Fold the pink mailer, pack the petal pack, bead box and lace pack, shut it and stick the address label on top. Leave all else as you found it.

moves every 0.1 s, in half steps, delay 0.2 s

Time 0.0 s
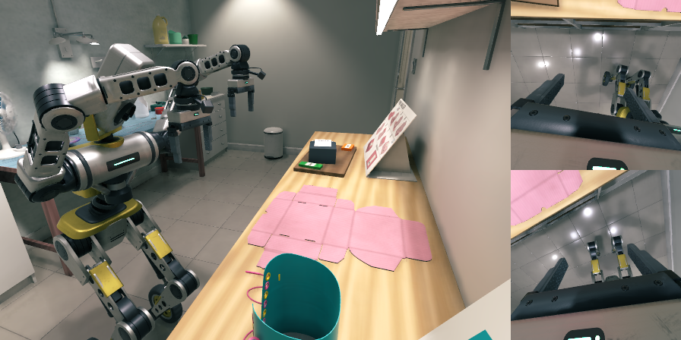C522 R456565445500600500446500416110e392524415 L486555541500600500446500416110e428522578

hold
B504500502
B514500508
B527500515
B539501522
B550501528
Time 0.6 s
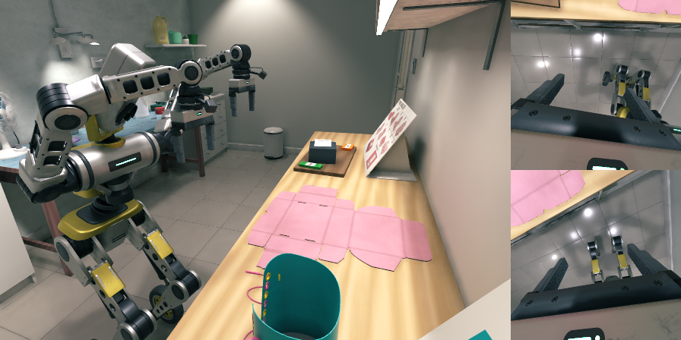C522 R459564445500600500447500415110e395524414 L488555541500600500448500415110e429522577

B557502532
L502500501 B561502535
B562502535
R501500503 B559502534
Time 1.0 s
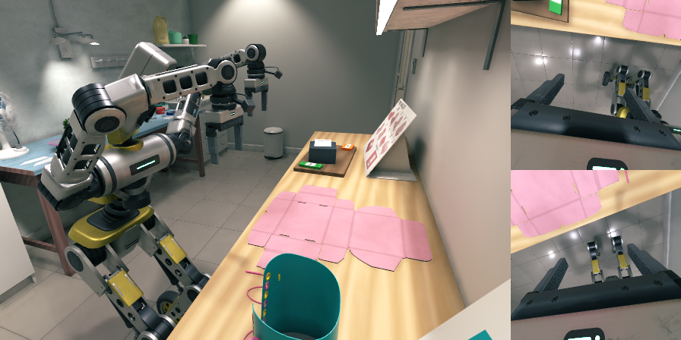C522 R483565441500600500455500411110e419524406 L503555540500600500455500411110e440522571

B554502531
B545501526
L498500499 B535501520
R496498499 B523500513
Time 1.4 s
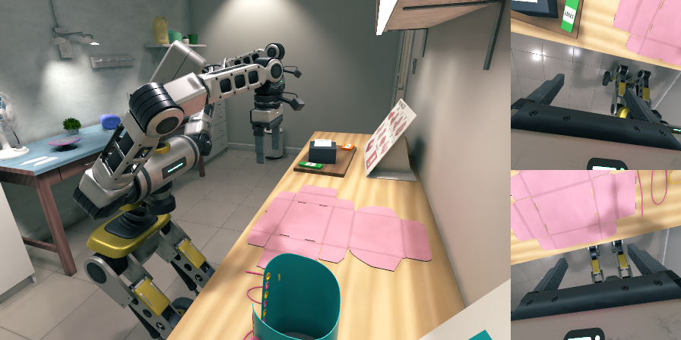C522 R510565441500600500464500407110e450524399 L520555541500600500464500407110e454522565

B510500506
hold
hold
hold
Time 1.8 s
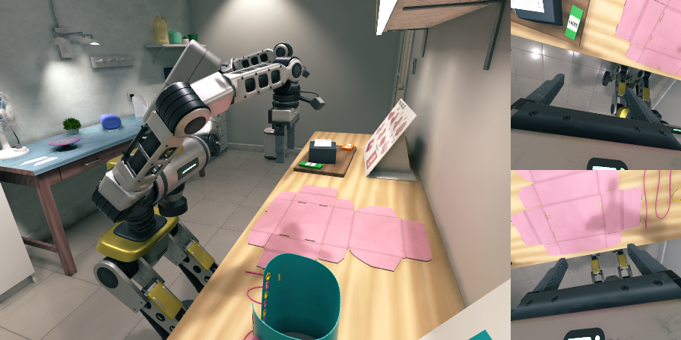C522 R519565441500600500467500406110e464524397 L525555541500600500468500405110e460522563

hold
hold
hold
R501504496 L524504527501502486500e505524526
R502510490 L549510556505506470500e503544546
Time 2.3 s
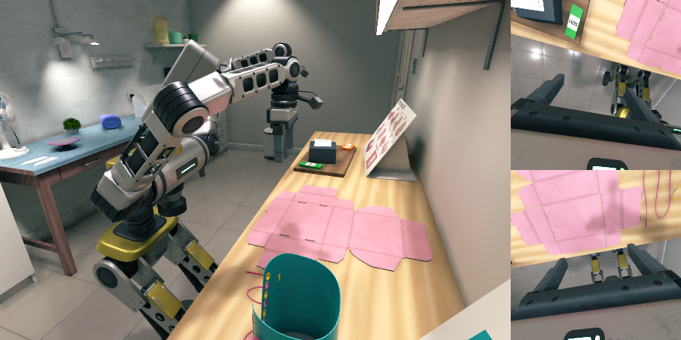C522 R518564441500600500467500406110e463524397 L525555542500600500467500405110e460522563

R502514488499498502500 L571514583509510461500
R501516486 L581510600514512452500
R502518484501500503500 L583508607520516450500
R502518484 L579504606525518452500e489554539
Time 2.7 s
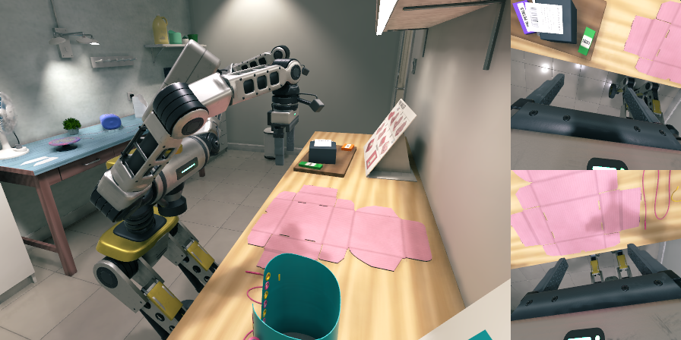C522 R518566440500600500468500405110e463524395 L534557552519598503464509407110e460529571

R500518483 L575500600532518457500e490548531
R500516483500498500500 L571496594536520458500e493550529
R502516484501498503500 L567494586539522460500e494550526
R502518484 L565492577545524462500e494546521
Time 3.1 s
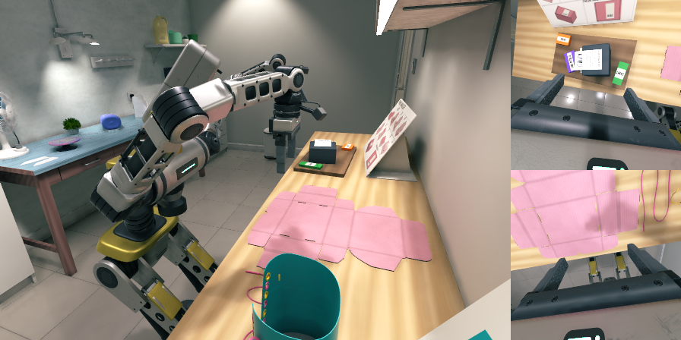C522 R519570436498600500468500405110e464526391 L551558575552584514461538416110e458542580

R502518484 L562490563548524465500
R499518485 L560486551549526468500
R499518485 L557484535553526469500
R501518486 L557482520557528470500
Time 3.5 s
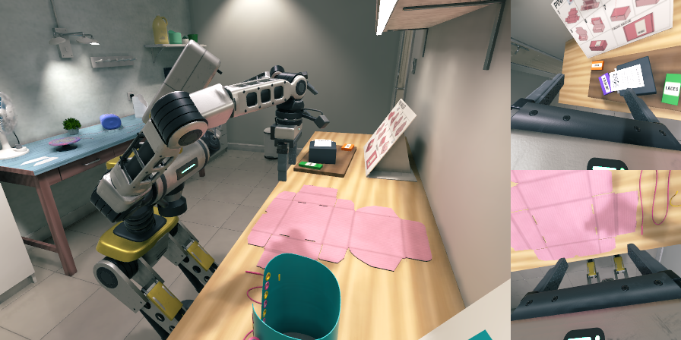C522 R519574432497600501469500405110e464527388 L566556592576559526464572441110e457552585

R499518485502498501500 L553480501558528471500
R499518485 L550480487560528472500
R499518485 L547478467563530471500
R501516486 L545478451565532472500
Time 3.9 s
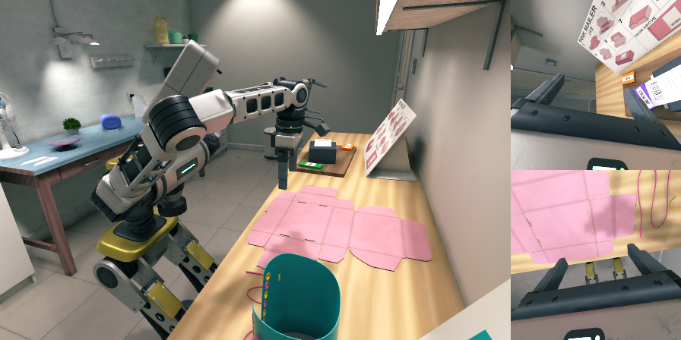C522 R519578429497600501469500405110e463529385 L578552597592529526474595483110e459558587

R499518485 L541480434565532472500
R499518485 L534480419565532472500
R499518485 L528482401567532470500
R499518487 L521486390568532469500
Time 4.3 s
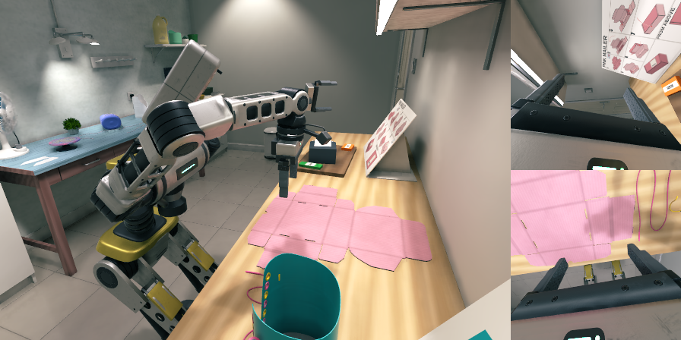C522 R519582426497600502469501405110e463531381 L588548587599499510497594534110e463563587

R499516487e495502490 L513492385564532467500
R499514487502500501500e495500492 L504496386560532467500
R498514489 L495498376562532468500
R499516487 L486506366566534463500
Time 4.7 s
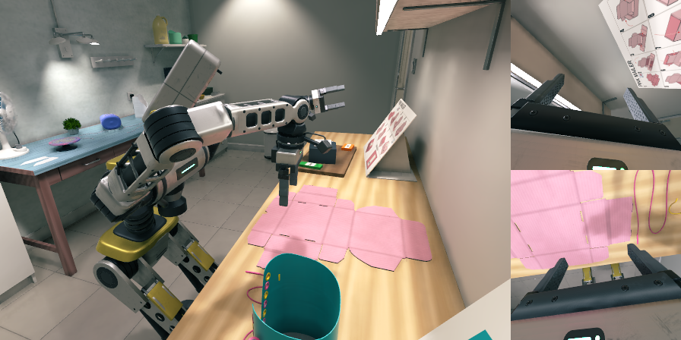C522 R519586423497600502469501405110e463532379 L593545564596479480529563572110e471573587

R499518487 L475516359567536460500
R499518487501498498500 L465524358566540457500
R497516486 L455538356569542456500
R497518486 L447550361569544454500
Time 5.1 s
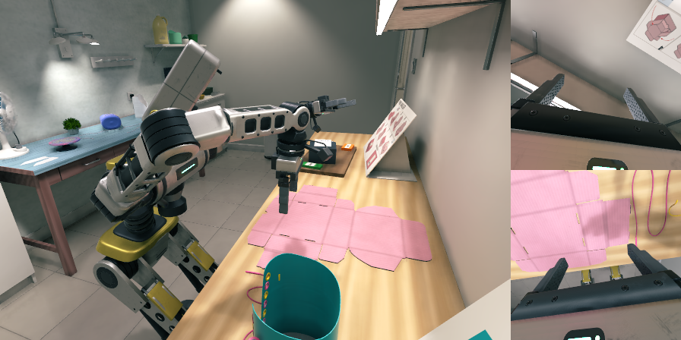C522 R519589420497600503469501405110e462533376 L590546534579474445560512579110e479577584

R499518487 L439560371568546451500
R499518487501500498500 L434570382566548451500
R497516486 L432578399566548451500
R496516488 L430584415566550451500e540494475
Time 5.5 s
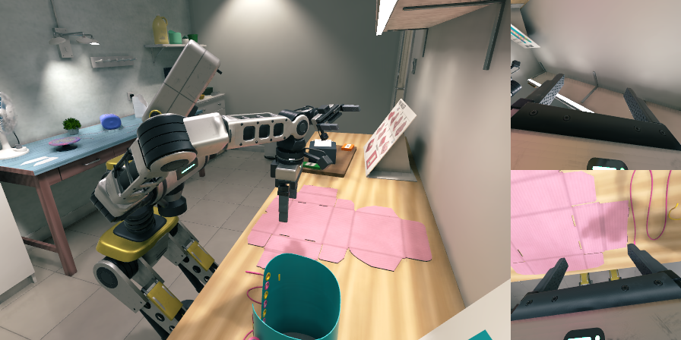C522 R518593417497600503470502405110e461534373 L578557504548489413575453547110e488579580

R496518488 L433592435568552451500e541490473
R497518486501500498500 L438594455568554453500e538492470
R496518488 L447596477569556456500e536490467
R496516488501502498500 L455592500569556456500e534486468
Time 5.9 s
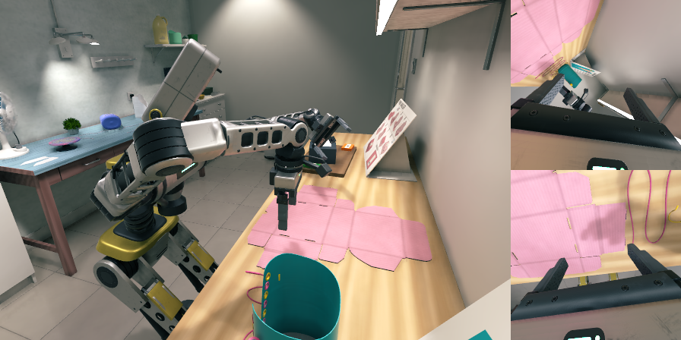C522 R517597414498600503470503405110e460535370 L564575485514526404555418486110e496578574

R496516488 L467584519570556458500e531486469
R496516488501500498500 L477574538570554463500e529482469
R496516488 L489560556572554468500e528478468
R494516487 L498544570574552471500e526472467
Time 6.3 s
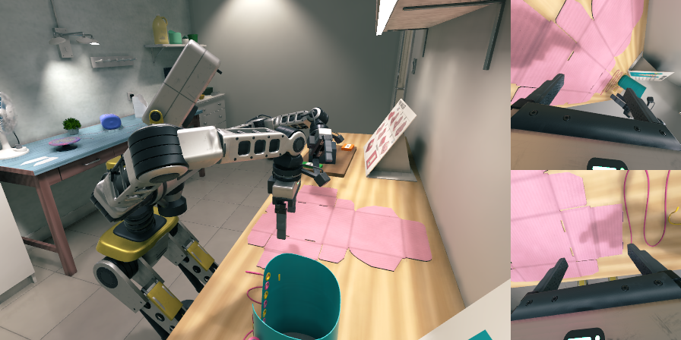C522 R517601411500600504470504405110e459537367 L553595483494570429510429430110e504576568

R496514488499500497500 L508524572568544475500e520468471
R497512490 L511508566559534480500e512472479
R498508495 L508500546541522488500
R499504497 L505498521
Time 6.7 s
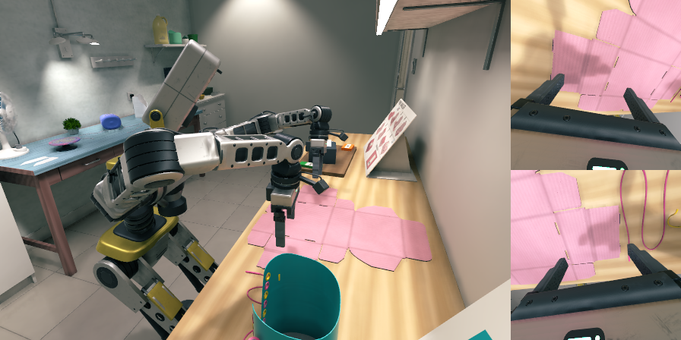C522 R516604408501600504470504405110e457538365 L553605497494597477466477409110e509570561

hold
L500500500500500500500
hold
hold
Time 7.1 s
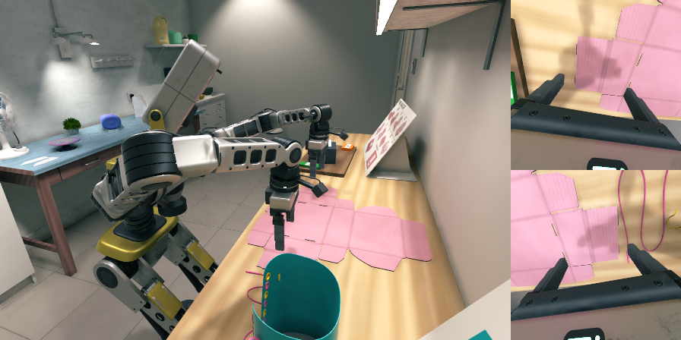C522 R515605408501600504470504405110e457539364 L554605504498600496456495410110e510568559

L500500500
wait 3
R501528498 L501530498
R501558498 L501558498
R501568498e512522496 L501568496
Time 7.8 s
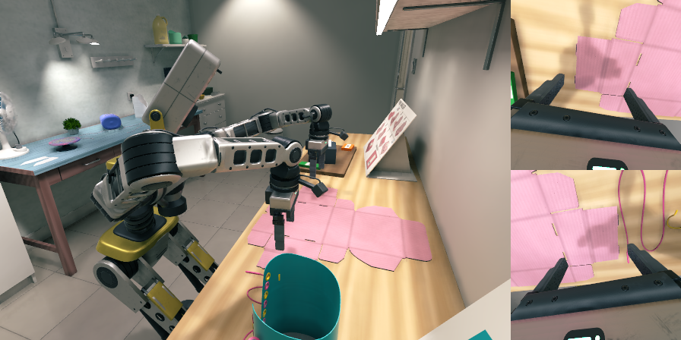C522 R515606408502600504470504405110e457539364 L554606503499600496456496410110e510568559

R501560498e511518498 L501560496
R500546500e511516498 L501546498
R500536500e509512499 L501534498
R501528498 L498528499
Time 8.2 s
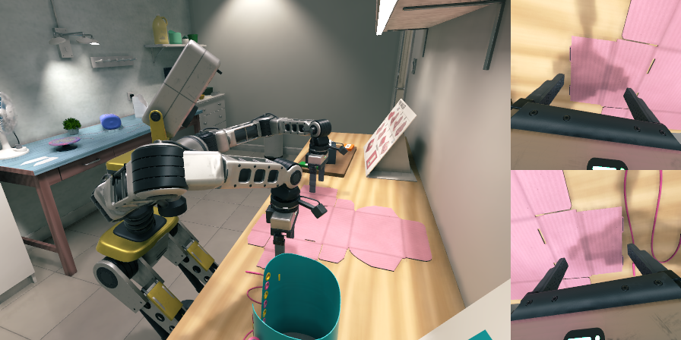C522 R516619407501600504470504405110e460543363 L554619503498600496456496410110e510573560

R501520498500502500500 L500522500
R500510500 L500512500
hold
hold
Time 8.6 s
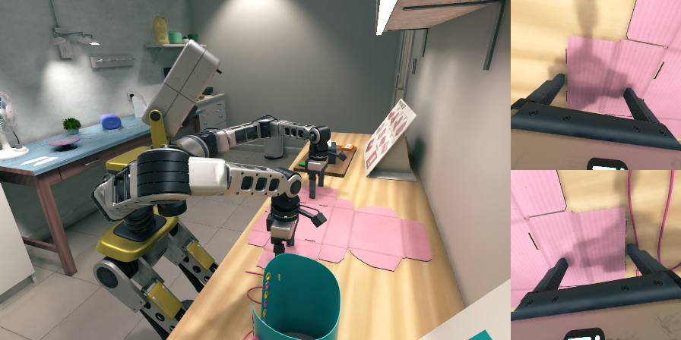C522 R516624407502600503469504405110e461545363 L554624503499600496456496410109e510575561

R502506507 L497506492
R504502512503500499500 L495502485498500499500
R504494512500500489500 L495494485493500491500
R503486508494500476500 L498486493488500480500
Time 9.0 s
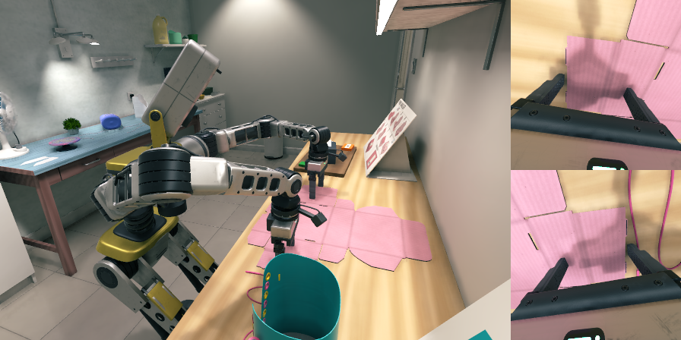C522 R516624407501600502469503405110e462545364 L554624502499600497456497410110e510575560

R503478508491500469500 L497478492485500473500
R505476508491504469500 L497476490484498470500
R510472508496514477500 L503472486486488480500
R514464508504522489500e487476510 L507466483489478496500
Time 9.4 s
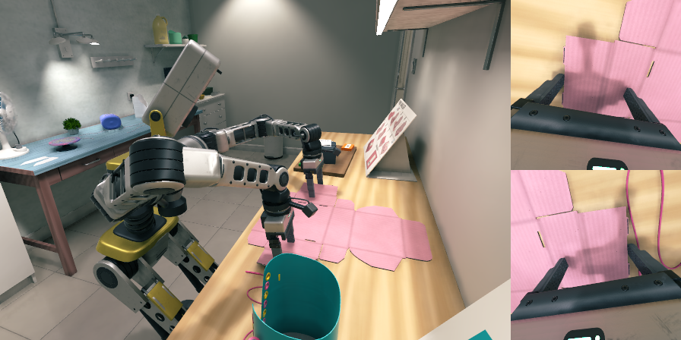C522 R516621408518598496469502405110e459541364 L554621501515598491457498410110e506575565

R516450515513516499500e490486505 L501450477490484509500
R514436525519504507480e493496497 L491436473493496519480
R513426533525498512500e500504494 L485426466492502527500
R516424543533496515460e506510496 L482426459488504532466
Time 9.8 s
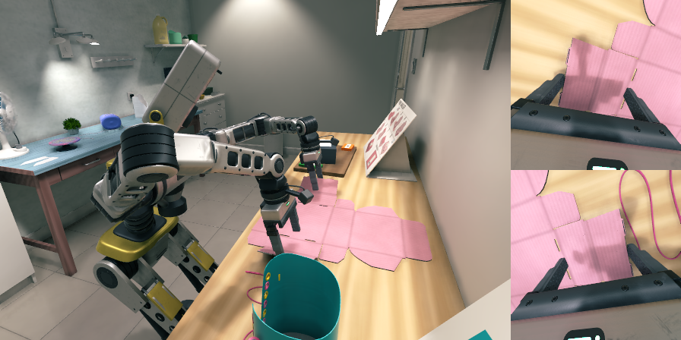C522 R519612410523597497458507410110e456536366 L554612498518597486468493406108e505573566

R516438547534490513500 L479438453485510533500
R516456553533484509473 L475456449482516530473e523484464
R519480557532488500500 L474478445477512521500
R522500558528496494494 L477500444476504512494
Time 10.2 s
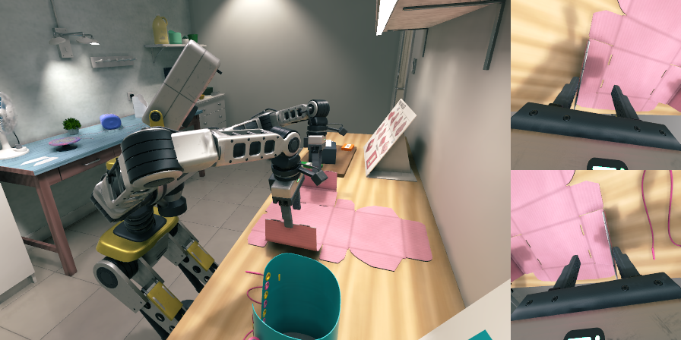C522 R522598419512597519461522410046e457538365 L550598490495597477466477409046e511568558

R523520556520500493500 L477522444479500509500
R518528548514500492515 L481528454485500505515
R499508502503500497500 L500508500497500501500
R480484452492500503522e472488483 L520482548508500497533
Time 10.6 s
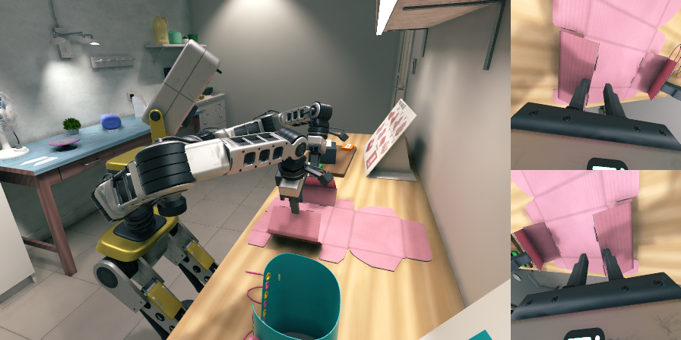C522 R526599431515592536466539415031e462543365 L545599478485592463466460415030e513569555

R472484429484500507500e466480482 L528484571516500493500
R471502426477500510519 L529502574523500492520
R473516432474500511500 L530516567526500489500
R470522443474500511505 L517522560526500489505
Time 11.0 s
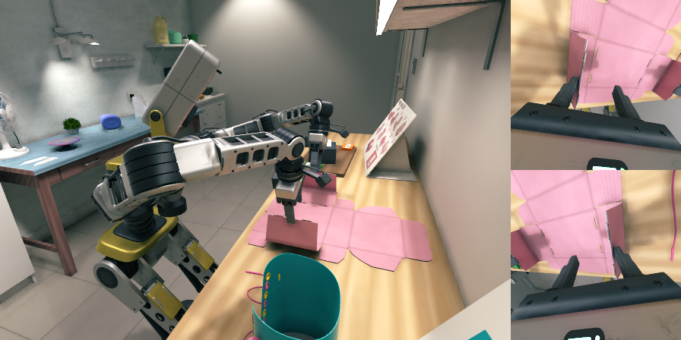C522 R522598421512595530465532412079e458542363 L549598488488595470465468412078e512569556

R451518483477500508500 L477520547523500492500
R429514522482500508500e485470511 L435516535518500492500e470496540
R420516540485500505500e486468514 L416516528515500495500
R424524541490500505500e490476513 L414522522510500497500
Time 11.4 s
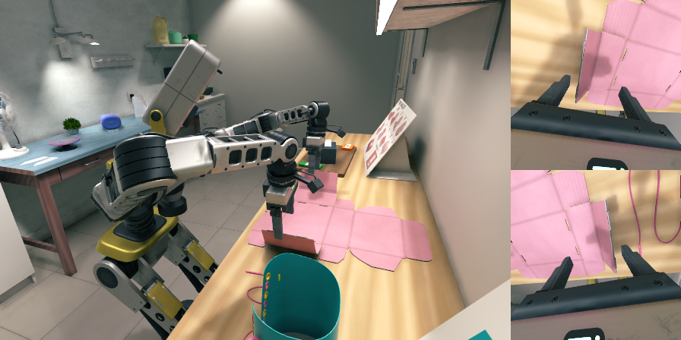C522 R513602414505599513463514408089e455540362 L548602499495599487463486408089e510569560

R441536546494498504500e507486520 L424536507507502498500
R461546549495494502500e525494529 L437546491505506498500
R486548546497492501500e535502531 L459548478502508501500
R503544537500492500500 L477544472500508500500
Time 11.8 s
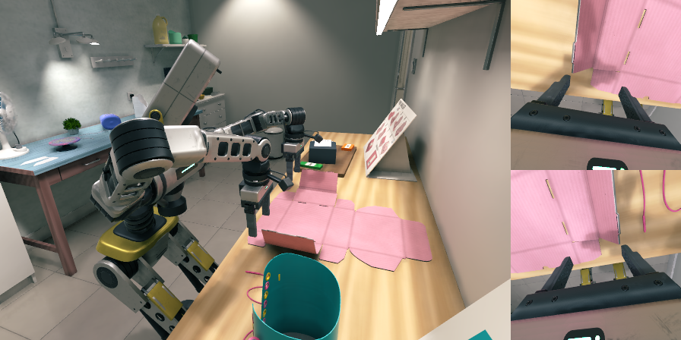C522 R499608423503600505464506407089e454534365 L530608502499600495461494408089e502570569

R509534527500494500500 L487534473500506500500
R508522518500496500500 L490524481
R503510510 L495512490499502502500
R501504503
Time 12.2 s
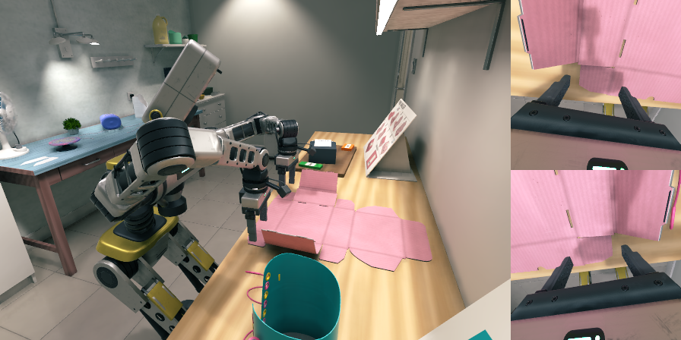C522 R499617431502600504469505405089e461535371 L525617497499600495457495410089e503572568

hold
hold
R500520500 L500520500
R500540500 L500540500
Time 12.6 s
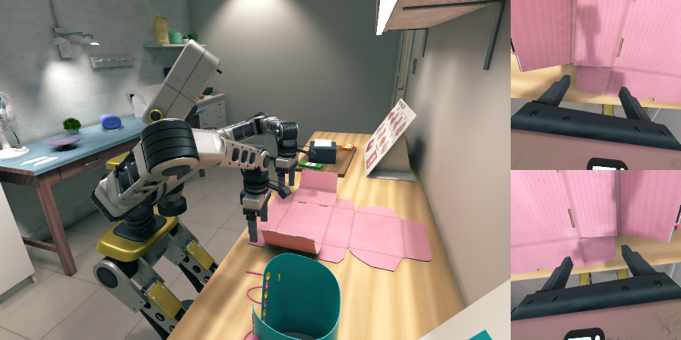C522 R499618432502600504469505405089e462536372 L525618496498600495456495410089e504572567

R500536500 L500536500
R499520502 L500520500
R502510505 L498508495
R504508512 L495508490
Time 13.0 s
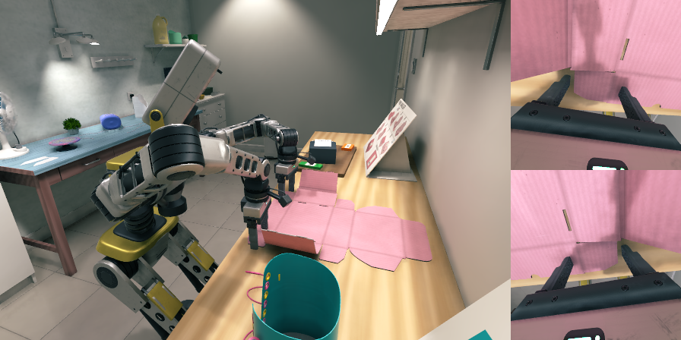C522 R499624432502600504469505405089e465538373 L525624496498600495456495410089e504574567

R505508515 L493508484
R506504517505500498500 L492504482496500500500
R506496513505500487500e489484506 L494496487488500493500
R505484510503502475500 L497484492481500484500
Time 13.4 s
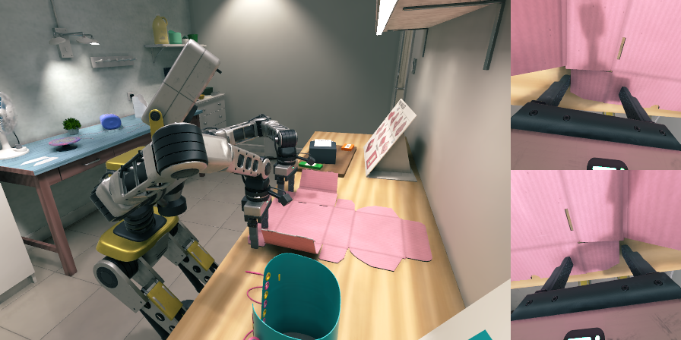C522 R500624433502600503469503405090e466538375 L524624495499600497456497410091e505574566

R505474510503502465500 L497474492475498477500
R506468511506504464500 L496470488473496476500
R511466511512514475500 L499468485474486490500
R515464512520522486500 L503466482474478505500
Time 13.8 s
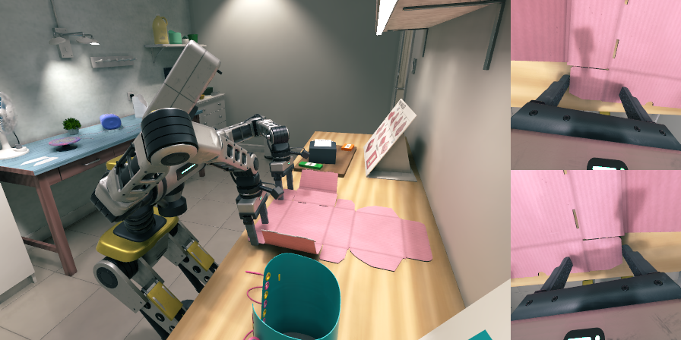C522 R500621434520598502469509405092e462532376 L524621494513598485458491410092e500575571

R517462517529516492500 L498464478475484516500
R514460525534504494500 L493462474473496520500
R516464532537496497500 L489464468472504523500
R515470534537494504470 L488470465475508527470
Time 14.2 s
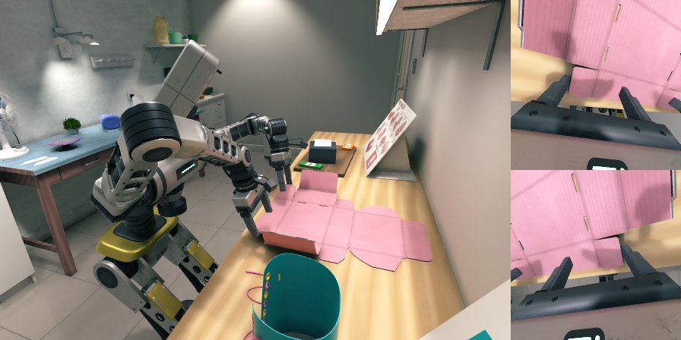C522 R502613436530595513459525412090e455529373 L524613491512595470469475408090e496575575

R513484533525486512500 L484484468489516528500
R509498531515480517460 L481500471502520522460e536488469
R507514531508484514469 L485514473503514514469
R507526526504494506478 L488524476502506507478
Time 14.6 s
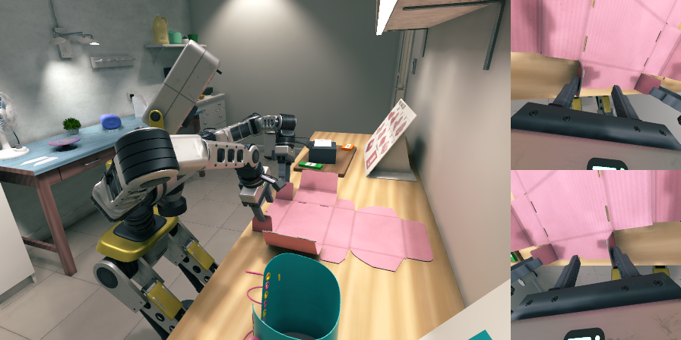C522 R505608443522591536464542416050e455537364 L521608484491591459468458415050e498575573

R510534530501498503500 L489534474501502503500
R514538531e530504533 L487538467
R511540528 L489540472
R507530516498502499500 L493532484503500499500
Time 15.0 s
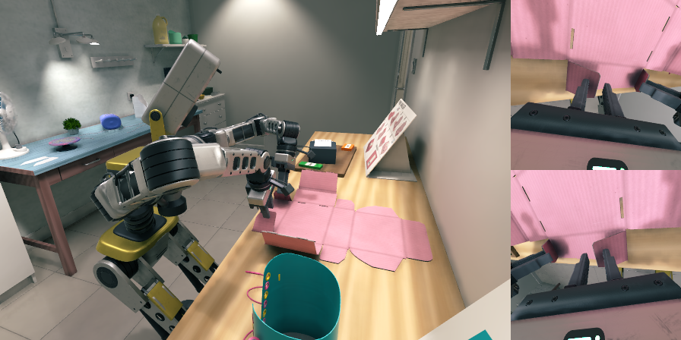C522 R507614449515591539466542416026e463542367 L518614478484591461466458416026e504574568

R497496492486502503500 L503496508514500492500
R487464472469502507500 L513464528525498484500
R482458459462500509500 L516458541531498480500
R479476453462500509493 L518474548534498479493
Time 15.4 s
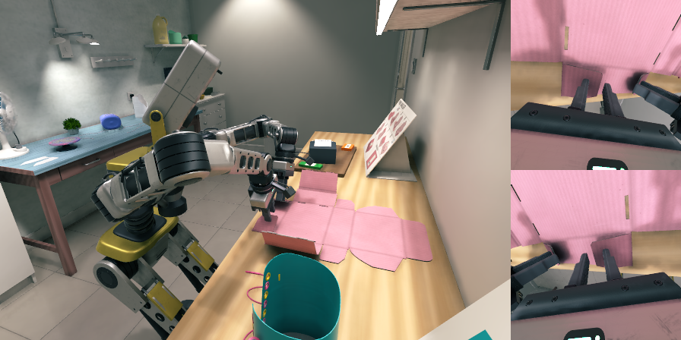C522 R507616450514594532465535413026e467541373 L518616477488594468465465413026e507575564

R475510454462502509500 L514508553534498479500
R471534459465502508500e504476538 L508536552531500482500e497494501
R480528475477500504500 L502530533520500488500
R491510490
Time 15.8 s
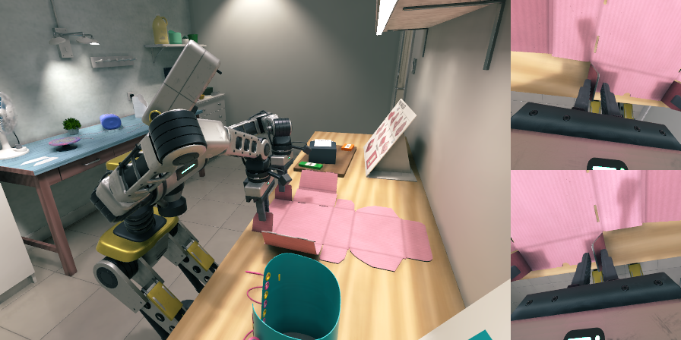C522 R502614441508600504463506407020e465534379 L521614488503600492463494407019e508570562

L500500500
hold
hold
hold
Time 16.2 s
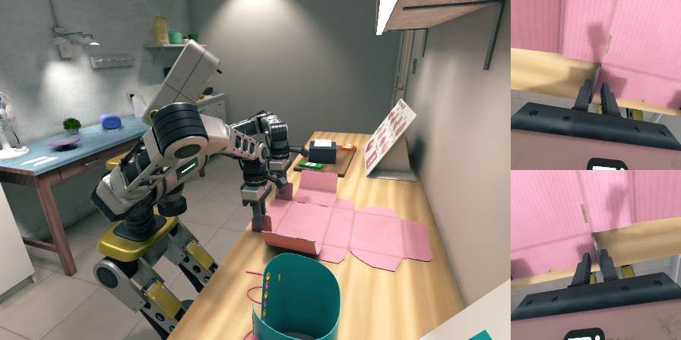C522 R500617438507600497463500407020e465531383 L521617490507600497463500407019e508569563

L500500500500500500480
hold
hold
hold
R503498499499500497500 L503500499503500508500
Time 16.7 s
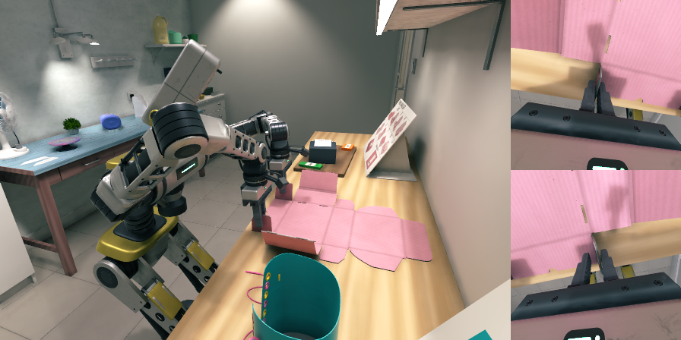C522 R500617438507600497463500407020e465531383 L521617490507600497463500407002e508569563

R510494497497500492500 L505496498509500521500
R513492494495500490500 L508494497512500530500
R513492494496500488500 L510494495513500533500
R515492495494500487500 L510494495513500533500
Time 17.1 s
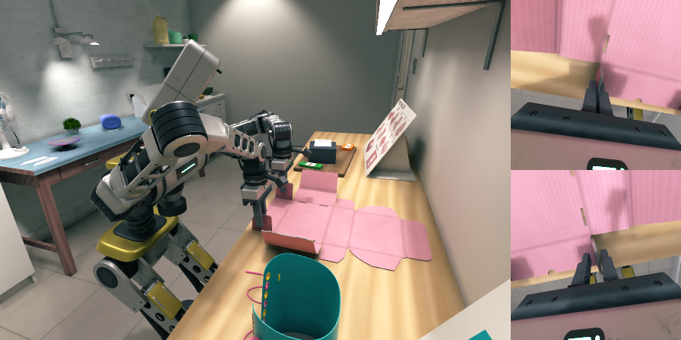C522 R501616438510599496463500407020e464531383 L522616490500600500463500407002e509569560

R516494493494500487500 L510494495513500533500
R516494493494500487500 L510496495515500534500e524492456
R516494493494500487500 L510498495515500534500e522488455
R517496494496500488500 L510498495513500533500e517482455
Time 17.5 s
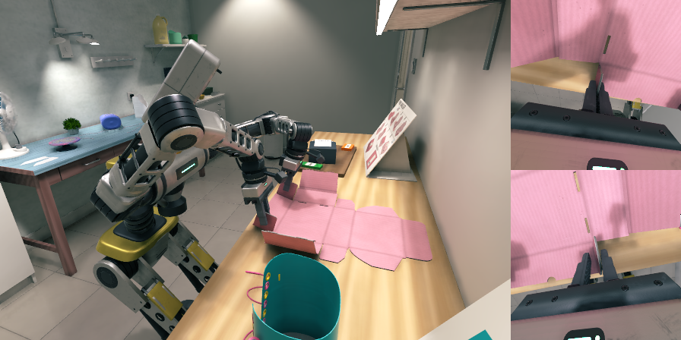C522 R505614437519598492463500407020e463528385 L524614489476597509462500407002e515569552

R517498494496500488500 L510500495513500533500e517482451
R516498493494500487500 L512500496515500534500e519492445
R516498493494500487500 L512502496515500534500e518494443
R513500494497500490500 L510502497511500526500e511492455
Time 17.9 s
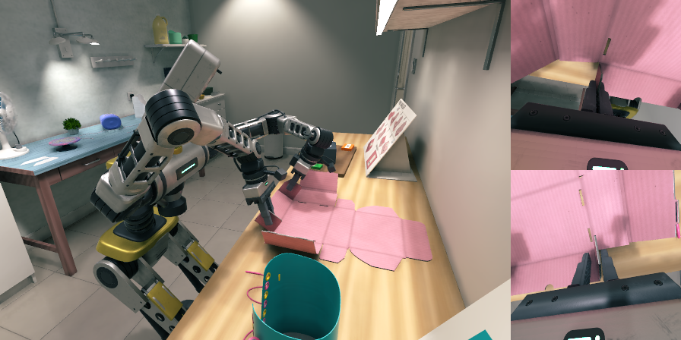C522 R508613435528595489463500407020e461526387 L527613488454587518463500407002e519565542

hold
R502500501498500499500
hold
R502500501500500500480
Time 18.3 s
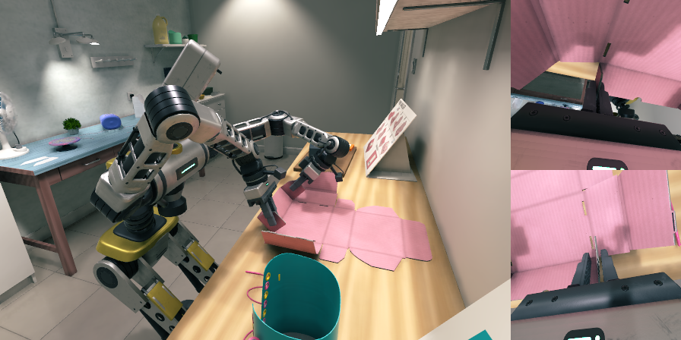C522 R511613434535593486463500407020e461525388 L529612487439576524463500407002e522564533

hold
R500500500
hold
L500504500
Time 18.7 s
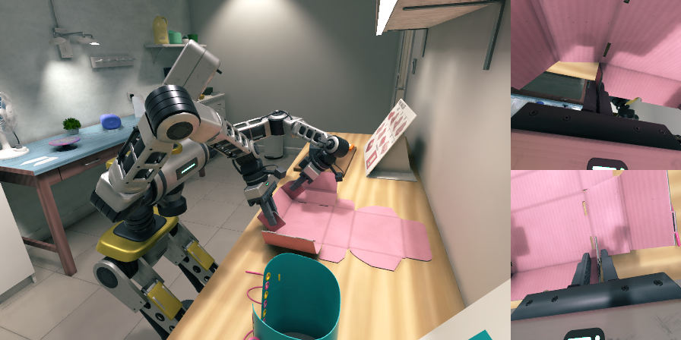C522 R511613434535593486463500407020e461525389 L529612487440576524463500407002e521564533

hold
R501502496501500509500 L504506501502500501533
R507504494507500522500 L511506500
R511506494512500530500 L515504495e502494484
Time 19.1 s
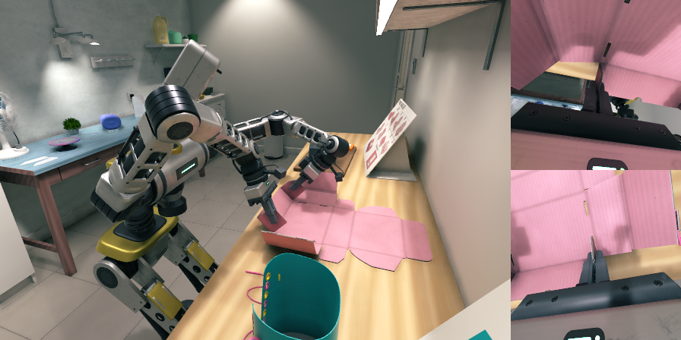C522 R511613435535593487462501407002e461525389 L529612487439576524463499407003e521564533

R511506494513498533500 L516504493e503492482
R510508495513498533500 L516498493498500493505e500486489
R510510495513500533500 L517486496494500483500e491468507
R510510495513500533500 L517476496488500476505e486462520
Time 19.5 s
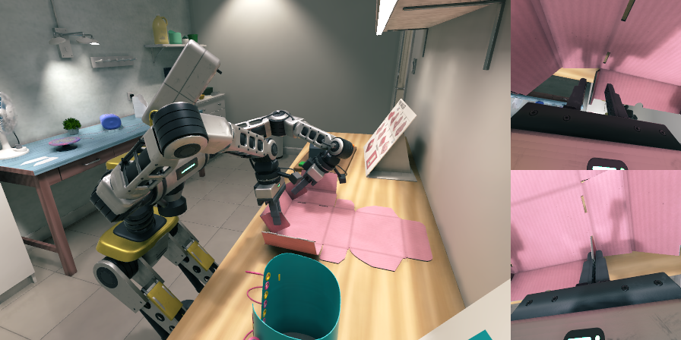C522 R513614433514599494463500407002e465531383 L532613486439576524463500407040e522563530

R508510495513500533500 L519474496487500473500e484466526
R508512497513500533500 L521474495487500473506
R510512497513500533500 L523474496489500474500
R510512497513500533500 L530478495489500474508
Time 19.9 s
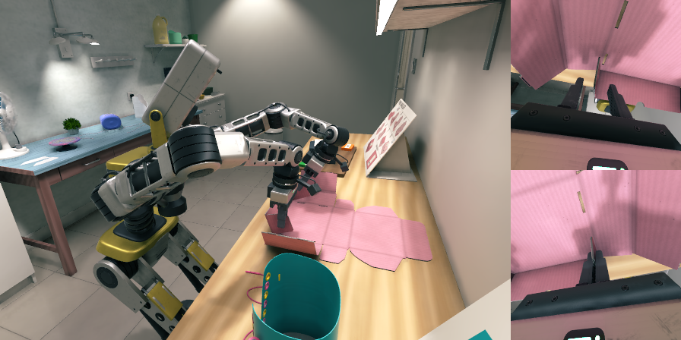C522 R515615432490599504463500407002e471541380 L536608485454587517463499407051e520556534

R508512497513500533500 L540484490487500473500
R504510500508500523533 L555492485487500473510
R502506501500500504500 L569498482488498476500
R508484495497500492540e493480502 L578504481487498478511
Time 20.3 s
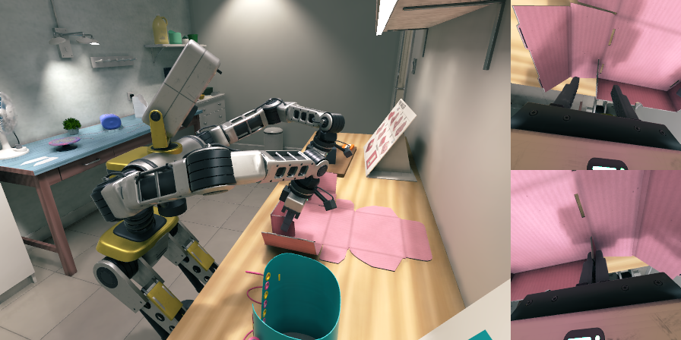C522 R517617431466593513463500407002e478551382 L543604483473596509462498407069e517553538

R525450484498502489514e490470505 L583510481489500479500
R542434475498502489518e491474507 L583518481489498479509
R554442467497500486500e496482511 L581526480490496481500
R565464461495500479515e498488510 L563542486493494484500
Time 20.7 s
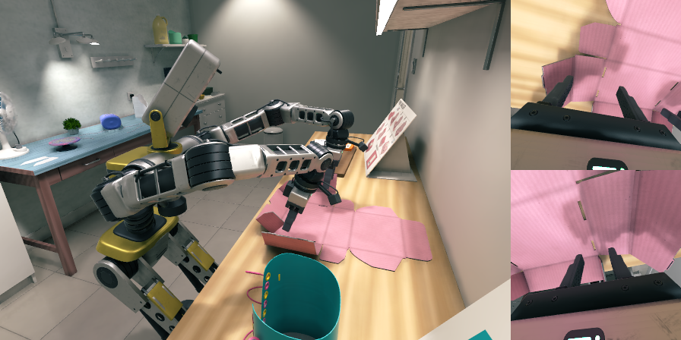C522 R521611429471595513462501407058e477549383 L561605479489599500463496407089e519554534

R574490454493500474500 L537564493497490492500
R577508451492502471513 L515560499497490497500
R575524450490504470500 L504530501
R559544459492506476500 L500506500
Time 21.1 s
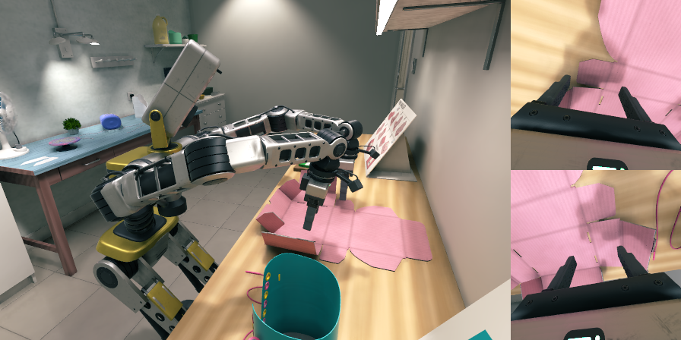C522 R536605420487599509463504407087e477547385 L572616477497600495468495405089e521559530

R534568473497510486500
R514564486500510496500
R504532495499506497500
hold
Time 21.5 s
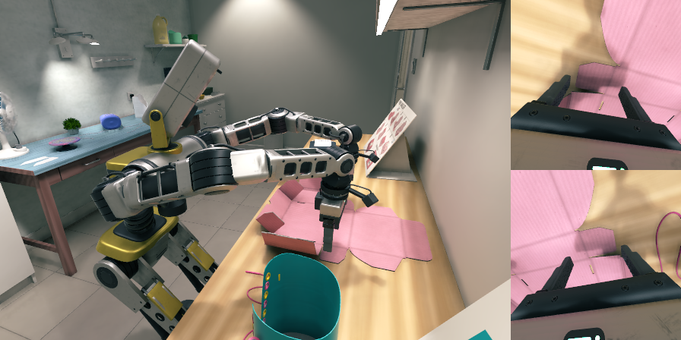C522 R546616413501600505458505409088e479552384 L572618477498600495469495405089e522561530

hold
hold
R500522500 L500520500
R499540497 L499540497e503510497
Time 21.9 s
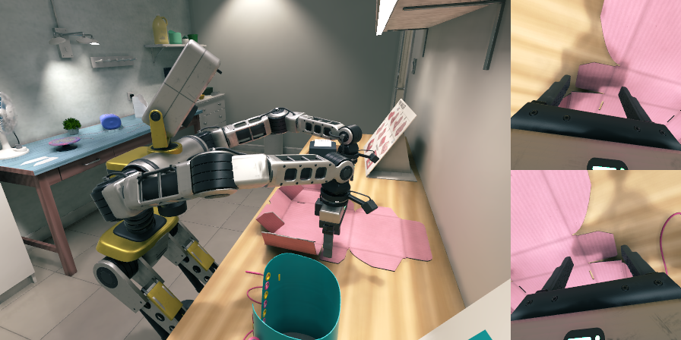C522 R546618412502600505456505410088e479554383 L572618477498600495469494405089e522561530

R499538497 L499538497
R500522500e503504503 L499520497
R502508507 L498508495
R504508512 L495508490
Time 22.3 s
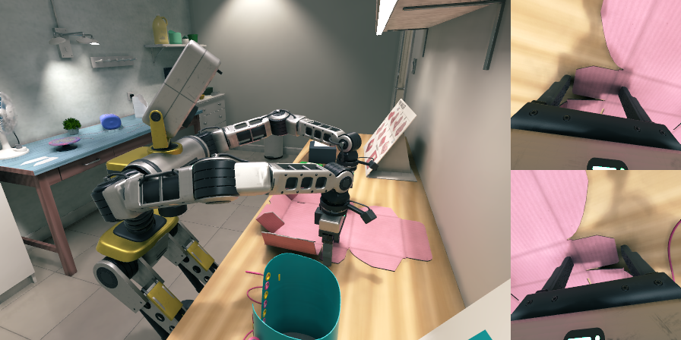C522 R546624412502600505457505410088e479556382 L572624476498600495469495405089e522562530

R505508515 L492508486
R506504517504500501500 L491504484499500504500
R507496516512500509500 L494496487499500514500
R505484510519498516500 L497484490499502525500
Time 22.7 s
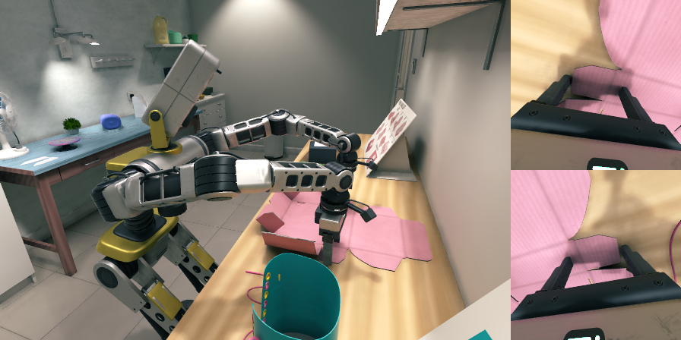C522 R547624413502600503456503410089e480556384 L571624475499600496469496405090e522562529

R502474511525498523500 L497474490498502533500
R501470513527494524500 L494470489495506535500
R498470516526484510500 L488470487488516525500
R496468520526476495500 L484466487480524514500
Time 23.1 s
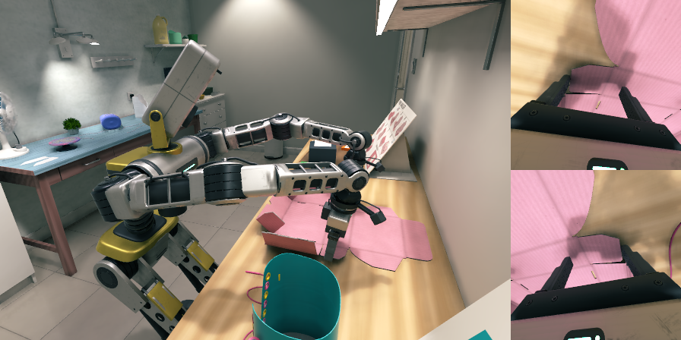C522 R547620414488598515456509410090e483561389 L571620475480598497469491405091e524564521

R499462525525482486500 L484462481472518506500
R505462530527494480500 L486462475466506504500
R510464534529502475500 L484464468463498503500
R513468533525508473471 L485468466464494499470
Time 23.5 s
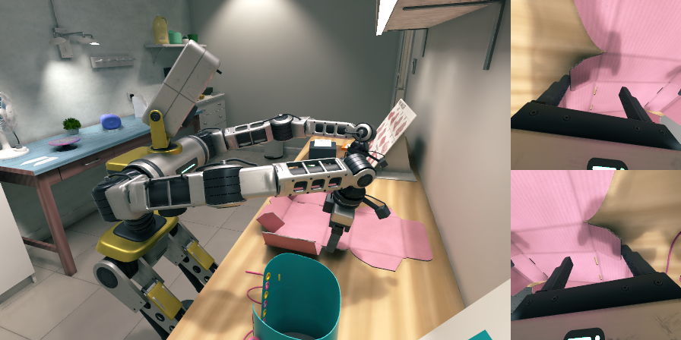C522 R547613417488595530469525408089e483562388 L569613472471595486459474412090e524564517

R516480532510514474500 L490484466474486490500
R518498531498520478460 L493500467486480482460
R515514527497516486470e494484498 L492512471492484486470
R512524524498506493480 L491522473496492494481
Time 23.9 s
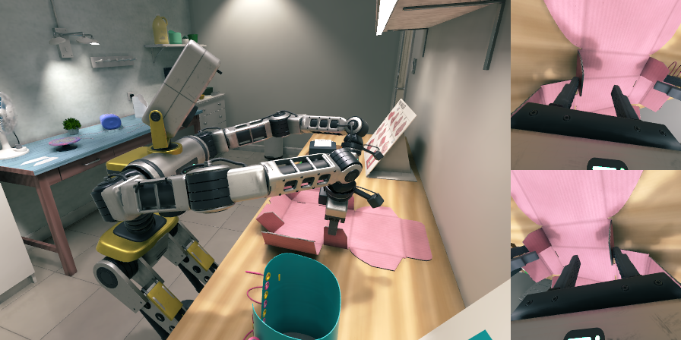C522 R550608424509591541469542415049e478558377 L566608465478591464464458417047e523564529

R513534528 L489534472
R514540531 L486540469e504508489
R511542526 L489542472
R505532515497500501500 L495532485503502499500
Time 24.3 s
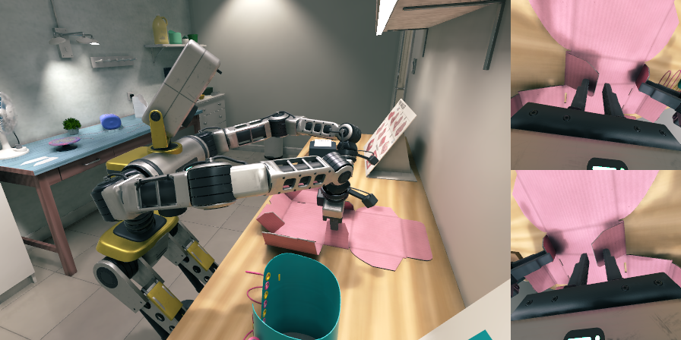C522 R553613430515591539466542416027e478557379 L564613459484591461467458416026e522565532

R497498492484500507500 L503498508516502493500
R487464472472500513500 L513464528528500487500
R484456459466500515500 L516456541536500486500
R482476452466500515493 L521476547537500489494
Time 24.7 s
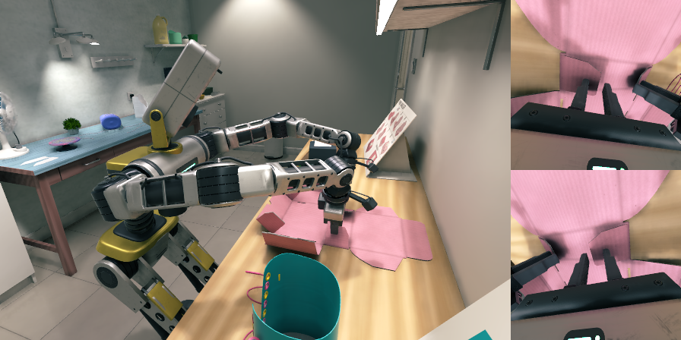C522 R553616431512594532465534413027e481559383 L564616458487594468465466413026e523565530

R489510446464500514500 L529510548537500489500
R494534448466500515500 L531534542533500487500
R498528467479500511500 L522530526520500493500
R498510489 L508510507508500497500
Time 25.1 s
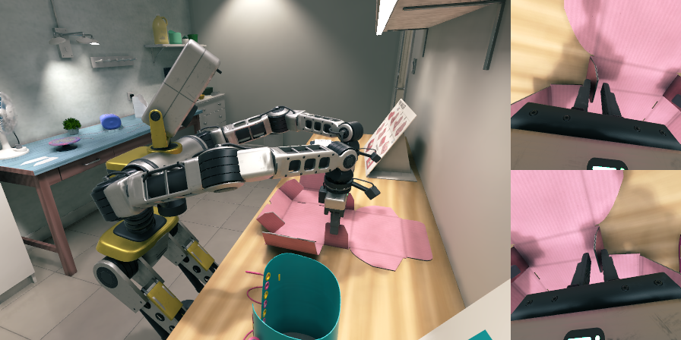C522 R550614421502600506463507407020e482554390 L569614468496600495463493407020e522558525

hold
L500500500500500500500
L500500500
hold
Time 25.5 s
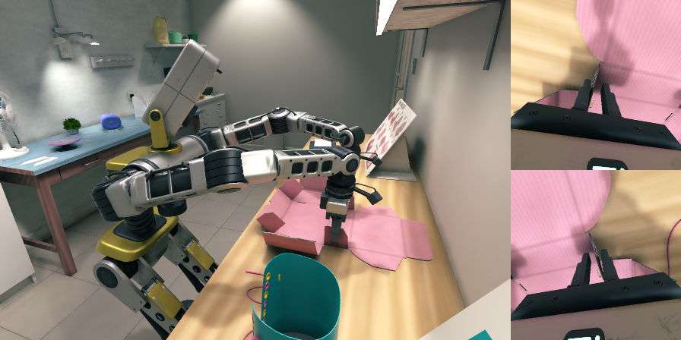C522 R550617418498600500463500407020e483556393 L571617470499600501463500407020e522559522

hold
hold
R500500500500500500480
hold
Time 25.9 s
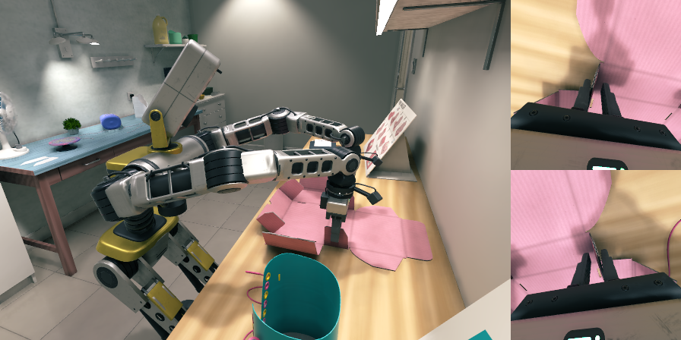C522 R550617418498600500463500407020e483556393 L571617470498600501463500407020e522559522

hold
hold
R500500500499500497500
R497498501494500487500 L495498502501500503500
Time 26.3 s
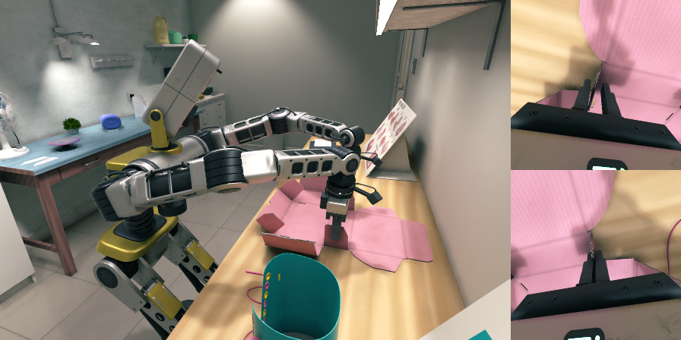C522 R550616418498600500463500407002e483556393 L571617470498600501463500407020e522559522

R495494502489500474500 L490494505502500507500
R492492503487500467500e465440474 L487490506503500508500
R490492503489500468500 L487492506503500508500
R490492505488500470500 L485492505503500508500
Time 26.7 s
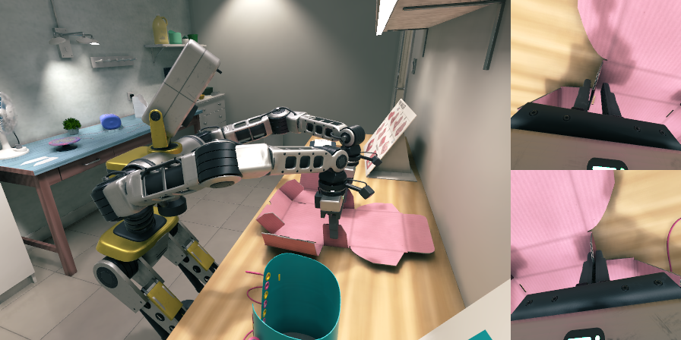C522 R549615418511599495463499407002e480551390 L569616471495600501463500407020e522559522

R490492505486500469500 L485494505503500508500
R490494505485500466500 L484494507503500508500
R488494504487500467500e476462508 L484496507503500508500
R488496504487500467500e481472504 L484498507503500508500
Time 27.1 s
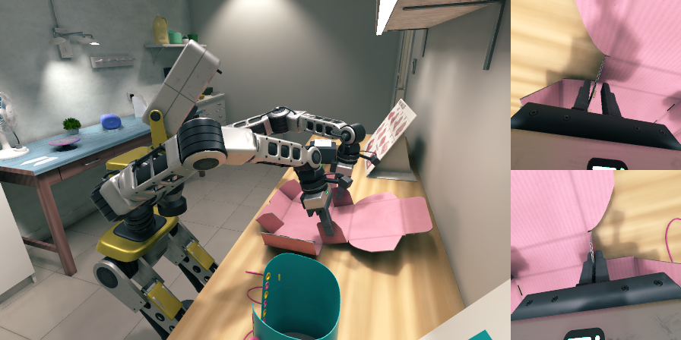C522 R547614419534593486462500407002e474540387 L566614472490599504463500407020e522558522

R488496504487500467500e488482504 L484498507503500508500
R487498506487500467500e493490506 L484500507503500508500
R489498506486500469500e500496506 L485500505503500508500
R494498504492498482500 L490500505
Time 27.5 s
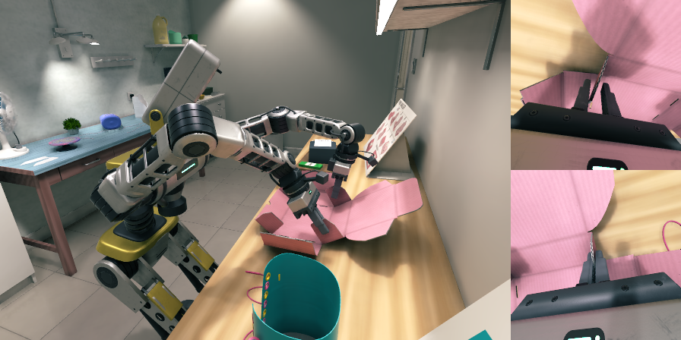C522 R544613420555580477462500407002e469533388 L563613473484598507463500407020e522558522

R499500502497498492500
R501500498499500497500
L501500498500500500479
hold
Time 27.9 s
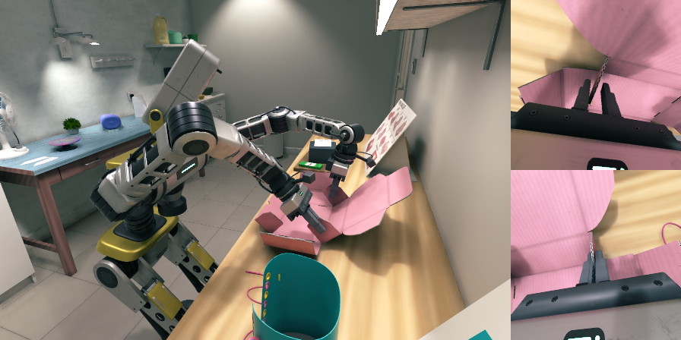C522 R542613421564572474463500407002e469533389 L561613474481598508463500407020e522558523

L500500500
hold
R501500498498502499533 L500502504501500498500
R494502500 L498502506496500488500
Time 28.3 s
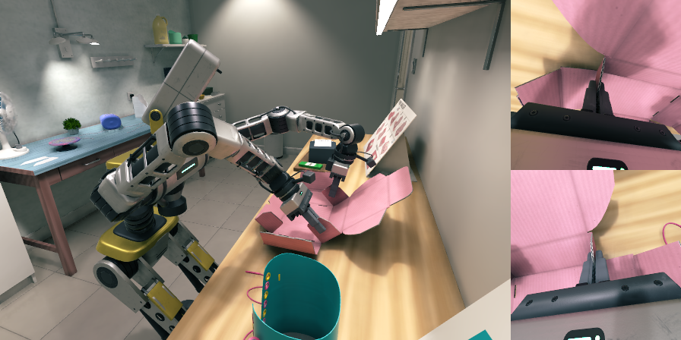C522 R543612421564572475463501407002e469533389 L561613473481598507462500407002e522558522

R489502502 L493504506491500473500e484478558
R485502505 L489504506488500465500
R483500506502502501503 L489504506487500467500
R475484510509508510500 L490506505486500469500
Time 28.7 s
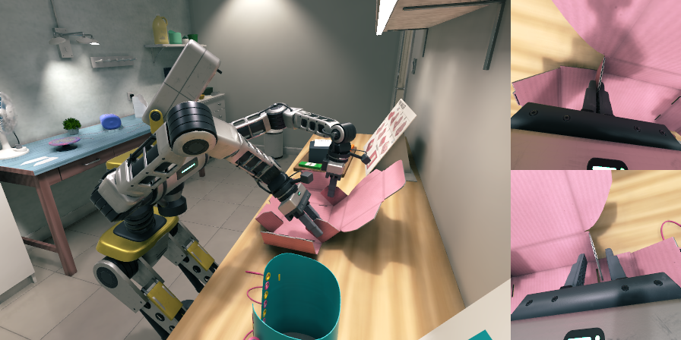C522 R541613421564572474463500407035e469532389 L560614474494600503463500407002e521556528

R463466511516514519503 L490506505487500467500
R457458511522516521500 L490506505487500467500
R457458511522518521503 L490508503487502467500
R461466511520520521500 L490510503487502467500
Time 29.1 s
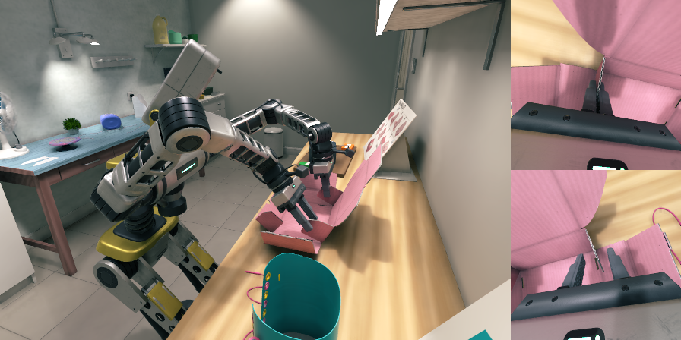C522 R534608424556580476456504410041e466530387 L557615475518598493463500407002e516554542

R466472510519524518500 L492510505486500469500
R469480507516528513500 L492510503486500469500e481510538
R474486507515530510505 L493508502488500470500e484508530
R478492507513532510500 L496506500492500482500
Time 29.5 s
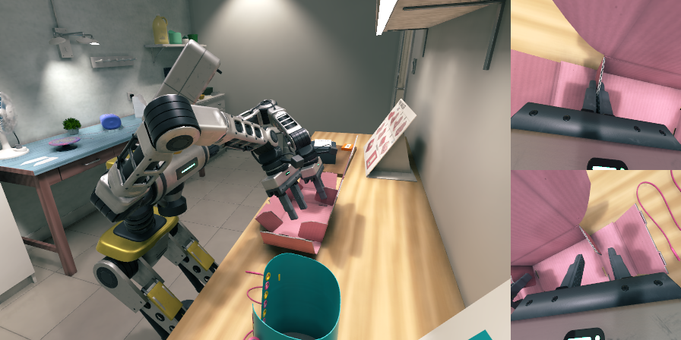C522 R526601426540590481441510420044e462528383 L555617476541590484463500407002e512556552

R480494507514532508500
R480496507512532507500
R483498506510532506500 L500500500
R490500505507520505500
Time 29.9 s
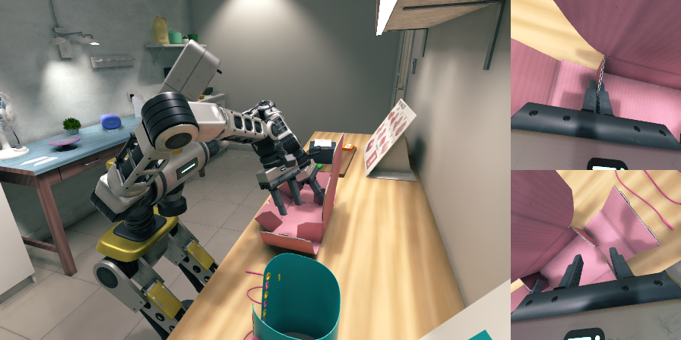C522 R521599427530594483423514438049e461527383 L554618476550584480463500407002e509557556

R497500503504506501503
Re497494503
hold
R500500500
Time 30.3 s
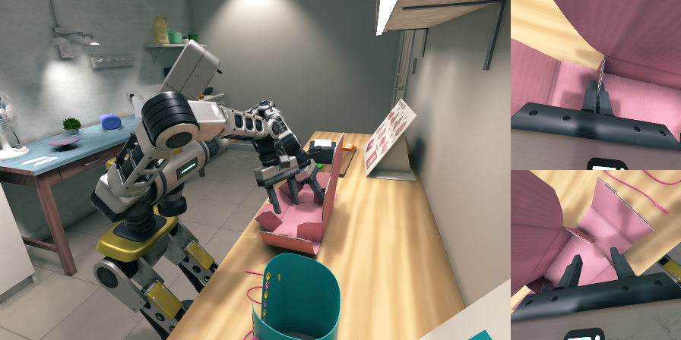C522 R519599428526595484415514448052e461527384 L554618476550584480463500407002e509557556

hold
hold
R492500503504514501500
R485500505509528505503
R484500507510534506500
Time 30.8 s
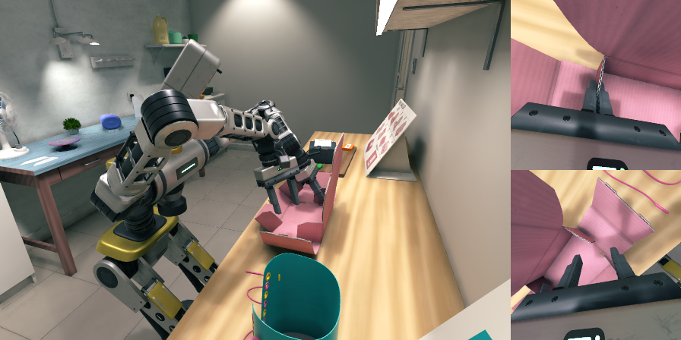C522 R519599428526595484416514448052e460526384 L554618476550584480463500407002e509557556

R484502507511534504500
R484502509509534504500
R484502507510534506504
R484502507510534506500
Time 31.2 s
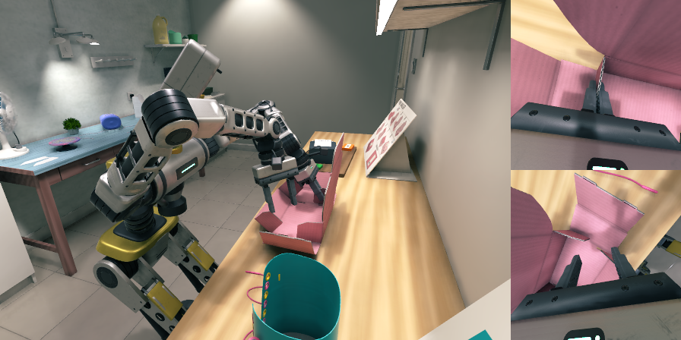C522 R516599430519597485406514470055e460526385 L554618476550584480463500407002e509557556

R484502507511534504500
R484500509511534504500e492492503
R484500509510532506505
R484502509509532505500
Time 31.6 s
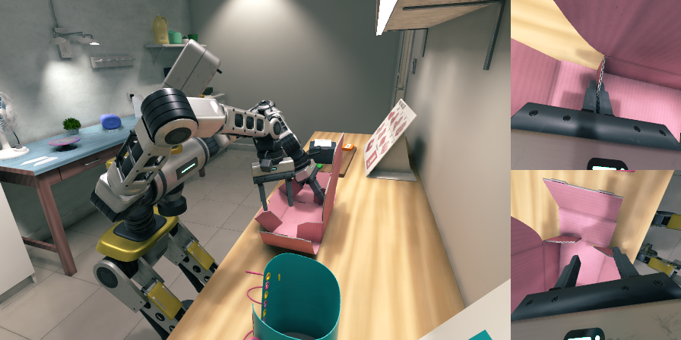C522 R512599431512599489401511497059e460525385 L554618476550584480463500407002e509557556

R484502507509534504500
R484500507511534504500
R486502508511530504500
R493516506506518502500
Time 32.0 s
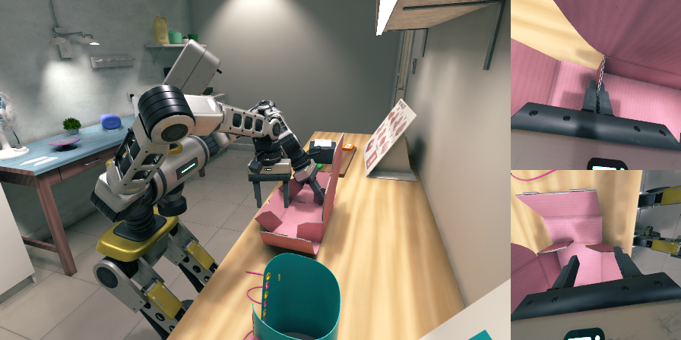C522 R509600433506600494403507523064e459524385 L554618476550584480463500407002e509557556

R499528502502506501500
R503534499
R505532498500500500506
R518514492
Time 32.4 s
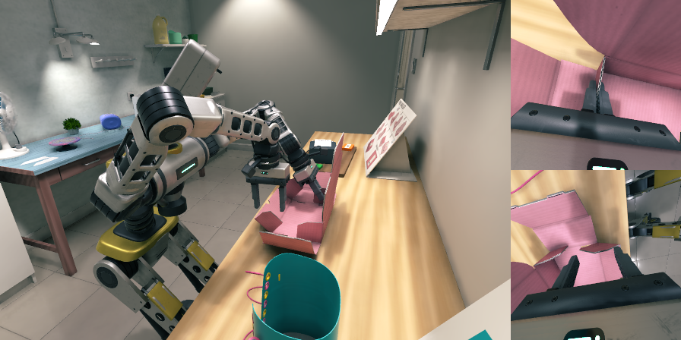C522 R507603434503600499407504537064e459525384 L554618476550584480463500407002e509557556

R534496485499500502511e511510504
R543492483500500504500e516514504
R545498483502500505503e523522501
R546506481503500508500e528528500
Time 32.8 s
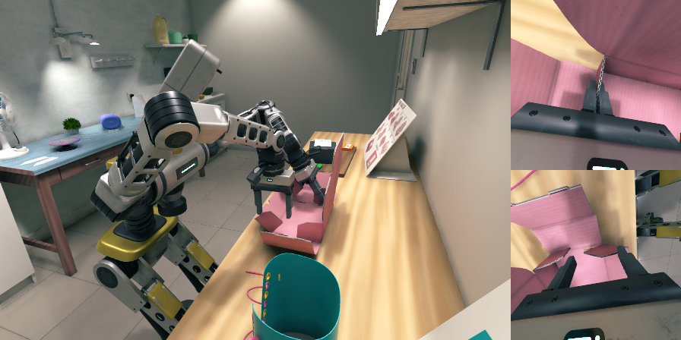C522 R511606432503600499407503537076e462527384 L554618476550584480463500407002e509557556

R544512481503500508500e528530505
R541516484
R536520486500500500488
R524518492
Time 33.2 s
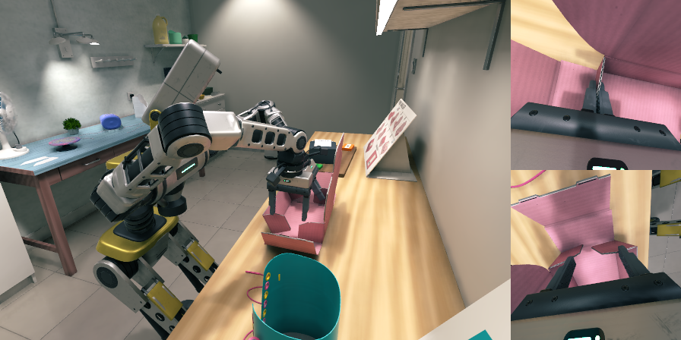C522 R520606429496600501407496537079e467533385 L554618477550584480463500407002e509557556

R513516499497500497489
R509518504498500495500
R504520506
R502520505499498497500
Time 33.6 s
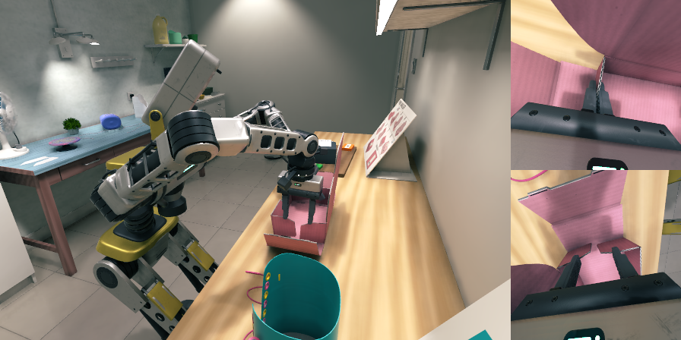C522 R526607427497600501407497538056e470536386 L554618477551584480463500407002e509558556

hold
hold
hold
L500500500501502498528
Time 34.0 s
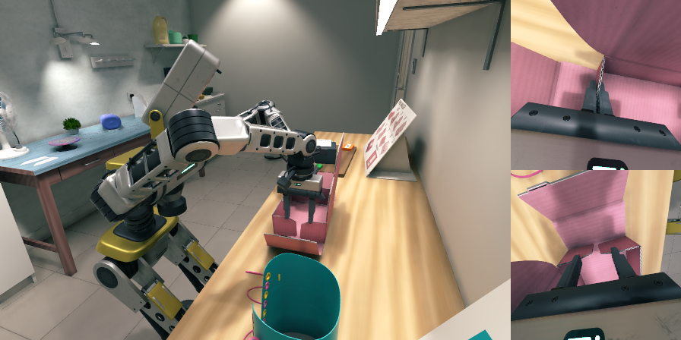C522 R527608428500600500407499537054e470535387 L554618477550584480463500407002e509558556

hold
L500500500500500500500
hold
L498486506502500507500
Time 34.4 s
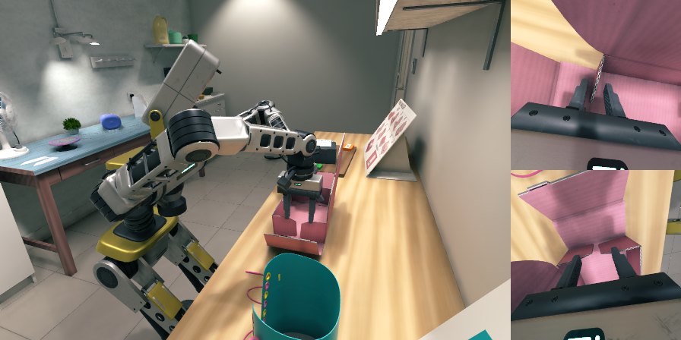C522 R527607428500600501407500537055e470535387 L554618477551584480462500407030e509558556

L486460514505500521500
L478438519505500532500
L474432522506502534500
L482436530501502535497
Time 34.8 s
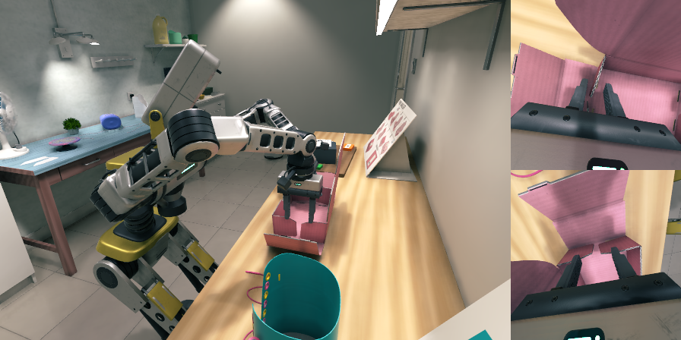C522 R527607428500600500407500537055e470535387 L552612479542589481463498407030e508556557

L495444541493502534500
L510454557486504531500
L523466569479504526500e477520536
L531482574476502523500e474526539
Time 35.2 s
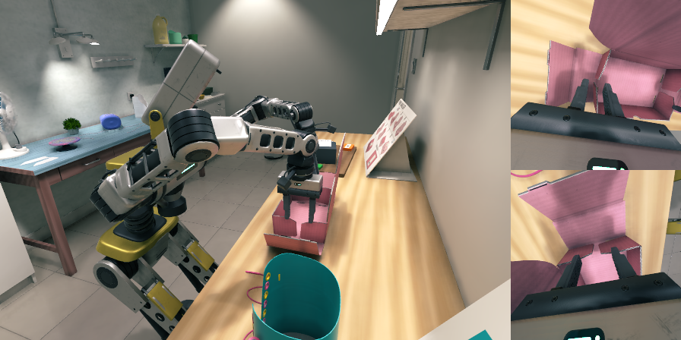C522 R527607428500600500407500537055e470535387 L549598486518596478463486408027e505554560

L534500578474500518500
L533520575473500513500
L530540567474500511500
L521556545477500510500
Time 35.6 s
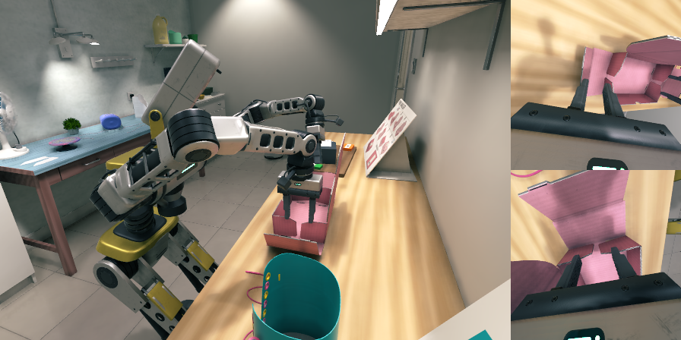C522 R527607428500600500407500537055e470535387 L555595503503592460465463414027e500560568

L510562519482500508500
L502556501490500505500
L501542498495500502500
L501526498497500503500
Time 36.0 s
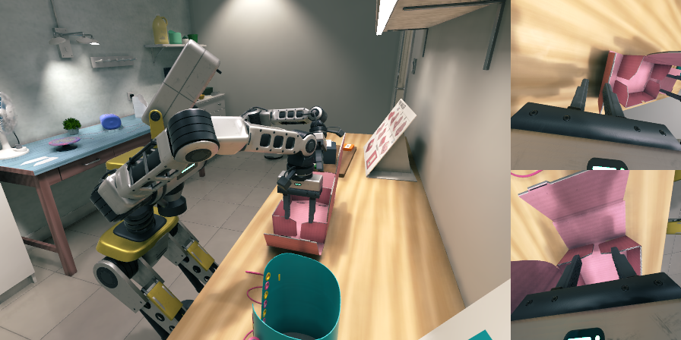C522 R527607428500600500407500537055e470535387 L558607511497584446468448421027e496568573

hold
hold
hold
L488508487485494505513
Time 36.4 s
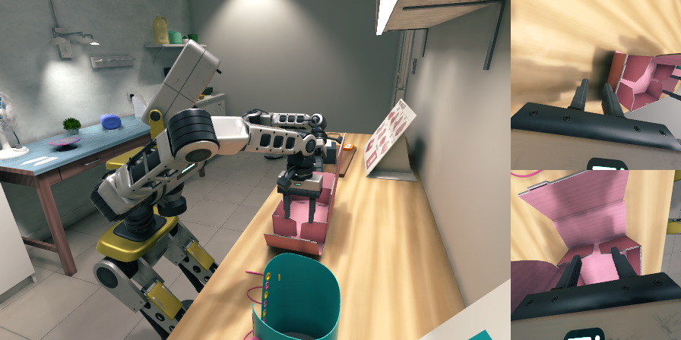C522 R527607428500600500407500537055e470535387 L558611511496583444469445422027e496570574

L475516475472490511527
L477514472470494510500
L487508467475500510500e495524507
Re504506500 L490504466477500508507e502534501
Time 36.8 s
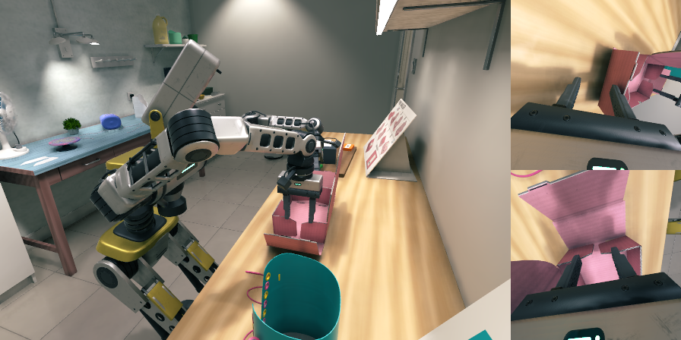C522 R527607428500600500407500537055e470535387 L555613507495574433475435429054e494572576

Re504506500 L487504461475500510500e500540500
Re504506500 L484500453472500511495e501542498
L482504448477500508500e504534495
L482506448484500507500
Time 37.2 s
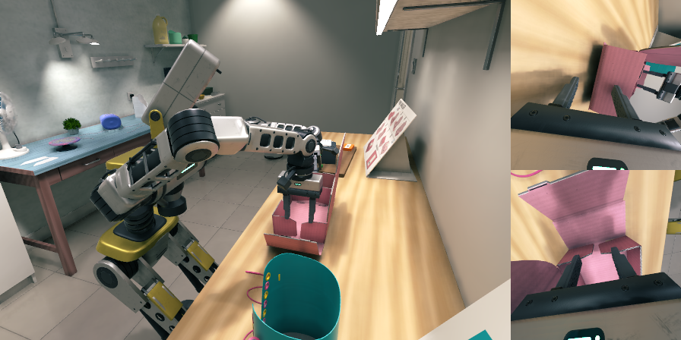C522 R527607428500600500407500537055e470535387 L552614499491560420479421443061e493579577

L487498461
L493488478
L496482483508500497500
L496484483518500492500
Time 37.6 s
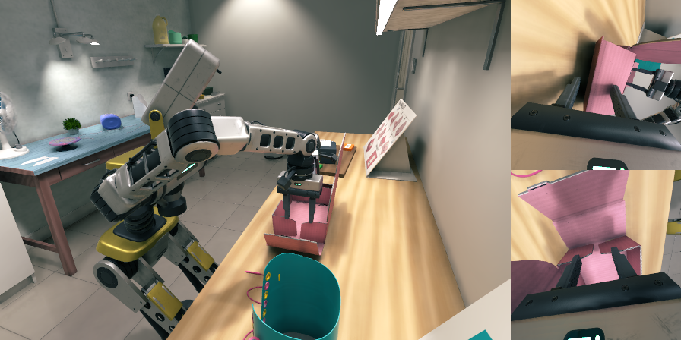C522 R527607428500600500407500537055e470535387 L548613490488551415483415451056e494584576

L495486481527502491500
L495488479533502492500
L494490476538504491500
L494492476537506493500
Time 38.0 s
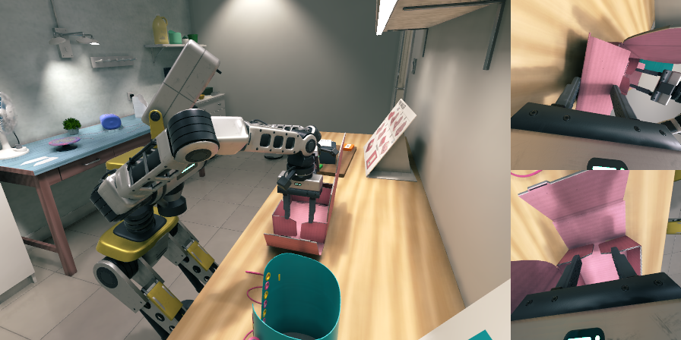C522 R527607428500600500407500537055e470535387 L547609486491564424478424439056e496582574

L494496476536506495500
L495498474536504495500
L493498474538504496500e544474448
L493500474538504496497e540468447
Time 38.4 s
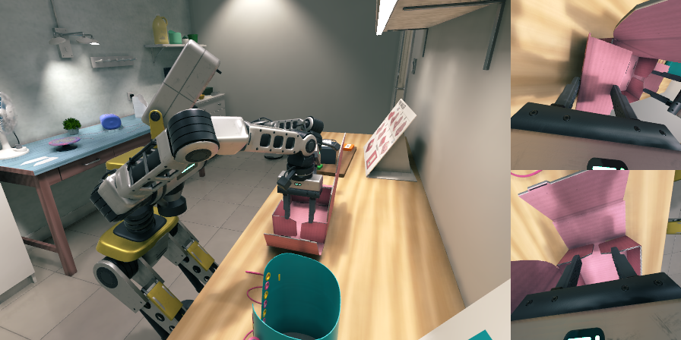C522 R527607428500600500407500537055e470535387 L545608481492583445472445421057e504579567

L494504476536504495500
L495508481534502496500
L498522489527502498500
L501540498522502498500
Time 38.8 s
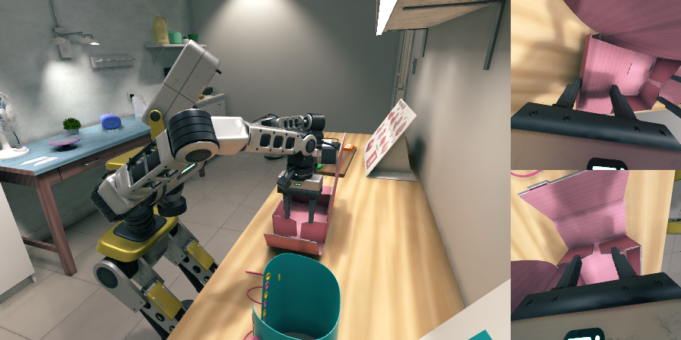C522 R527607428500600500407500537055e470535387 L543608476494595470468470410054e513573556

L503548503523500496500
L503544503527500491492
L503538508524500492500
L506532513517500494493
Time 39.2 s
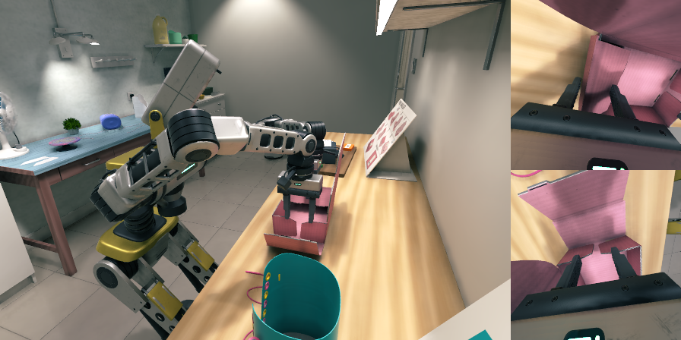C522 R527607428500600500407500537055e470535387 L543615476496599489467488406053e517572548

L507522516510500497500
L508512514504500500491
L506506511
L505504510
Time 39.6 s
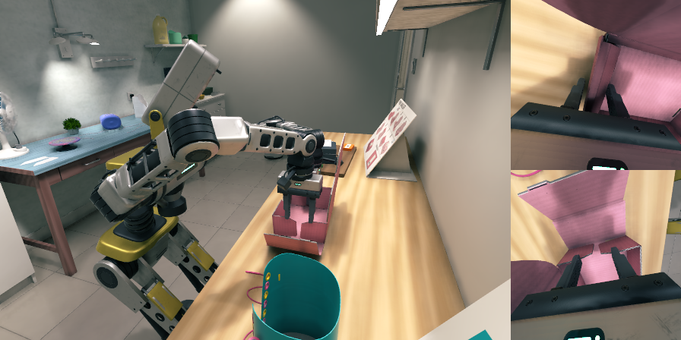C522 R527607428500600501407500537055e470535387 L544621478500600500467500406032e519573545

L505504508
L505504508502500501473
hold
hold
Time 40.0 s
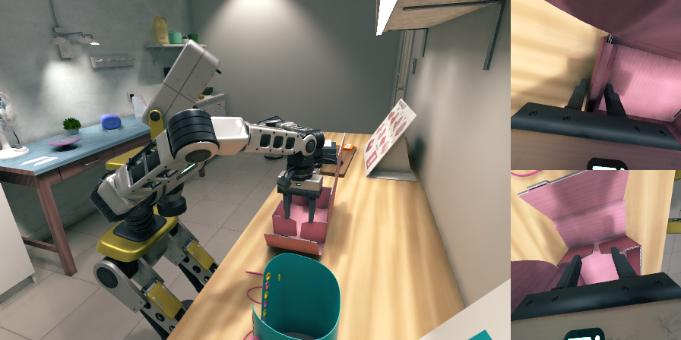C522 R527607428500600501407500537055e470535387 L544621479500600499466499406025e518573546

hold
hold
hold
hold
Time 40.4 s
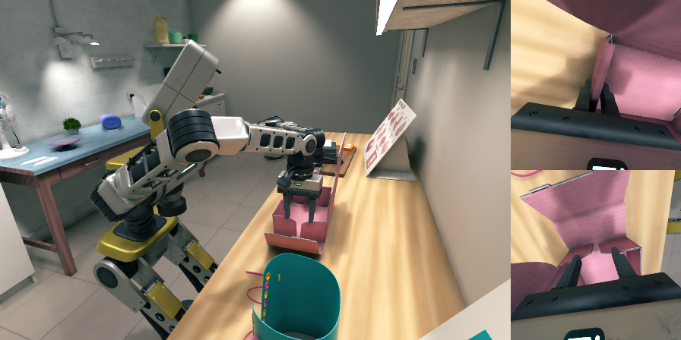C522 R527607428500600501407500537055e470535387 L545620479500600498466498406017e518573547

hold
hold
hold
hold
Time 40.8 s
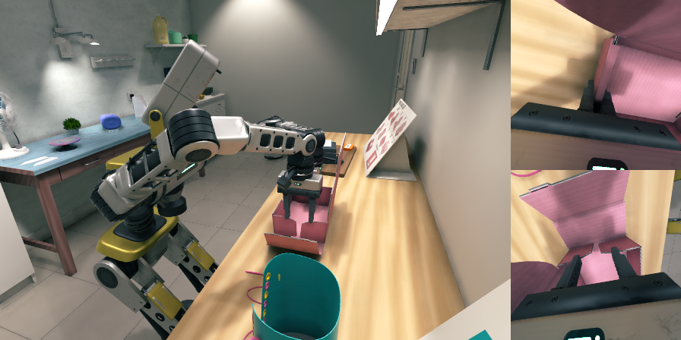C522 R527607428500600500407500537055e470535387 L545620480500600500467500406009e518573547

L500516496
L500526496
L500528496
L498530495
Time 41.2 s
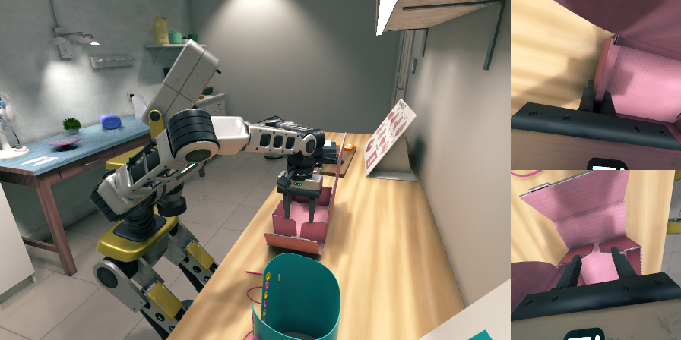C522 R527607428500600501407500537055e470535387 L545621480500600500466500406009e518573547

L498530495
L498528495
L498526495
L500524496
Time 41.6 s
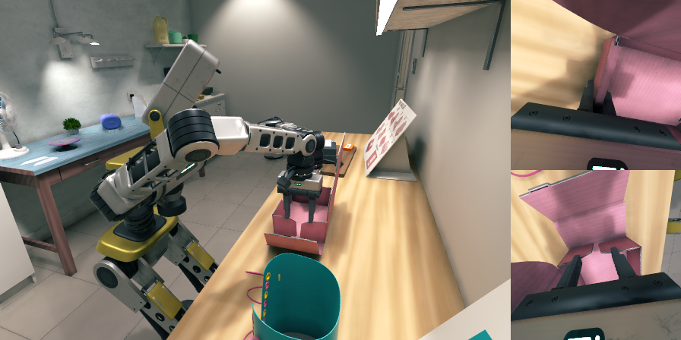C522 R527607428500600501407500537054e470535387 L545623480501600500466501406009e518574547

L500524496
hold
hold
hold
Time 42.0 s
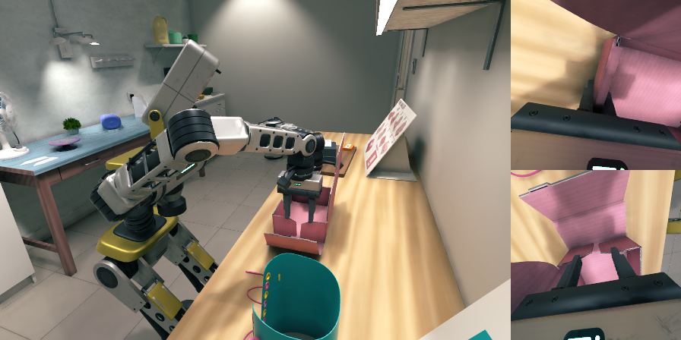C522 R527607428500600501407500537054e470535387 L545623480501600500466500406009e518574547

R496480494500492500496 L498516495
R494446487501484498492 L498512495
R495442481502474494500 L497508497
R492464477503468493497 L499506497
R492482476504464491500
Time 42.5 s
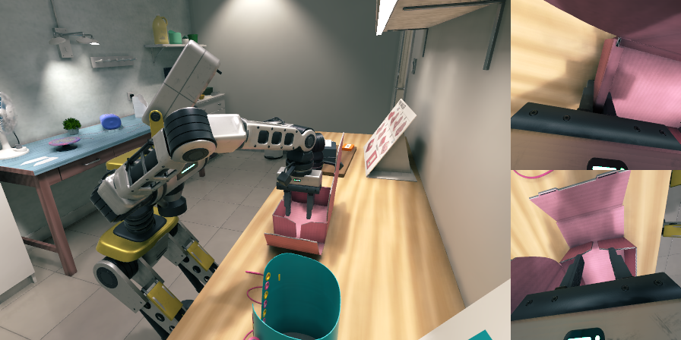C522 R526602427501600501405501532046e468534385 L545624480501600500467501406009e518574547

R492488477504464489497e472496461
R490490477506464490500e472498461
R490492477505464491497
R492494477504464491500
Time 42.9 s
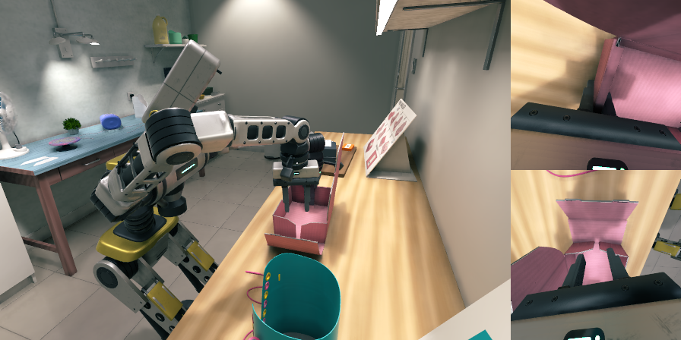C522 R524596422507600505400507506040e462533377 L545624480501600500467500406009e518574547

R490494477504466491497
R490492477505466491500
R490494475504464489497
R490496475504464489500
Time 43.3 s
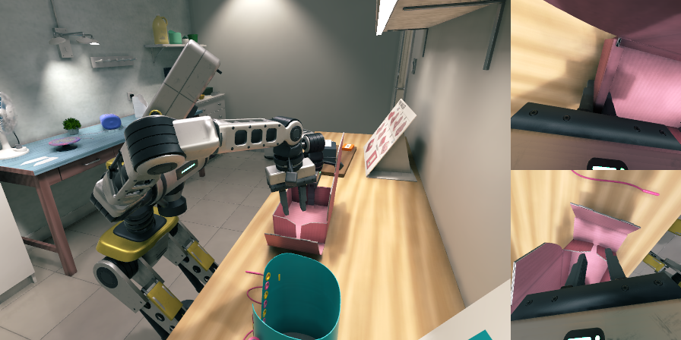C522 R522594416513599511403515480034e457534368 L545624480501600500467500406009e518574547

R492498476502466488500
R492500476502466488500
R492502476503466486497
R493506474502468484500e469520469
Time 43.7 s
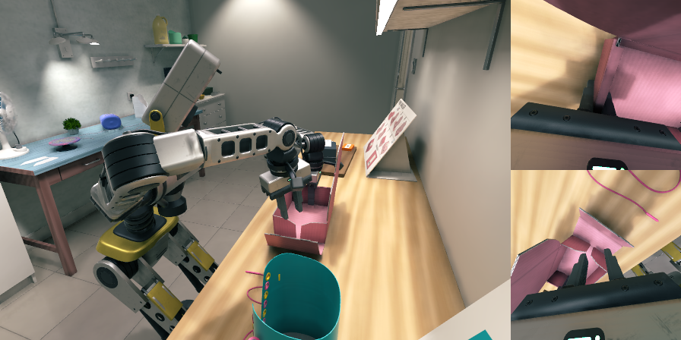C522 R520593411517597518414524455031e451539359 L545624480501600500467500406009e518574547

R493508474500468483500
R494508472500468483500
R494510472500468483500
R493510474500468483500
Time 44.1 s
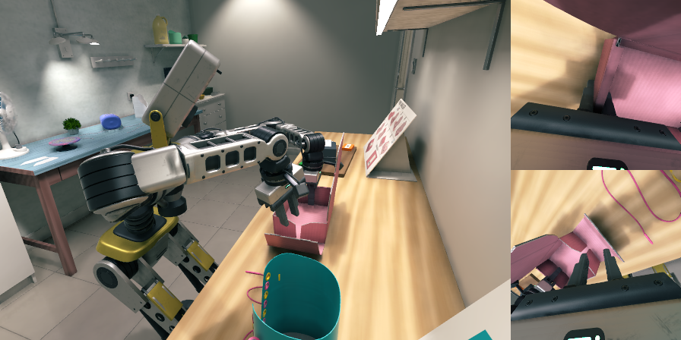C522 R518594405524594524431534436028e445544352 L545624480501600500467500406009e518574547

R493512474500468483497
R493522474503468482497
R492534476505470482500
R495552485510480487500
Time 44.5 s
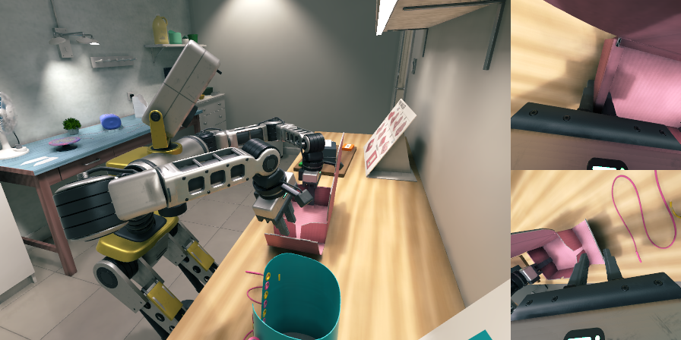C522 R516596399529590531454542422025e438551346 L545624480501600500467500406009e518574547

R500564496513492490503e481536484
R502556501510498495500
R501536503507500498500
R500520500504500500500
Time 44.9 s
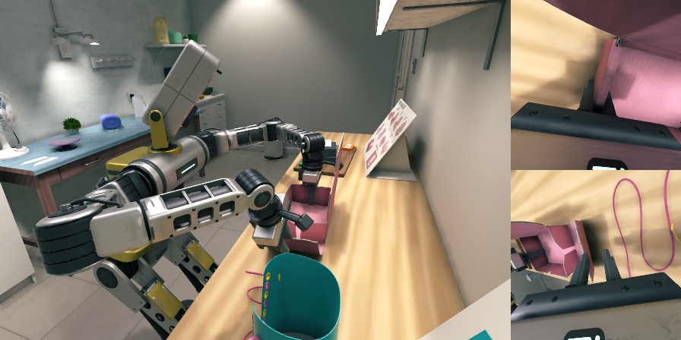C522 R515606396533585542471551419027e433560341 L545624480501600500467500406009e518574547

hold
hold
hold
hold
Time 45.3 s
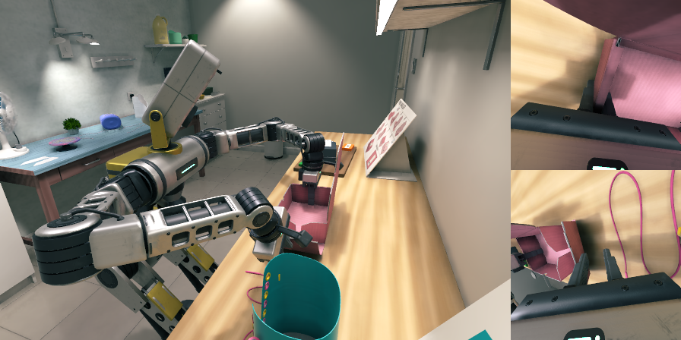C522 R515611396534583545472554421028e432563340 L545624480501600500467500406009e518574547

hold
R506508517515500495512
R511514532530500490526
R514514540535500488500
R519508546535500488507
R519504550533500487500
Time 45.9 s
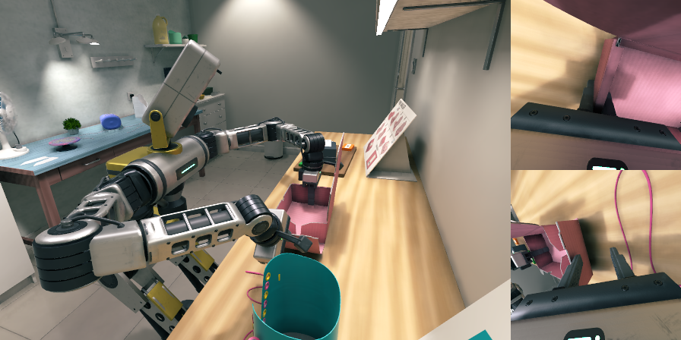C522 R516613400537576553474564427054e431566339 L545624480501600500467500406009e518574547

R518500552530502488495
R519502555523500492500
R520504553515500495497e531510508
R514496536e523496507
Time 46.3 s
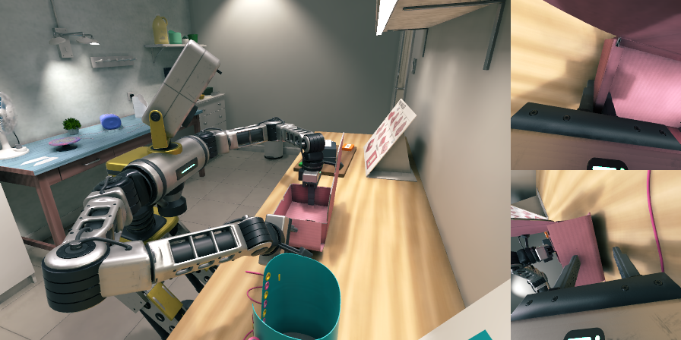C522 R520614410544557570481582446058e433574339 L545624480501600500467500406009e518574547

R506486517e513488505
R505480515490498505500
R505482519477498508500
R507484520470498512500
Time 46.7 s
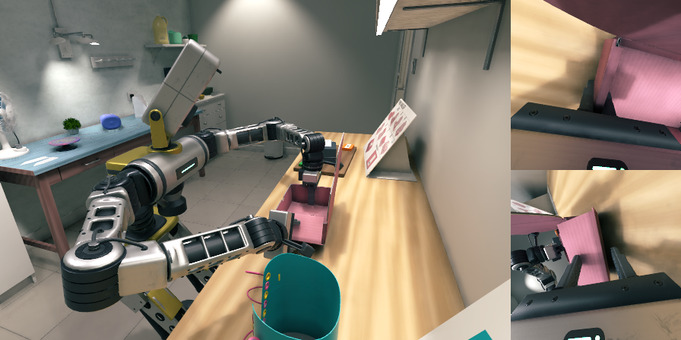C522 R523612418545551573482586451055e438574340 L545624480501600500467500406009e518574547

R509488521466498515500
R511490521466496517500
R510492523467496517500e551438550
R510494523469496518500e553442557
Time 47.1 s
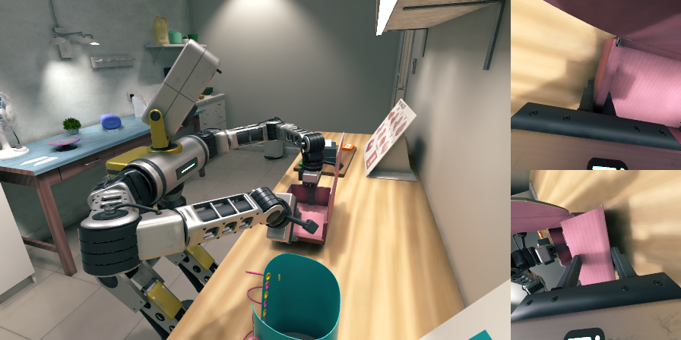C522 R524609422539568562477572435055e446561345 L545624480501600500467500406009e518574547

R510496525469494520500
R510500525467494519500
R510502525469496520500
R511504521470498521500
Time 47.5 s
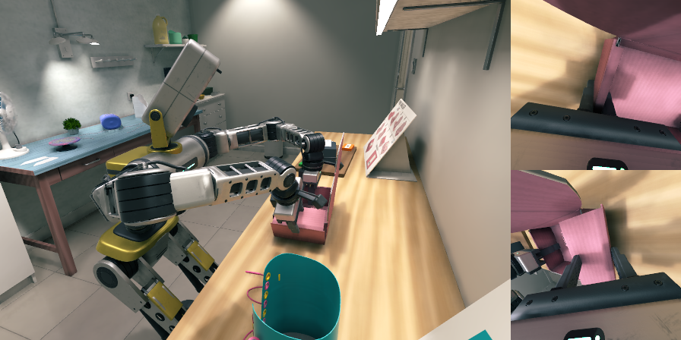C522 R526607427526586545471551419055e458549357 L545624480501600500467500406009e518574547

R510508519471498519500
R505524510477498515500
R500540500481498510497
R498548493479500509500e523502539
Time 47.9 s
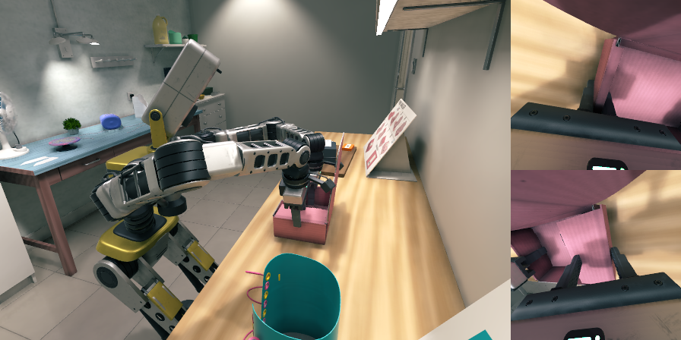C522 R528608432511597524467526409055e468544373 L545624480501600500467500406009e518574547

R498544493475500510493
R497538490477500508500
R496530488484500507493
R495520485490500503500
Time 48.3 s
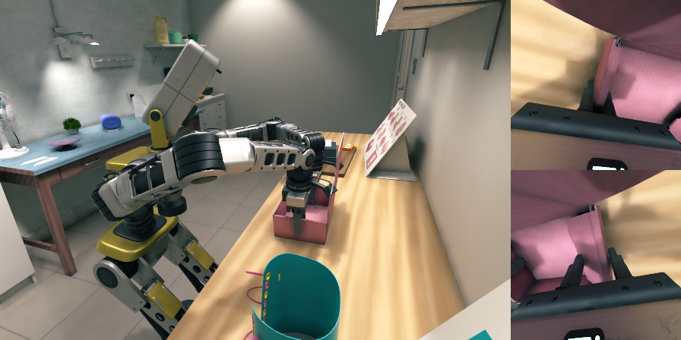C522 R528617432503600508467508406045e474544382 L545624480501600500467500406009e518574547

R495510485496500500492
R496504488
R497502490
R499502491499500502474
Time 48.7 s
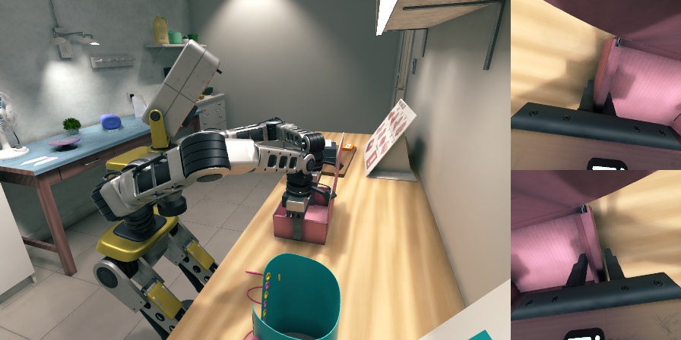C522 R527621429501600500466500406032e475545384 L545624480500600500467500406009e518574547

hold
hold
hold
hold
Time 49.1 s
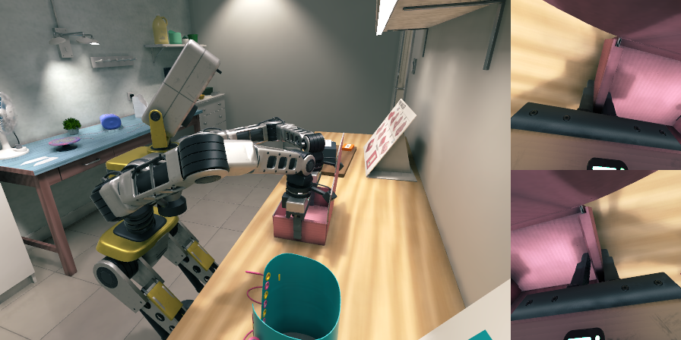C522 R527621429501600501467502406020e475545382 L545624479500600500467500406009e518574546

R501504503
hold
hold
R501514503
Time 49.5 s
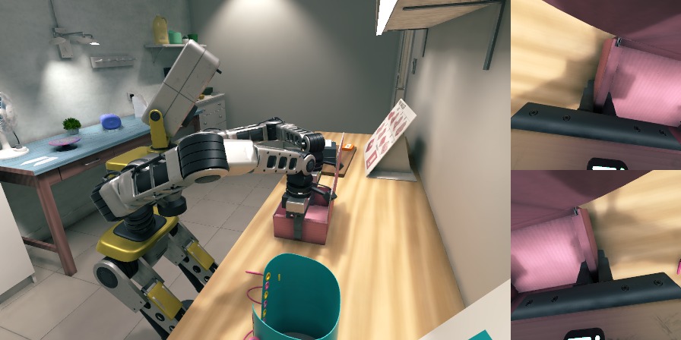C522 R527620428500600500466500406009e475545383 L545624479500600500467500406009e518574546

R501522503
R501526503
R501526503
R499524502
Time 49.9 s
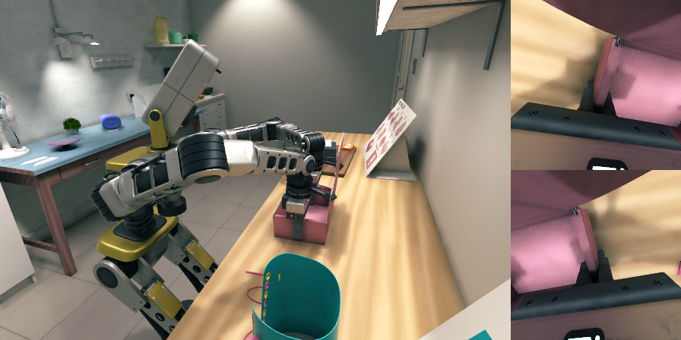C522 R527621428500600499466499406009e475545383 L545624480500600500467500406009e518574546

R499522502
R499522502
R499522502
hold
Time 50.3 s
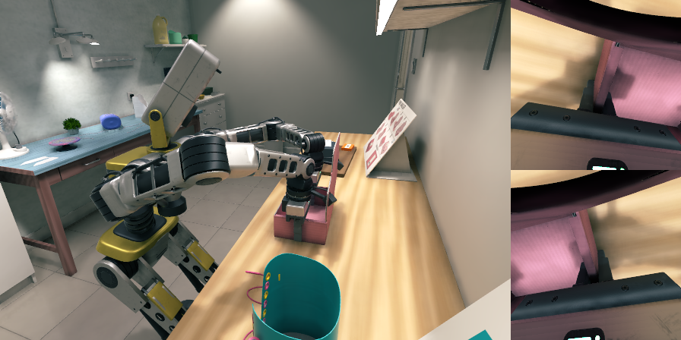C522 R527623428500600500467500406010e475546383 L545624480500600500467500406009e518574547

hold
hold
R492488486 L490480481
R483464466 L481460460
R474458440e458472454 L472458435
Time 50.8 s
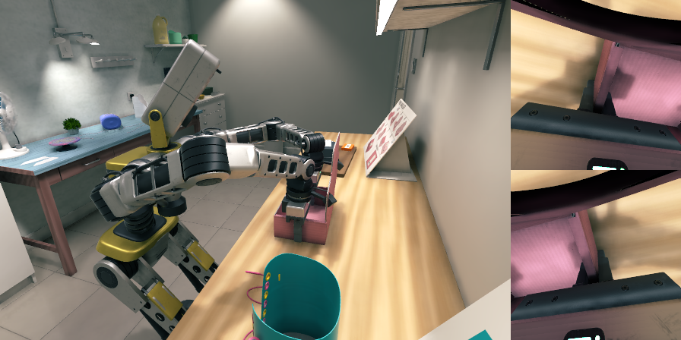C522 R527624428500600500467500406009e475546383 L545624480500600500467500406009e518574547

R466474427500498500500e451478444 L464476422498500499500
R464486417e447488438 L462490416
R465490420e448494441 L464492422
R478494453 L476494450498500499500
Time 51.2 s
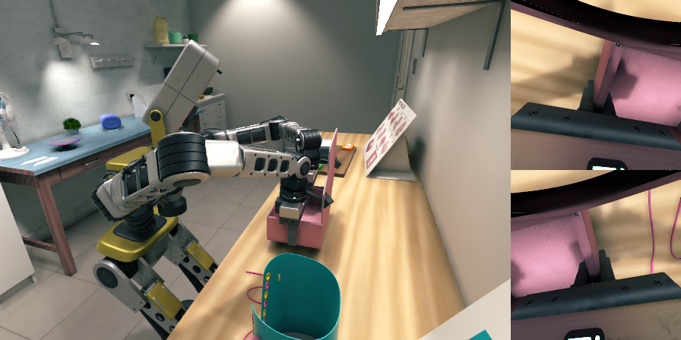C522 R520617414500600500467500406010e467542373 L538617466500600501467501405009e522571537

R493498484
hold
hold
hold
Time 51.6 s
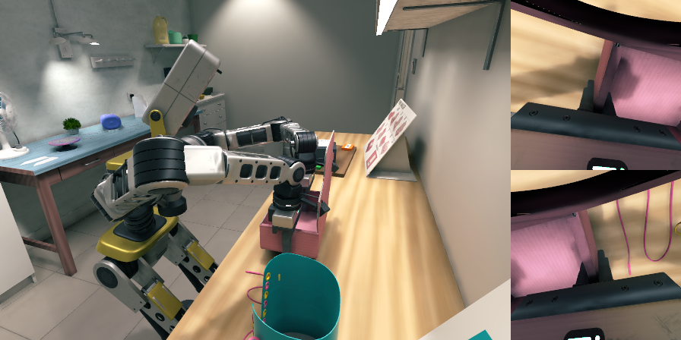C522 R517616405500600500467500405009e460541365 L534616457500600500468500405009e524570528

B499500496
B499500489
B500500481
B500500473
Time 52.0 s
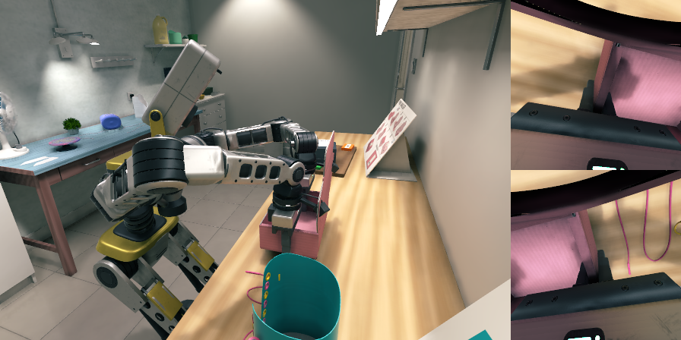C522 R516616404500600500467500406009e460541365 L534616456500600500467500406009e524570528

L501502498 B500500465
L499500497 B500500458
R498500499 B500500452
B500500445
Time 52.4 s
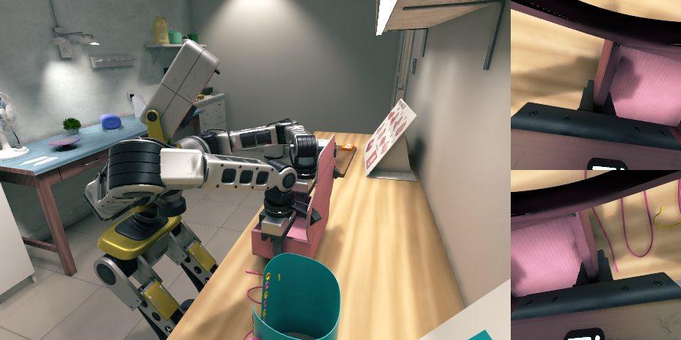C522 R510616396500600500458500409009e451541362 L533616446500600500458500409009e528570519

B500500439
R500500500 L499500497 B500500435
B500500430
B500500426
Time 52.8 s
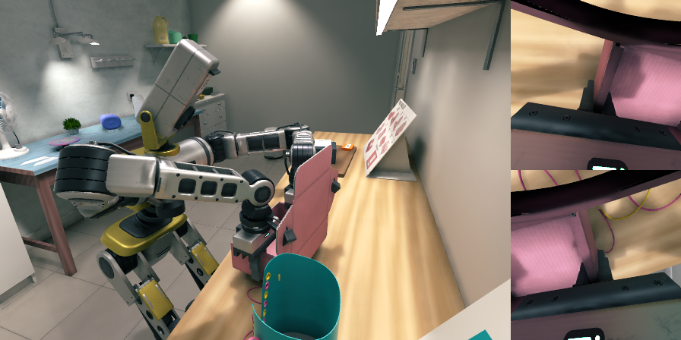C522 R496616381500600500443500418009e433541358 L527616427500600500443500418009e535570501

B500500423
B500500421
B500500418
B500500417
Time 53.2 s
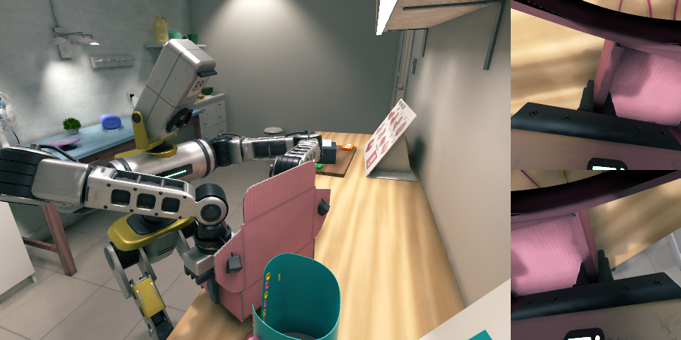C522 R474616366500600500426500433009e409541358 L515616403500600500426500433009e540570474

B500500418
B500500419
B500500420
B500500421
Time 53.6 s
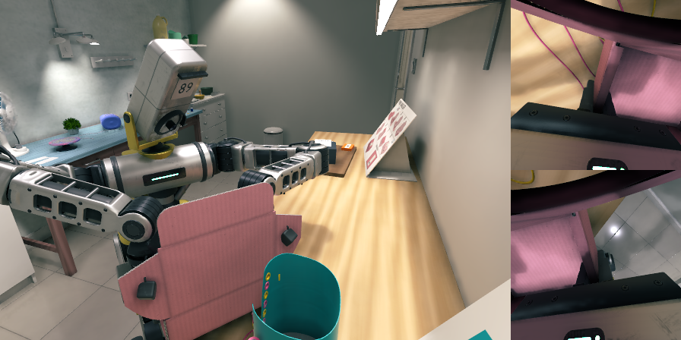C522 R447616356500600500411500454009e382541364 L496616382500600500412500453009e538570444

B500500424
B500500428
B500500433
B500500438
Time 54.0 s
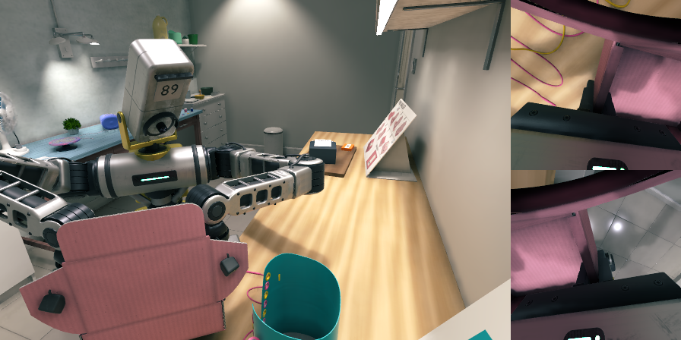C522 R420616353500600500403500476009e359541376 L474616366500600500403500476009e529570417

B500500443
B500500449
B500500456
L500500500 B500500463
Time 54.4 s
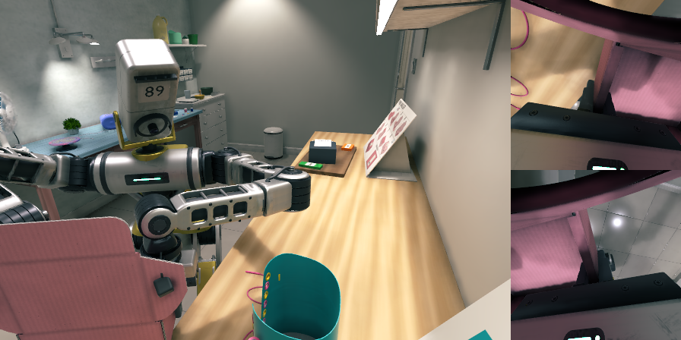C522 R399616355500600500400500494009e342541390 L454616358500600500400500494009e517570397

B500500470
B500500478
R503500499 B500500486
R504500500 L503500499 B500500494
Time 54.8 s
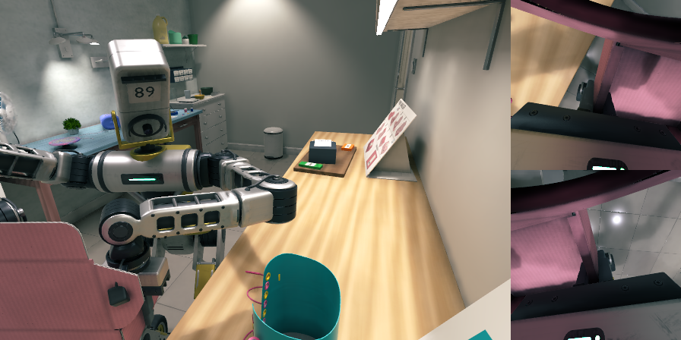C522 R387616358500600500400500505009e334541400 L442616355500600500400500505009e508570386

B496500499
B487500500
L499498502 B476500500
B466500500
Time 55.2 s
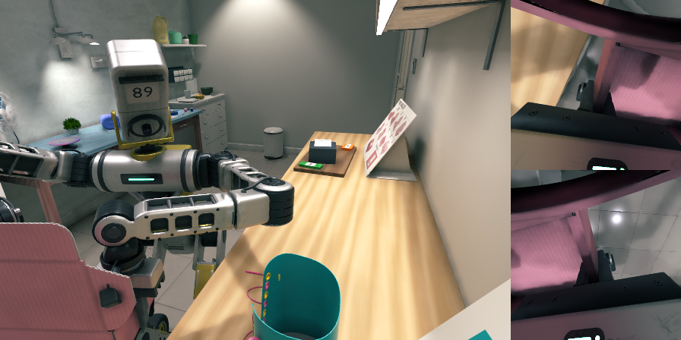C522 R386617359500600500400500507009e332541402 L441617355500600500400500506009e506570384

B457500500
B449500500
B443500501
B438500501
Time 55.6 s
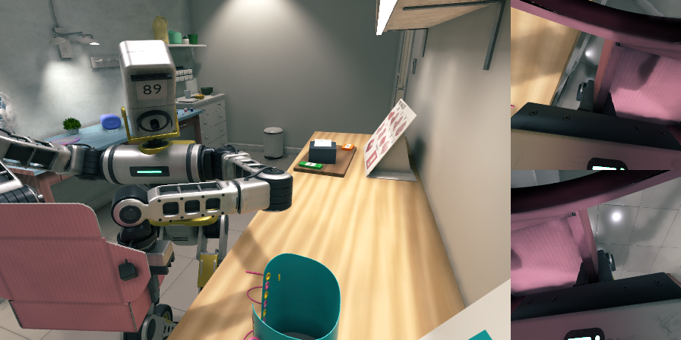C522 R387617375500600500400500507009e333541416 L442617372500600500400500506009e507570398

B435500501
B433500501
B434500501
B436500500
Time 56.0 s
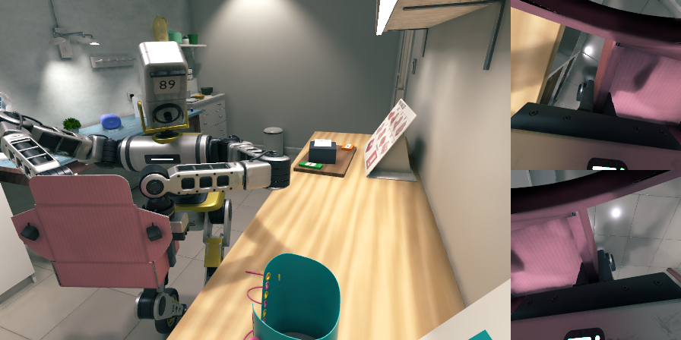C522 R389616403500600500400500506009e335541443 L444616399500600500400500506009e509570425

B440500500
B446500500
B453500501
R501500498 B462500501
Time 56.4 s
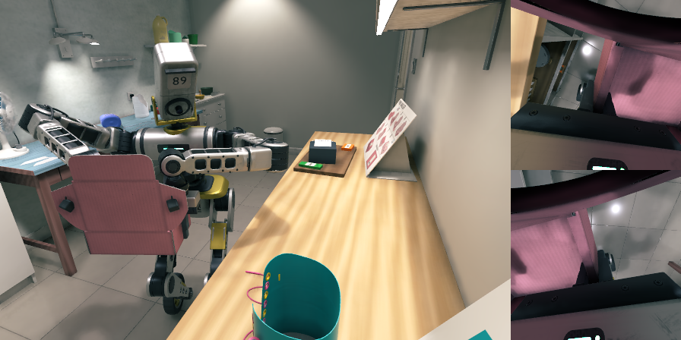C522 R391616430500600500400500506009e337541471 L446616427500600500400500506009e511570453

B471500500
B481500500
B491500500
B498500504
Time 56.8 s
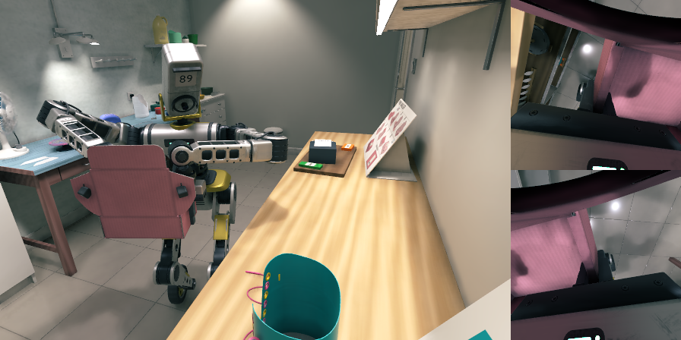C522 R392616446500600500400500506009e338541488 L447616443500600500400500506009e512570471

B501500510
B501500519
B500500528
B499500537
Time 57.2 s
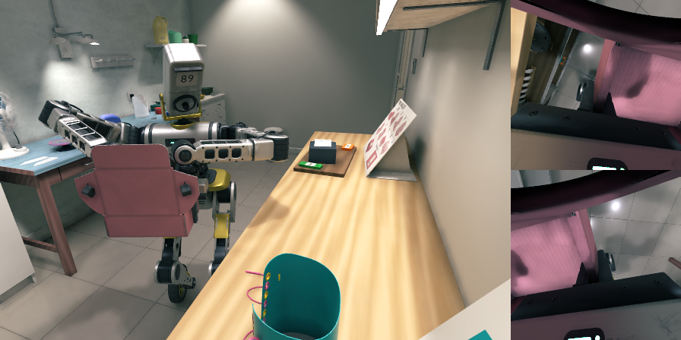C522 R395616446500600500400500504009e339541489 L450616444500600500400500504009e514570474

R502500501 B499500544
L502500501 B499500551
R503500499 B500500558
B500500564
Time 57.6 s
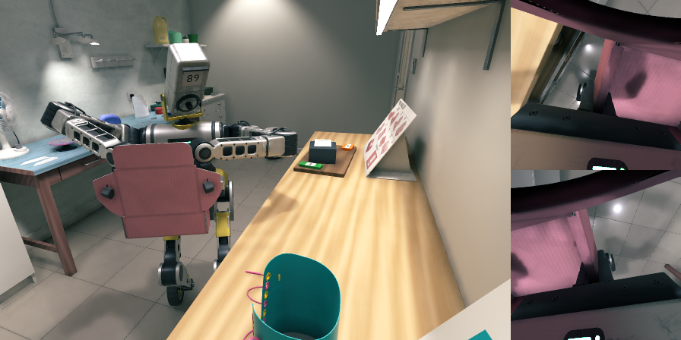C522 R408616443500600500400500492009e347541480 L463616448500600500400500492009e522570484

R502500501 B500500569
B500500573
B500500577
B500500579
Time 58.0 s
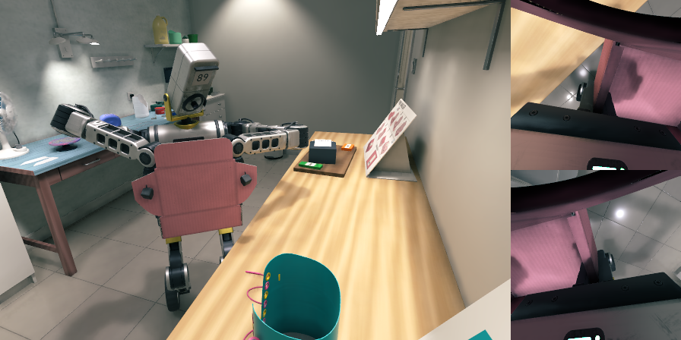C522 R431616442500600500404500472009e363541467 L484616457500600500404500472009e534570504

L500498500 B500500581
B500500581
B500500581
B500500579
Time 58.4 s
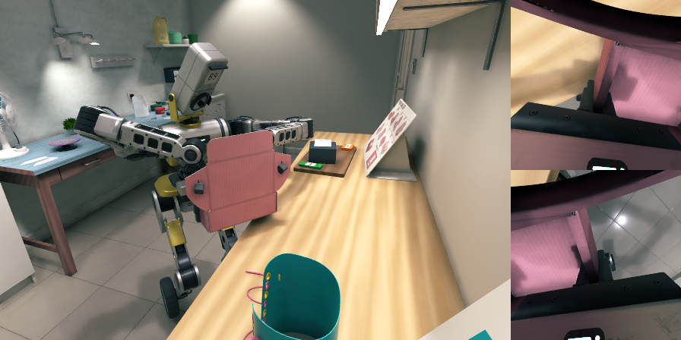C522 R459616447500600500414500450009e387541454 L506616474500600500414500449009e543570532

B500500577
B500500574
B500500570
L498500499 B500500565
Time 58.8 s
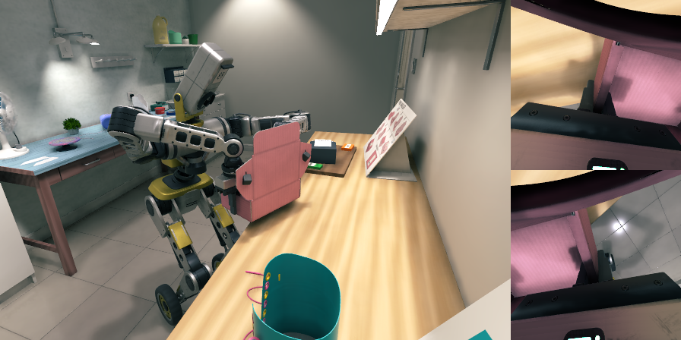C522 R484616457500600500428500431009e412541448 L523616496500600500428500430009e546570561

B500500559
B500500552
B500500545
L499500497 B500500538
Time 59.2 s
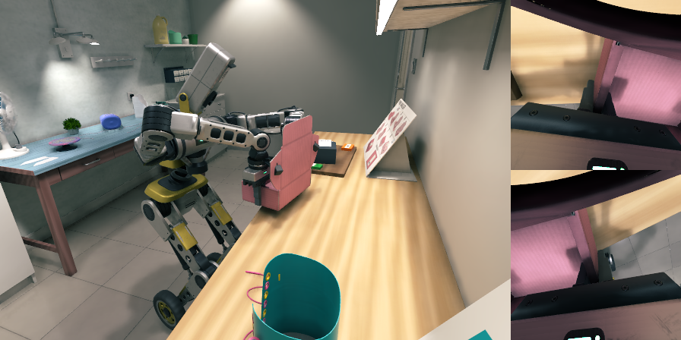C522 R502616470500600500443500418009e434541447 L533616516500600500443500418009e543570585

R500500500 B500500530
B500500521
B500500512
R498500499 L499500497
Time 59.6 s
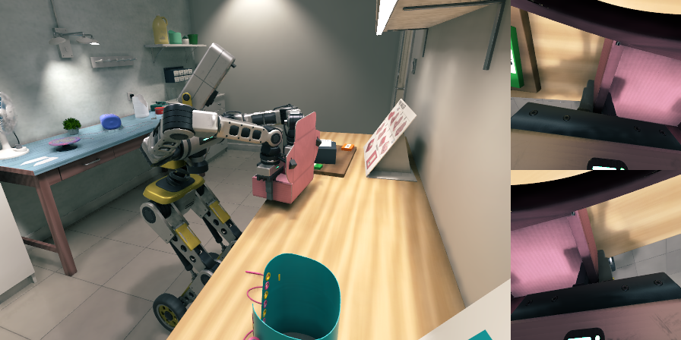C522 R511616479500600500452500412009e447541449 L537616527500600500452500412009e538570598

hold
hold
hold
R527500485 L527500485
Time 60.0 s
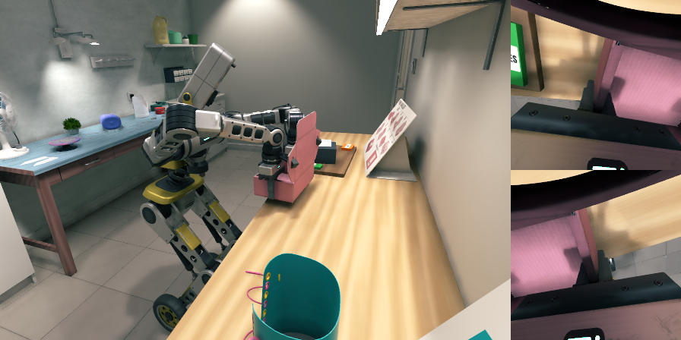C522 R511616480500600500453500412009e449541449 L537616528500600500453500412009e537570600

R552502471 L552502471
R552514471 L552514471
R536522480 L537522478
R520526488 L520524488
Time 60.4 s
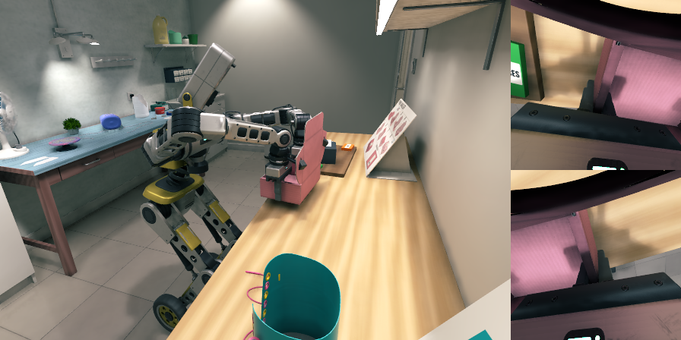C522 R518617476500600500453500412009e452544450 L544617524499600500453500412009e537570597

R508526497 L506524496
R500520500 L500520500
R499514502 L500514500
R500508500 L500508500
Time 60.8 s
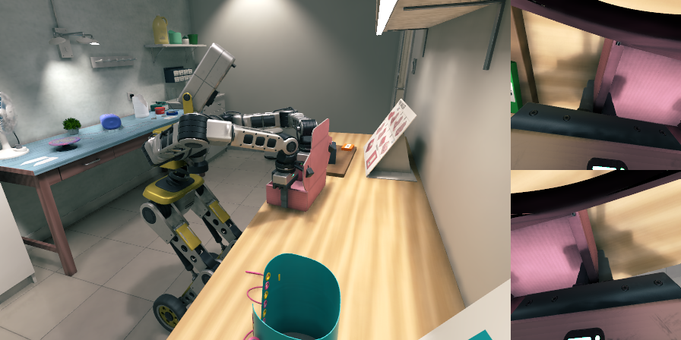C522 R522622474500600500453500412009e457548451 L548622522500600500453500412009e537573594

R500504500500500500511 L500502500500500500511
R500502500
hold
hold
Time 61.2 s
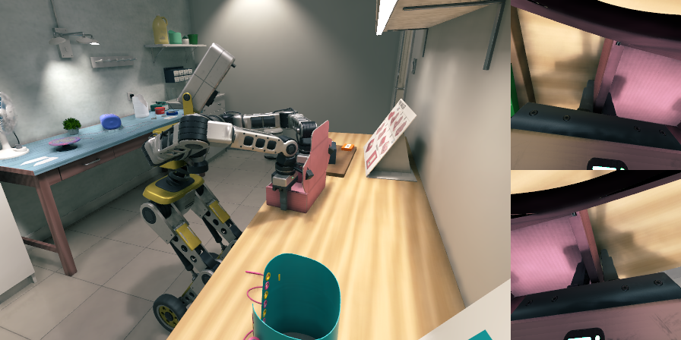C522 R522624474500600500453500412020e457549450 L548624522500600500453500412019e538573594

R500494500 L500494500
R500462500e493480506 L500464500
R499428502e486464509 L500430500
R499412504e483462511 L497412501
R499418502e485468511 L498418499
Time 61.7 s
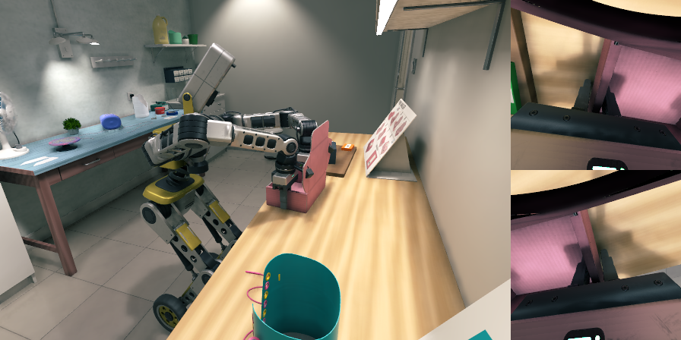C522 R522621474500600500453500412020e456547451 L548621522500600500453500412020e537572594

R499448502500500500500 L500450500
L500482500
hold
hold
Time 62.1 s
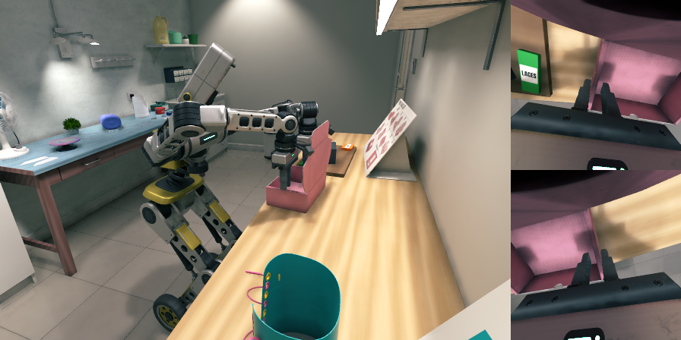C522 R522604474500600500453500412020e453540453 L547604522500600500453500412020e536565592

R500500500500500500480 L500502500500500500480
hold
hold
hold
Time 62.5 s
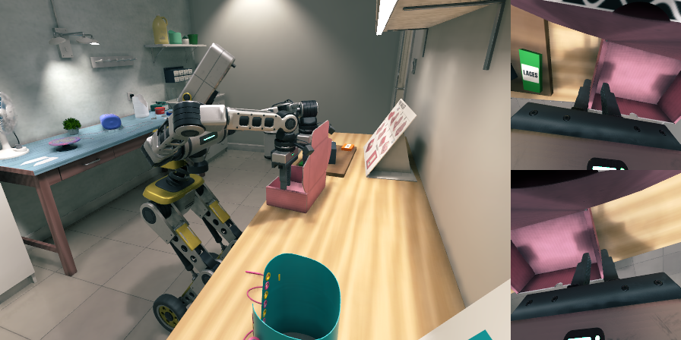C522 R522604474500600500453500412009e453540453 L547604522500600500453500412012e536564592

R500502500
R500510500 L500510500
R502518501 L501518498
R502522501 L501520498
R500520500 L500518500
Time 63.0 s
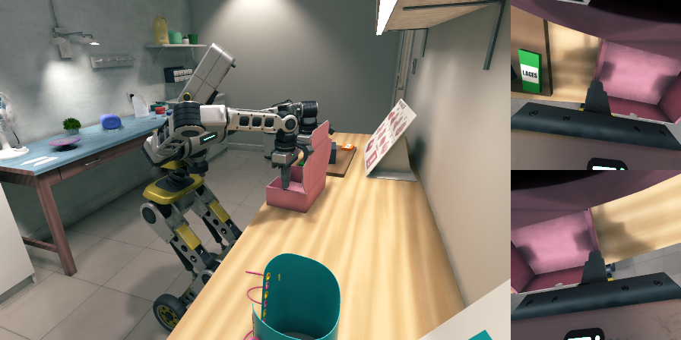C522 R522605475500600500453500412000e454541453 L547605522500600500453500412000e536565592

R500526500 L500526500
R498530499 L500530500
R498532499 L500532500
hold
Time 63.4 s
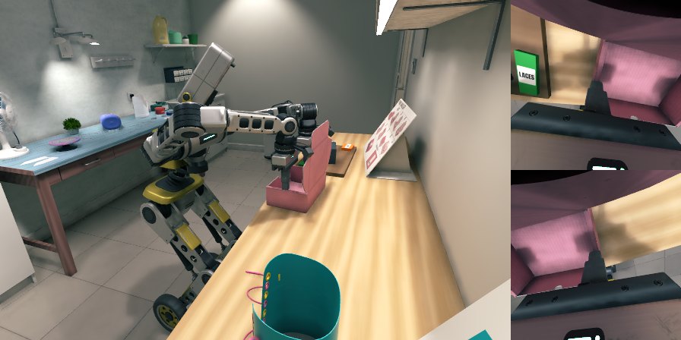C522 R522606475501600500453500412000e454542453 L547607522501600499453499412000e537566593

hold
hold
hold
R493498491501500503510 L507500516504492501500
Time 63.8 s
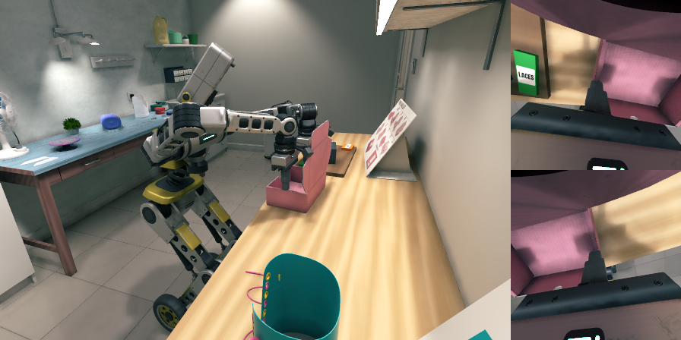C522 R522607475502600500453501412000e454542452 L547607522501600499453499412000e537566593

R486468480502500501517 L514472531504482501500
R473452464505502491500 L519460544503472499500
R459452452508502484507e421486454 L520464553501466496510
R454468441509500482500e410496450 L524480554501464496507e496480548
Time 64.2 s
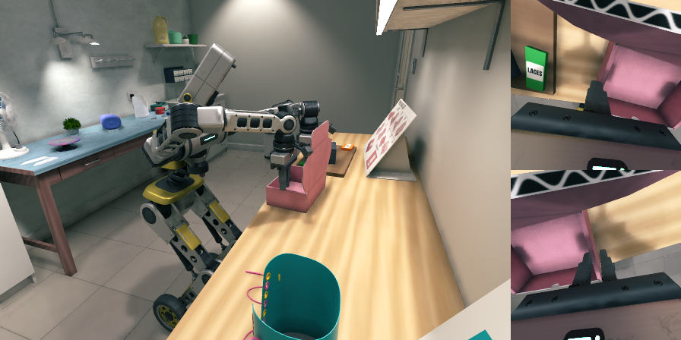C522 R520603472502600501453502412017e452541451 L549603526500600500461500408000e536565595

R452476441509500482506e409510452 L523486556501462496511e492472548
R452478443511502483500e408520456 L523488556503462497500e492478544
R455480446511502483500e416524463 L524488554503462497508
R473488466506500490500 L524490554501462496500
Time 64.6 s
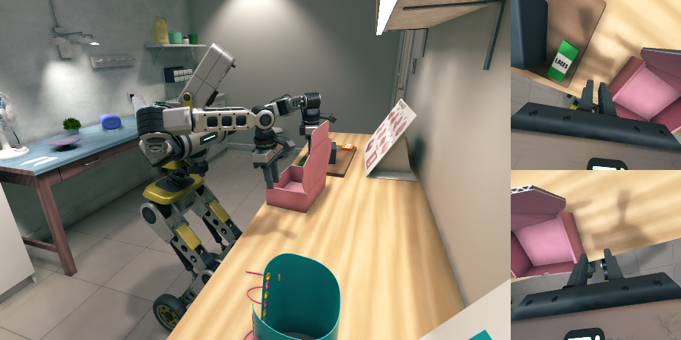C522 R510596459516598508453515413030e433541441 L554599539503600502488502401011e535560604

L523490556501464496508
R500500500 L525492557503464497500
L525492557503462497507e489490534
L524494554501462496500e488490536
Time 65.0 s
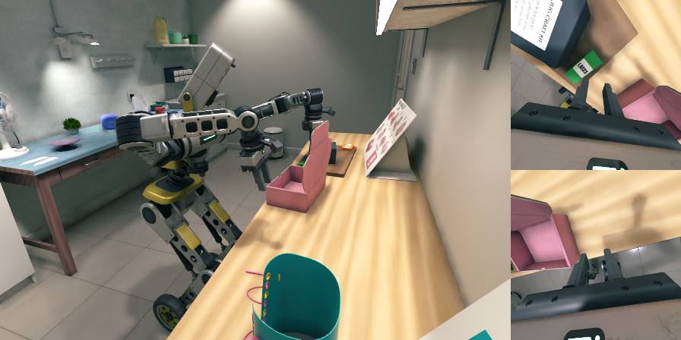C522 R505593454522597512454521414030e421544436 L560596551504600505517504401027e534559613

L523496556501464496508
L523498556503464497500
L523496556503462497507
L524496554501462496500
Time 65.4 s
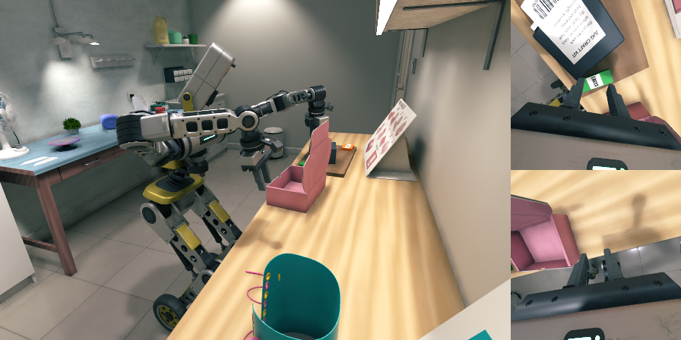C522 R505593453522597512454521414030e422544436 L565595563505600508544505410042e532558621

L524498554501462496508e487496527
L523500556503462497500e489496524
L521500556503464497507e489500524
L523500556501464496500
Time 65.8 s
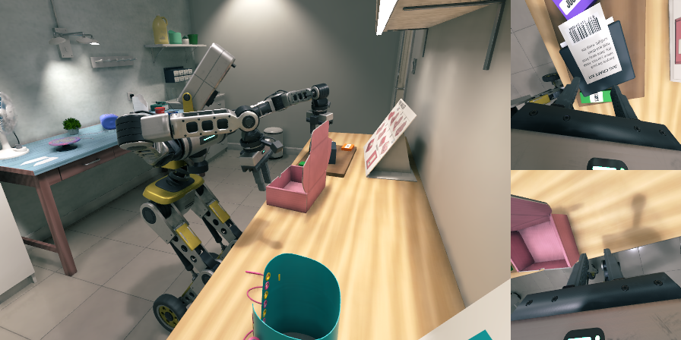C522 R505593453522597512454521414030e422544436 L570594575505599511568505427057e529558627

L523500556501462496508
L521502556503462497500
L524502554503464497507
L523504556501464496500
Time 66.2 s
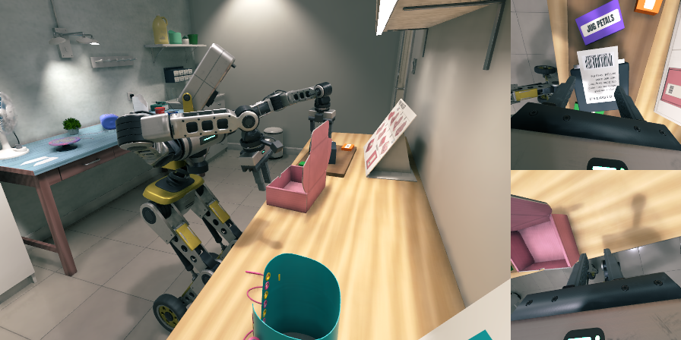C522 R505593453522597512454521414030e422544436 L575594588503599513586504449072e527559632

L521506556501462496508
L521510556503462497500
L524518554503464497507
L524536554501464496500
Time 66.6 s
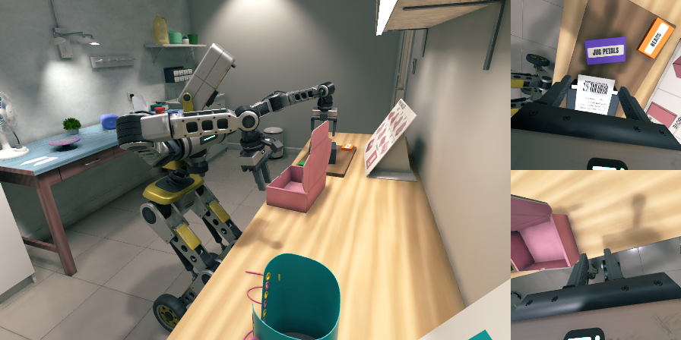C522 R505593453522597512454521414030e422544436 L580595600502599515597502476087e526560636

L521554551501466496508
L512562535501478498500
L506558517501488498508
L502544505
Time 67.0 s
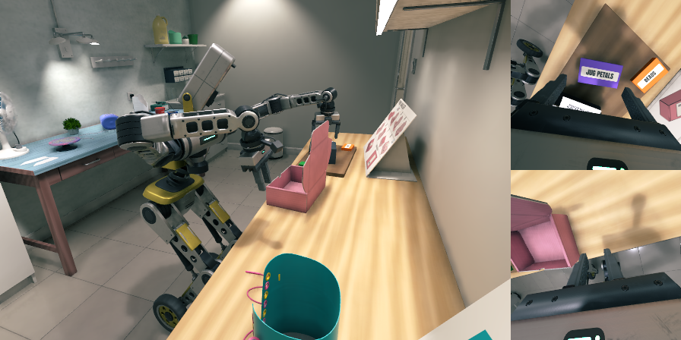C522 R505593453522597512454521414030e422544436 L584605611499599517600501501102e525564639

L500530500
L501516498
hold
hold
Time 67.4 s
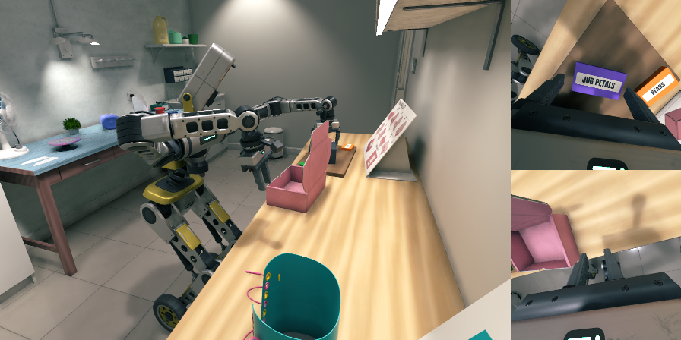C522 R505593453522597512454521414030e422544436 L585613613499599517600500505110e524567641

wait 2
L506504500491500501500
L512512502483500500500
L509520504487500499500
L504522501
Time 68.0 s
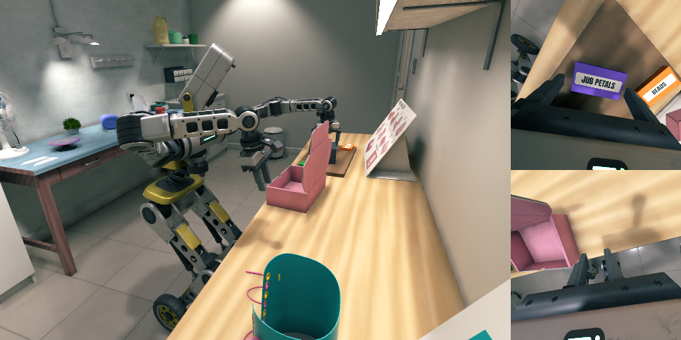C522 R505593453522597512454521414030e422544436 L585614612499599515600500504110e524568641

L500520500
L500516500
hold
hold
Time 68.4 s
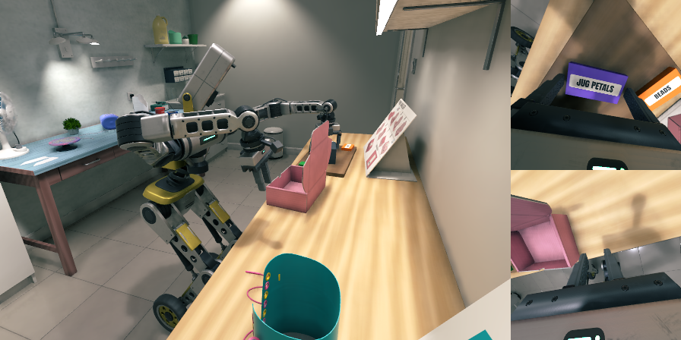C522 R505593453522597512454521414030e422544436 L587618613499600509600500504110e524570642

L500500500498502499460
L500500500498502499460
L500500500500500500460
L500500500502498501490
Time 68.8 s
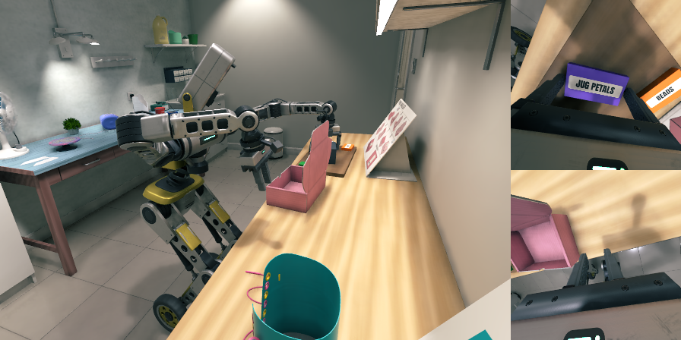C522 R505593453522597512454521414030e422544436 L587619613500600509600500504105e524570642

L500496500500500500490e501488498
L500472500500500500490e499482497
L500448500
L498460499
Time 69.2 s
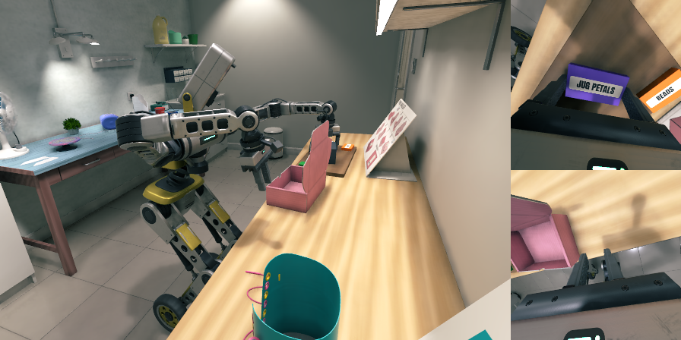C522 R505593453522597512454521414030e422544436 L587619613499600509600500504097e523569642

hold
hold
L500500500
hold
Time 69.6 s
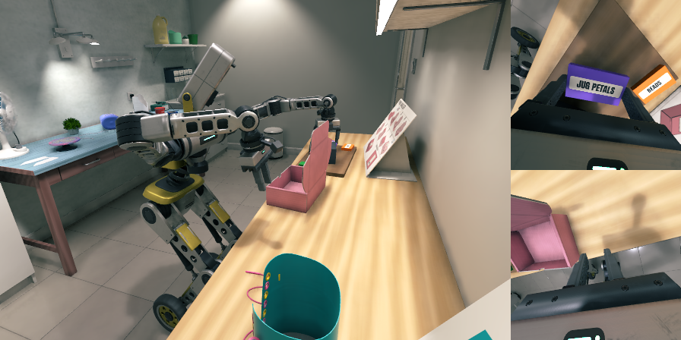C522 R505593453522597512454521414030e422544436 L586612613500600509600500504097e523567642

hold
L466472504500506500500
L430446509500514500500
L415434510500516500500
L417438504499518502500
L422450485499526502500
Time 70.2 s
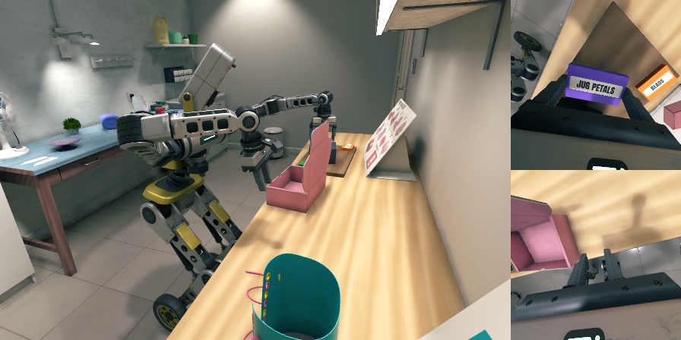C522 R505593453522597512454521414030e422544436 L579606614501600509600499499097e519567647

L433464463499534502500
L445476449501536503500
L454484441502538501500
L460490437500538500500
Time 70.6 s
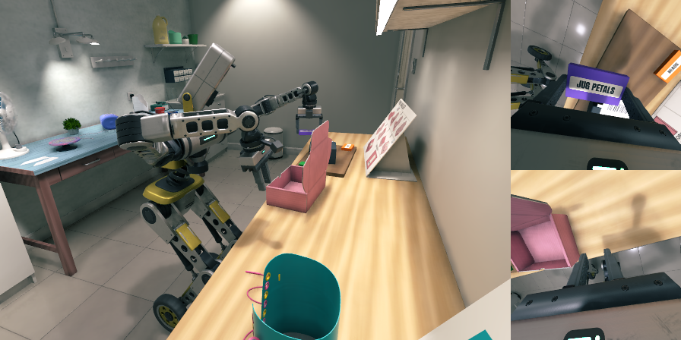C522 R505593453522597512454521414030e422544436 L563595610502600508598499480097e514567653

L463494434499538502500
L465496435499538502500e515478478
L468498434499538502500
L470498435500536500500
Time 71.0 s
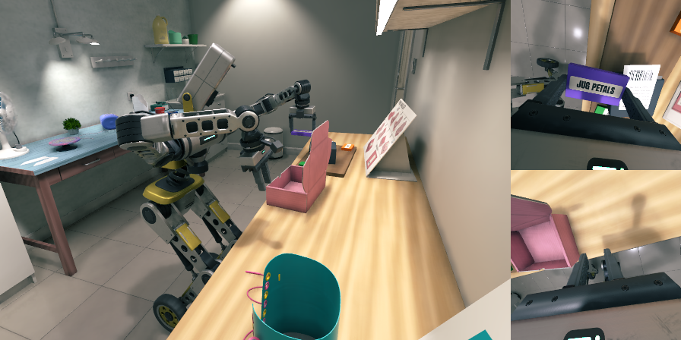C522 R505593453522597512454521414030e422544436 L554592597504600508588500453097e517565650

L470500433500536500500
L470498433497538501500
L471498431497538501500
L471500431500538500500
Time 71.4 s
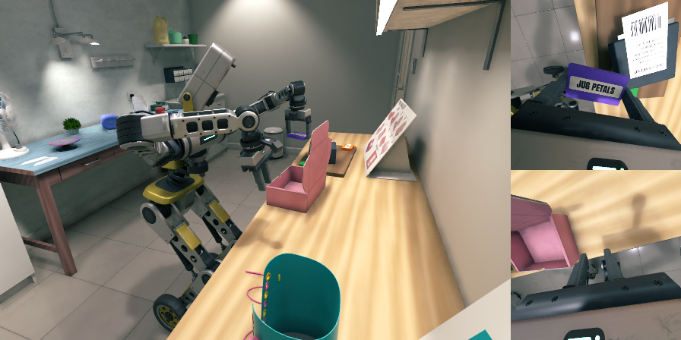C522 R505593453522597512454521414030e422544436 L547592583506600507572500430097e521560643

L473500432500538500500e520478454
L472500433500536500500e518478453
L470500433500536500500e517480451
L470500433500538500500
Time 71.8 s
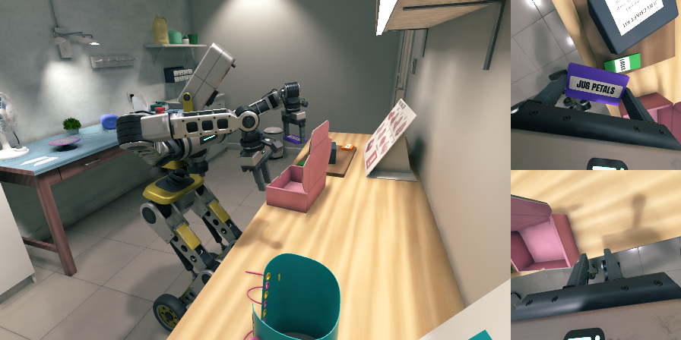C522 R505593453522597512454521414030e422544436 L540592567508600505549500413097e526556634

L472500433500538500500
L473500432497536501500
L474502430499536502500
L474502430500538500500
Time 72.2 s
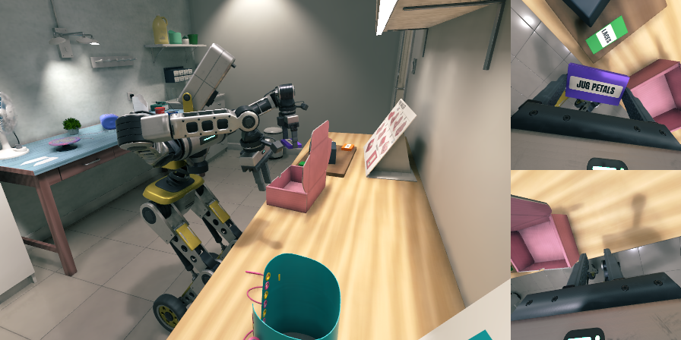C522 R505593453522597512454521414030e422544436 L534592553509600503522501402097e529552622

L476502429498538499500
L481502428498536499500e503490437
L486504426500536500500e501492432
L494508421500538500500e500500427
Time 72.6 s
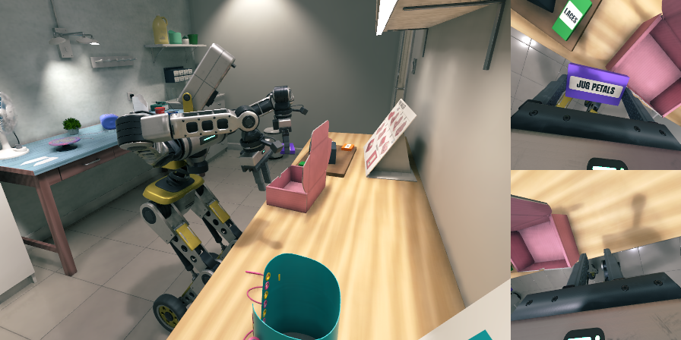C522 R505593453522597512454521414030e422544436 L528592537509600500494500400097e532551608

L509514416500536500500
L533518416498528499500
L554528422498522499500
L558546434498516499500
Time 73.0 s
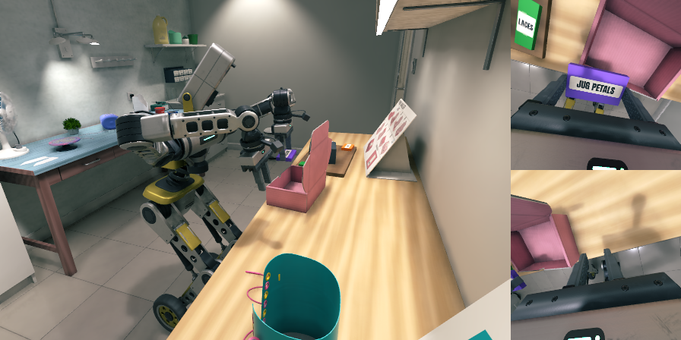C522 R505593453522597512454521414030e422544436 L528594520508600498466501406097e532551592

L549566446498512499500
L529582469
L513588490501502498500
L504574501
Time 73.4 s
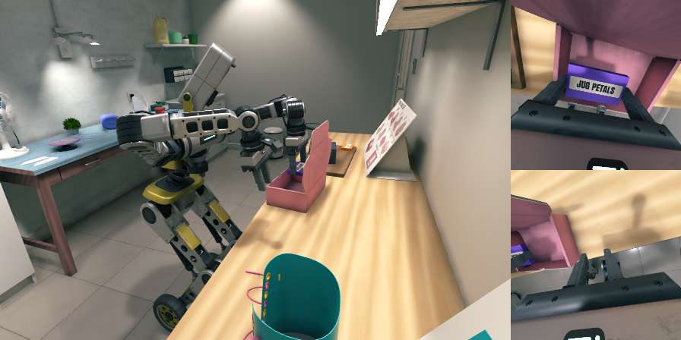C522 R505593453522597512454521414030e422544436 L538604505507600496454500411097e532558579

L501552503
L500534500
L500524500500500500512
L500512500
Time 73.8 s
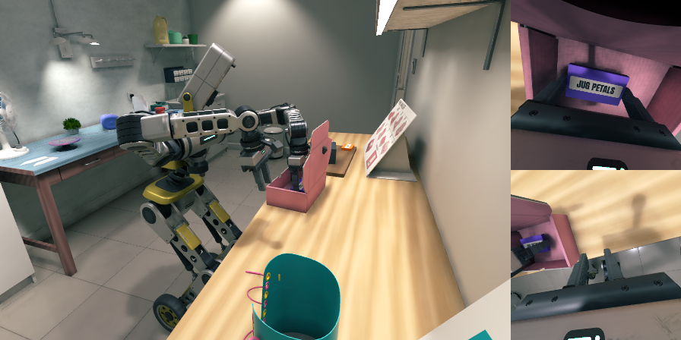C522 R505593453522597512454521414030e422544436 L540619503508600496453500412097e534565578

hold
hold
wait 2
L500456500
L501414503
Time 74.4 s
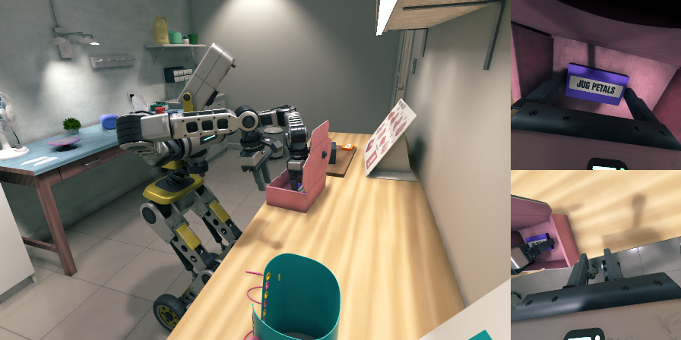C522 R505593453522597512454521414030e422544436 L540623503508600496453500412109e534567578

L506400513498494499500e491446512
L514410531501488498500
L526426555501480496500
L535446576502474494500
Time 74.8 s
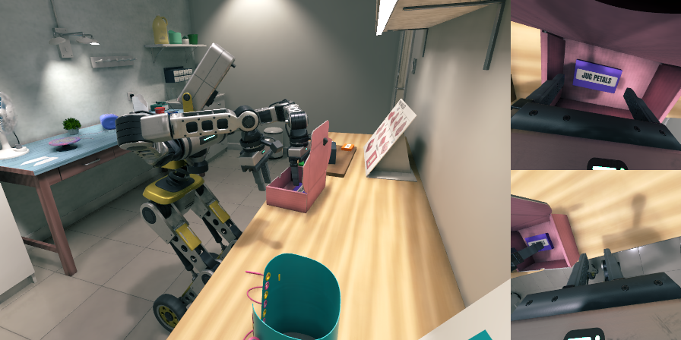C522 R505593453522597512454521414030e422544436 L540608505508600496454500411109e533559579

L541460589503470493500
L542468591503468493497
L542474591503468493500
L543478594503468493500
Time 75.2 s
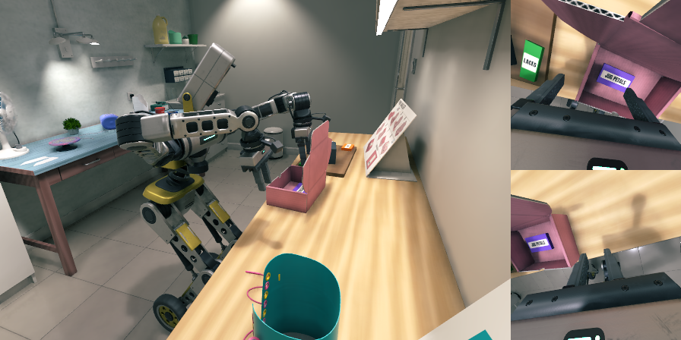C522 R505593453522597512454521414030e422544436 L547595520513599499471503404109e533553591

L543478594504466491497
L545480595504466491494e490492565
L547482594503466493500e488494560
L550488592503466493497e489502556
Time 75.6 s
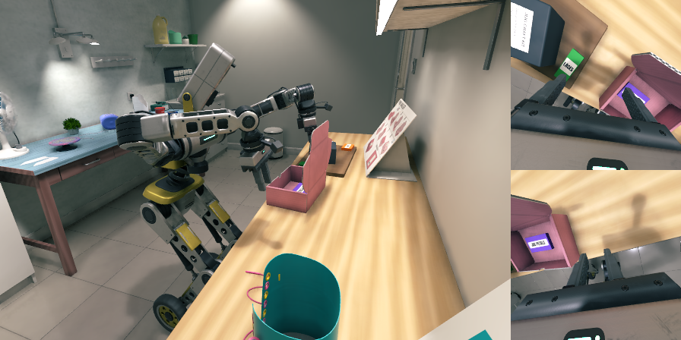C522 R505593453522597512454521414030e422544436 L557590540519598505496505400103e533552607

L553494589503466493500e490506548
L556498588503466493497
L559504585503468493500
L562510584504468491497
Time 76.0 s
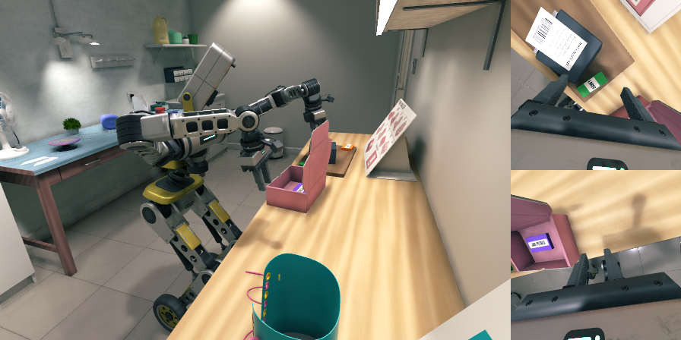C522 R505593453522597512454521414030e422544436 L568587561522597512522507403097e530552619

L565516581504468491500
L566520577503468493497
L567524575503468493500
L570526574504468491497
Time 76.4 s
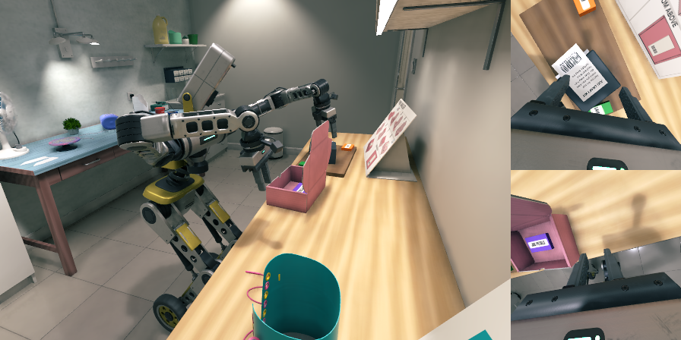C522 R505593453522597512454521414030e422544436 L581589579524595519546506411091e529555626

L569528572504470491500
L569528570503470493497
L569530570501470492500
L568532569502470490497
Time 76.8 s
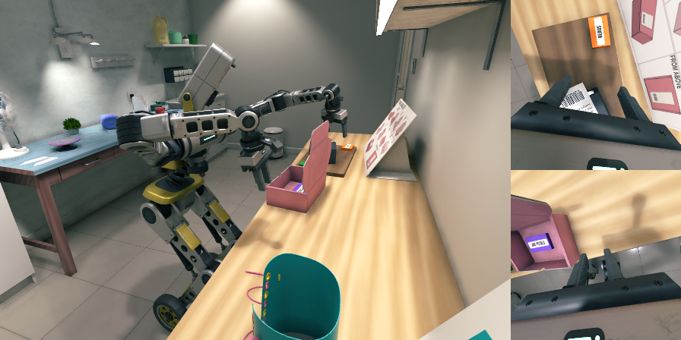C522 R505593453522597512454521414030e422544436 L596595596524593527566505425085e530558627

L566534568504472491500
L562536561503474493500
L544542541502480494500
L524546522501490496494
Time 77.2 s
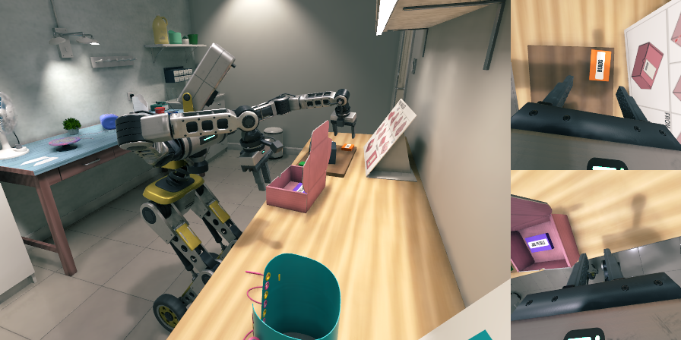C522 R505593453522597512454521414030e422544436 L611602612521592534582502443079e533562621

L512538509
L504528500
L501516498
hold
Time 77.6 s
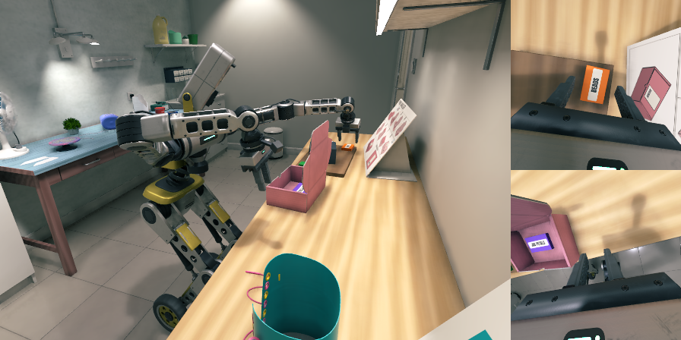C522 R505593453522597512454521414030e422544436 L617611618520591537587501451073e536567614

L501500498
hold
L501502498
L498512499500498500500
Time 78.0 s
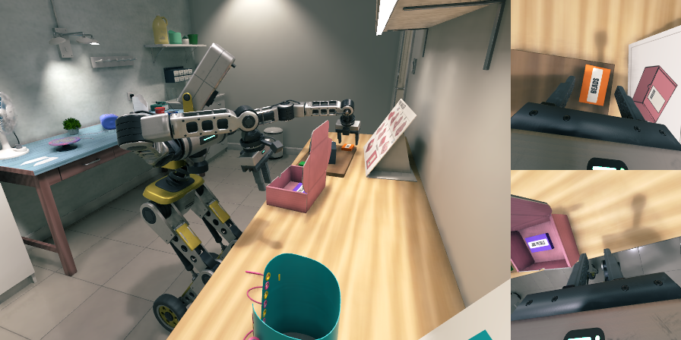C522 R505593453522597512454521414030e422544436 L617613618521591537587500451073e536568614

L499526497
L501528498500498500500
L501520498
hold
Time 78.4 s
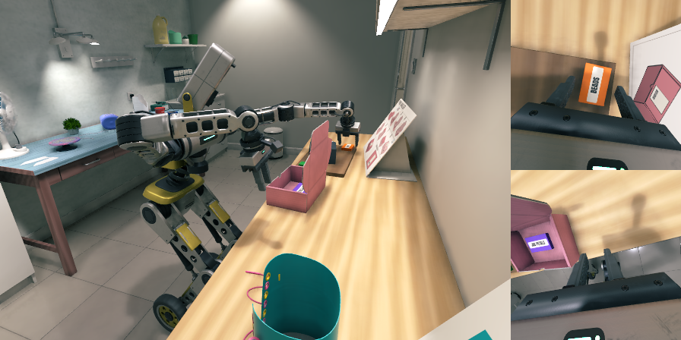C522 R505593453522597512454521414030e422544436 L617615618520591537587500451073e536569614

L500504500
L499502502500500500460
L500500500500500500460
L500498500500500500460
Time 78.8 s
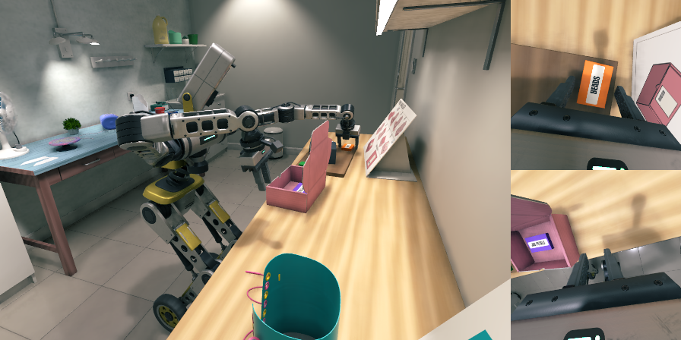C522 R505593453522597512454521414030e422544436 L617618617520591537588500452073e536570614

L500500500500500500460
L500496500500500500490
L500474500500500500490
L500450500500500500490
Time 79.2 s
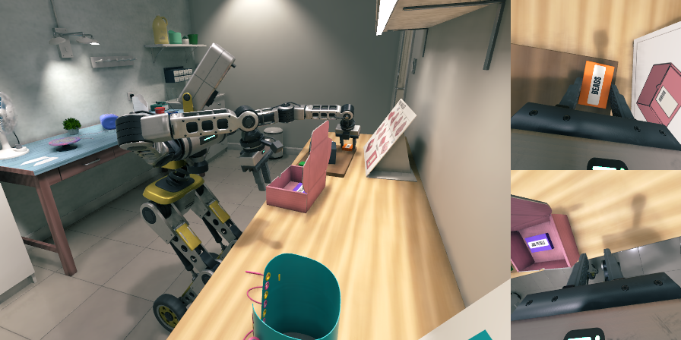C522 R505593453522597512454521414030e422544436 L617618618520591537588500452048e536570615

L498458499
L498484499
hold
hold
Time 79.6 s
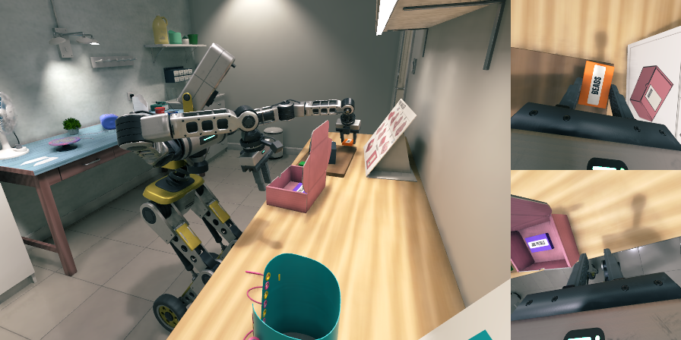C522 R505593453522597512454521414030e422544436 L617611617520591537588500452048e536567613

hold
hold
L479474494500506500500
L454450486500512500500e473464575
L438436482500514500500
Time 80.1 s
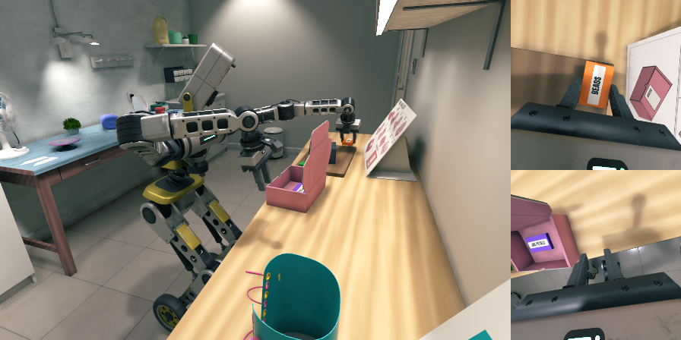C522 R505593453522597512454521414030e422544436 L616610617520591537588500452048e536567613

L434436476499516502500
L430442464499520502500
L429456446500526500500
L432472431500532500500
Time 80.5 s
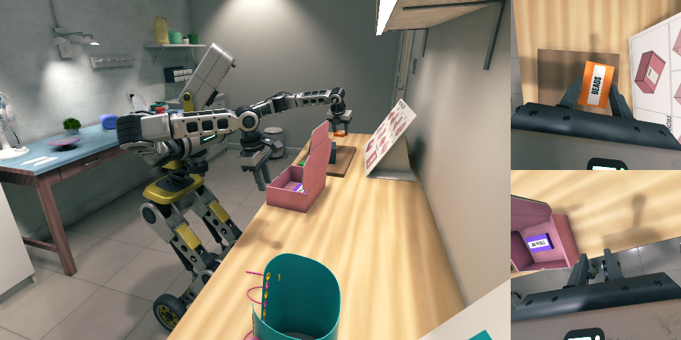C522 R505593453522597512454521414030e422544436 L603597613525591534581500441048e529560629

L436484421499534502500
L438492416499534502500
L440496412499534502500
L440498410499534502500
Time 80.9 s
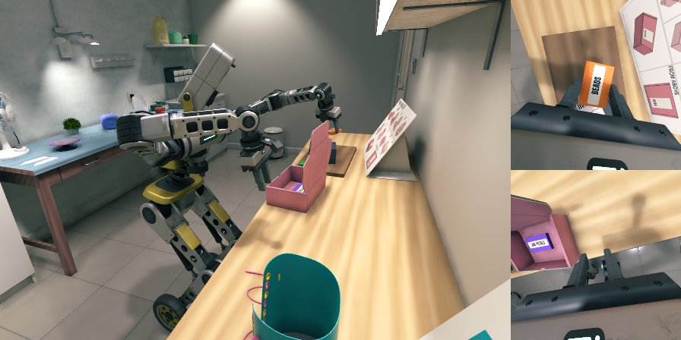C522 R505593453522597512454521414030e422544436 L589591597533590527565500424048e525558636

L440500410499534502500e505484481
L442502411500534500500
L442500411500534500500
L445502410499536502500
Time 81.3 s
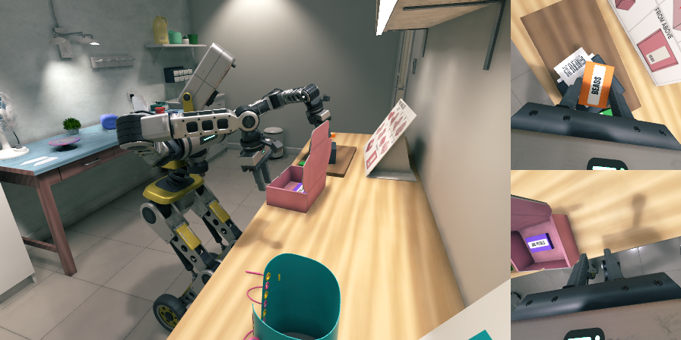C522 R505593453522597512454521414030e422544436 L576591578538590518543500410048e526556633

L448504409499536502500
L448506409500534500500
L451506406500534500500e512482447
L453508405500534500500e510482442
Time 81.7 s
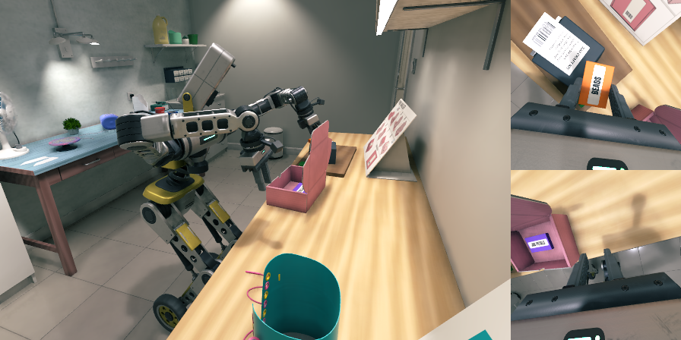C522 R505593453522597512454521414030e422544436 L564591558542591508518500402048e529554626

L456510403500534500500
L459514402499536502500
L460514403499536502500
L460514403498534499500
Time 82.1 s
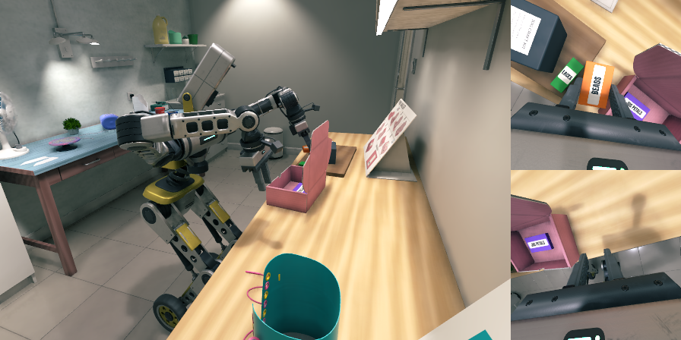C522 R505593453522597512454521414030e422544436 L554594537542591497492501400048e531551612

L463514402498534499500
L462524406500532500500
L462536410500532500500
L471552431498526499500e499518448
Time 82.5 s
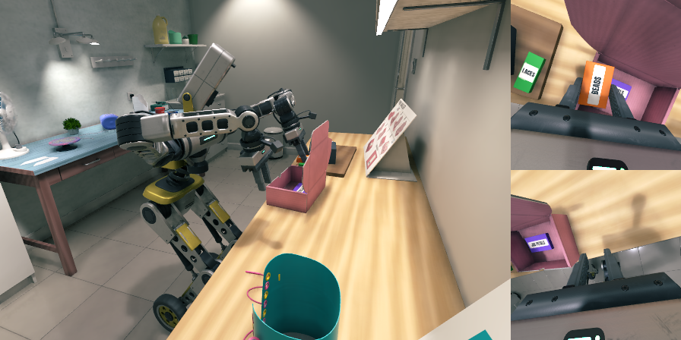C522 R505593453522597512454521414030e422544436 L546597516540591486467500406048e533551597

L487570463498514499500
L496572488
L499558497
L500540500
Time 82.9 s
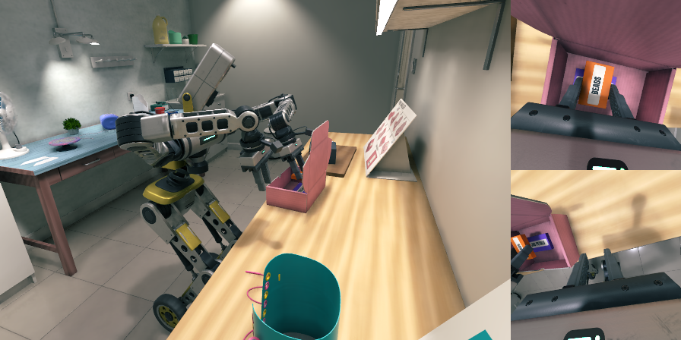C522 R505593453522597512454521414030e422544436 L541610503537591480453500412048e533555585

L500526500
L499516502500500500514
hold
hold
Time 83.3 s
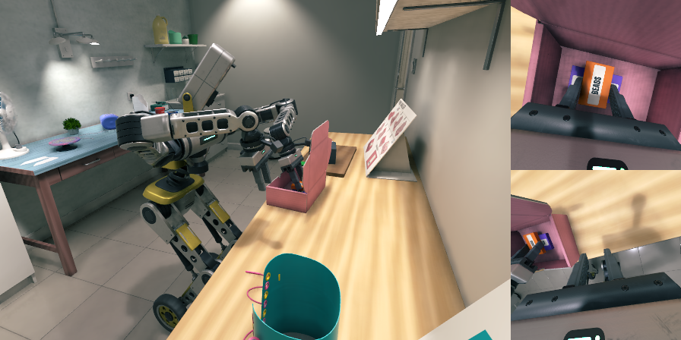C522 R505593453522597512454521414030e422544436 L540618503537591480453500412048e534560584

L500500500
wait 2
L500456500
L501414503500498500500
L505410515499488502500
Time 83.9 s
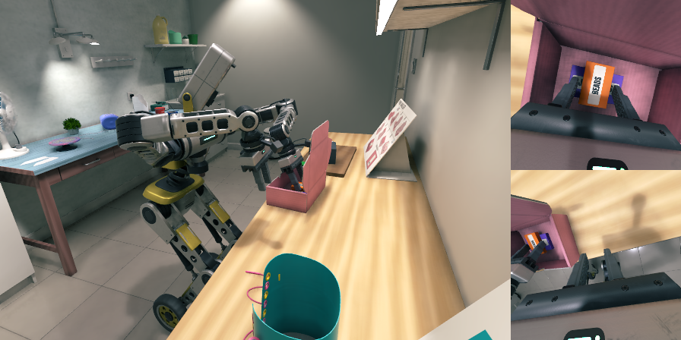C522 R505593453522597512454521414030e422544436 L540618503537591480453500412062e534560585

L511432528500478504500
L515458538500470506500
L517480543497466507503
L517498545497464507500
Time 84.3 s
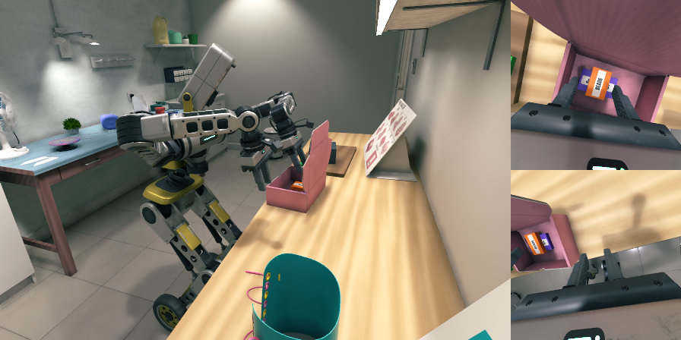C522 R505593453522597512454521414030e422544436 L542600507538591484463499407062e532553587

L517502545498464506505
L517504545500464506500
L516506547500464506504
L517506545498464506500
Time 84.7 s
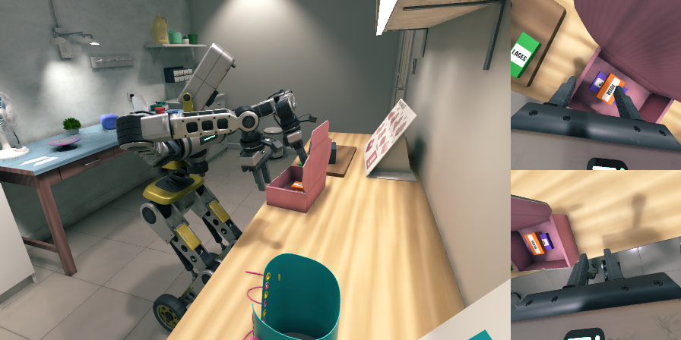C522 R505593453522597512454521414030e422544436 L546599517536593492489496401069e533552593

L515506544498464506505
L515506544499464508500e501498526
L515504544499466508504
L515504544498466506500
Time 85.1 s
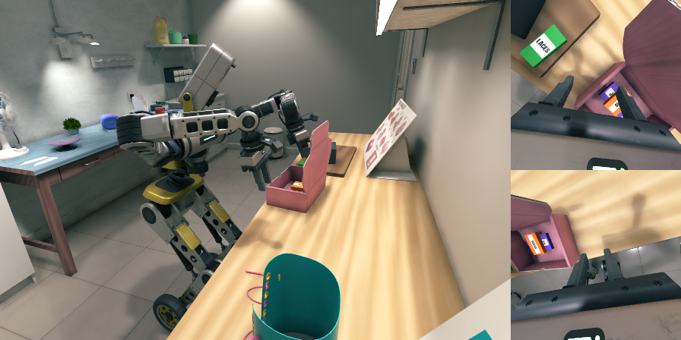C522 R505593453522597512454521414030e422544436 L549601527532595500517495402078e533553598

L514506546498464506504
L515506544500464506500
L515506544499464508505
L515506544499464508500
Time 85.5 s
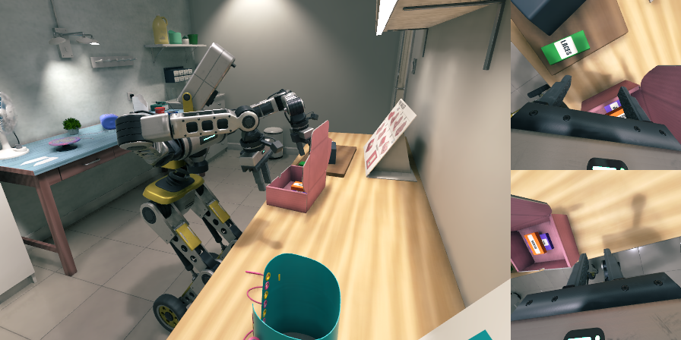C522 R505593453522597512454521414030e422544436 L552601537527596507543495410086e533553605

L515504544498464506504
L515506544498464506500
L515508544500466506505
L514512542500466506500
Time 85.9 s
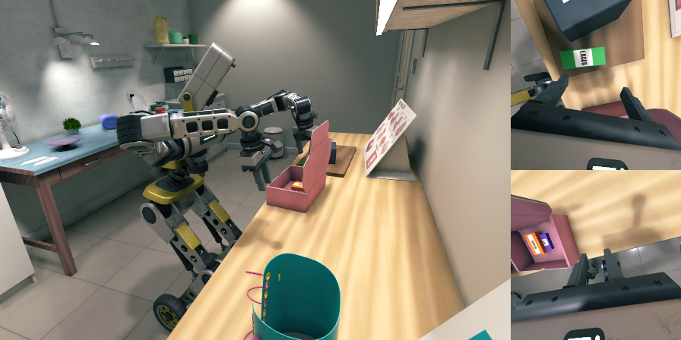C522 R505593453522597512454521414030e422544436 L555603547519597512566496425095e533555611

L513516539498466506504
L509530531498474506500
L505542519499486504506
L503538508e500508506
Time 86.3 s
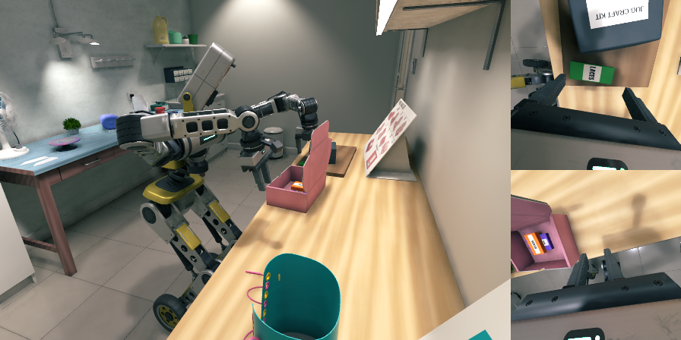C522 R505593453522597512454521414030e422544436 L558606556511598514583499444104e533557617

L499526502500498500500
L498512499
L500504500
hold
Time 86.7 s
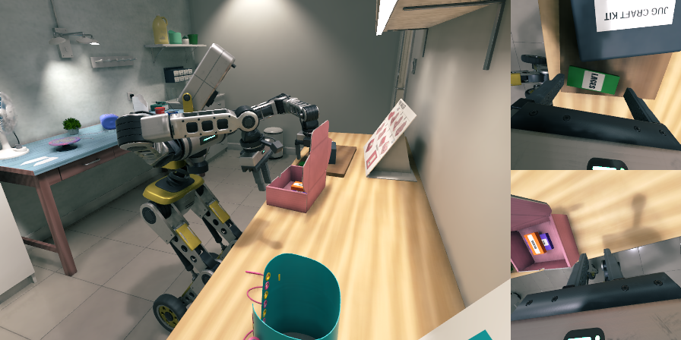C522 R505593453522597512454521414030e422544436 L559613558509599515586500448110e533560619

hold
L497506501500502500500
L495512502
L495518502
L497522501
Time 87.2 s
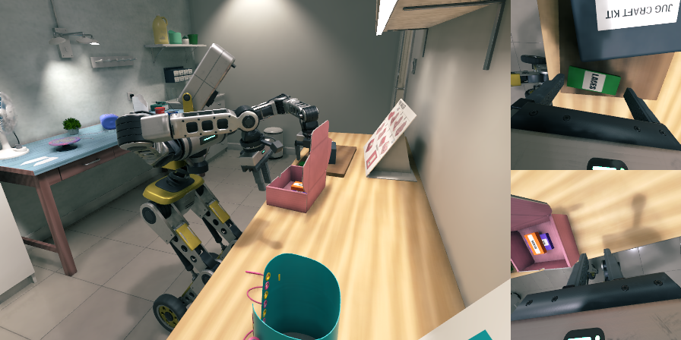C522 R505593453522597512454521414030e422544436 L558614558509599514585500448110e533560619

L500520500
L500514500
L500508500
hold
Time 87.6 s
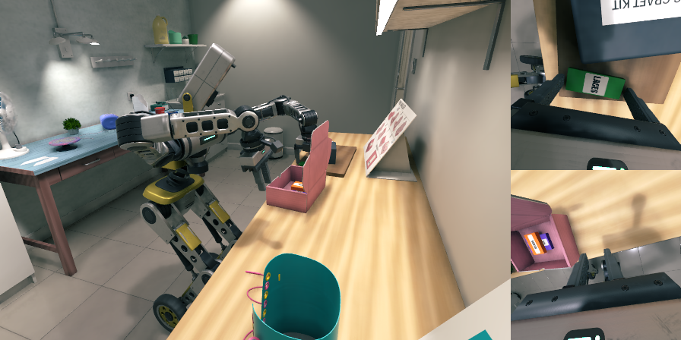C522 R505593453522597512454521414030e422544436 L558618558509599514585500447110e533562619

hold
L500500500500500500460
L500500500500500500460
L500500500500500500460
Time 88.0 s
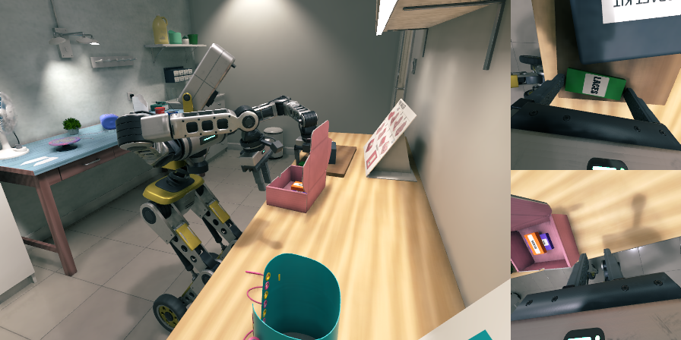C522 R505593453522597512454521414030e422544436 L558619558509599514585500447110e533562620

L500500500500500500490
L500494500500500500490
L500470500500500500490
L500448500
L498460499
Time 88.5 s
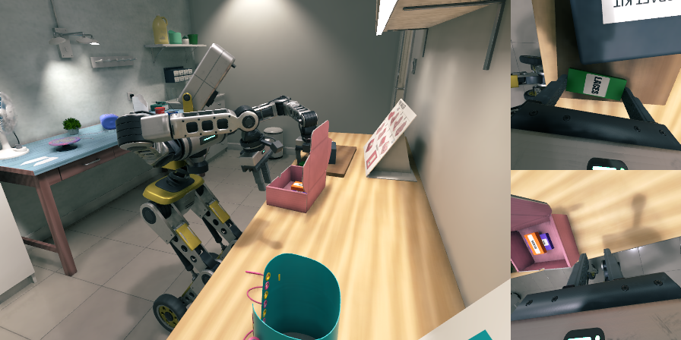C522 R505593453522597512454521414030e422544436 L558619558509599515585500447097e533562620

hold
hold
hold
hold
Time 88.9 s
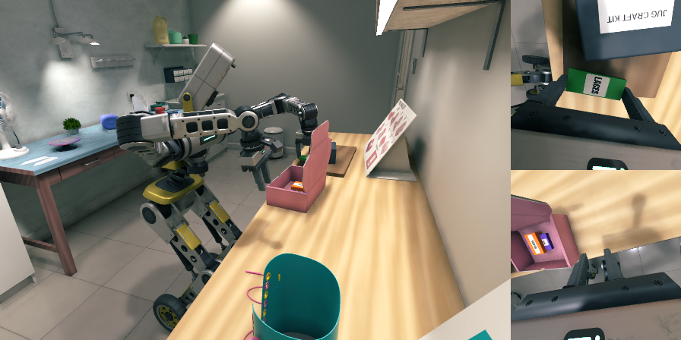C522 R505593453522597512454521414030e422544436 L558611558509599514585500447097e533560619

hold
L495486479500516500500
L490470460500532500500
L487464452500538500500
L486466454500538500500
L484466453500538500500
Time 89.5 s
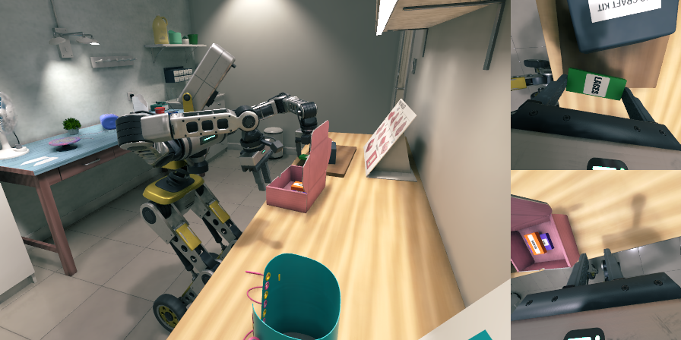C522 R505593453522597512454521414030e422544436 L557608554511599513578500438097e533558616

L485464451500538500500
L487466452500538500500
L486470454500536500500
L486474454500536500500
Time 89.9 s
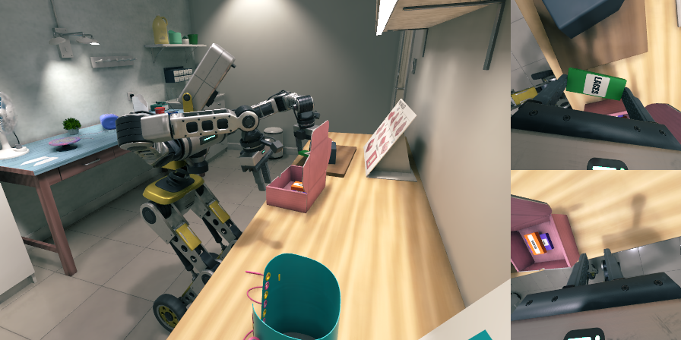C522 R505593453522597512454521414030e422544436 L553601543514599510557500418097e533555608

L485478451500538500500e496484466
L485486451500538500500
L486492454498538499500
L486500454498538499500
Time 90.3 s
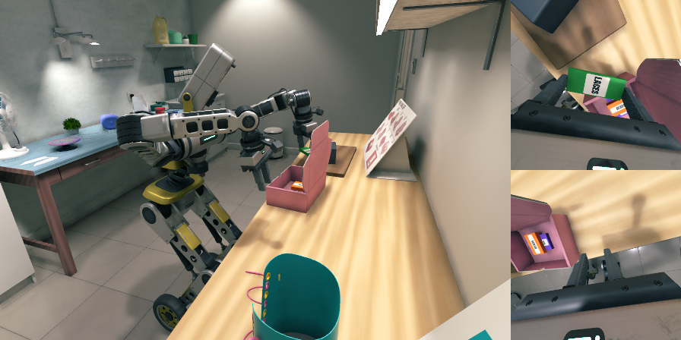C522 R505593453522597512454521414030e422544436 L550595533516599506531500405097e533552600

L484504453500536500500
L485508451500536500500
L485510451500538500500
L484514453500538500500
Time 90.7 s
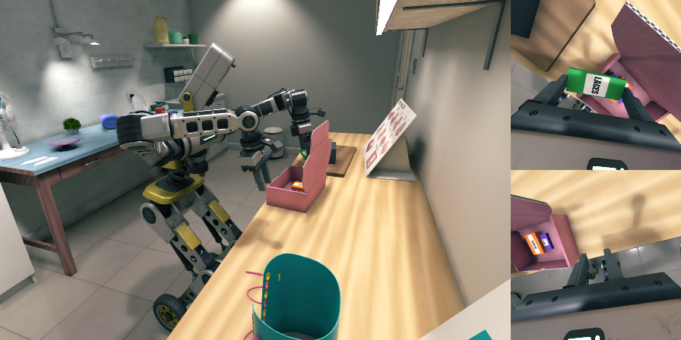C522 R505593453522597512454521414030e422544436 L547594522517599500503500400097e533552593

L484516453500538500500
L485518451498538499500
L486526454498536499500
L489546463500528500500
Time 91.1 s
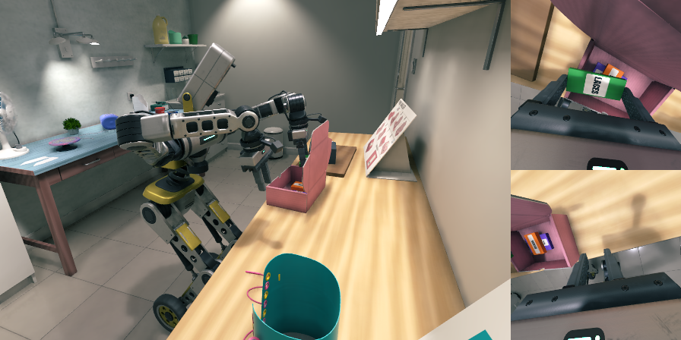C522 R505593453522597512454521414030e422544436 L543597512516599496474500403097e532554585

L490564475500520500500
L496562488
L497550497
L500534500500500500500
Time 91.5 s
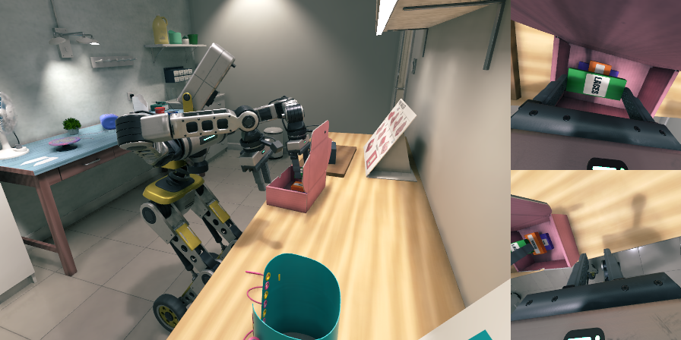C522 R505593453522597512454521414030e422544436 L541607504515599492454500411097e533559580

L499522502500500500512
L500510500
hold
L500500500
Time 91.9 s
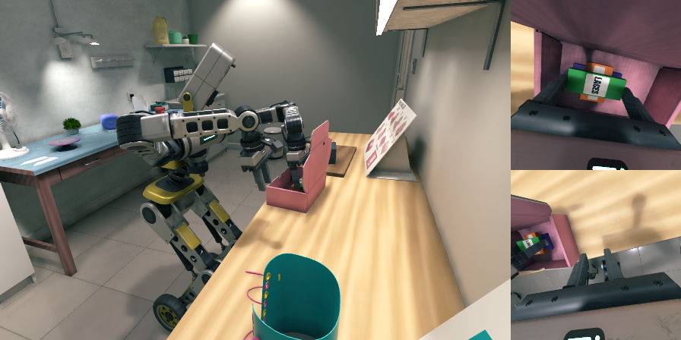C522 R505593453522597512454521414030e422544436 L541615503515598492453500412102e534563580

hold
hold
R503492503499520502500 L502454501
R506484507498540506500 L501410503500496500500
R505478510497548507500 L502394516500482500500e484442502
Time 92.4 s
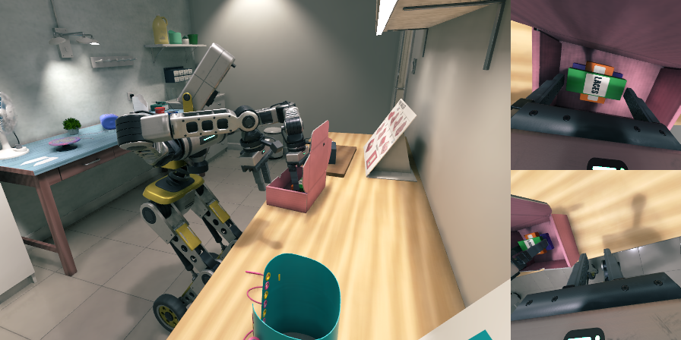C522 R505593453522597511452521415030e422544436 L541614503515599492453500412109e534563580

R503480510500548506500 L508400529501466503500
R503482508500548506500 L511406539499454502500
R506480507497548507500e518468526 L511416543499446502492
R510480506497548507500e524466531 L514424546499444502500
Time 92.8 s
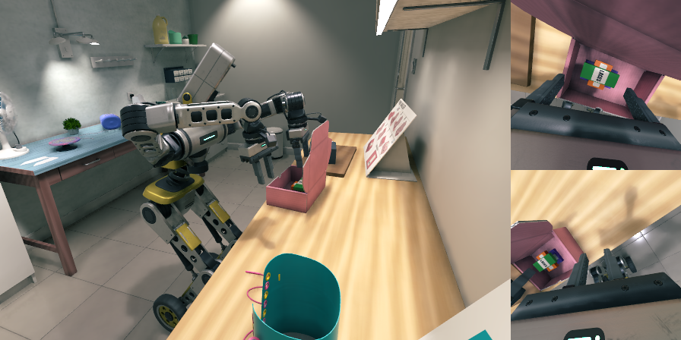C522 R506589455520598503425517437030e424539439 L542592507516599494469499405109e531552581

R516480504500548506500e527472530 L517430545499444502485e480454518
R522482500500546506500e535482526 L521442540501444503500e473448515
R527480498498546506500e543494521 L529454537501446503490e477460508
R534482494497548507500e553498525 L537470532499446502500e484474502
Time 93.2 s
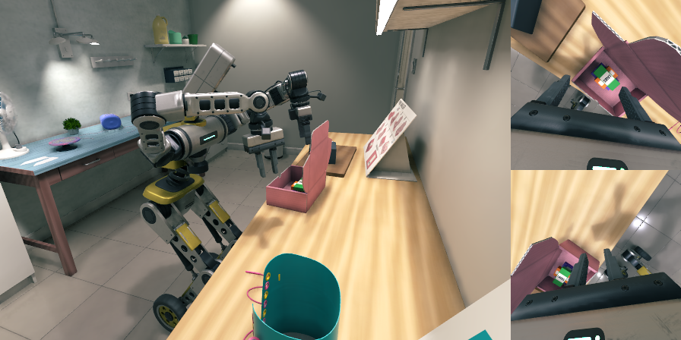C522 R509585456514599496406512468030e429533445 L545575517515599500511498401090e527543585

R540482490499548508500e558496533 L546486526499444502489e487482495
R545482490500546506500 L556502522499444502500e495496485
R548482487498546506500 L562512518500446500489
R549482485497546507500 L563518516500446500500
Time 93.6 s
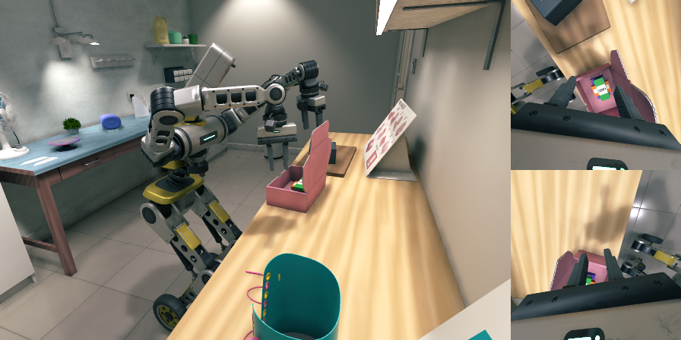C522 R516580455506599491400506503030e440531451 L554570524512599506552499414069e523536586

R546482486497546507500 L561518515499446502472
R541484488498540506500 L555516513499454502500
R533488492499530504500 L543512510500464500500
R517492494499516502500 L524506505501480498500
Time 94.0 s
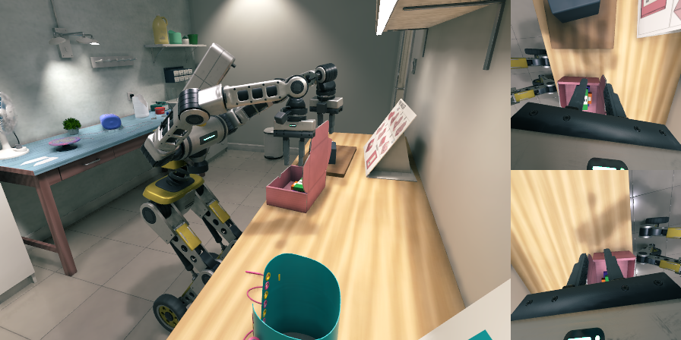C522 R527576452496599489407501537030e456534462 L567573527507599510581500442030e524540580

R505496498498506499500
L500500500500500500500
hold
hold
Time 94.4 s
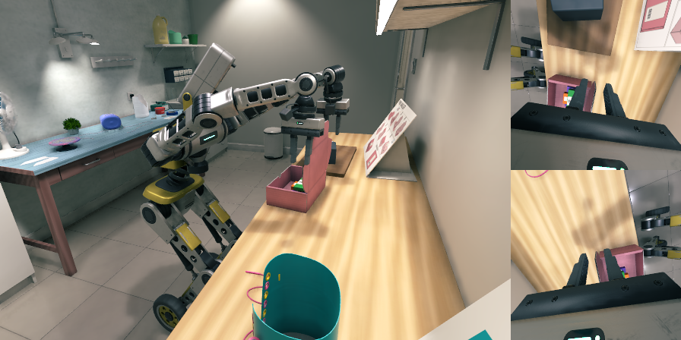C522 R530575451494599489412500547030e464538468 L572575528506599511588500453030e524542575

R509516516500500500497 L491516484500500500497
R517530533500500500496 L483530467500500500495
R518532531 L483530467
R512520520 L489520479
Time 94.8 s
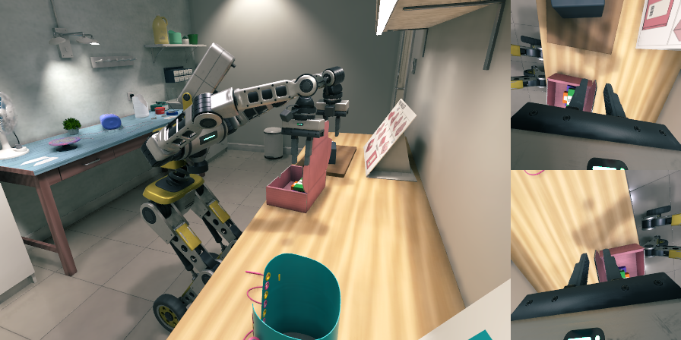C522 R531577454494599489412500547026e464538468 L570577526506599511588500453025e524543575

R505510510 L495510490
R500502504501500498474 L499502497500500500475
hold
R500498500
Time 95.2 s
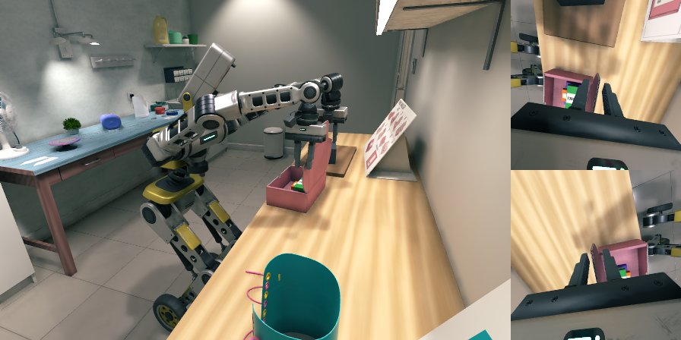C522 R533581457494599489412500547012e466539469 L568581522506599511588500453011e524545573

hold
R500500500502502501500 L499500502500498500500
R494500504500518500500 L492500503500480500500
R488500508500538500500 L487500506500462500500
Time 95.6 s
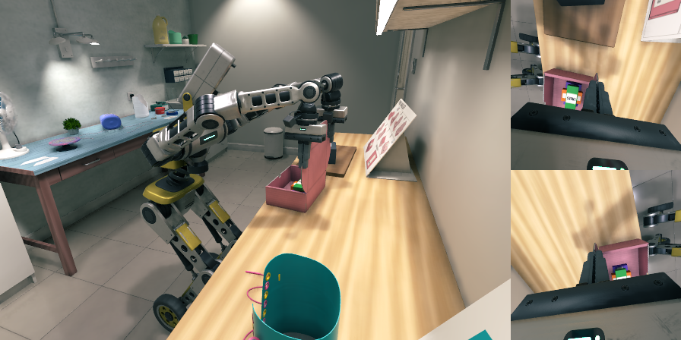C522 R533581457495599489412500547002e465539469 L568581522506599511588500453002e524544573

R484500513500550500500 L481500505500452500500
R483500515500554500500 L479500505500446500500
R485500518500554500500 L478500502500444500500
R486498518500554500500 L477500499500444500500
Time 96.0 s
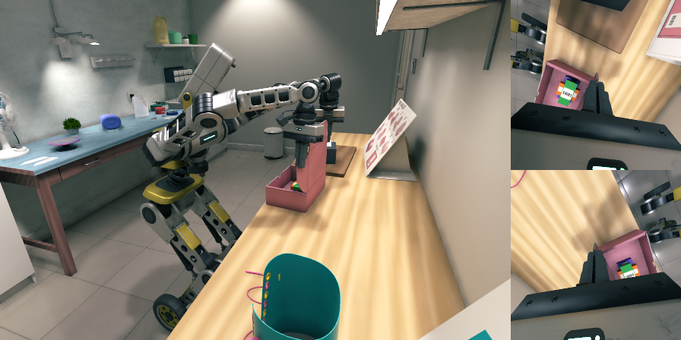C522 R531581459492599491429500571002e464538468 L565581523502599512598500480002e525544575

R490500520502556501500 L477500499500446500500
R492500521502556501500 L477500498500446500500
R493500523501556498500 L477500493498444499500e495488507
R492500525499556497500 L477500493497444497500
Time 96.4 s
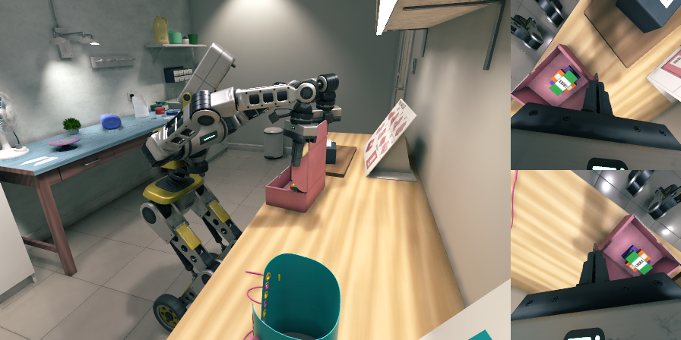C522 R528581463489599496464500593002e463536468 L560581523498599512598500521002e525543577

R494500526498556495500 L476500491497444497500
R497502525500554496500e487494489 L478502489495444496500
R499502525500554494500e486496486 L479504488493446495500
R499504525499554491500 L477504487492446493500
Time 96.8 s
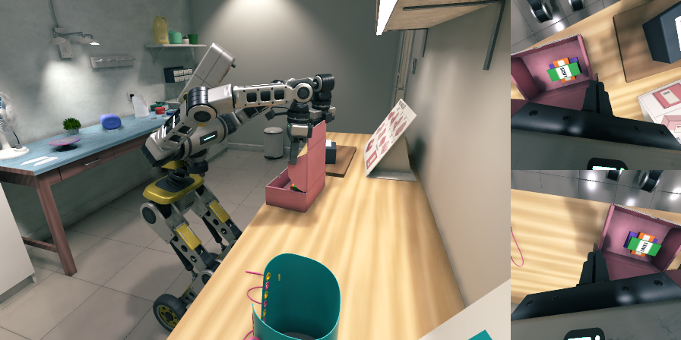C522 R527581468490600499505502600002e460534468 L555581522495600509580499560002e524540579

R496506526499554487500e473484485 L477506487489446489500
R492508525496550481500e465482480 L476508491486452486500
R487514523491534473500 L475514499483466478500
R479520520485520466500e433468474 L472520506477480470500
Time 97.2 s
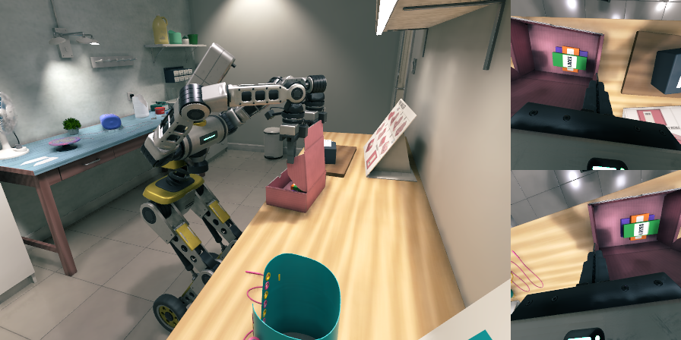C522 R526583474499600500544500590002e456531465 L551582519499600501550499587002e524537584

R471528519481510460500e428474470 L470528512477490461500
R470536516480504458500e434482472 L468534516475496458500
R471540514478500457500e447492475 L471540514476500456500
R473542513477500459500e465502480 L475542514478500457500
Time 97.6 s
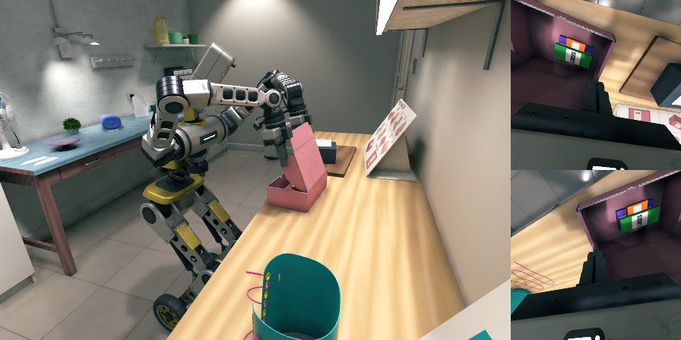C522 R521588478526596487556496583002e443525459 L544587521525596486538504592002e521531598

R477544510478500462500e486510482 L479544511479500460500
R484544509478500462500e502510490 L483542511479500460500e491490501
R488538508483500466500e517514494 L488538508481500465500e508508490
R492534505486500471500e527522491 L492532503483500472500
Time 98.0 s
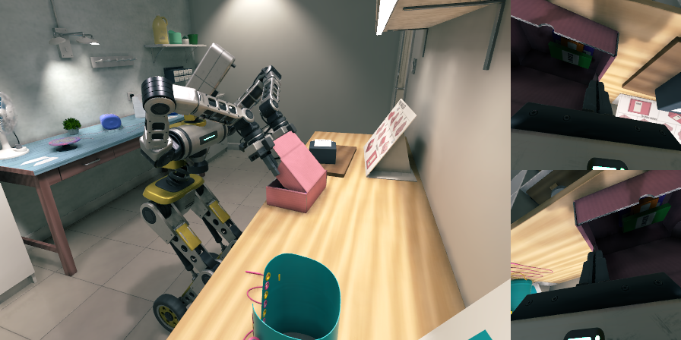C522 R516596480554579471553494584002e434525455 L539596523554579470541507591002e517527607

R497524503489500479500e526520493 L496522500486498480500
R497516501493500484500e520512497 L496514499491500486500
R499508502
R499504502501500498514 L500502500499500497514
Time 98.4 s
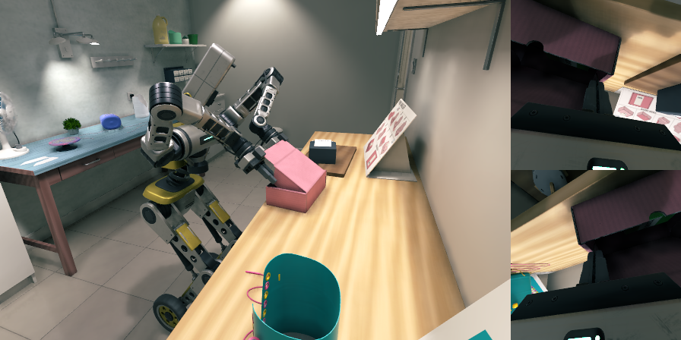C522 R514603482569563464552492585002e439528454 L538603524568563463542509590002e519528603

hold
hold
hold
hold
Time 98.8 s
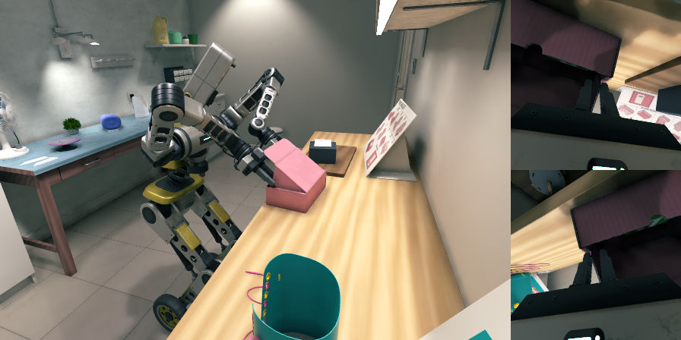C522 R514603482570562464552491585016e440529453 L537603524569561462542509590016e519529602

hold
hold
hold
R475478492504490517500e445496476 L483474528516506508500
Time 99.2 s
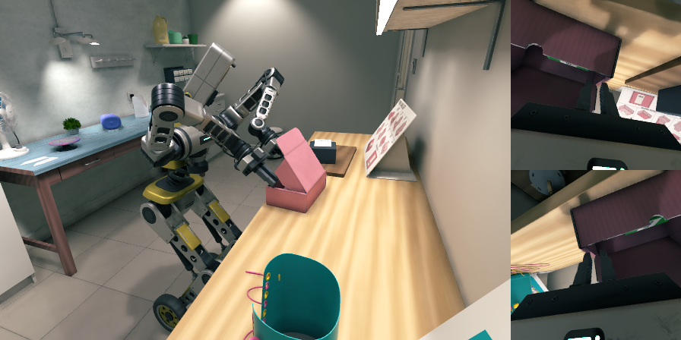C522 R514603482570562464552491585016e440529453 L537603524569561462542509590016e519529602

R450462485509478531506e395510444 L466446553530514516505e472486588
R450466474514466529500e380546421 L465434557536524512500e481504600
R473488459517456522512e394582418 L477442549540532507507e490516580
R496500462512450513500 L477438525539538500500
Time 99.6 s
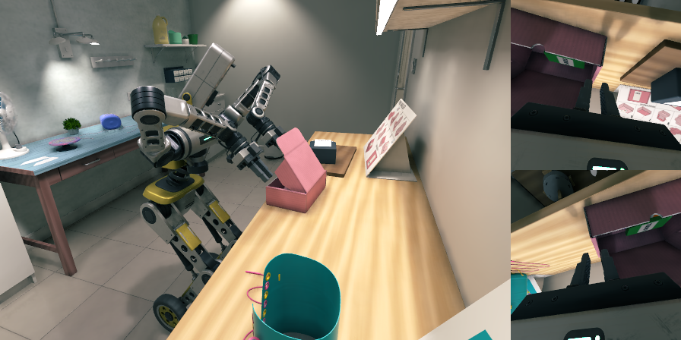C522 R507598480564573475543494590022e429530448 L533595532562571466548499588021e516527611

R511504478504446506512 L470434505535542492503
R519504490500444500500 L469432497534544490500
R524504494497444497512 L469434490535542488500
R525506497495444496500 L474442479533542487500
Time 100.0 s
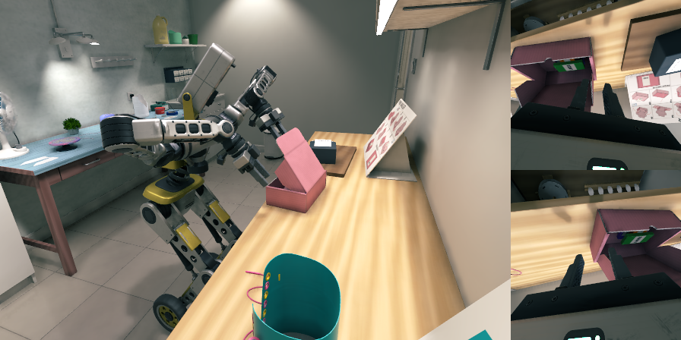C522 R507598473561579504507489599046e413545435 L527582536554578470571476566027e512527622

R524506499495444496512 L479452470531544486504
R524506499496444494500 L486462460529544486500
R524508499496444494512 L489472451530544484500
R524508499496444494500 L495482440529544481500e493482440
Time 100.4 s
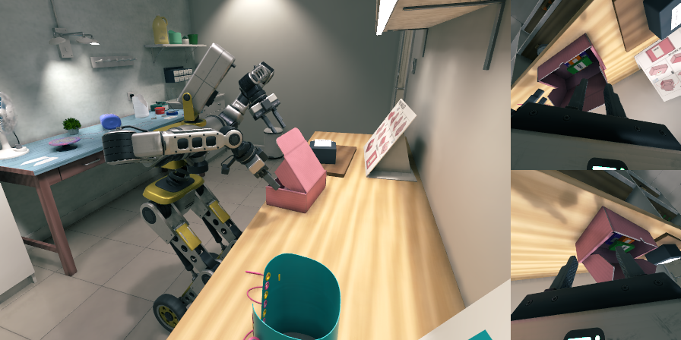C522 R512599473557578527466492594070e414553431 L522569531553580472584456532031e509523618

R524508499496444494512 L499488435527542480500
R522508498496444494500 L500490434527542480500
R522512500496446494506 L500490434526542482503
R518522503496456494500e548514508 L499492442524538483500
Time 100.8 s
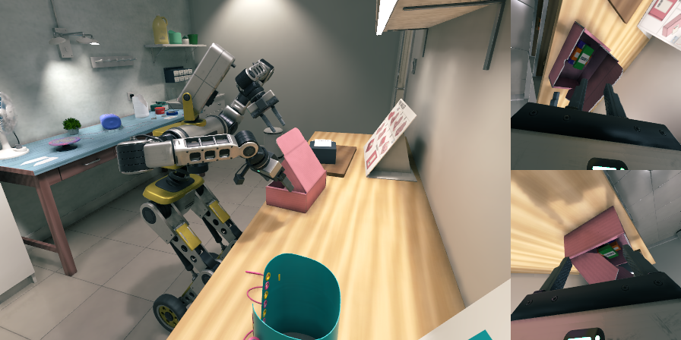C522 R518601472544577547431496572094e422559430 L520566518554579472581442493031e509519605

R515532506497468497500 L498494454518530486500
R510532506499482497500 L499496474509516493500
R507526505 L501498492503506499500
R500516504
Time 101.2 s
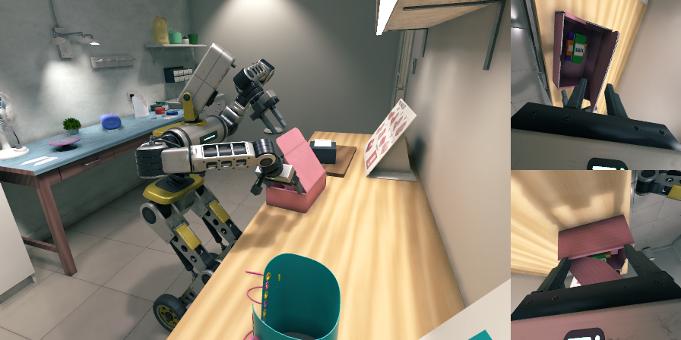C522 R521606473531577557412500548100e432563432 L520564506556578471569437464034e508519593

hold
hold
hold
L521514489502500505494
R499514502497500503500 L540526479505500508491
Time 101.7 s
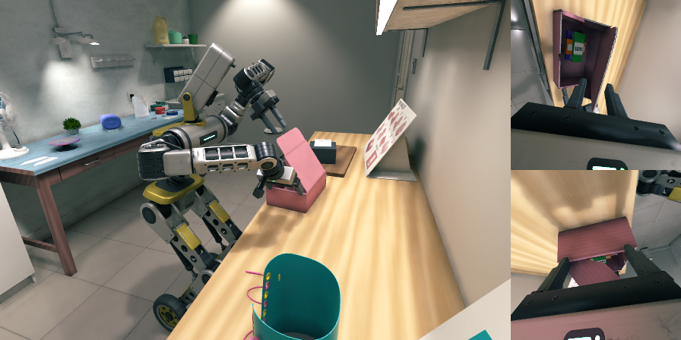C522 R522607473531576557412501547099e433564432 L520564506555578470569437463034e508519592

L538526478505500508500
L525516486504500506500
L514508492
L505502498499500502474
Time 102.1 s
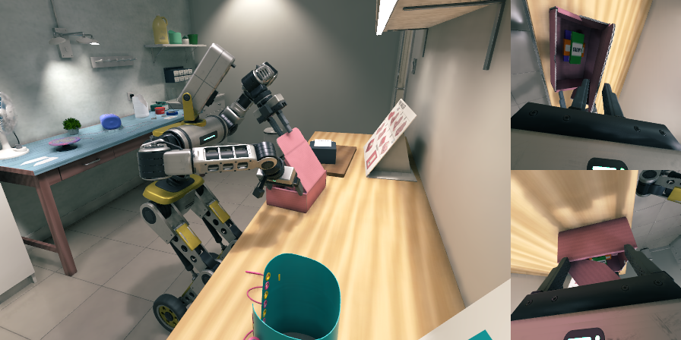C522 R522607473531576557412501547099e433564432 L526568503552581473571442461025e512523589

hold
hold
hold
L500500500499500497500
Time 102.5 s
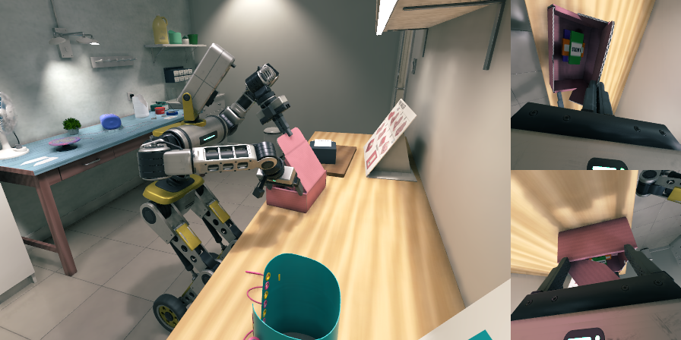C522 R522607473531576557412501547099e433564432 L528569502550582473572443461002e513524588

L495504502491500484500
L490510505483500467500e476476518
L486514508478500457500
L486518508475500454500
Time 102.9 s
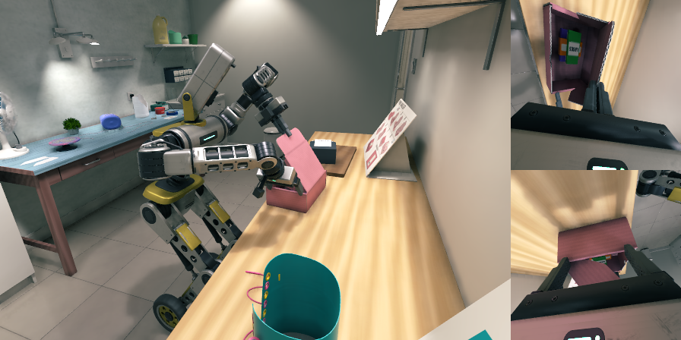C522 R522607473531576557412501547099e433564432 L527570503557576469567435464002e512523589

L489520506474500451500
L492520505475498449500
L494520504477498455500
R499514502499500502500 L495518502479498460500
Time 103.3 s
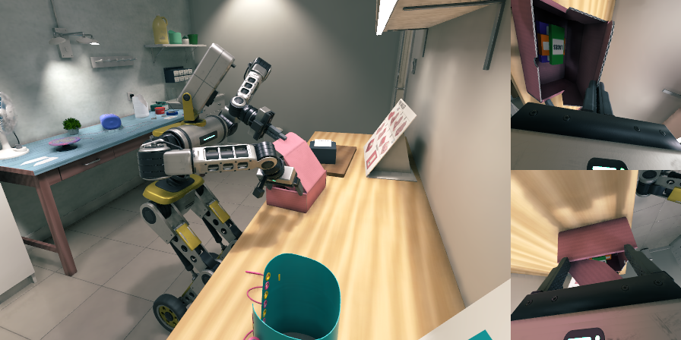C522 R522607473531576557412501547099e434564432 L524574504578545457540411479002e505517589

L498514499484500470500
L501510498491500479520
L501504498495500490500
hold
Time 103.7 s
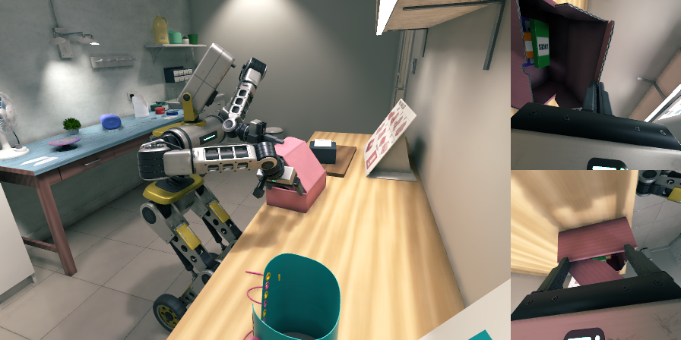C522 R522607473531576557412501547099e434564432 L523577505587517453515401492002e500517577

L503502499
L500500500503498503511
L483484511511498517500e496482539
L469464518517498533515e497472578
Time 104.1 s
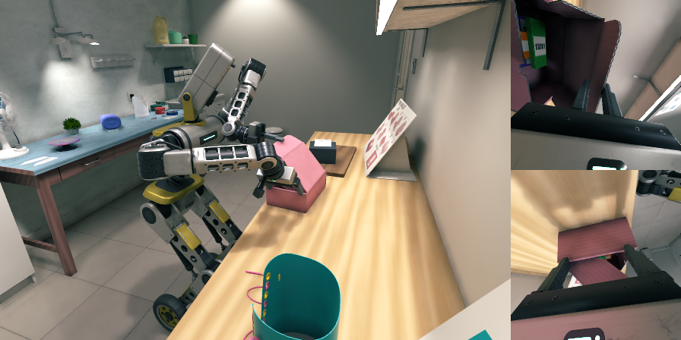C522 R522607473531576557412501547099e433564432 L522577505587514453512401493033e499518575

L480450514521500540500
L500446500522500543513
L514452491522500543500
L520466488523502541508
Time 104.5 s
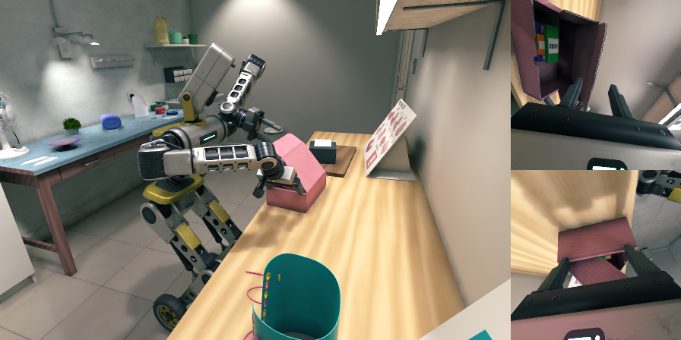C522 R522607473531576557412501547099e433564432 L518569508581540457535408481060e499514588

L520484488519502535500
L516496491515500527500
L510500495509500514500
L505500498
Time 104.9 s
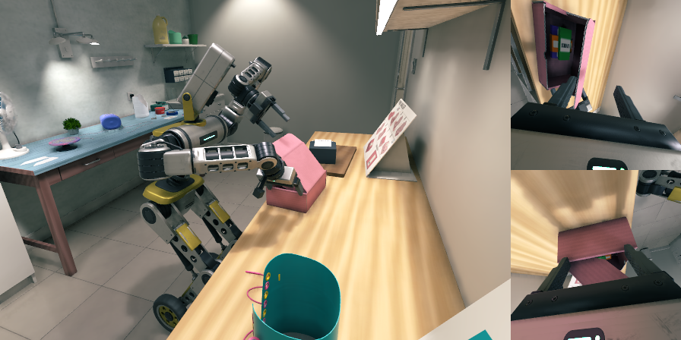C522 R522607473531576557412501547099e433564432 L522562505565567465560426469070e505517594

hold
hold
hold
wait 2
L503502499
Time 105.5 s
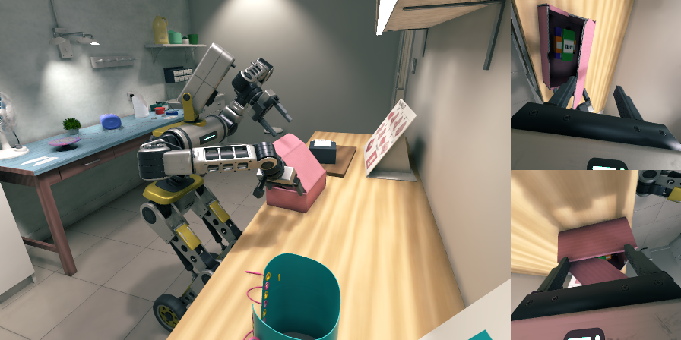C522 R522607473531576557412501547099e433564432 L523562505563571467562429466070e507518593

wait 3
L511504494
L519508490
L519510490
L514508492
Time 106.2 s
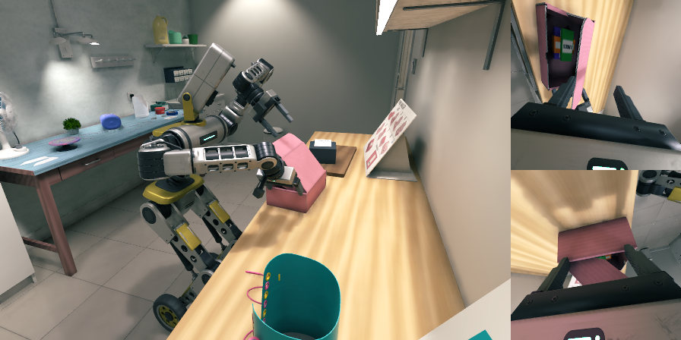C522 R522607473531576557412501547099e433564432 L524563504562571467562429467070e507519592

L503516497499500502500
L495530502500500504500
L489550506502500505500e503502497
L486564508503500503500
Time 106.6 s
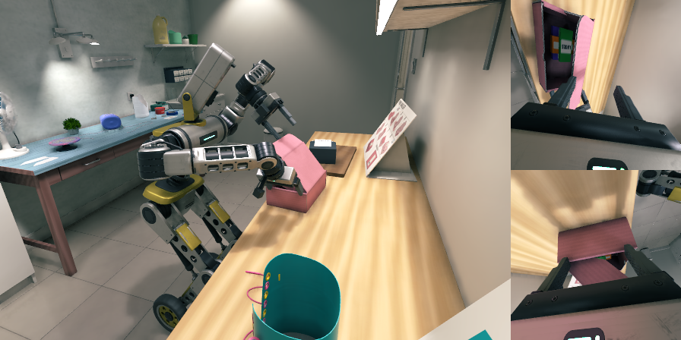C522 R522607473531576557412501547099e433564432 L526566503562571467563430467069e509520591

L490572505504500506500
L500580500503500508500
L511582494505500508500
L517578489506500511500
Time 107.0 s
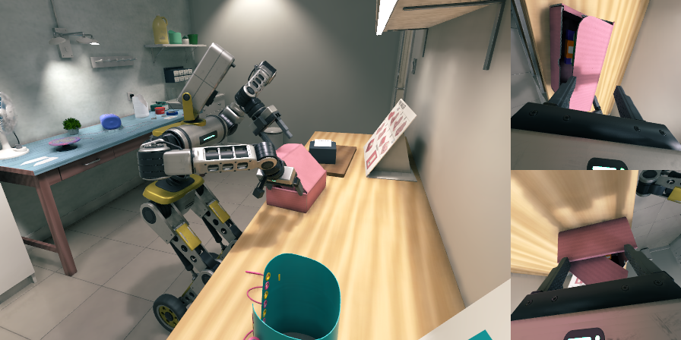C522 R522607473531576557412501547099e434564432 L523579505558575468566434465070e511521590

L522566487510500519500
L525552486514500525500
L524542488516500530500
L521536489516500530500
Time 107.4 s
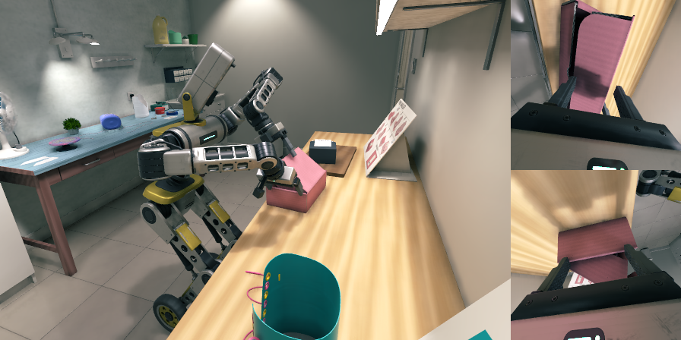C522 R522607473531576557412501547099e433564432 L526594503549583473573444461070e517528585

L514528492512500524500
L506522496510500519500
L500522500511500521500
L499522502515500527504
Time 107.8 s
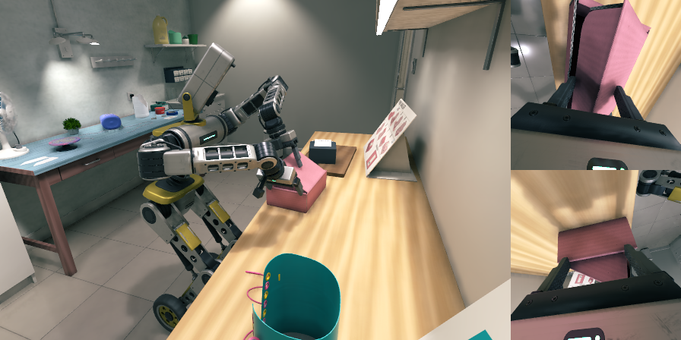C522 R522607473531576557412501547099e433564432 L529600501531593483582465456071e522536581

L497520503518498531500
L497520503520498536500
L494522504519500535500e507532471
L494520504516500530500e505528472
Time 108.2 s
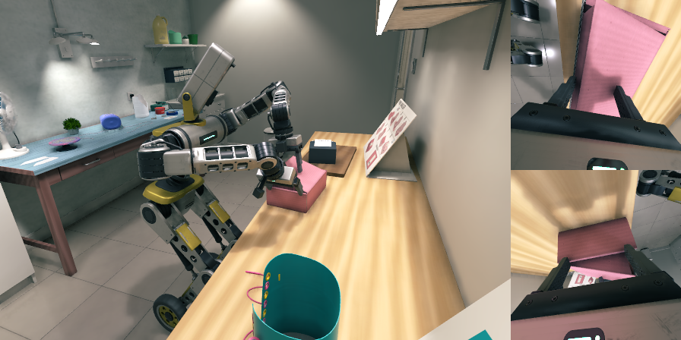C522 R522607473531576557412501547099e433564432 L528603502512599494587487453069e524541578

R499514502 L497516503514500525500e503526475
L497516501512500520500
L499512502506500511500
hold
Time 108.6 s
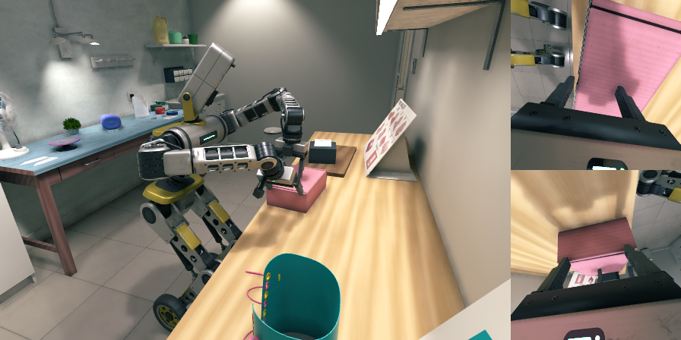C522 R522607473532576557412501547099e433564432 L527606502491599504588510453075e526547572

hold
R498498499 L511478521496506499500
R496484494499500504490 L523450545491514496500
R499472491496500505500 L538444568482520491500
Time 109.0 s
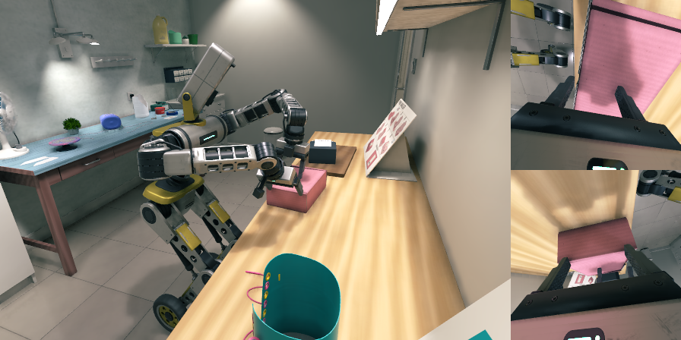C522 R522607473531576557412501547099e433564432 L527606503489599505587512452075e526549571

R504468489492500503474 L543460581478524489497
R511474489487500506500 L549472588475526488500
R513480488484500509478 L549476588475526486496e506508629
R516482487484500509500 L547476589475526486500e496516625
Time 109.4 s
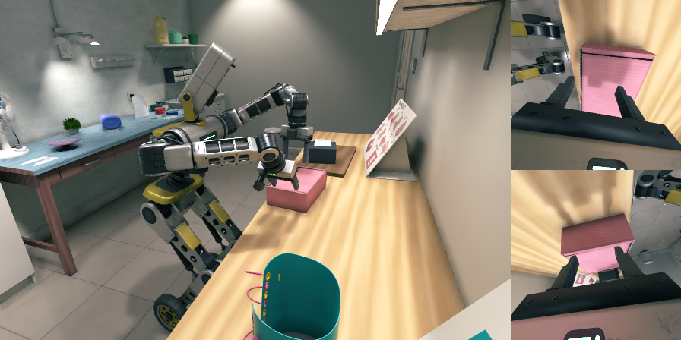C522 R522601471529579554412500547066e434561432 L536596518496600492579499439072e529545590

R516484487484500509478 L547476589476526489500e490528620
R518488488484500509500 L549478588475526488500e483540616
R518488488484502509477 L549484590475526486495e475546608
R517486489484502509500 L549488590475528486500e467548601
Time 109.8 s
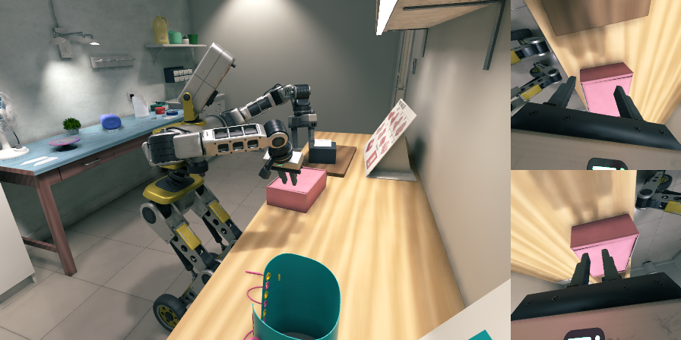C522 R526597468523587544412500547022e440556436 L547590538502596473564478427070e529549619

R514486491484500507500 L547490589475528488497
R509492493490500505500 L546494591475528488500
L546498591475528486497
L546502591475526486500
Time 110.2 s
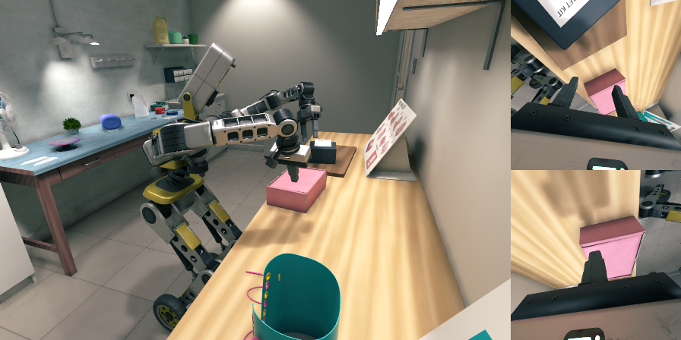C522 R529594466518592533412500547000e447552442 L557587557504588453545457422062e522559641

L546506591475526486497
L546508591475528486500
L546510591475528486500
L545510588475528486500
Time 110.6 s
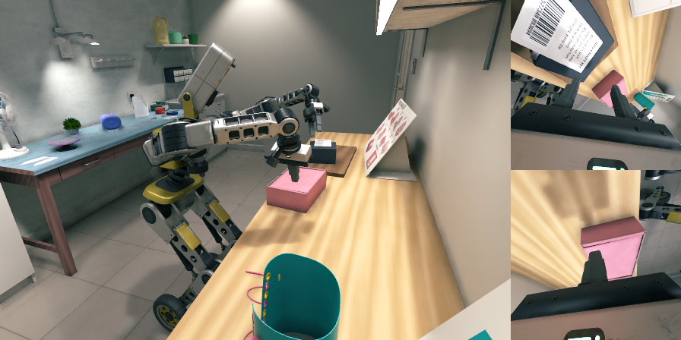C522 R529594466518593533412500547000e448551442 L567588578502577436524438425056e514570653

L541510587475526486495
L534506571479522488500
L528504556484518492494
L522504543490514494500
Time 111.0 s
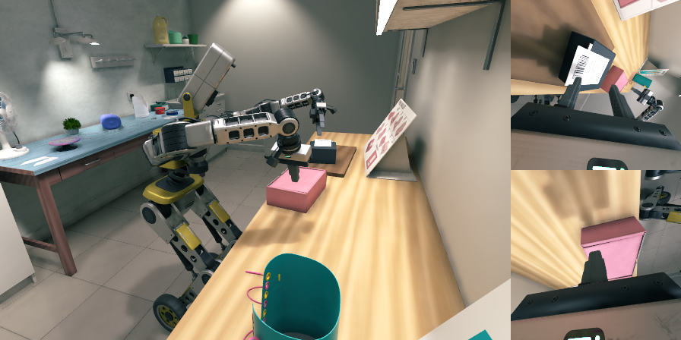C522 R529594466518593533412500547000e448551442 L577590597495564423503423436051e511573656

L517504533491510495500
L508502518
hold
hold
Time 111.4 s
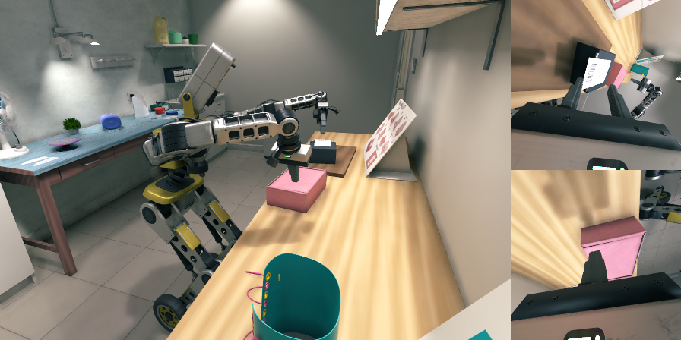C522 R529595466518593533412500547000e448551442 L581590606490557418493418443045e515573652

hold
hold
L499524491500502500481
L496546481
Re500500500 L494546472500504500500e499526502
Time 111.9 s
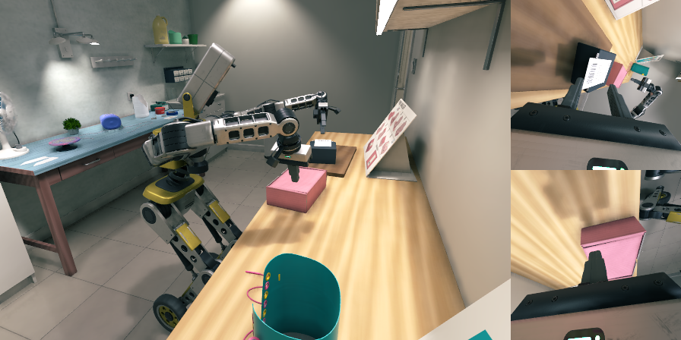C522 R529595466518593533412500547000e448551442 L581591606490557419493418443045e515573652

L493530467500506500500e508528497
Re500504500 L496522471500506500500e509520493
Re499494502 L497516475500506500500e507512492
L496512483e507508492
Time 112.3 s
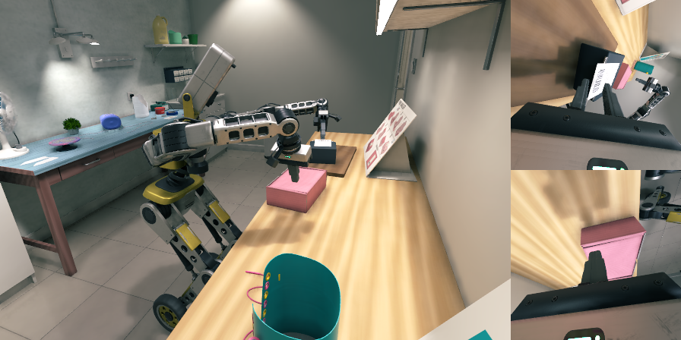C522 R529595466518593533412500547000e448551442 L580600600487557419491418443026e516578652

L498506489500504500500
L500492494500506500500
L501480498500506500500
L500484500
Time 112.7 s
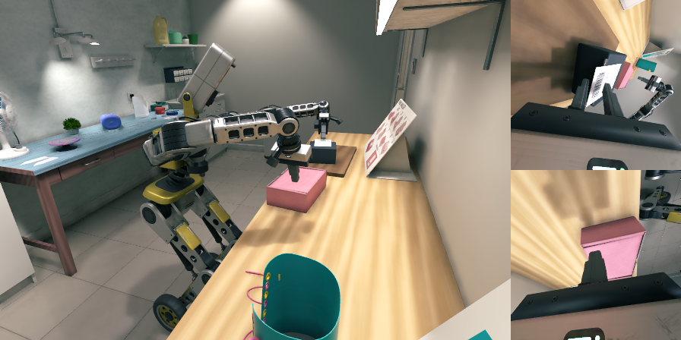C522 R529595466518593533412500547000e448550443 L579602596484557420489418444026e517580651

L500494500
hold
hold
L500500500500500500473
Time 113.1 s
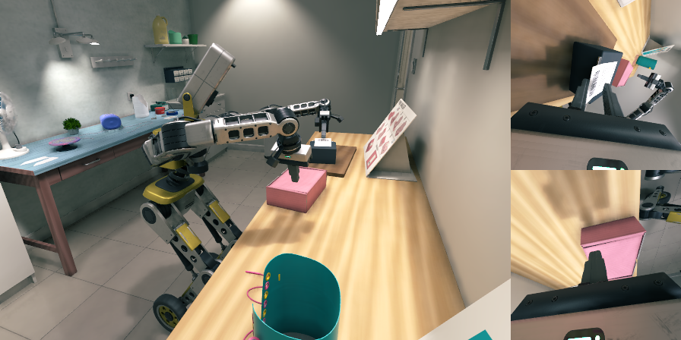C522 R529595466518593533412500547000e448551443 L579599596483557420488418444026e518579649

hold
hold
hold
L500500500
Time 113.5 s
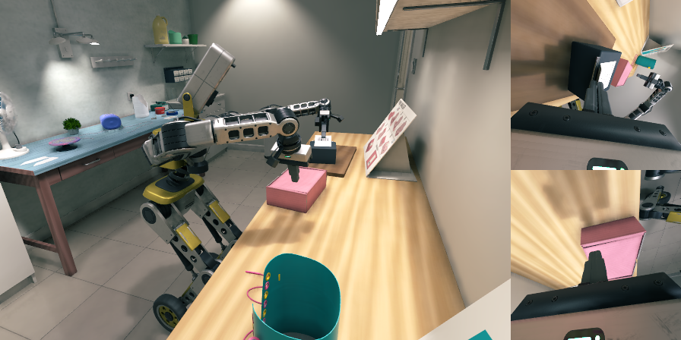C522 R529595466518593533412500547000e448551443 L579598596483557420488418444000e518579649

L497480490
L493456478
L491444462
L491446458
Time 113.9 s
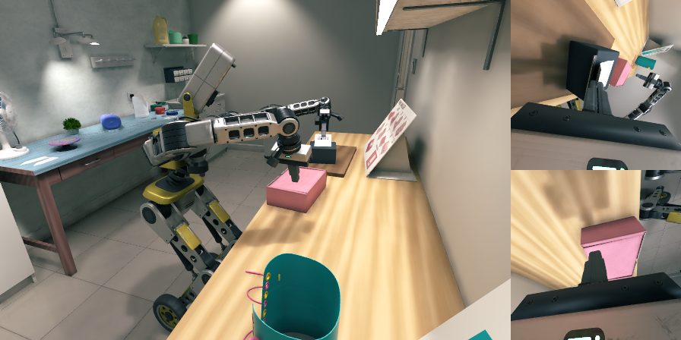C522 R529595466518593533412500547000e448551443 L579595595483557420488418444000e518579649

L491446462
L492446465
L495442474
L498442489
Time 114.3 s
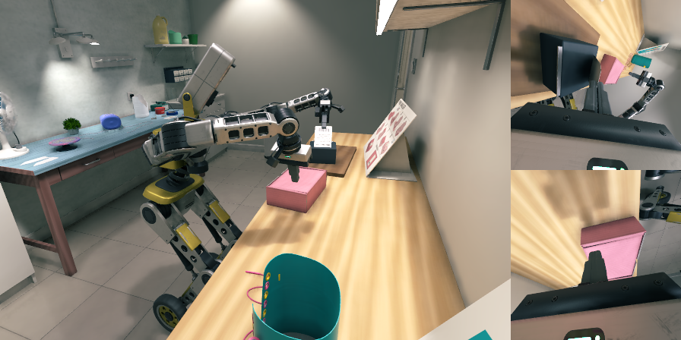C522 R529595466518593533412500547000e448551443 L577583586483557420488418444000e520576647

L500462496
hold
L500500500
hold
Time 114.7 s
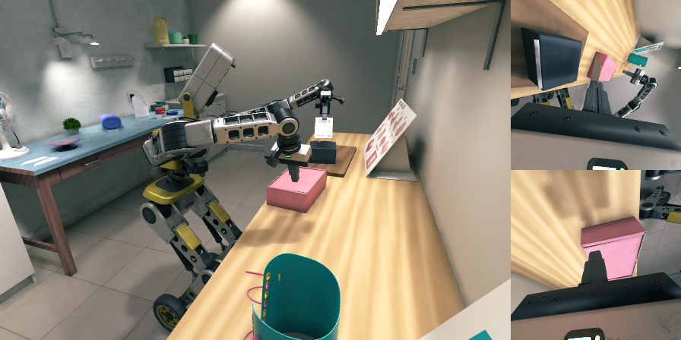C522 R529595466518593533412500547000e448551443 L577574584483557420488418444000e523573644

hold
hold
L484504459500484500500
L465508418502468501500
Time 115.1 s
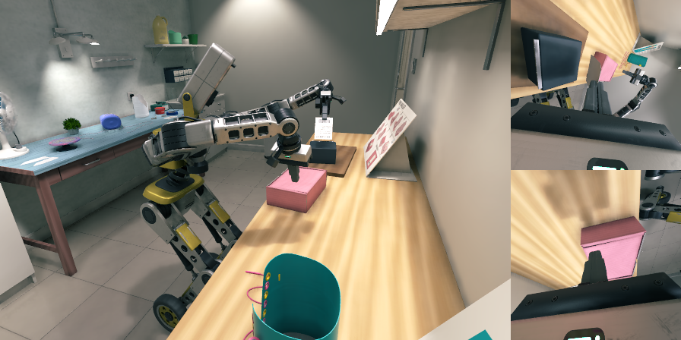C522 R529595466518593533412500547000e448551443 L577574584483557420488418444000e523573644

L454508403502462501500
L453506405502462501500
L455508405502462501500
L457508406502462501500e501490498
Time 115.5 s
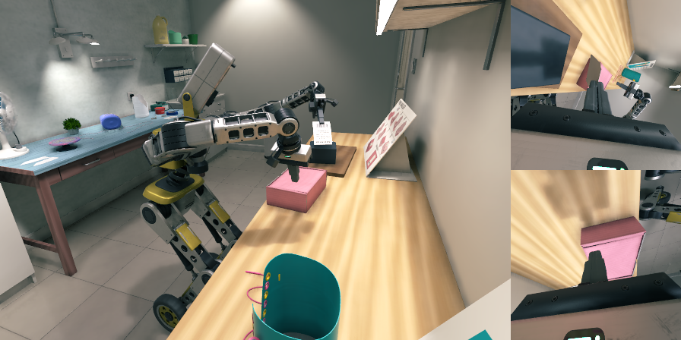C522 R529595466518593533412500547000e448551443 L569575567500559419501419441000e518575650

L455508405502462501500e512482485
L453506405502462501500e528482468
L455506405500462500500e539480449
L456506408499462502500e547474430
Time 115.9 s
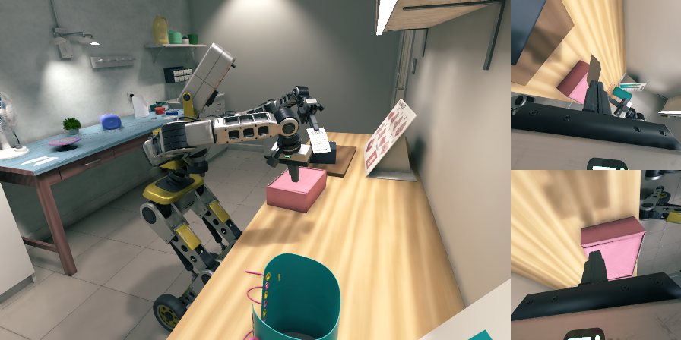C522 R529595466518593533412500547000e448551443 L560577547523561424519421442000e518573649

L456506410501462503500e549464412
L456508410502462501500
L454508409500460500500
L454508409499460502500
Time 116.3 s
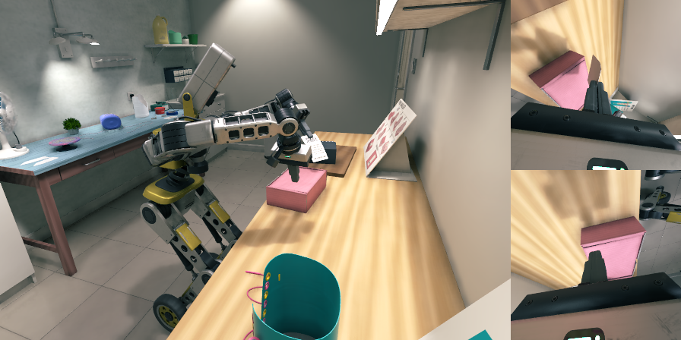C522 R529595466518593533412500547000e448551443 L550579526542562434535422448000e528567634

L455506412501462503500
L455510412502462501500
L454516414502462501500
R502502505499500502500 L454530424502468501500
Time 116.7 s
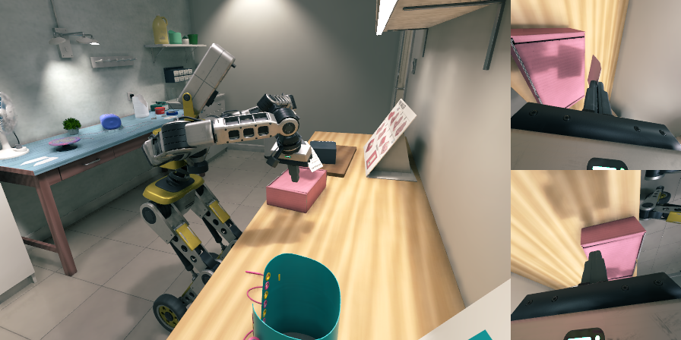C522 R529595466518593533412500547000e448551443 L540581507559563450549423460000e535558604

R520514531492500505500 L454554463500480500500
R538524558484500509500 L458578503e497520469
R545530573479500511500 L467578519
R543530571479502511500 L473562515
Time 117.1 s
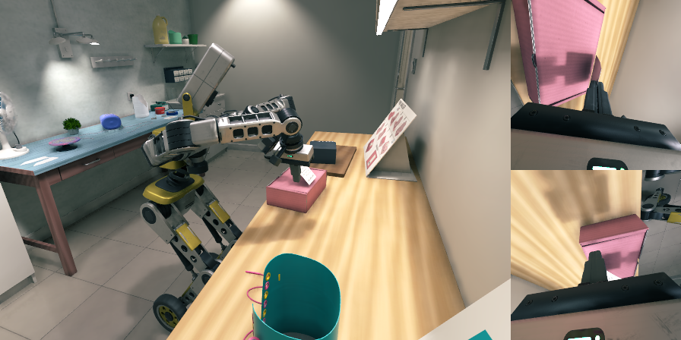C522 R532597470515594529412500547000e450550445 L530590495568564464556423470000e531555577

R538526562481502510500 L481546510
R533524554486500508500 L491530507
R523520539490500505500 L495514502
R514516525492500503500 L497504501
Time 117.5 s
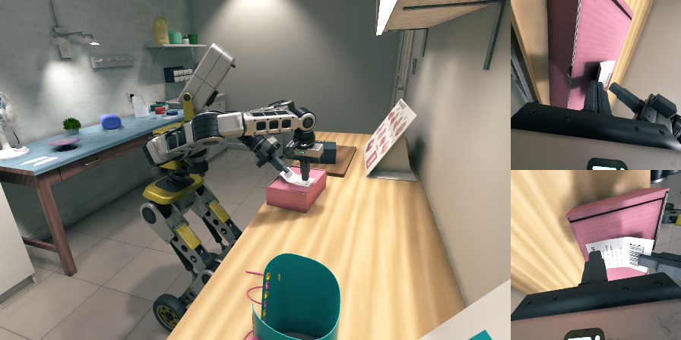C522 R541603485508599514412500548000e465549459 L525602498568564463556423470000e532560575

R506514511
R501514503497500501500
R500510500
hold
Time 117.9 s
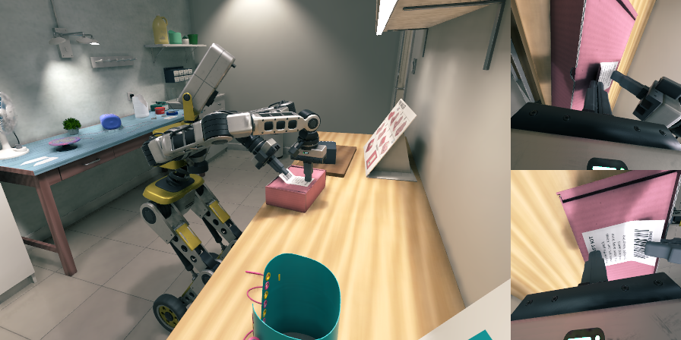C522 R544606489505599510412500548000e471551466 L525604498568564463556423470000e532561575

R500506500
hold
L501498498500500500510
L500496500500500500509
L497496501
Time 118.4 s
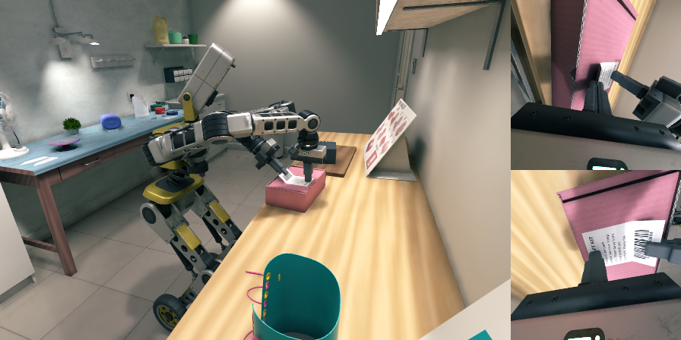C522 R543606490505599509412500548000e471551467 L525604498567564463556423469000e532561575

L497494501
L492496503500500500506
L466498517493500502500
L438502532486500503495
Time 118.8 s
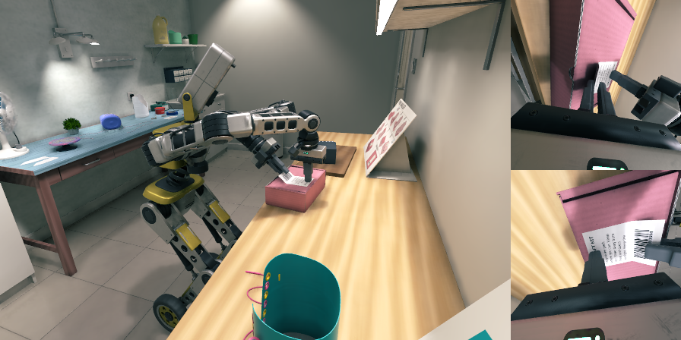C522 R543606490505599509412500548000e471551467 L525603498567564463556423470008e532561575

L438520532478500502500e496494494
R500506500 L458544520473500502487e497502492
R492506505 L494566500481500504500
R480504512 L522576487
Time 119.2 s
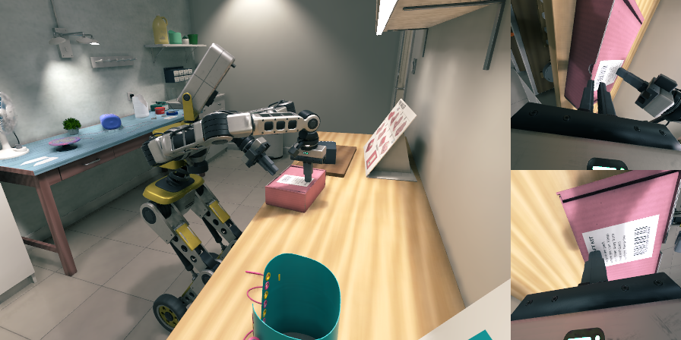C522 R543606490505599509412500548000e471551467 L514604503567561457557421477008e531560574

R464506520 L521550489
R449506525503500499500e469476471 L510520495
R443506530504500500500e464474471
R443504531 L503502499
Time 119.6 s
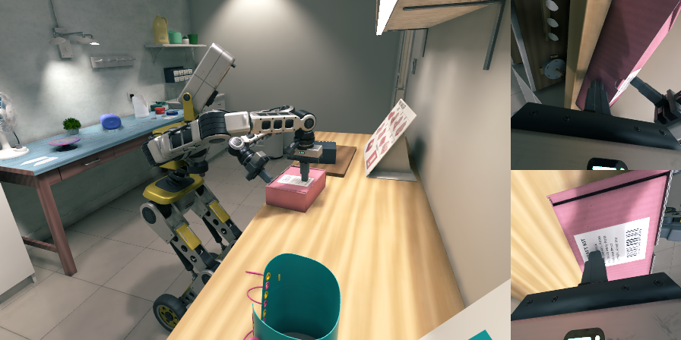C522 R539606492505599509412501548000e468549464 L515617503566558452558420484000e532567574

R445504532504500501500
R448504529504498500500
R467504519
R488504508502500501500
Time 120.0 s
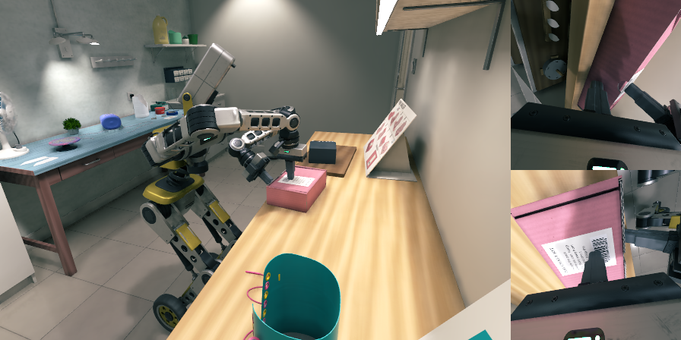C522 R528607498507599511412501548000e461544458 L515618502566558452558420484000e533567574

hold
hold
R493472484504500500510
R487444467508500497521 L499494502500500500510
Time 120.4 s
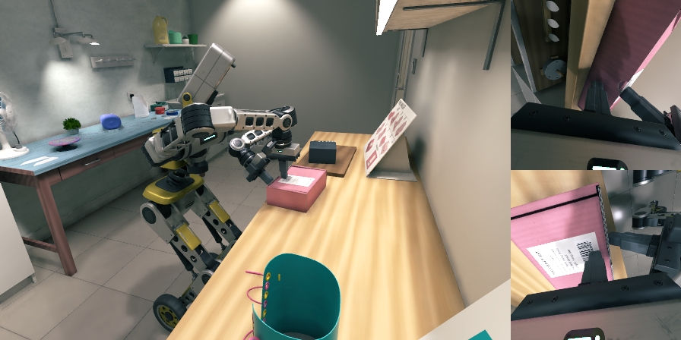C522 R523607500507599512412501548000e459543457 L516618502566558452558420484000e533567574

R480440447508500497500 L488470519504500506507
R471456437505500498516 L483442538508502514503
R467464431505500498500e441496460 L496428548511504521500
R466468429505500498517e440500462 L514428553513506527522
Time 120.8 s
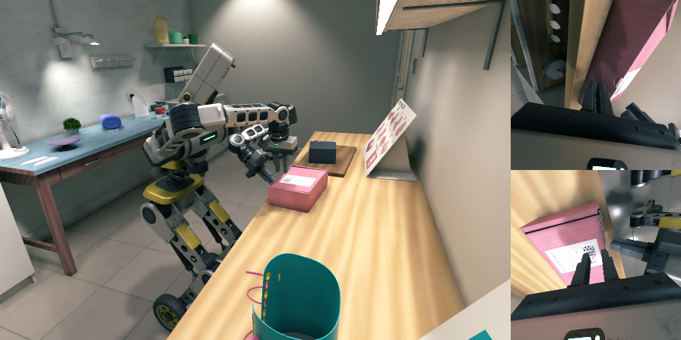C522 R520597492509598516412500548034e452541451 L514613505564561453561423482004e533565575

R466470429505500498500e443506465 L531436559513506527500
R466470429503500497516e446508468 L541446565510504523521
R464470428503500497500e448508473 L548454570507504520500
R466474433504500500500 L553462572506504517521
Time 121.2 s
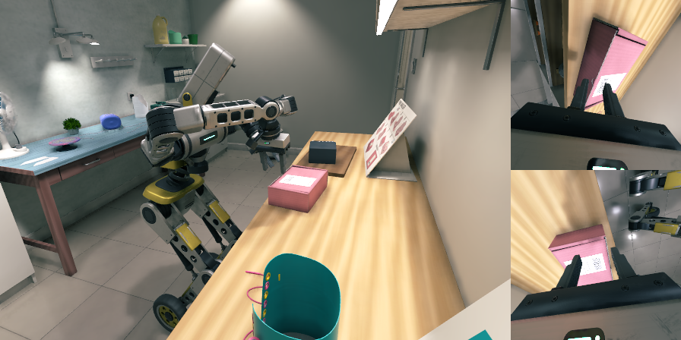C522 R512590477511597520412500548067e439542443 L518598517549576457573437473041e535558595

R480484458 L555468573507502516500
R494494487500500500500 L552470570507502516500
L532482545
hold
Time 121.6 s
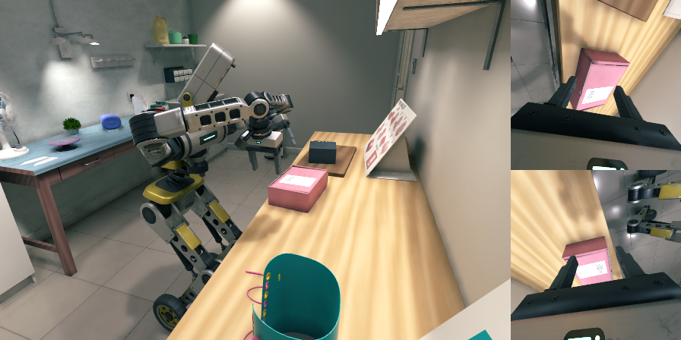C522 R506585465512597523412500548070e430544438 L529590533538583460580449469069e533560619

R501502498 L501500498
hold
hold
hold
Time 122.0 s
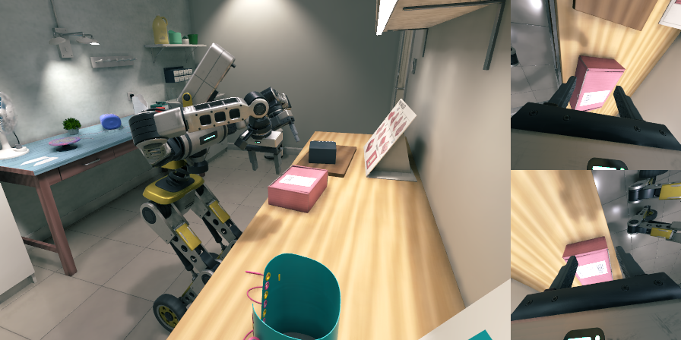C522 R507585465512597522412500548070e430544438 L532588537535585460581451468069e531562626

hold
hold
hold
hold
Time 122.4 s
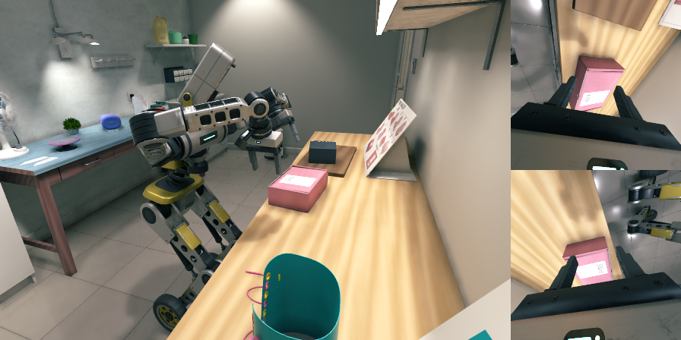C522 R507586465512597522412500548070e430544438 L532588537536585460581451468069e531562626

hold
hold
hold
hold
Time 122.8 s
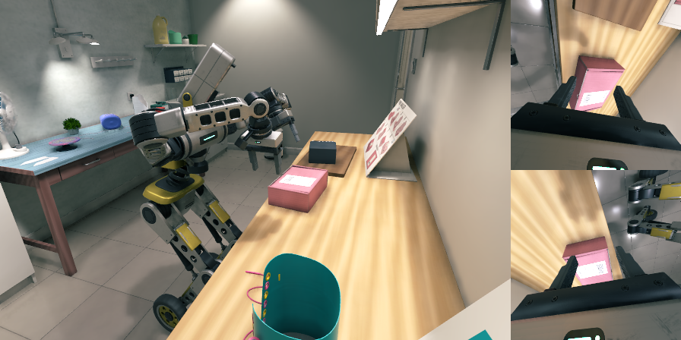C522 R507586465512597522412500548070e430544438 L532588537536585460581451468069e531562626

done
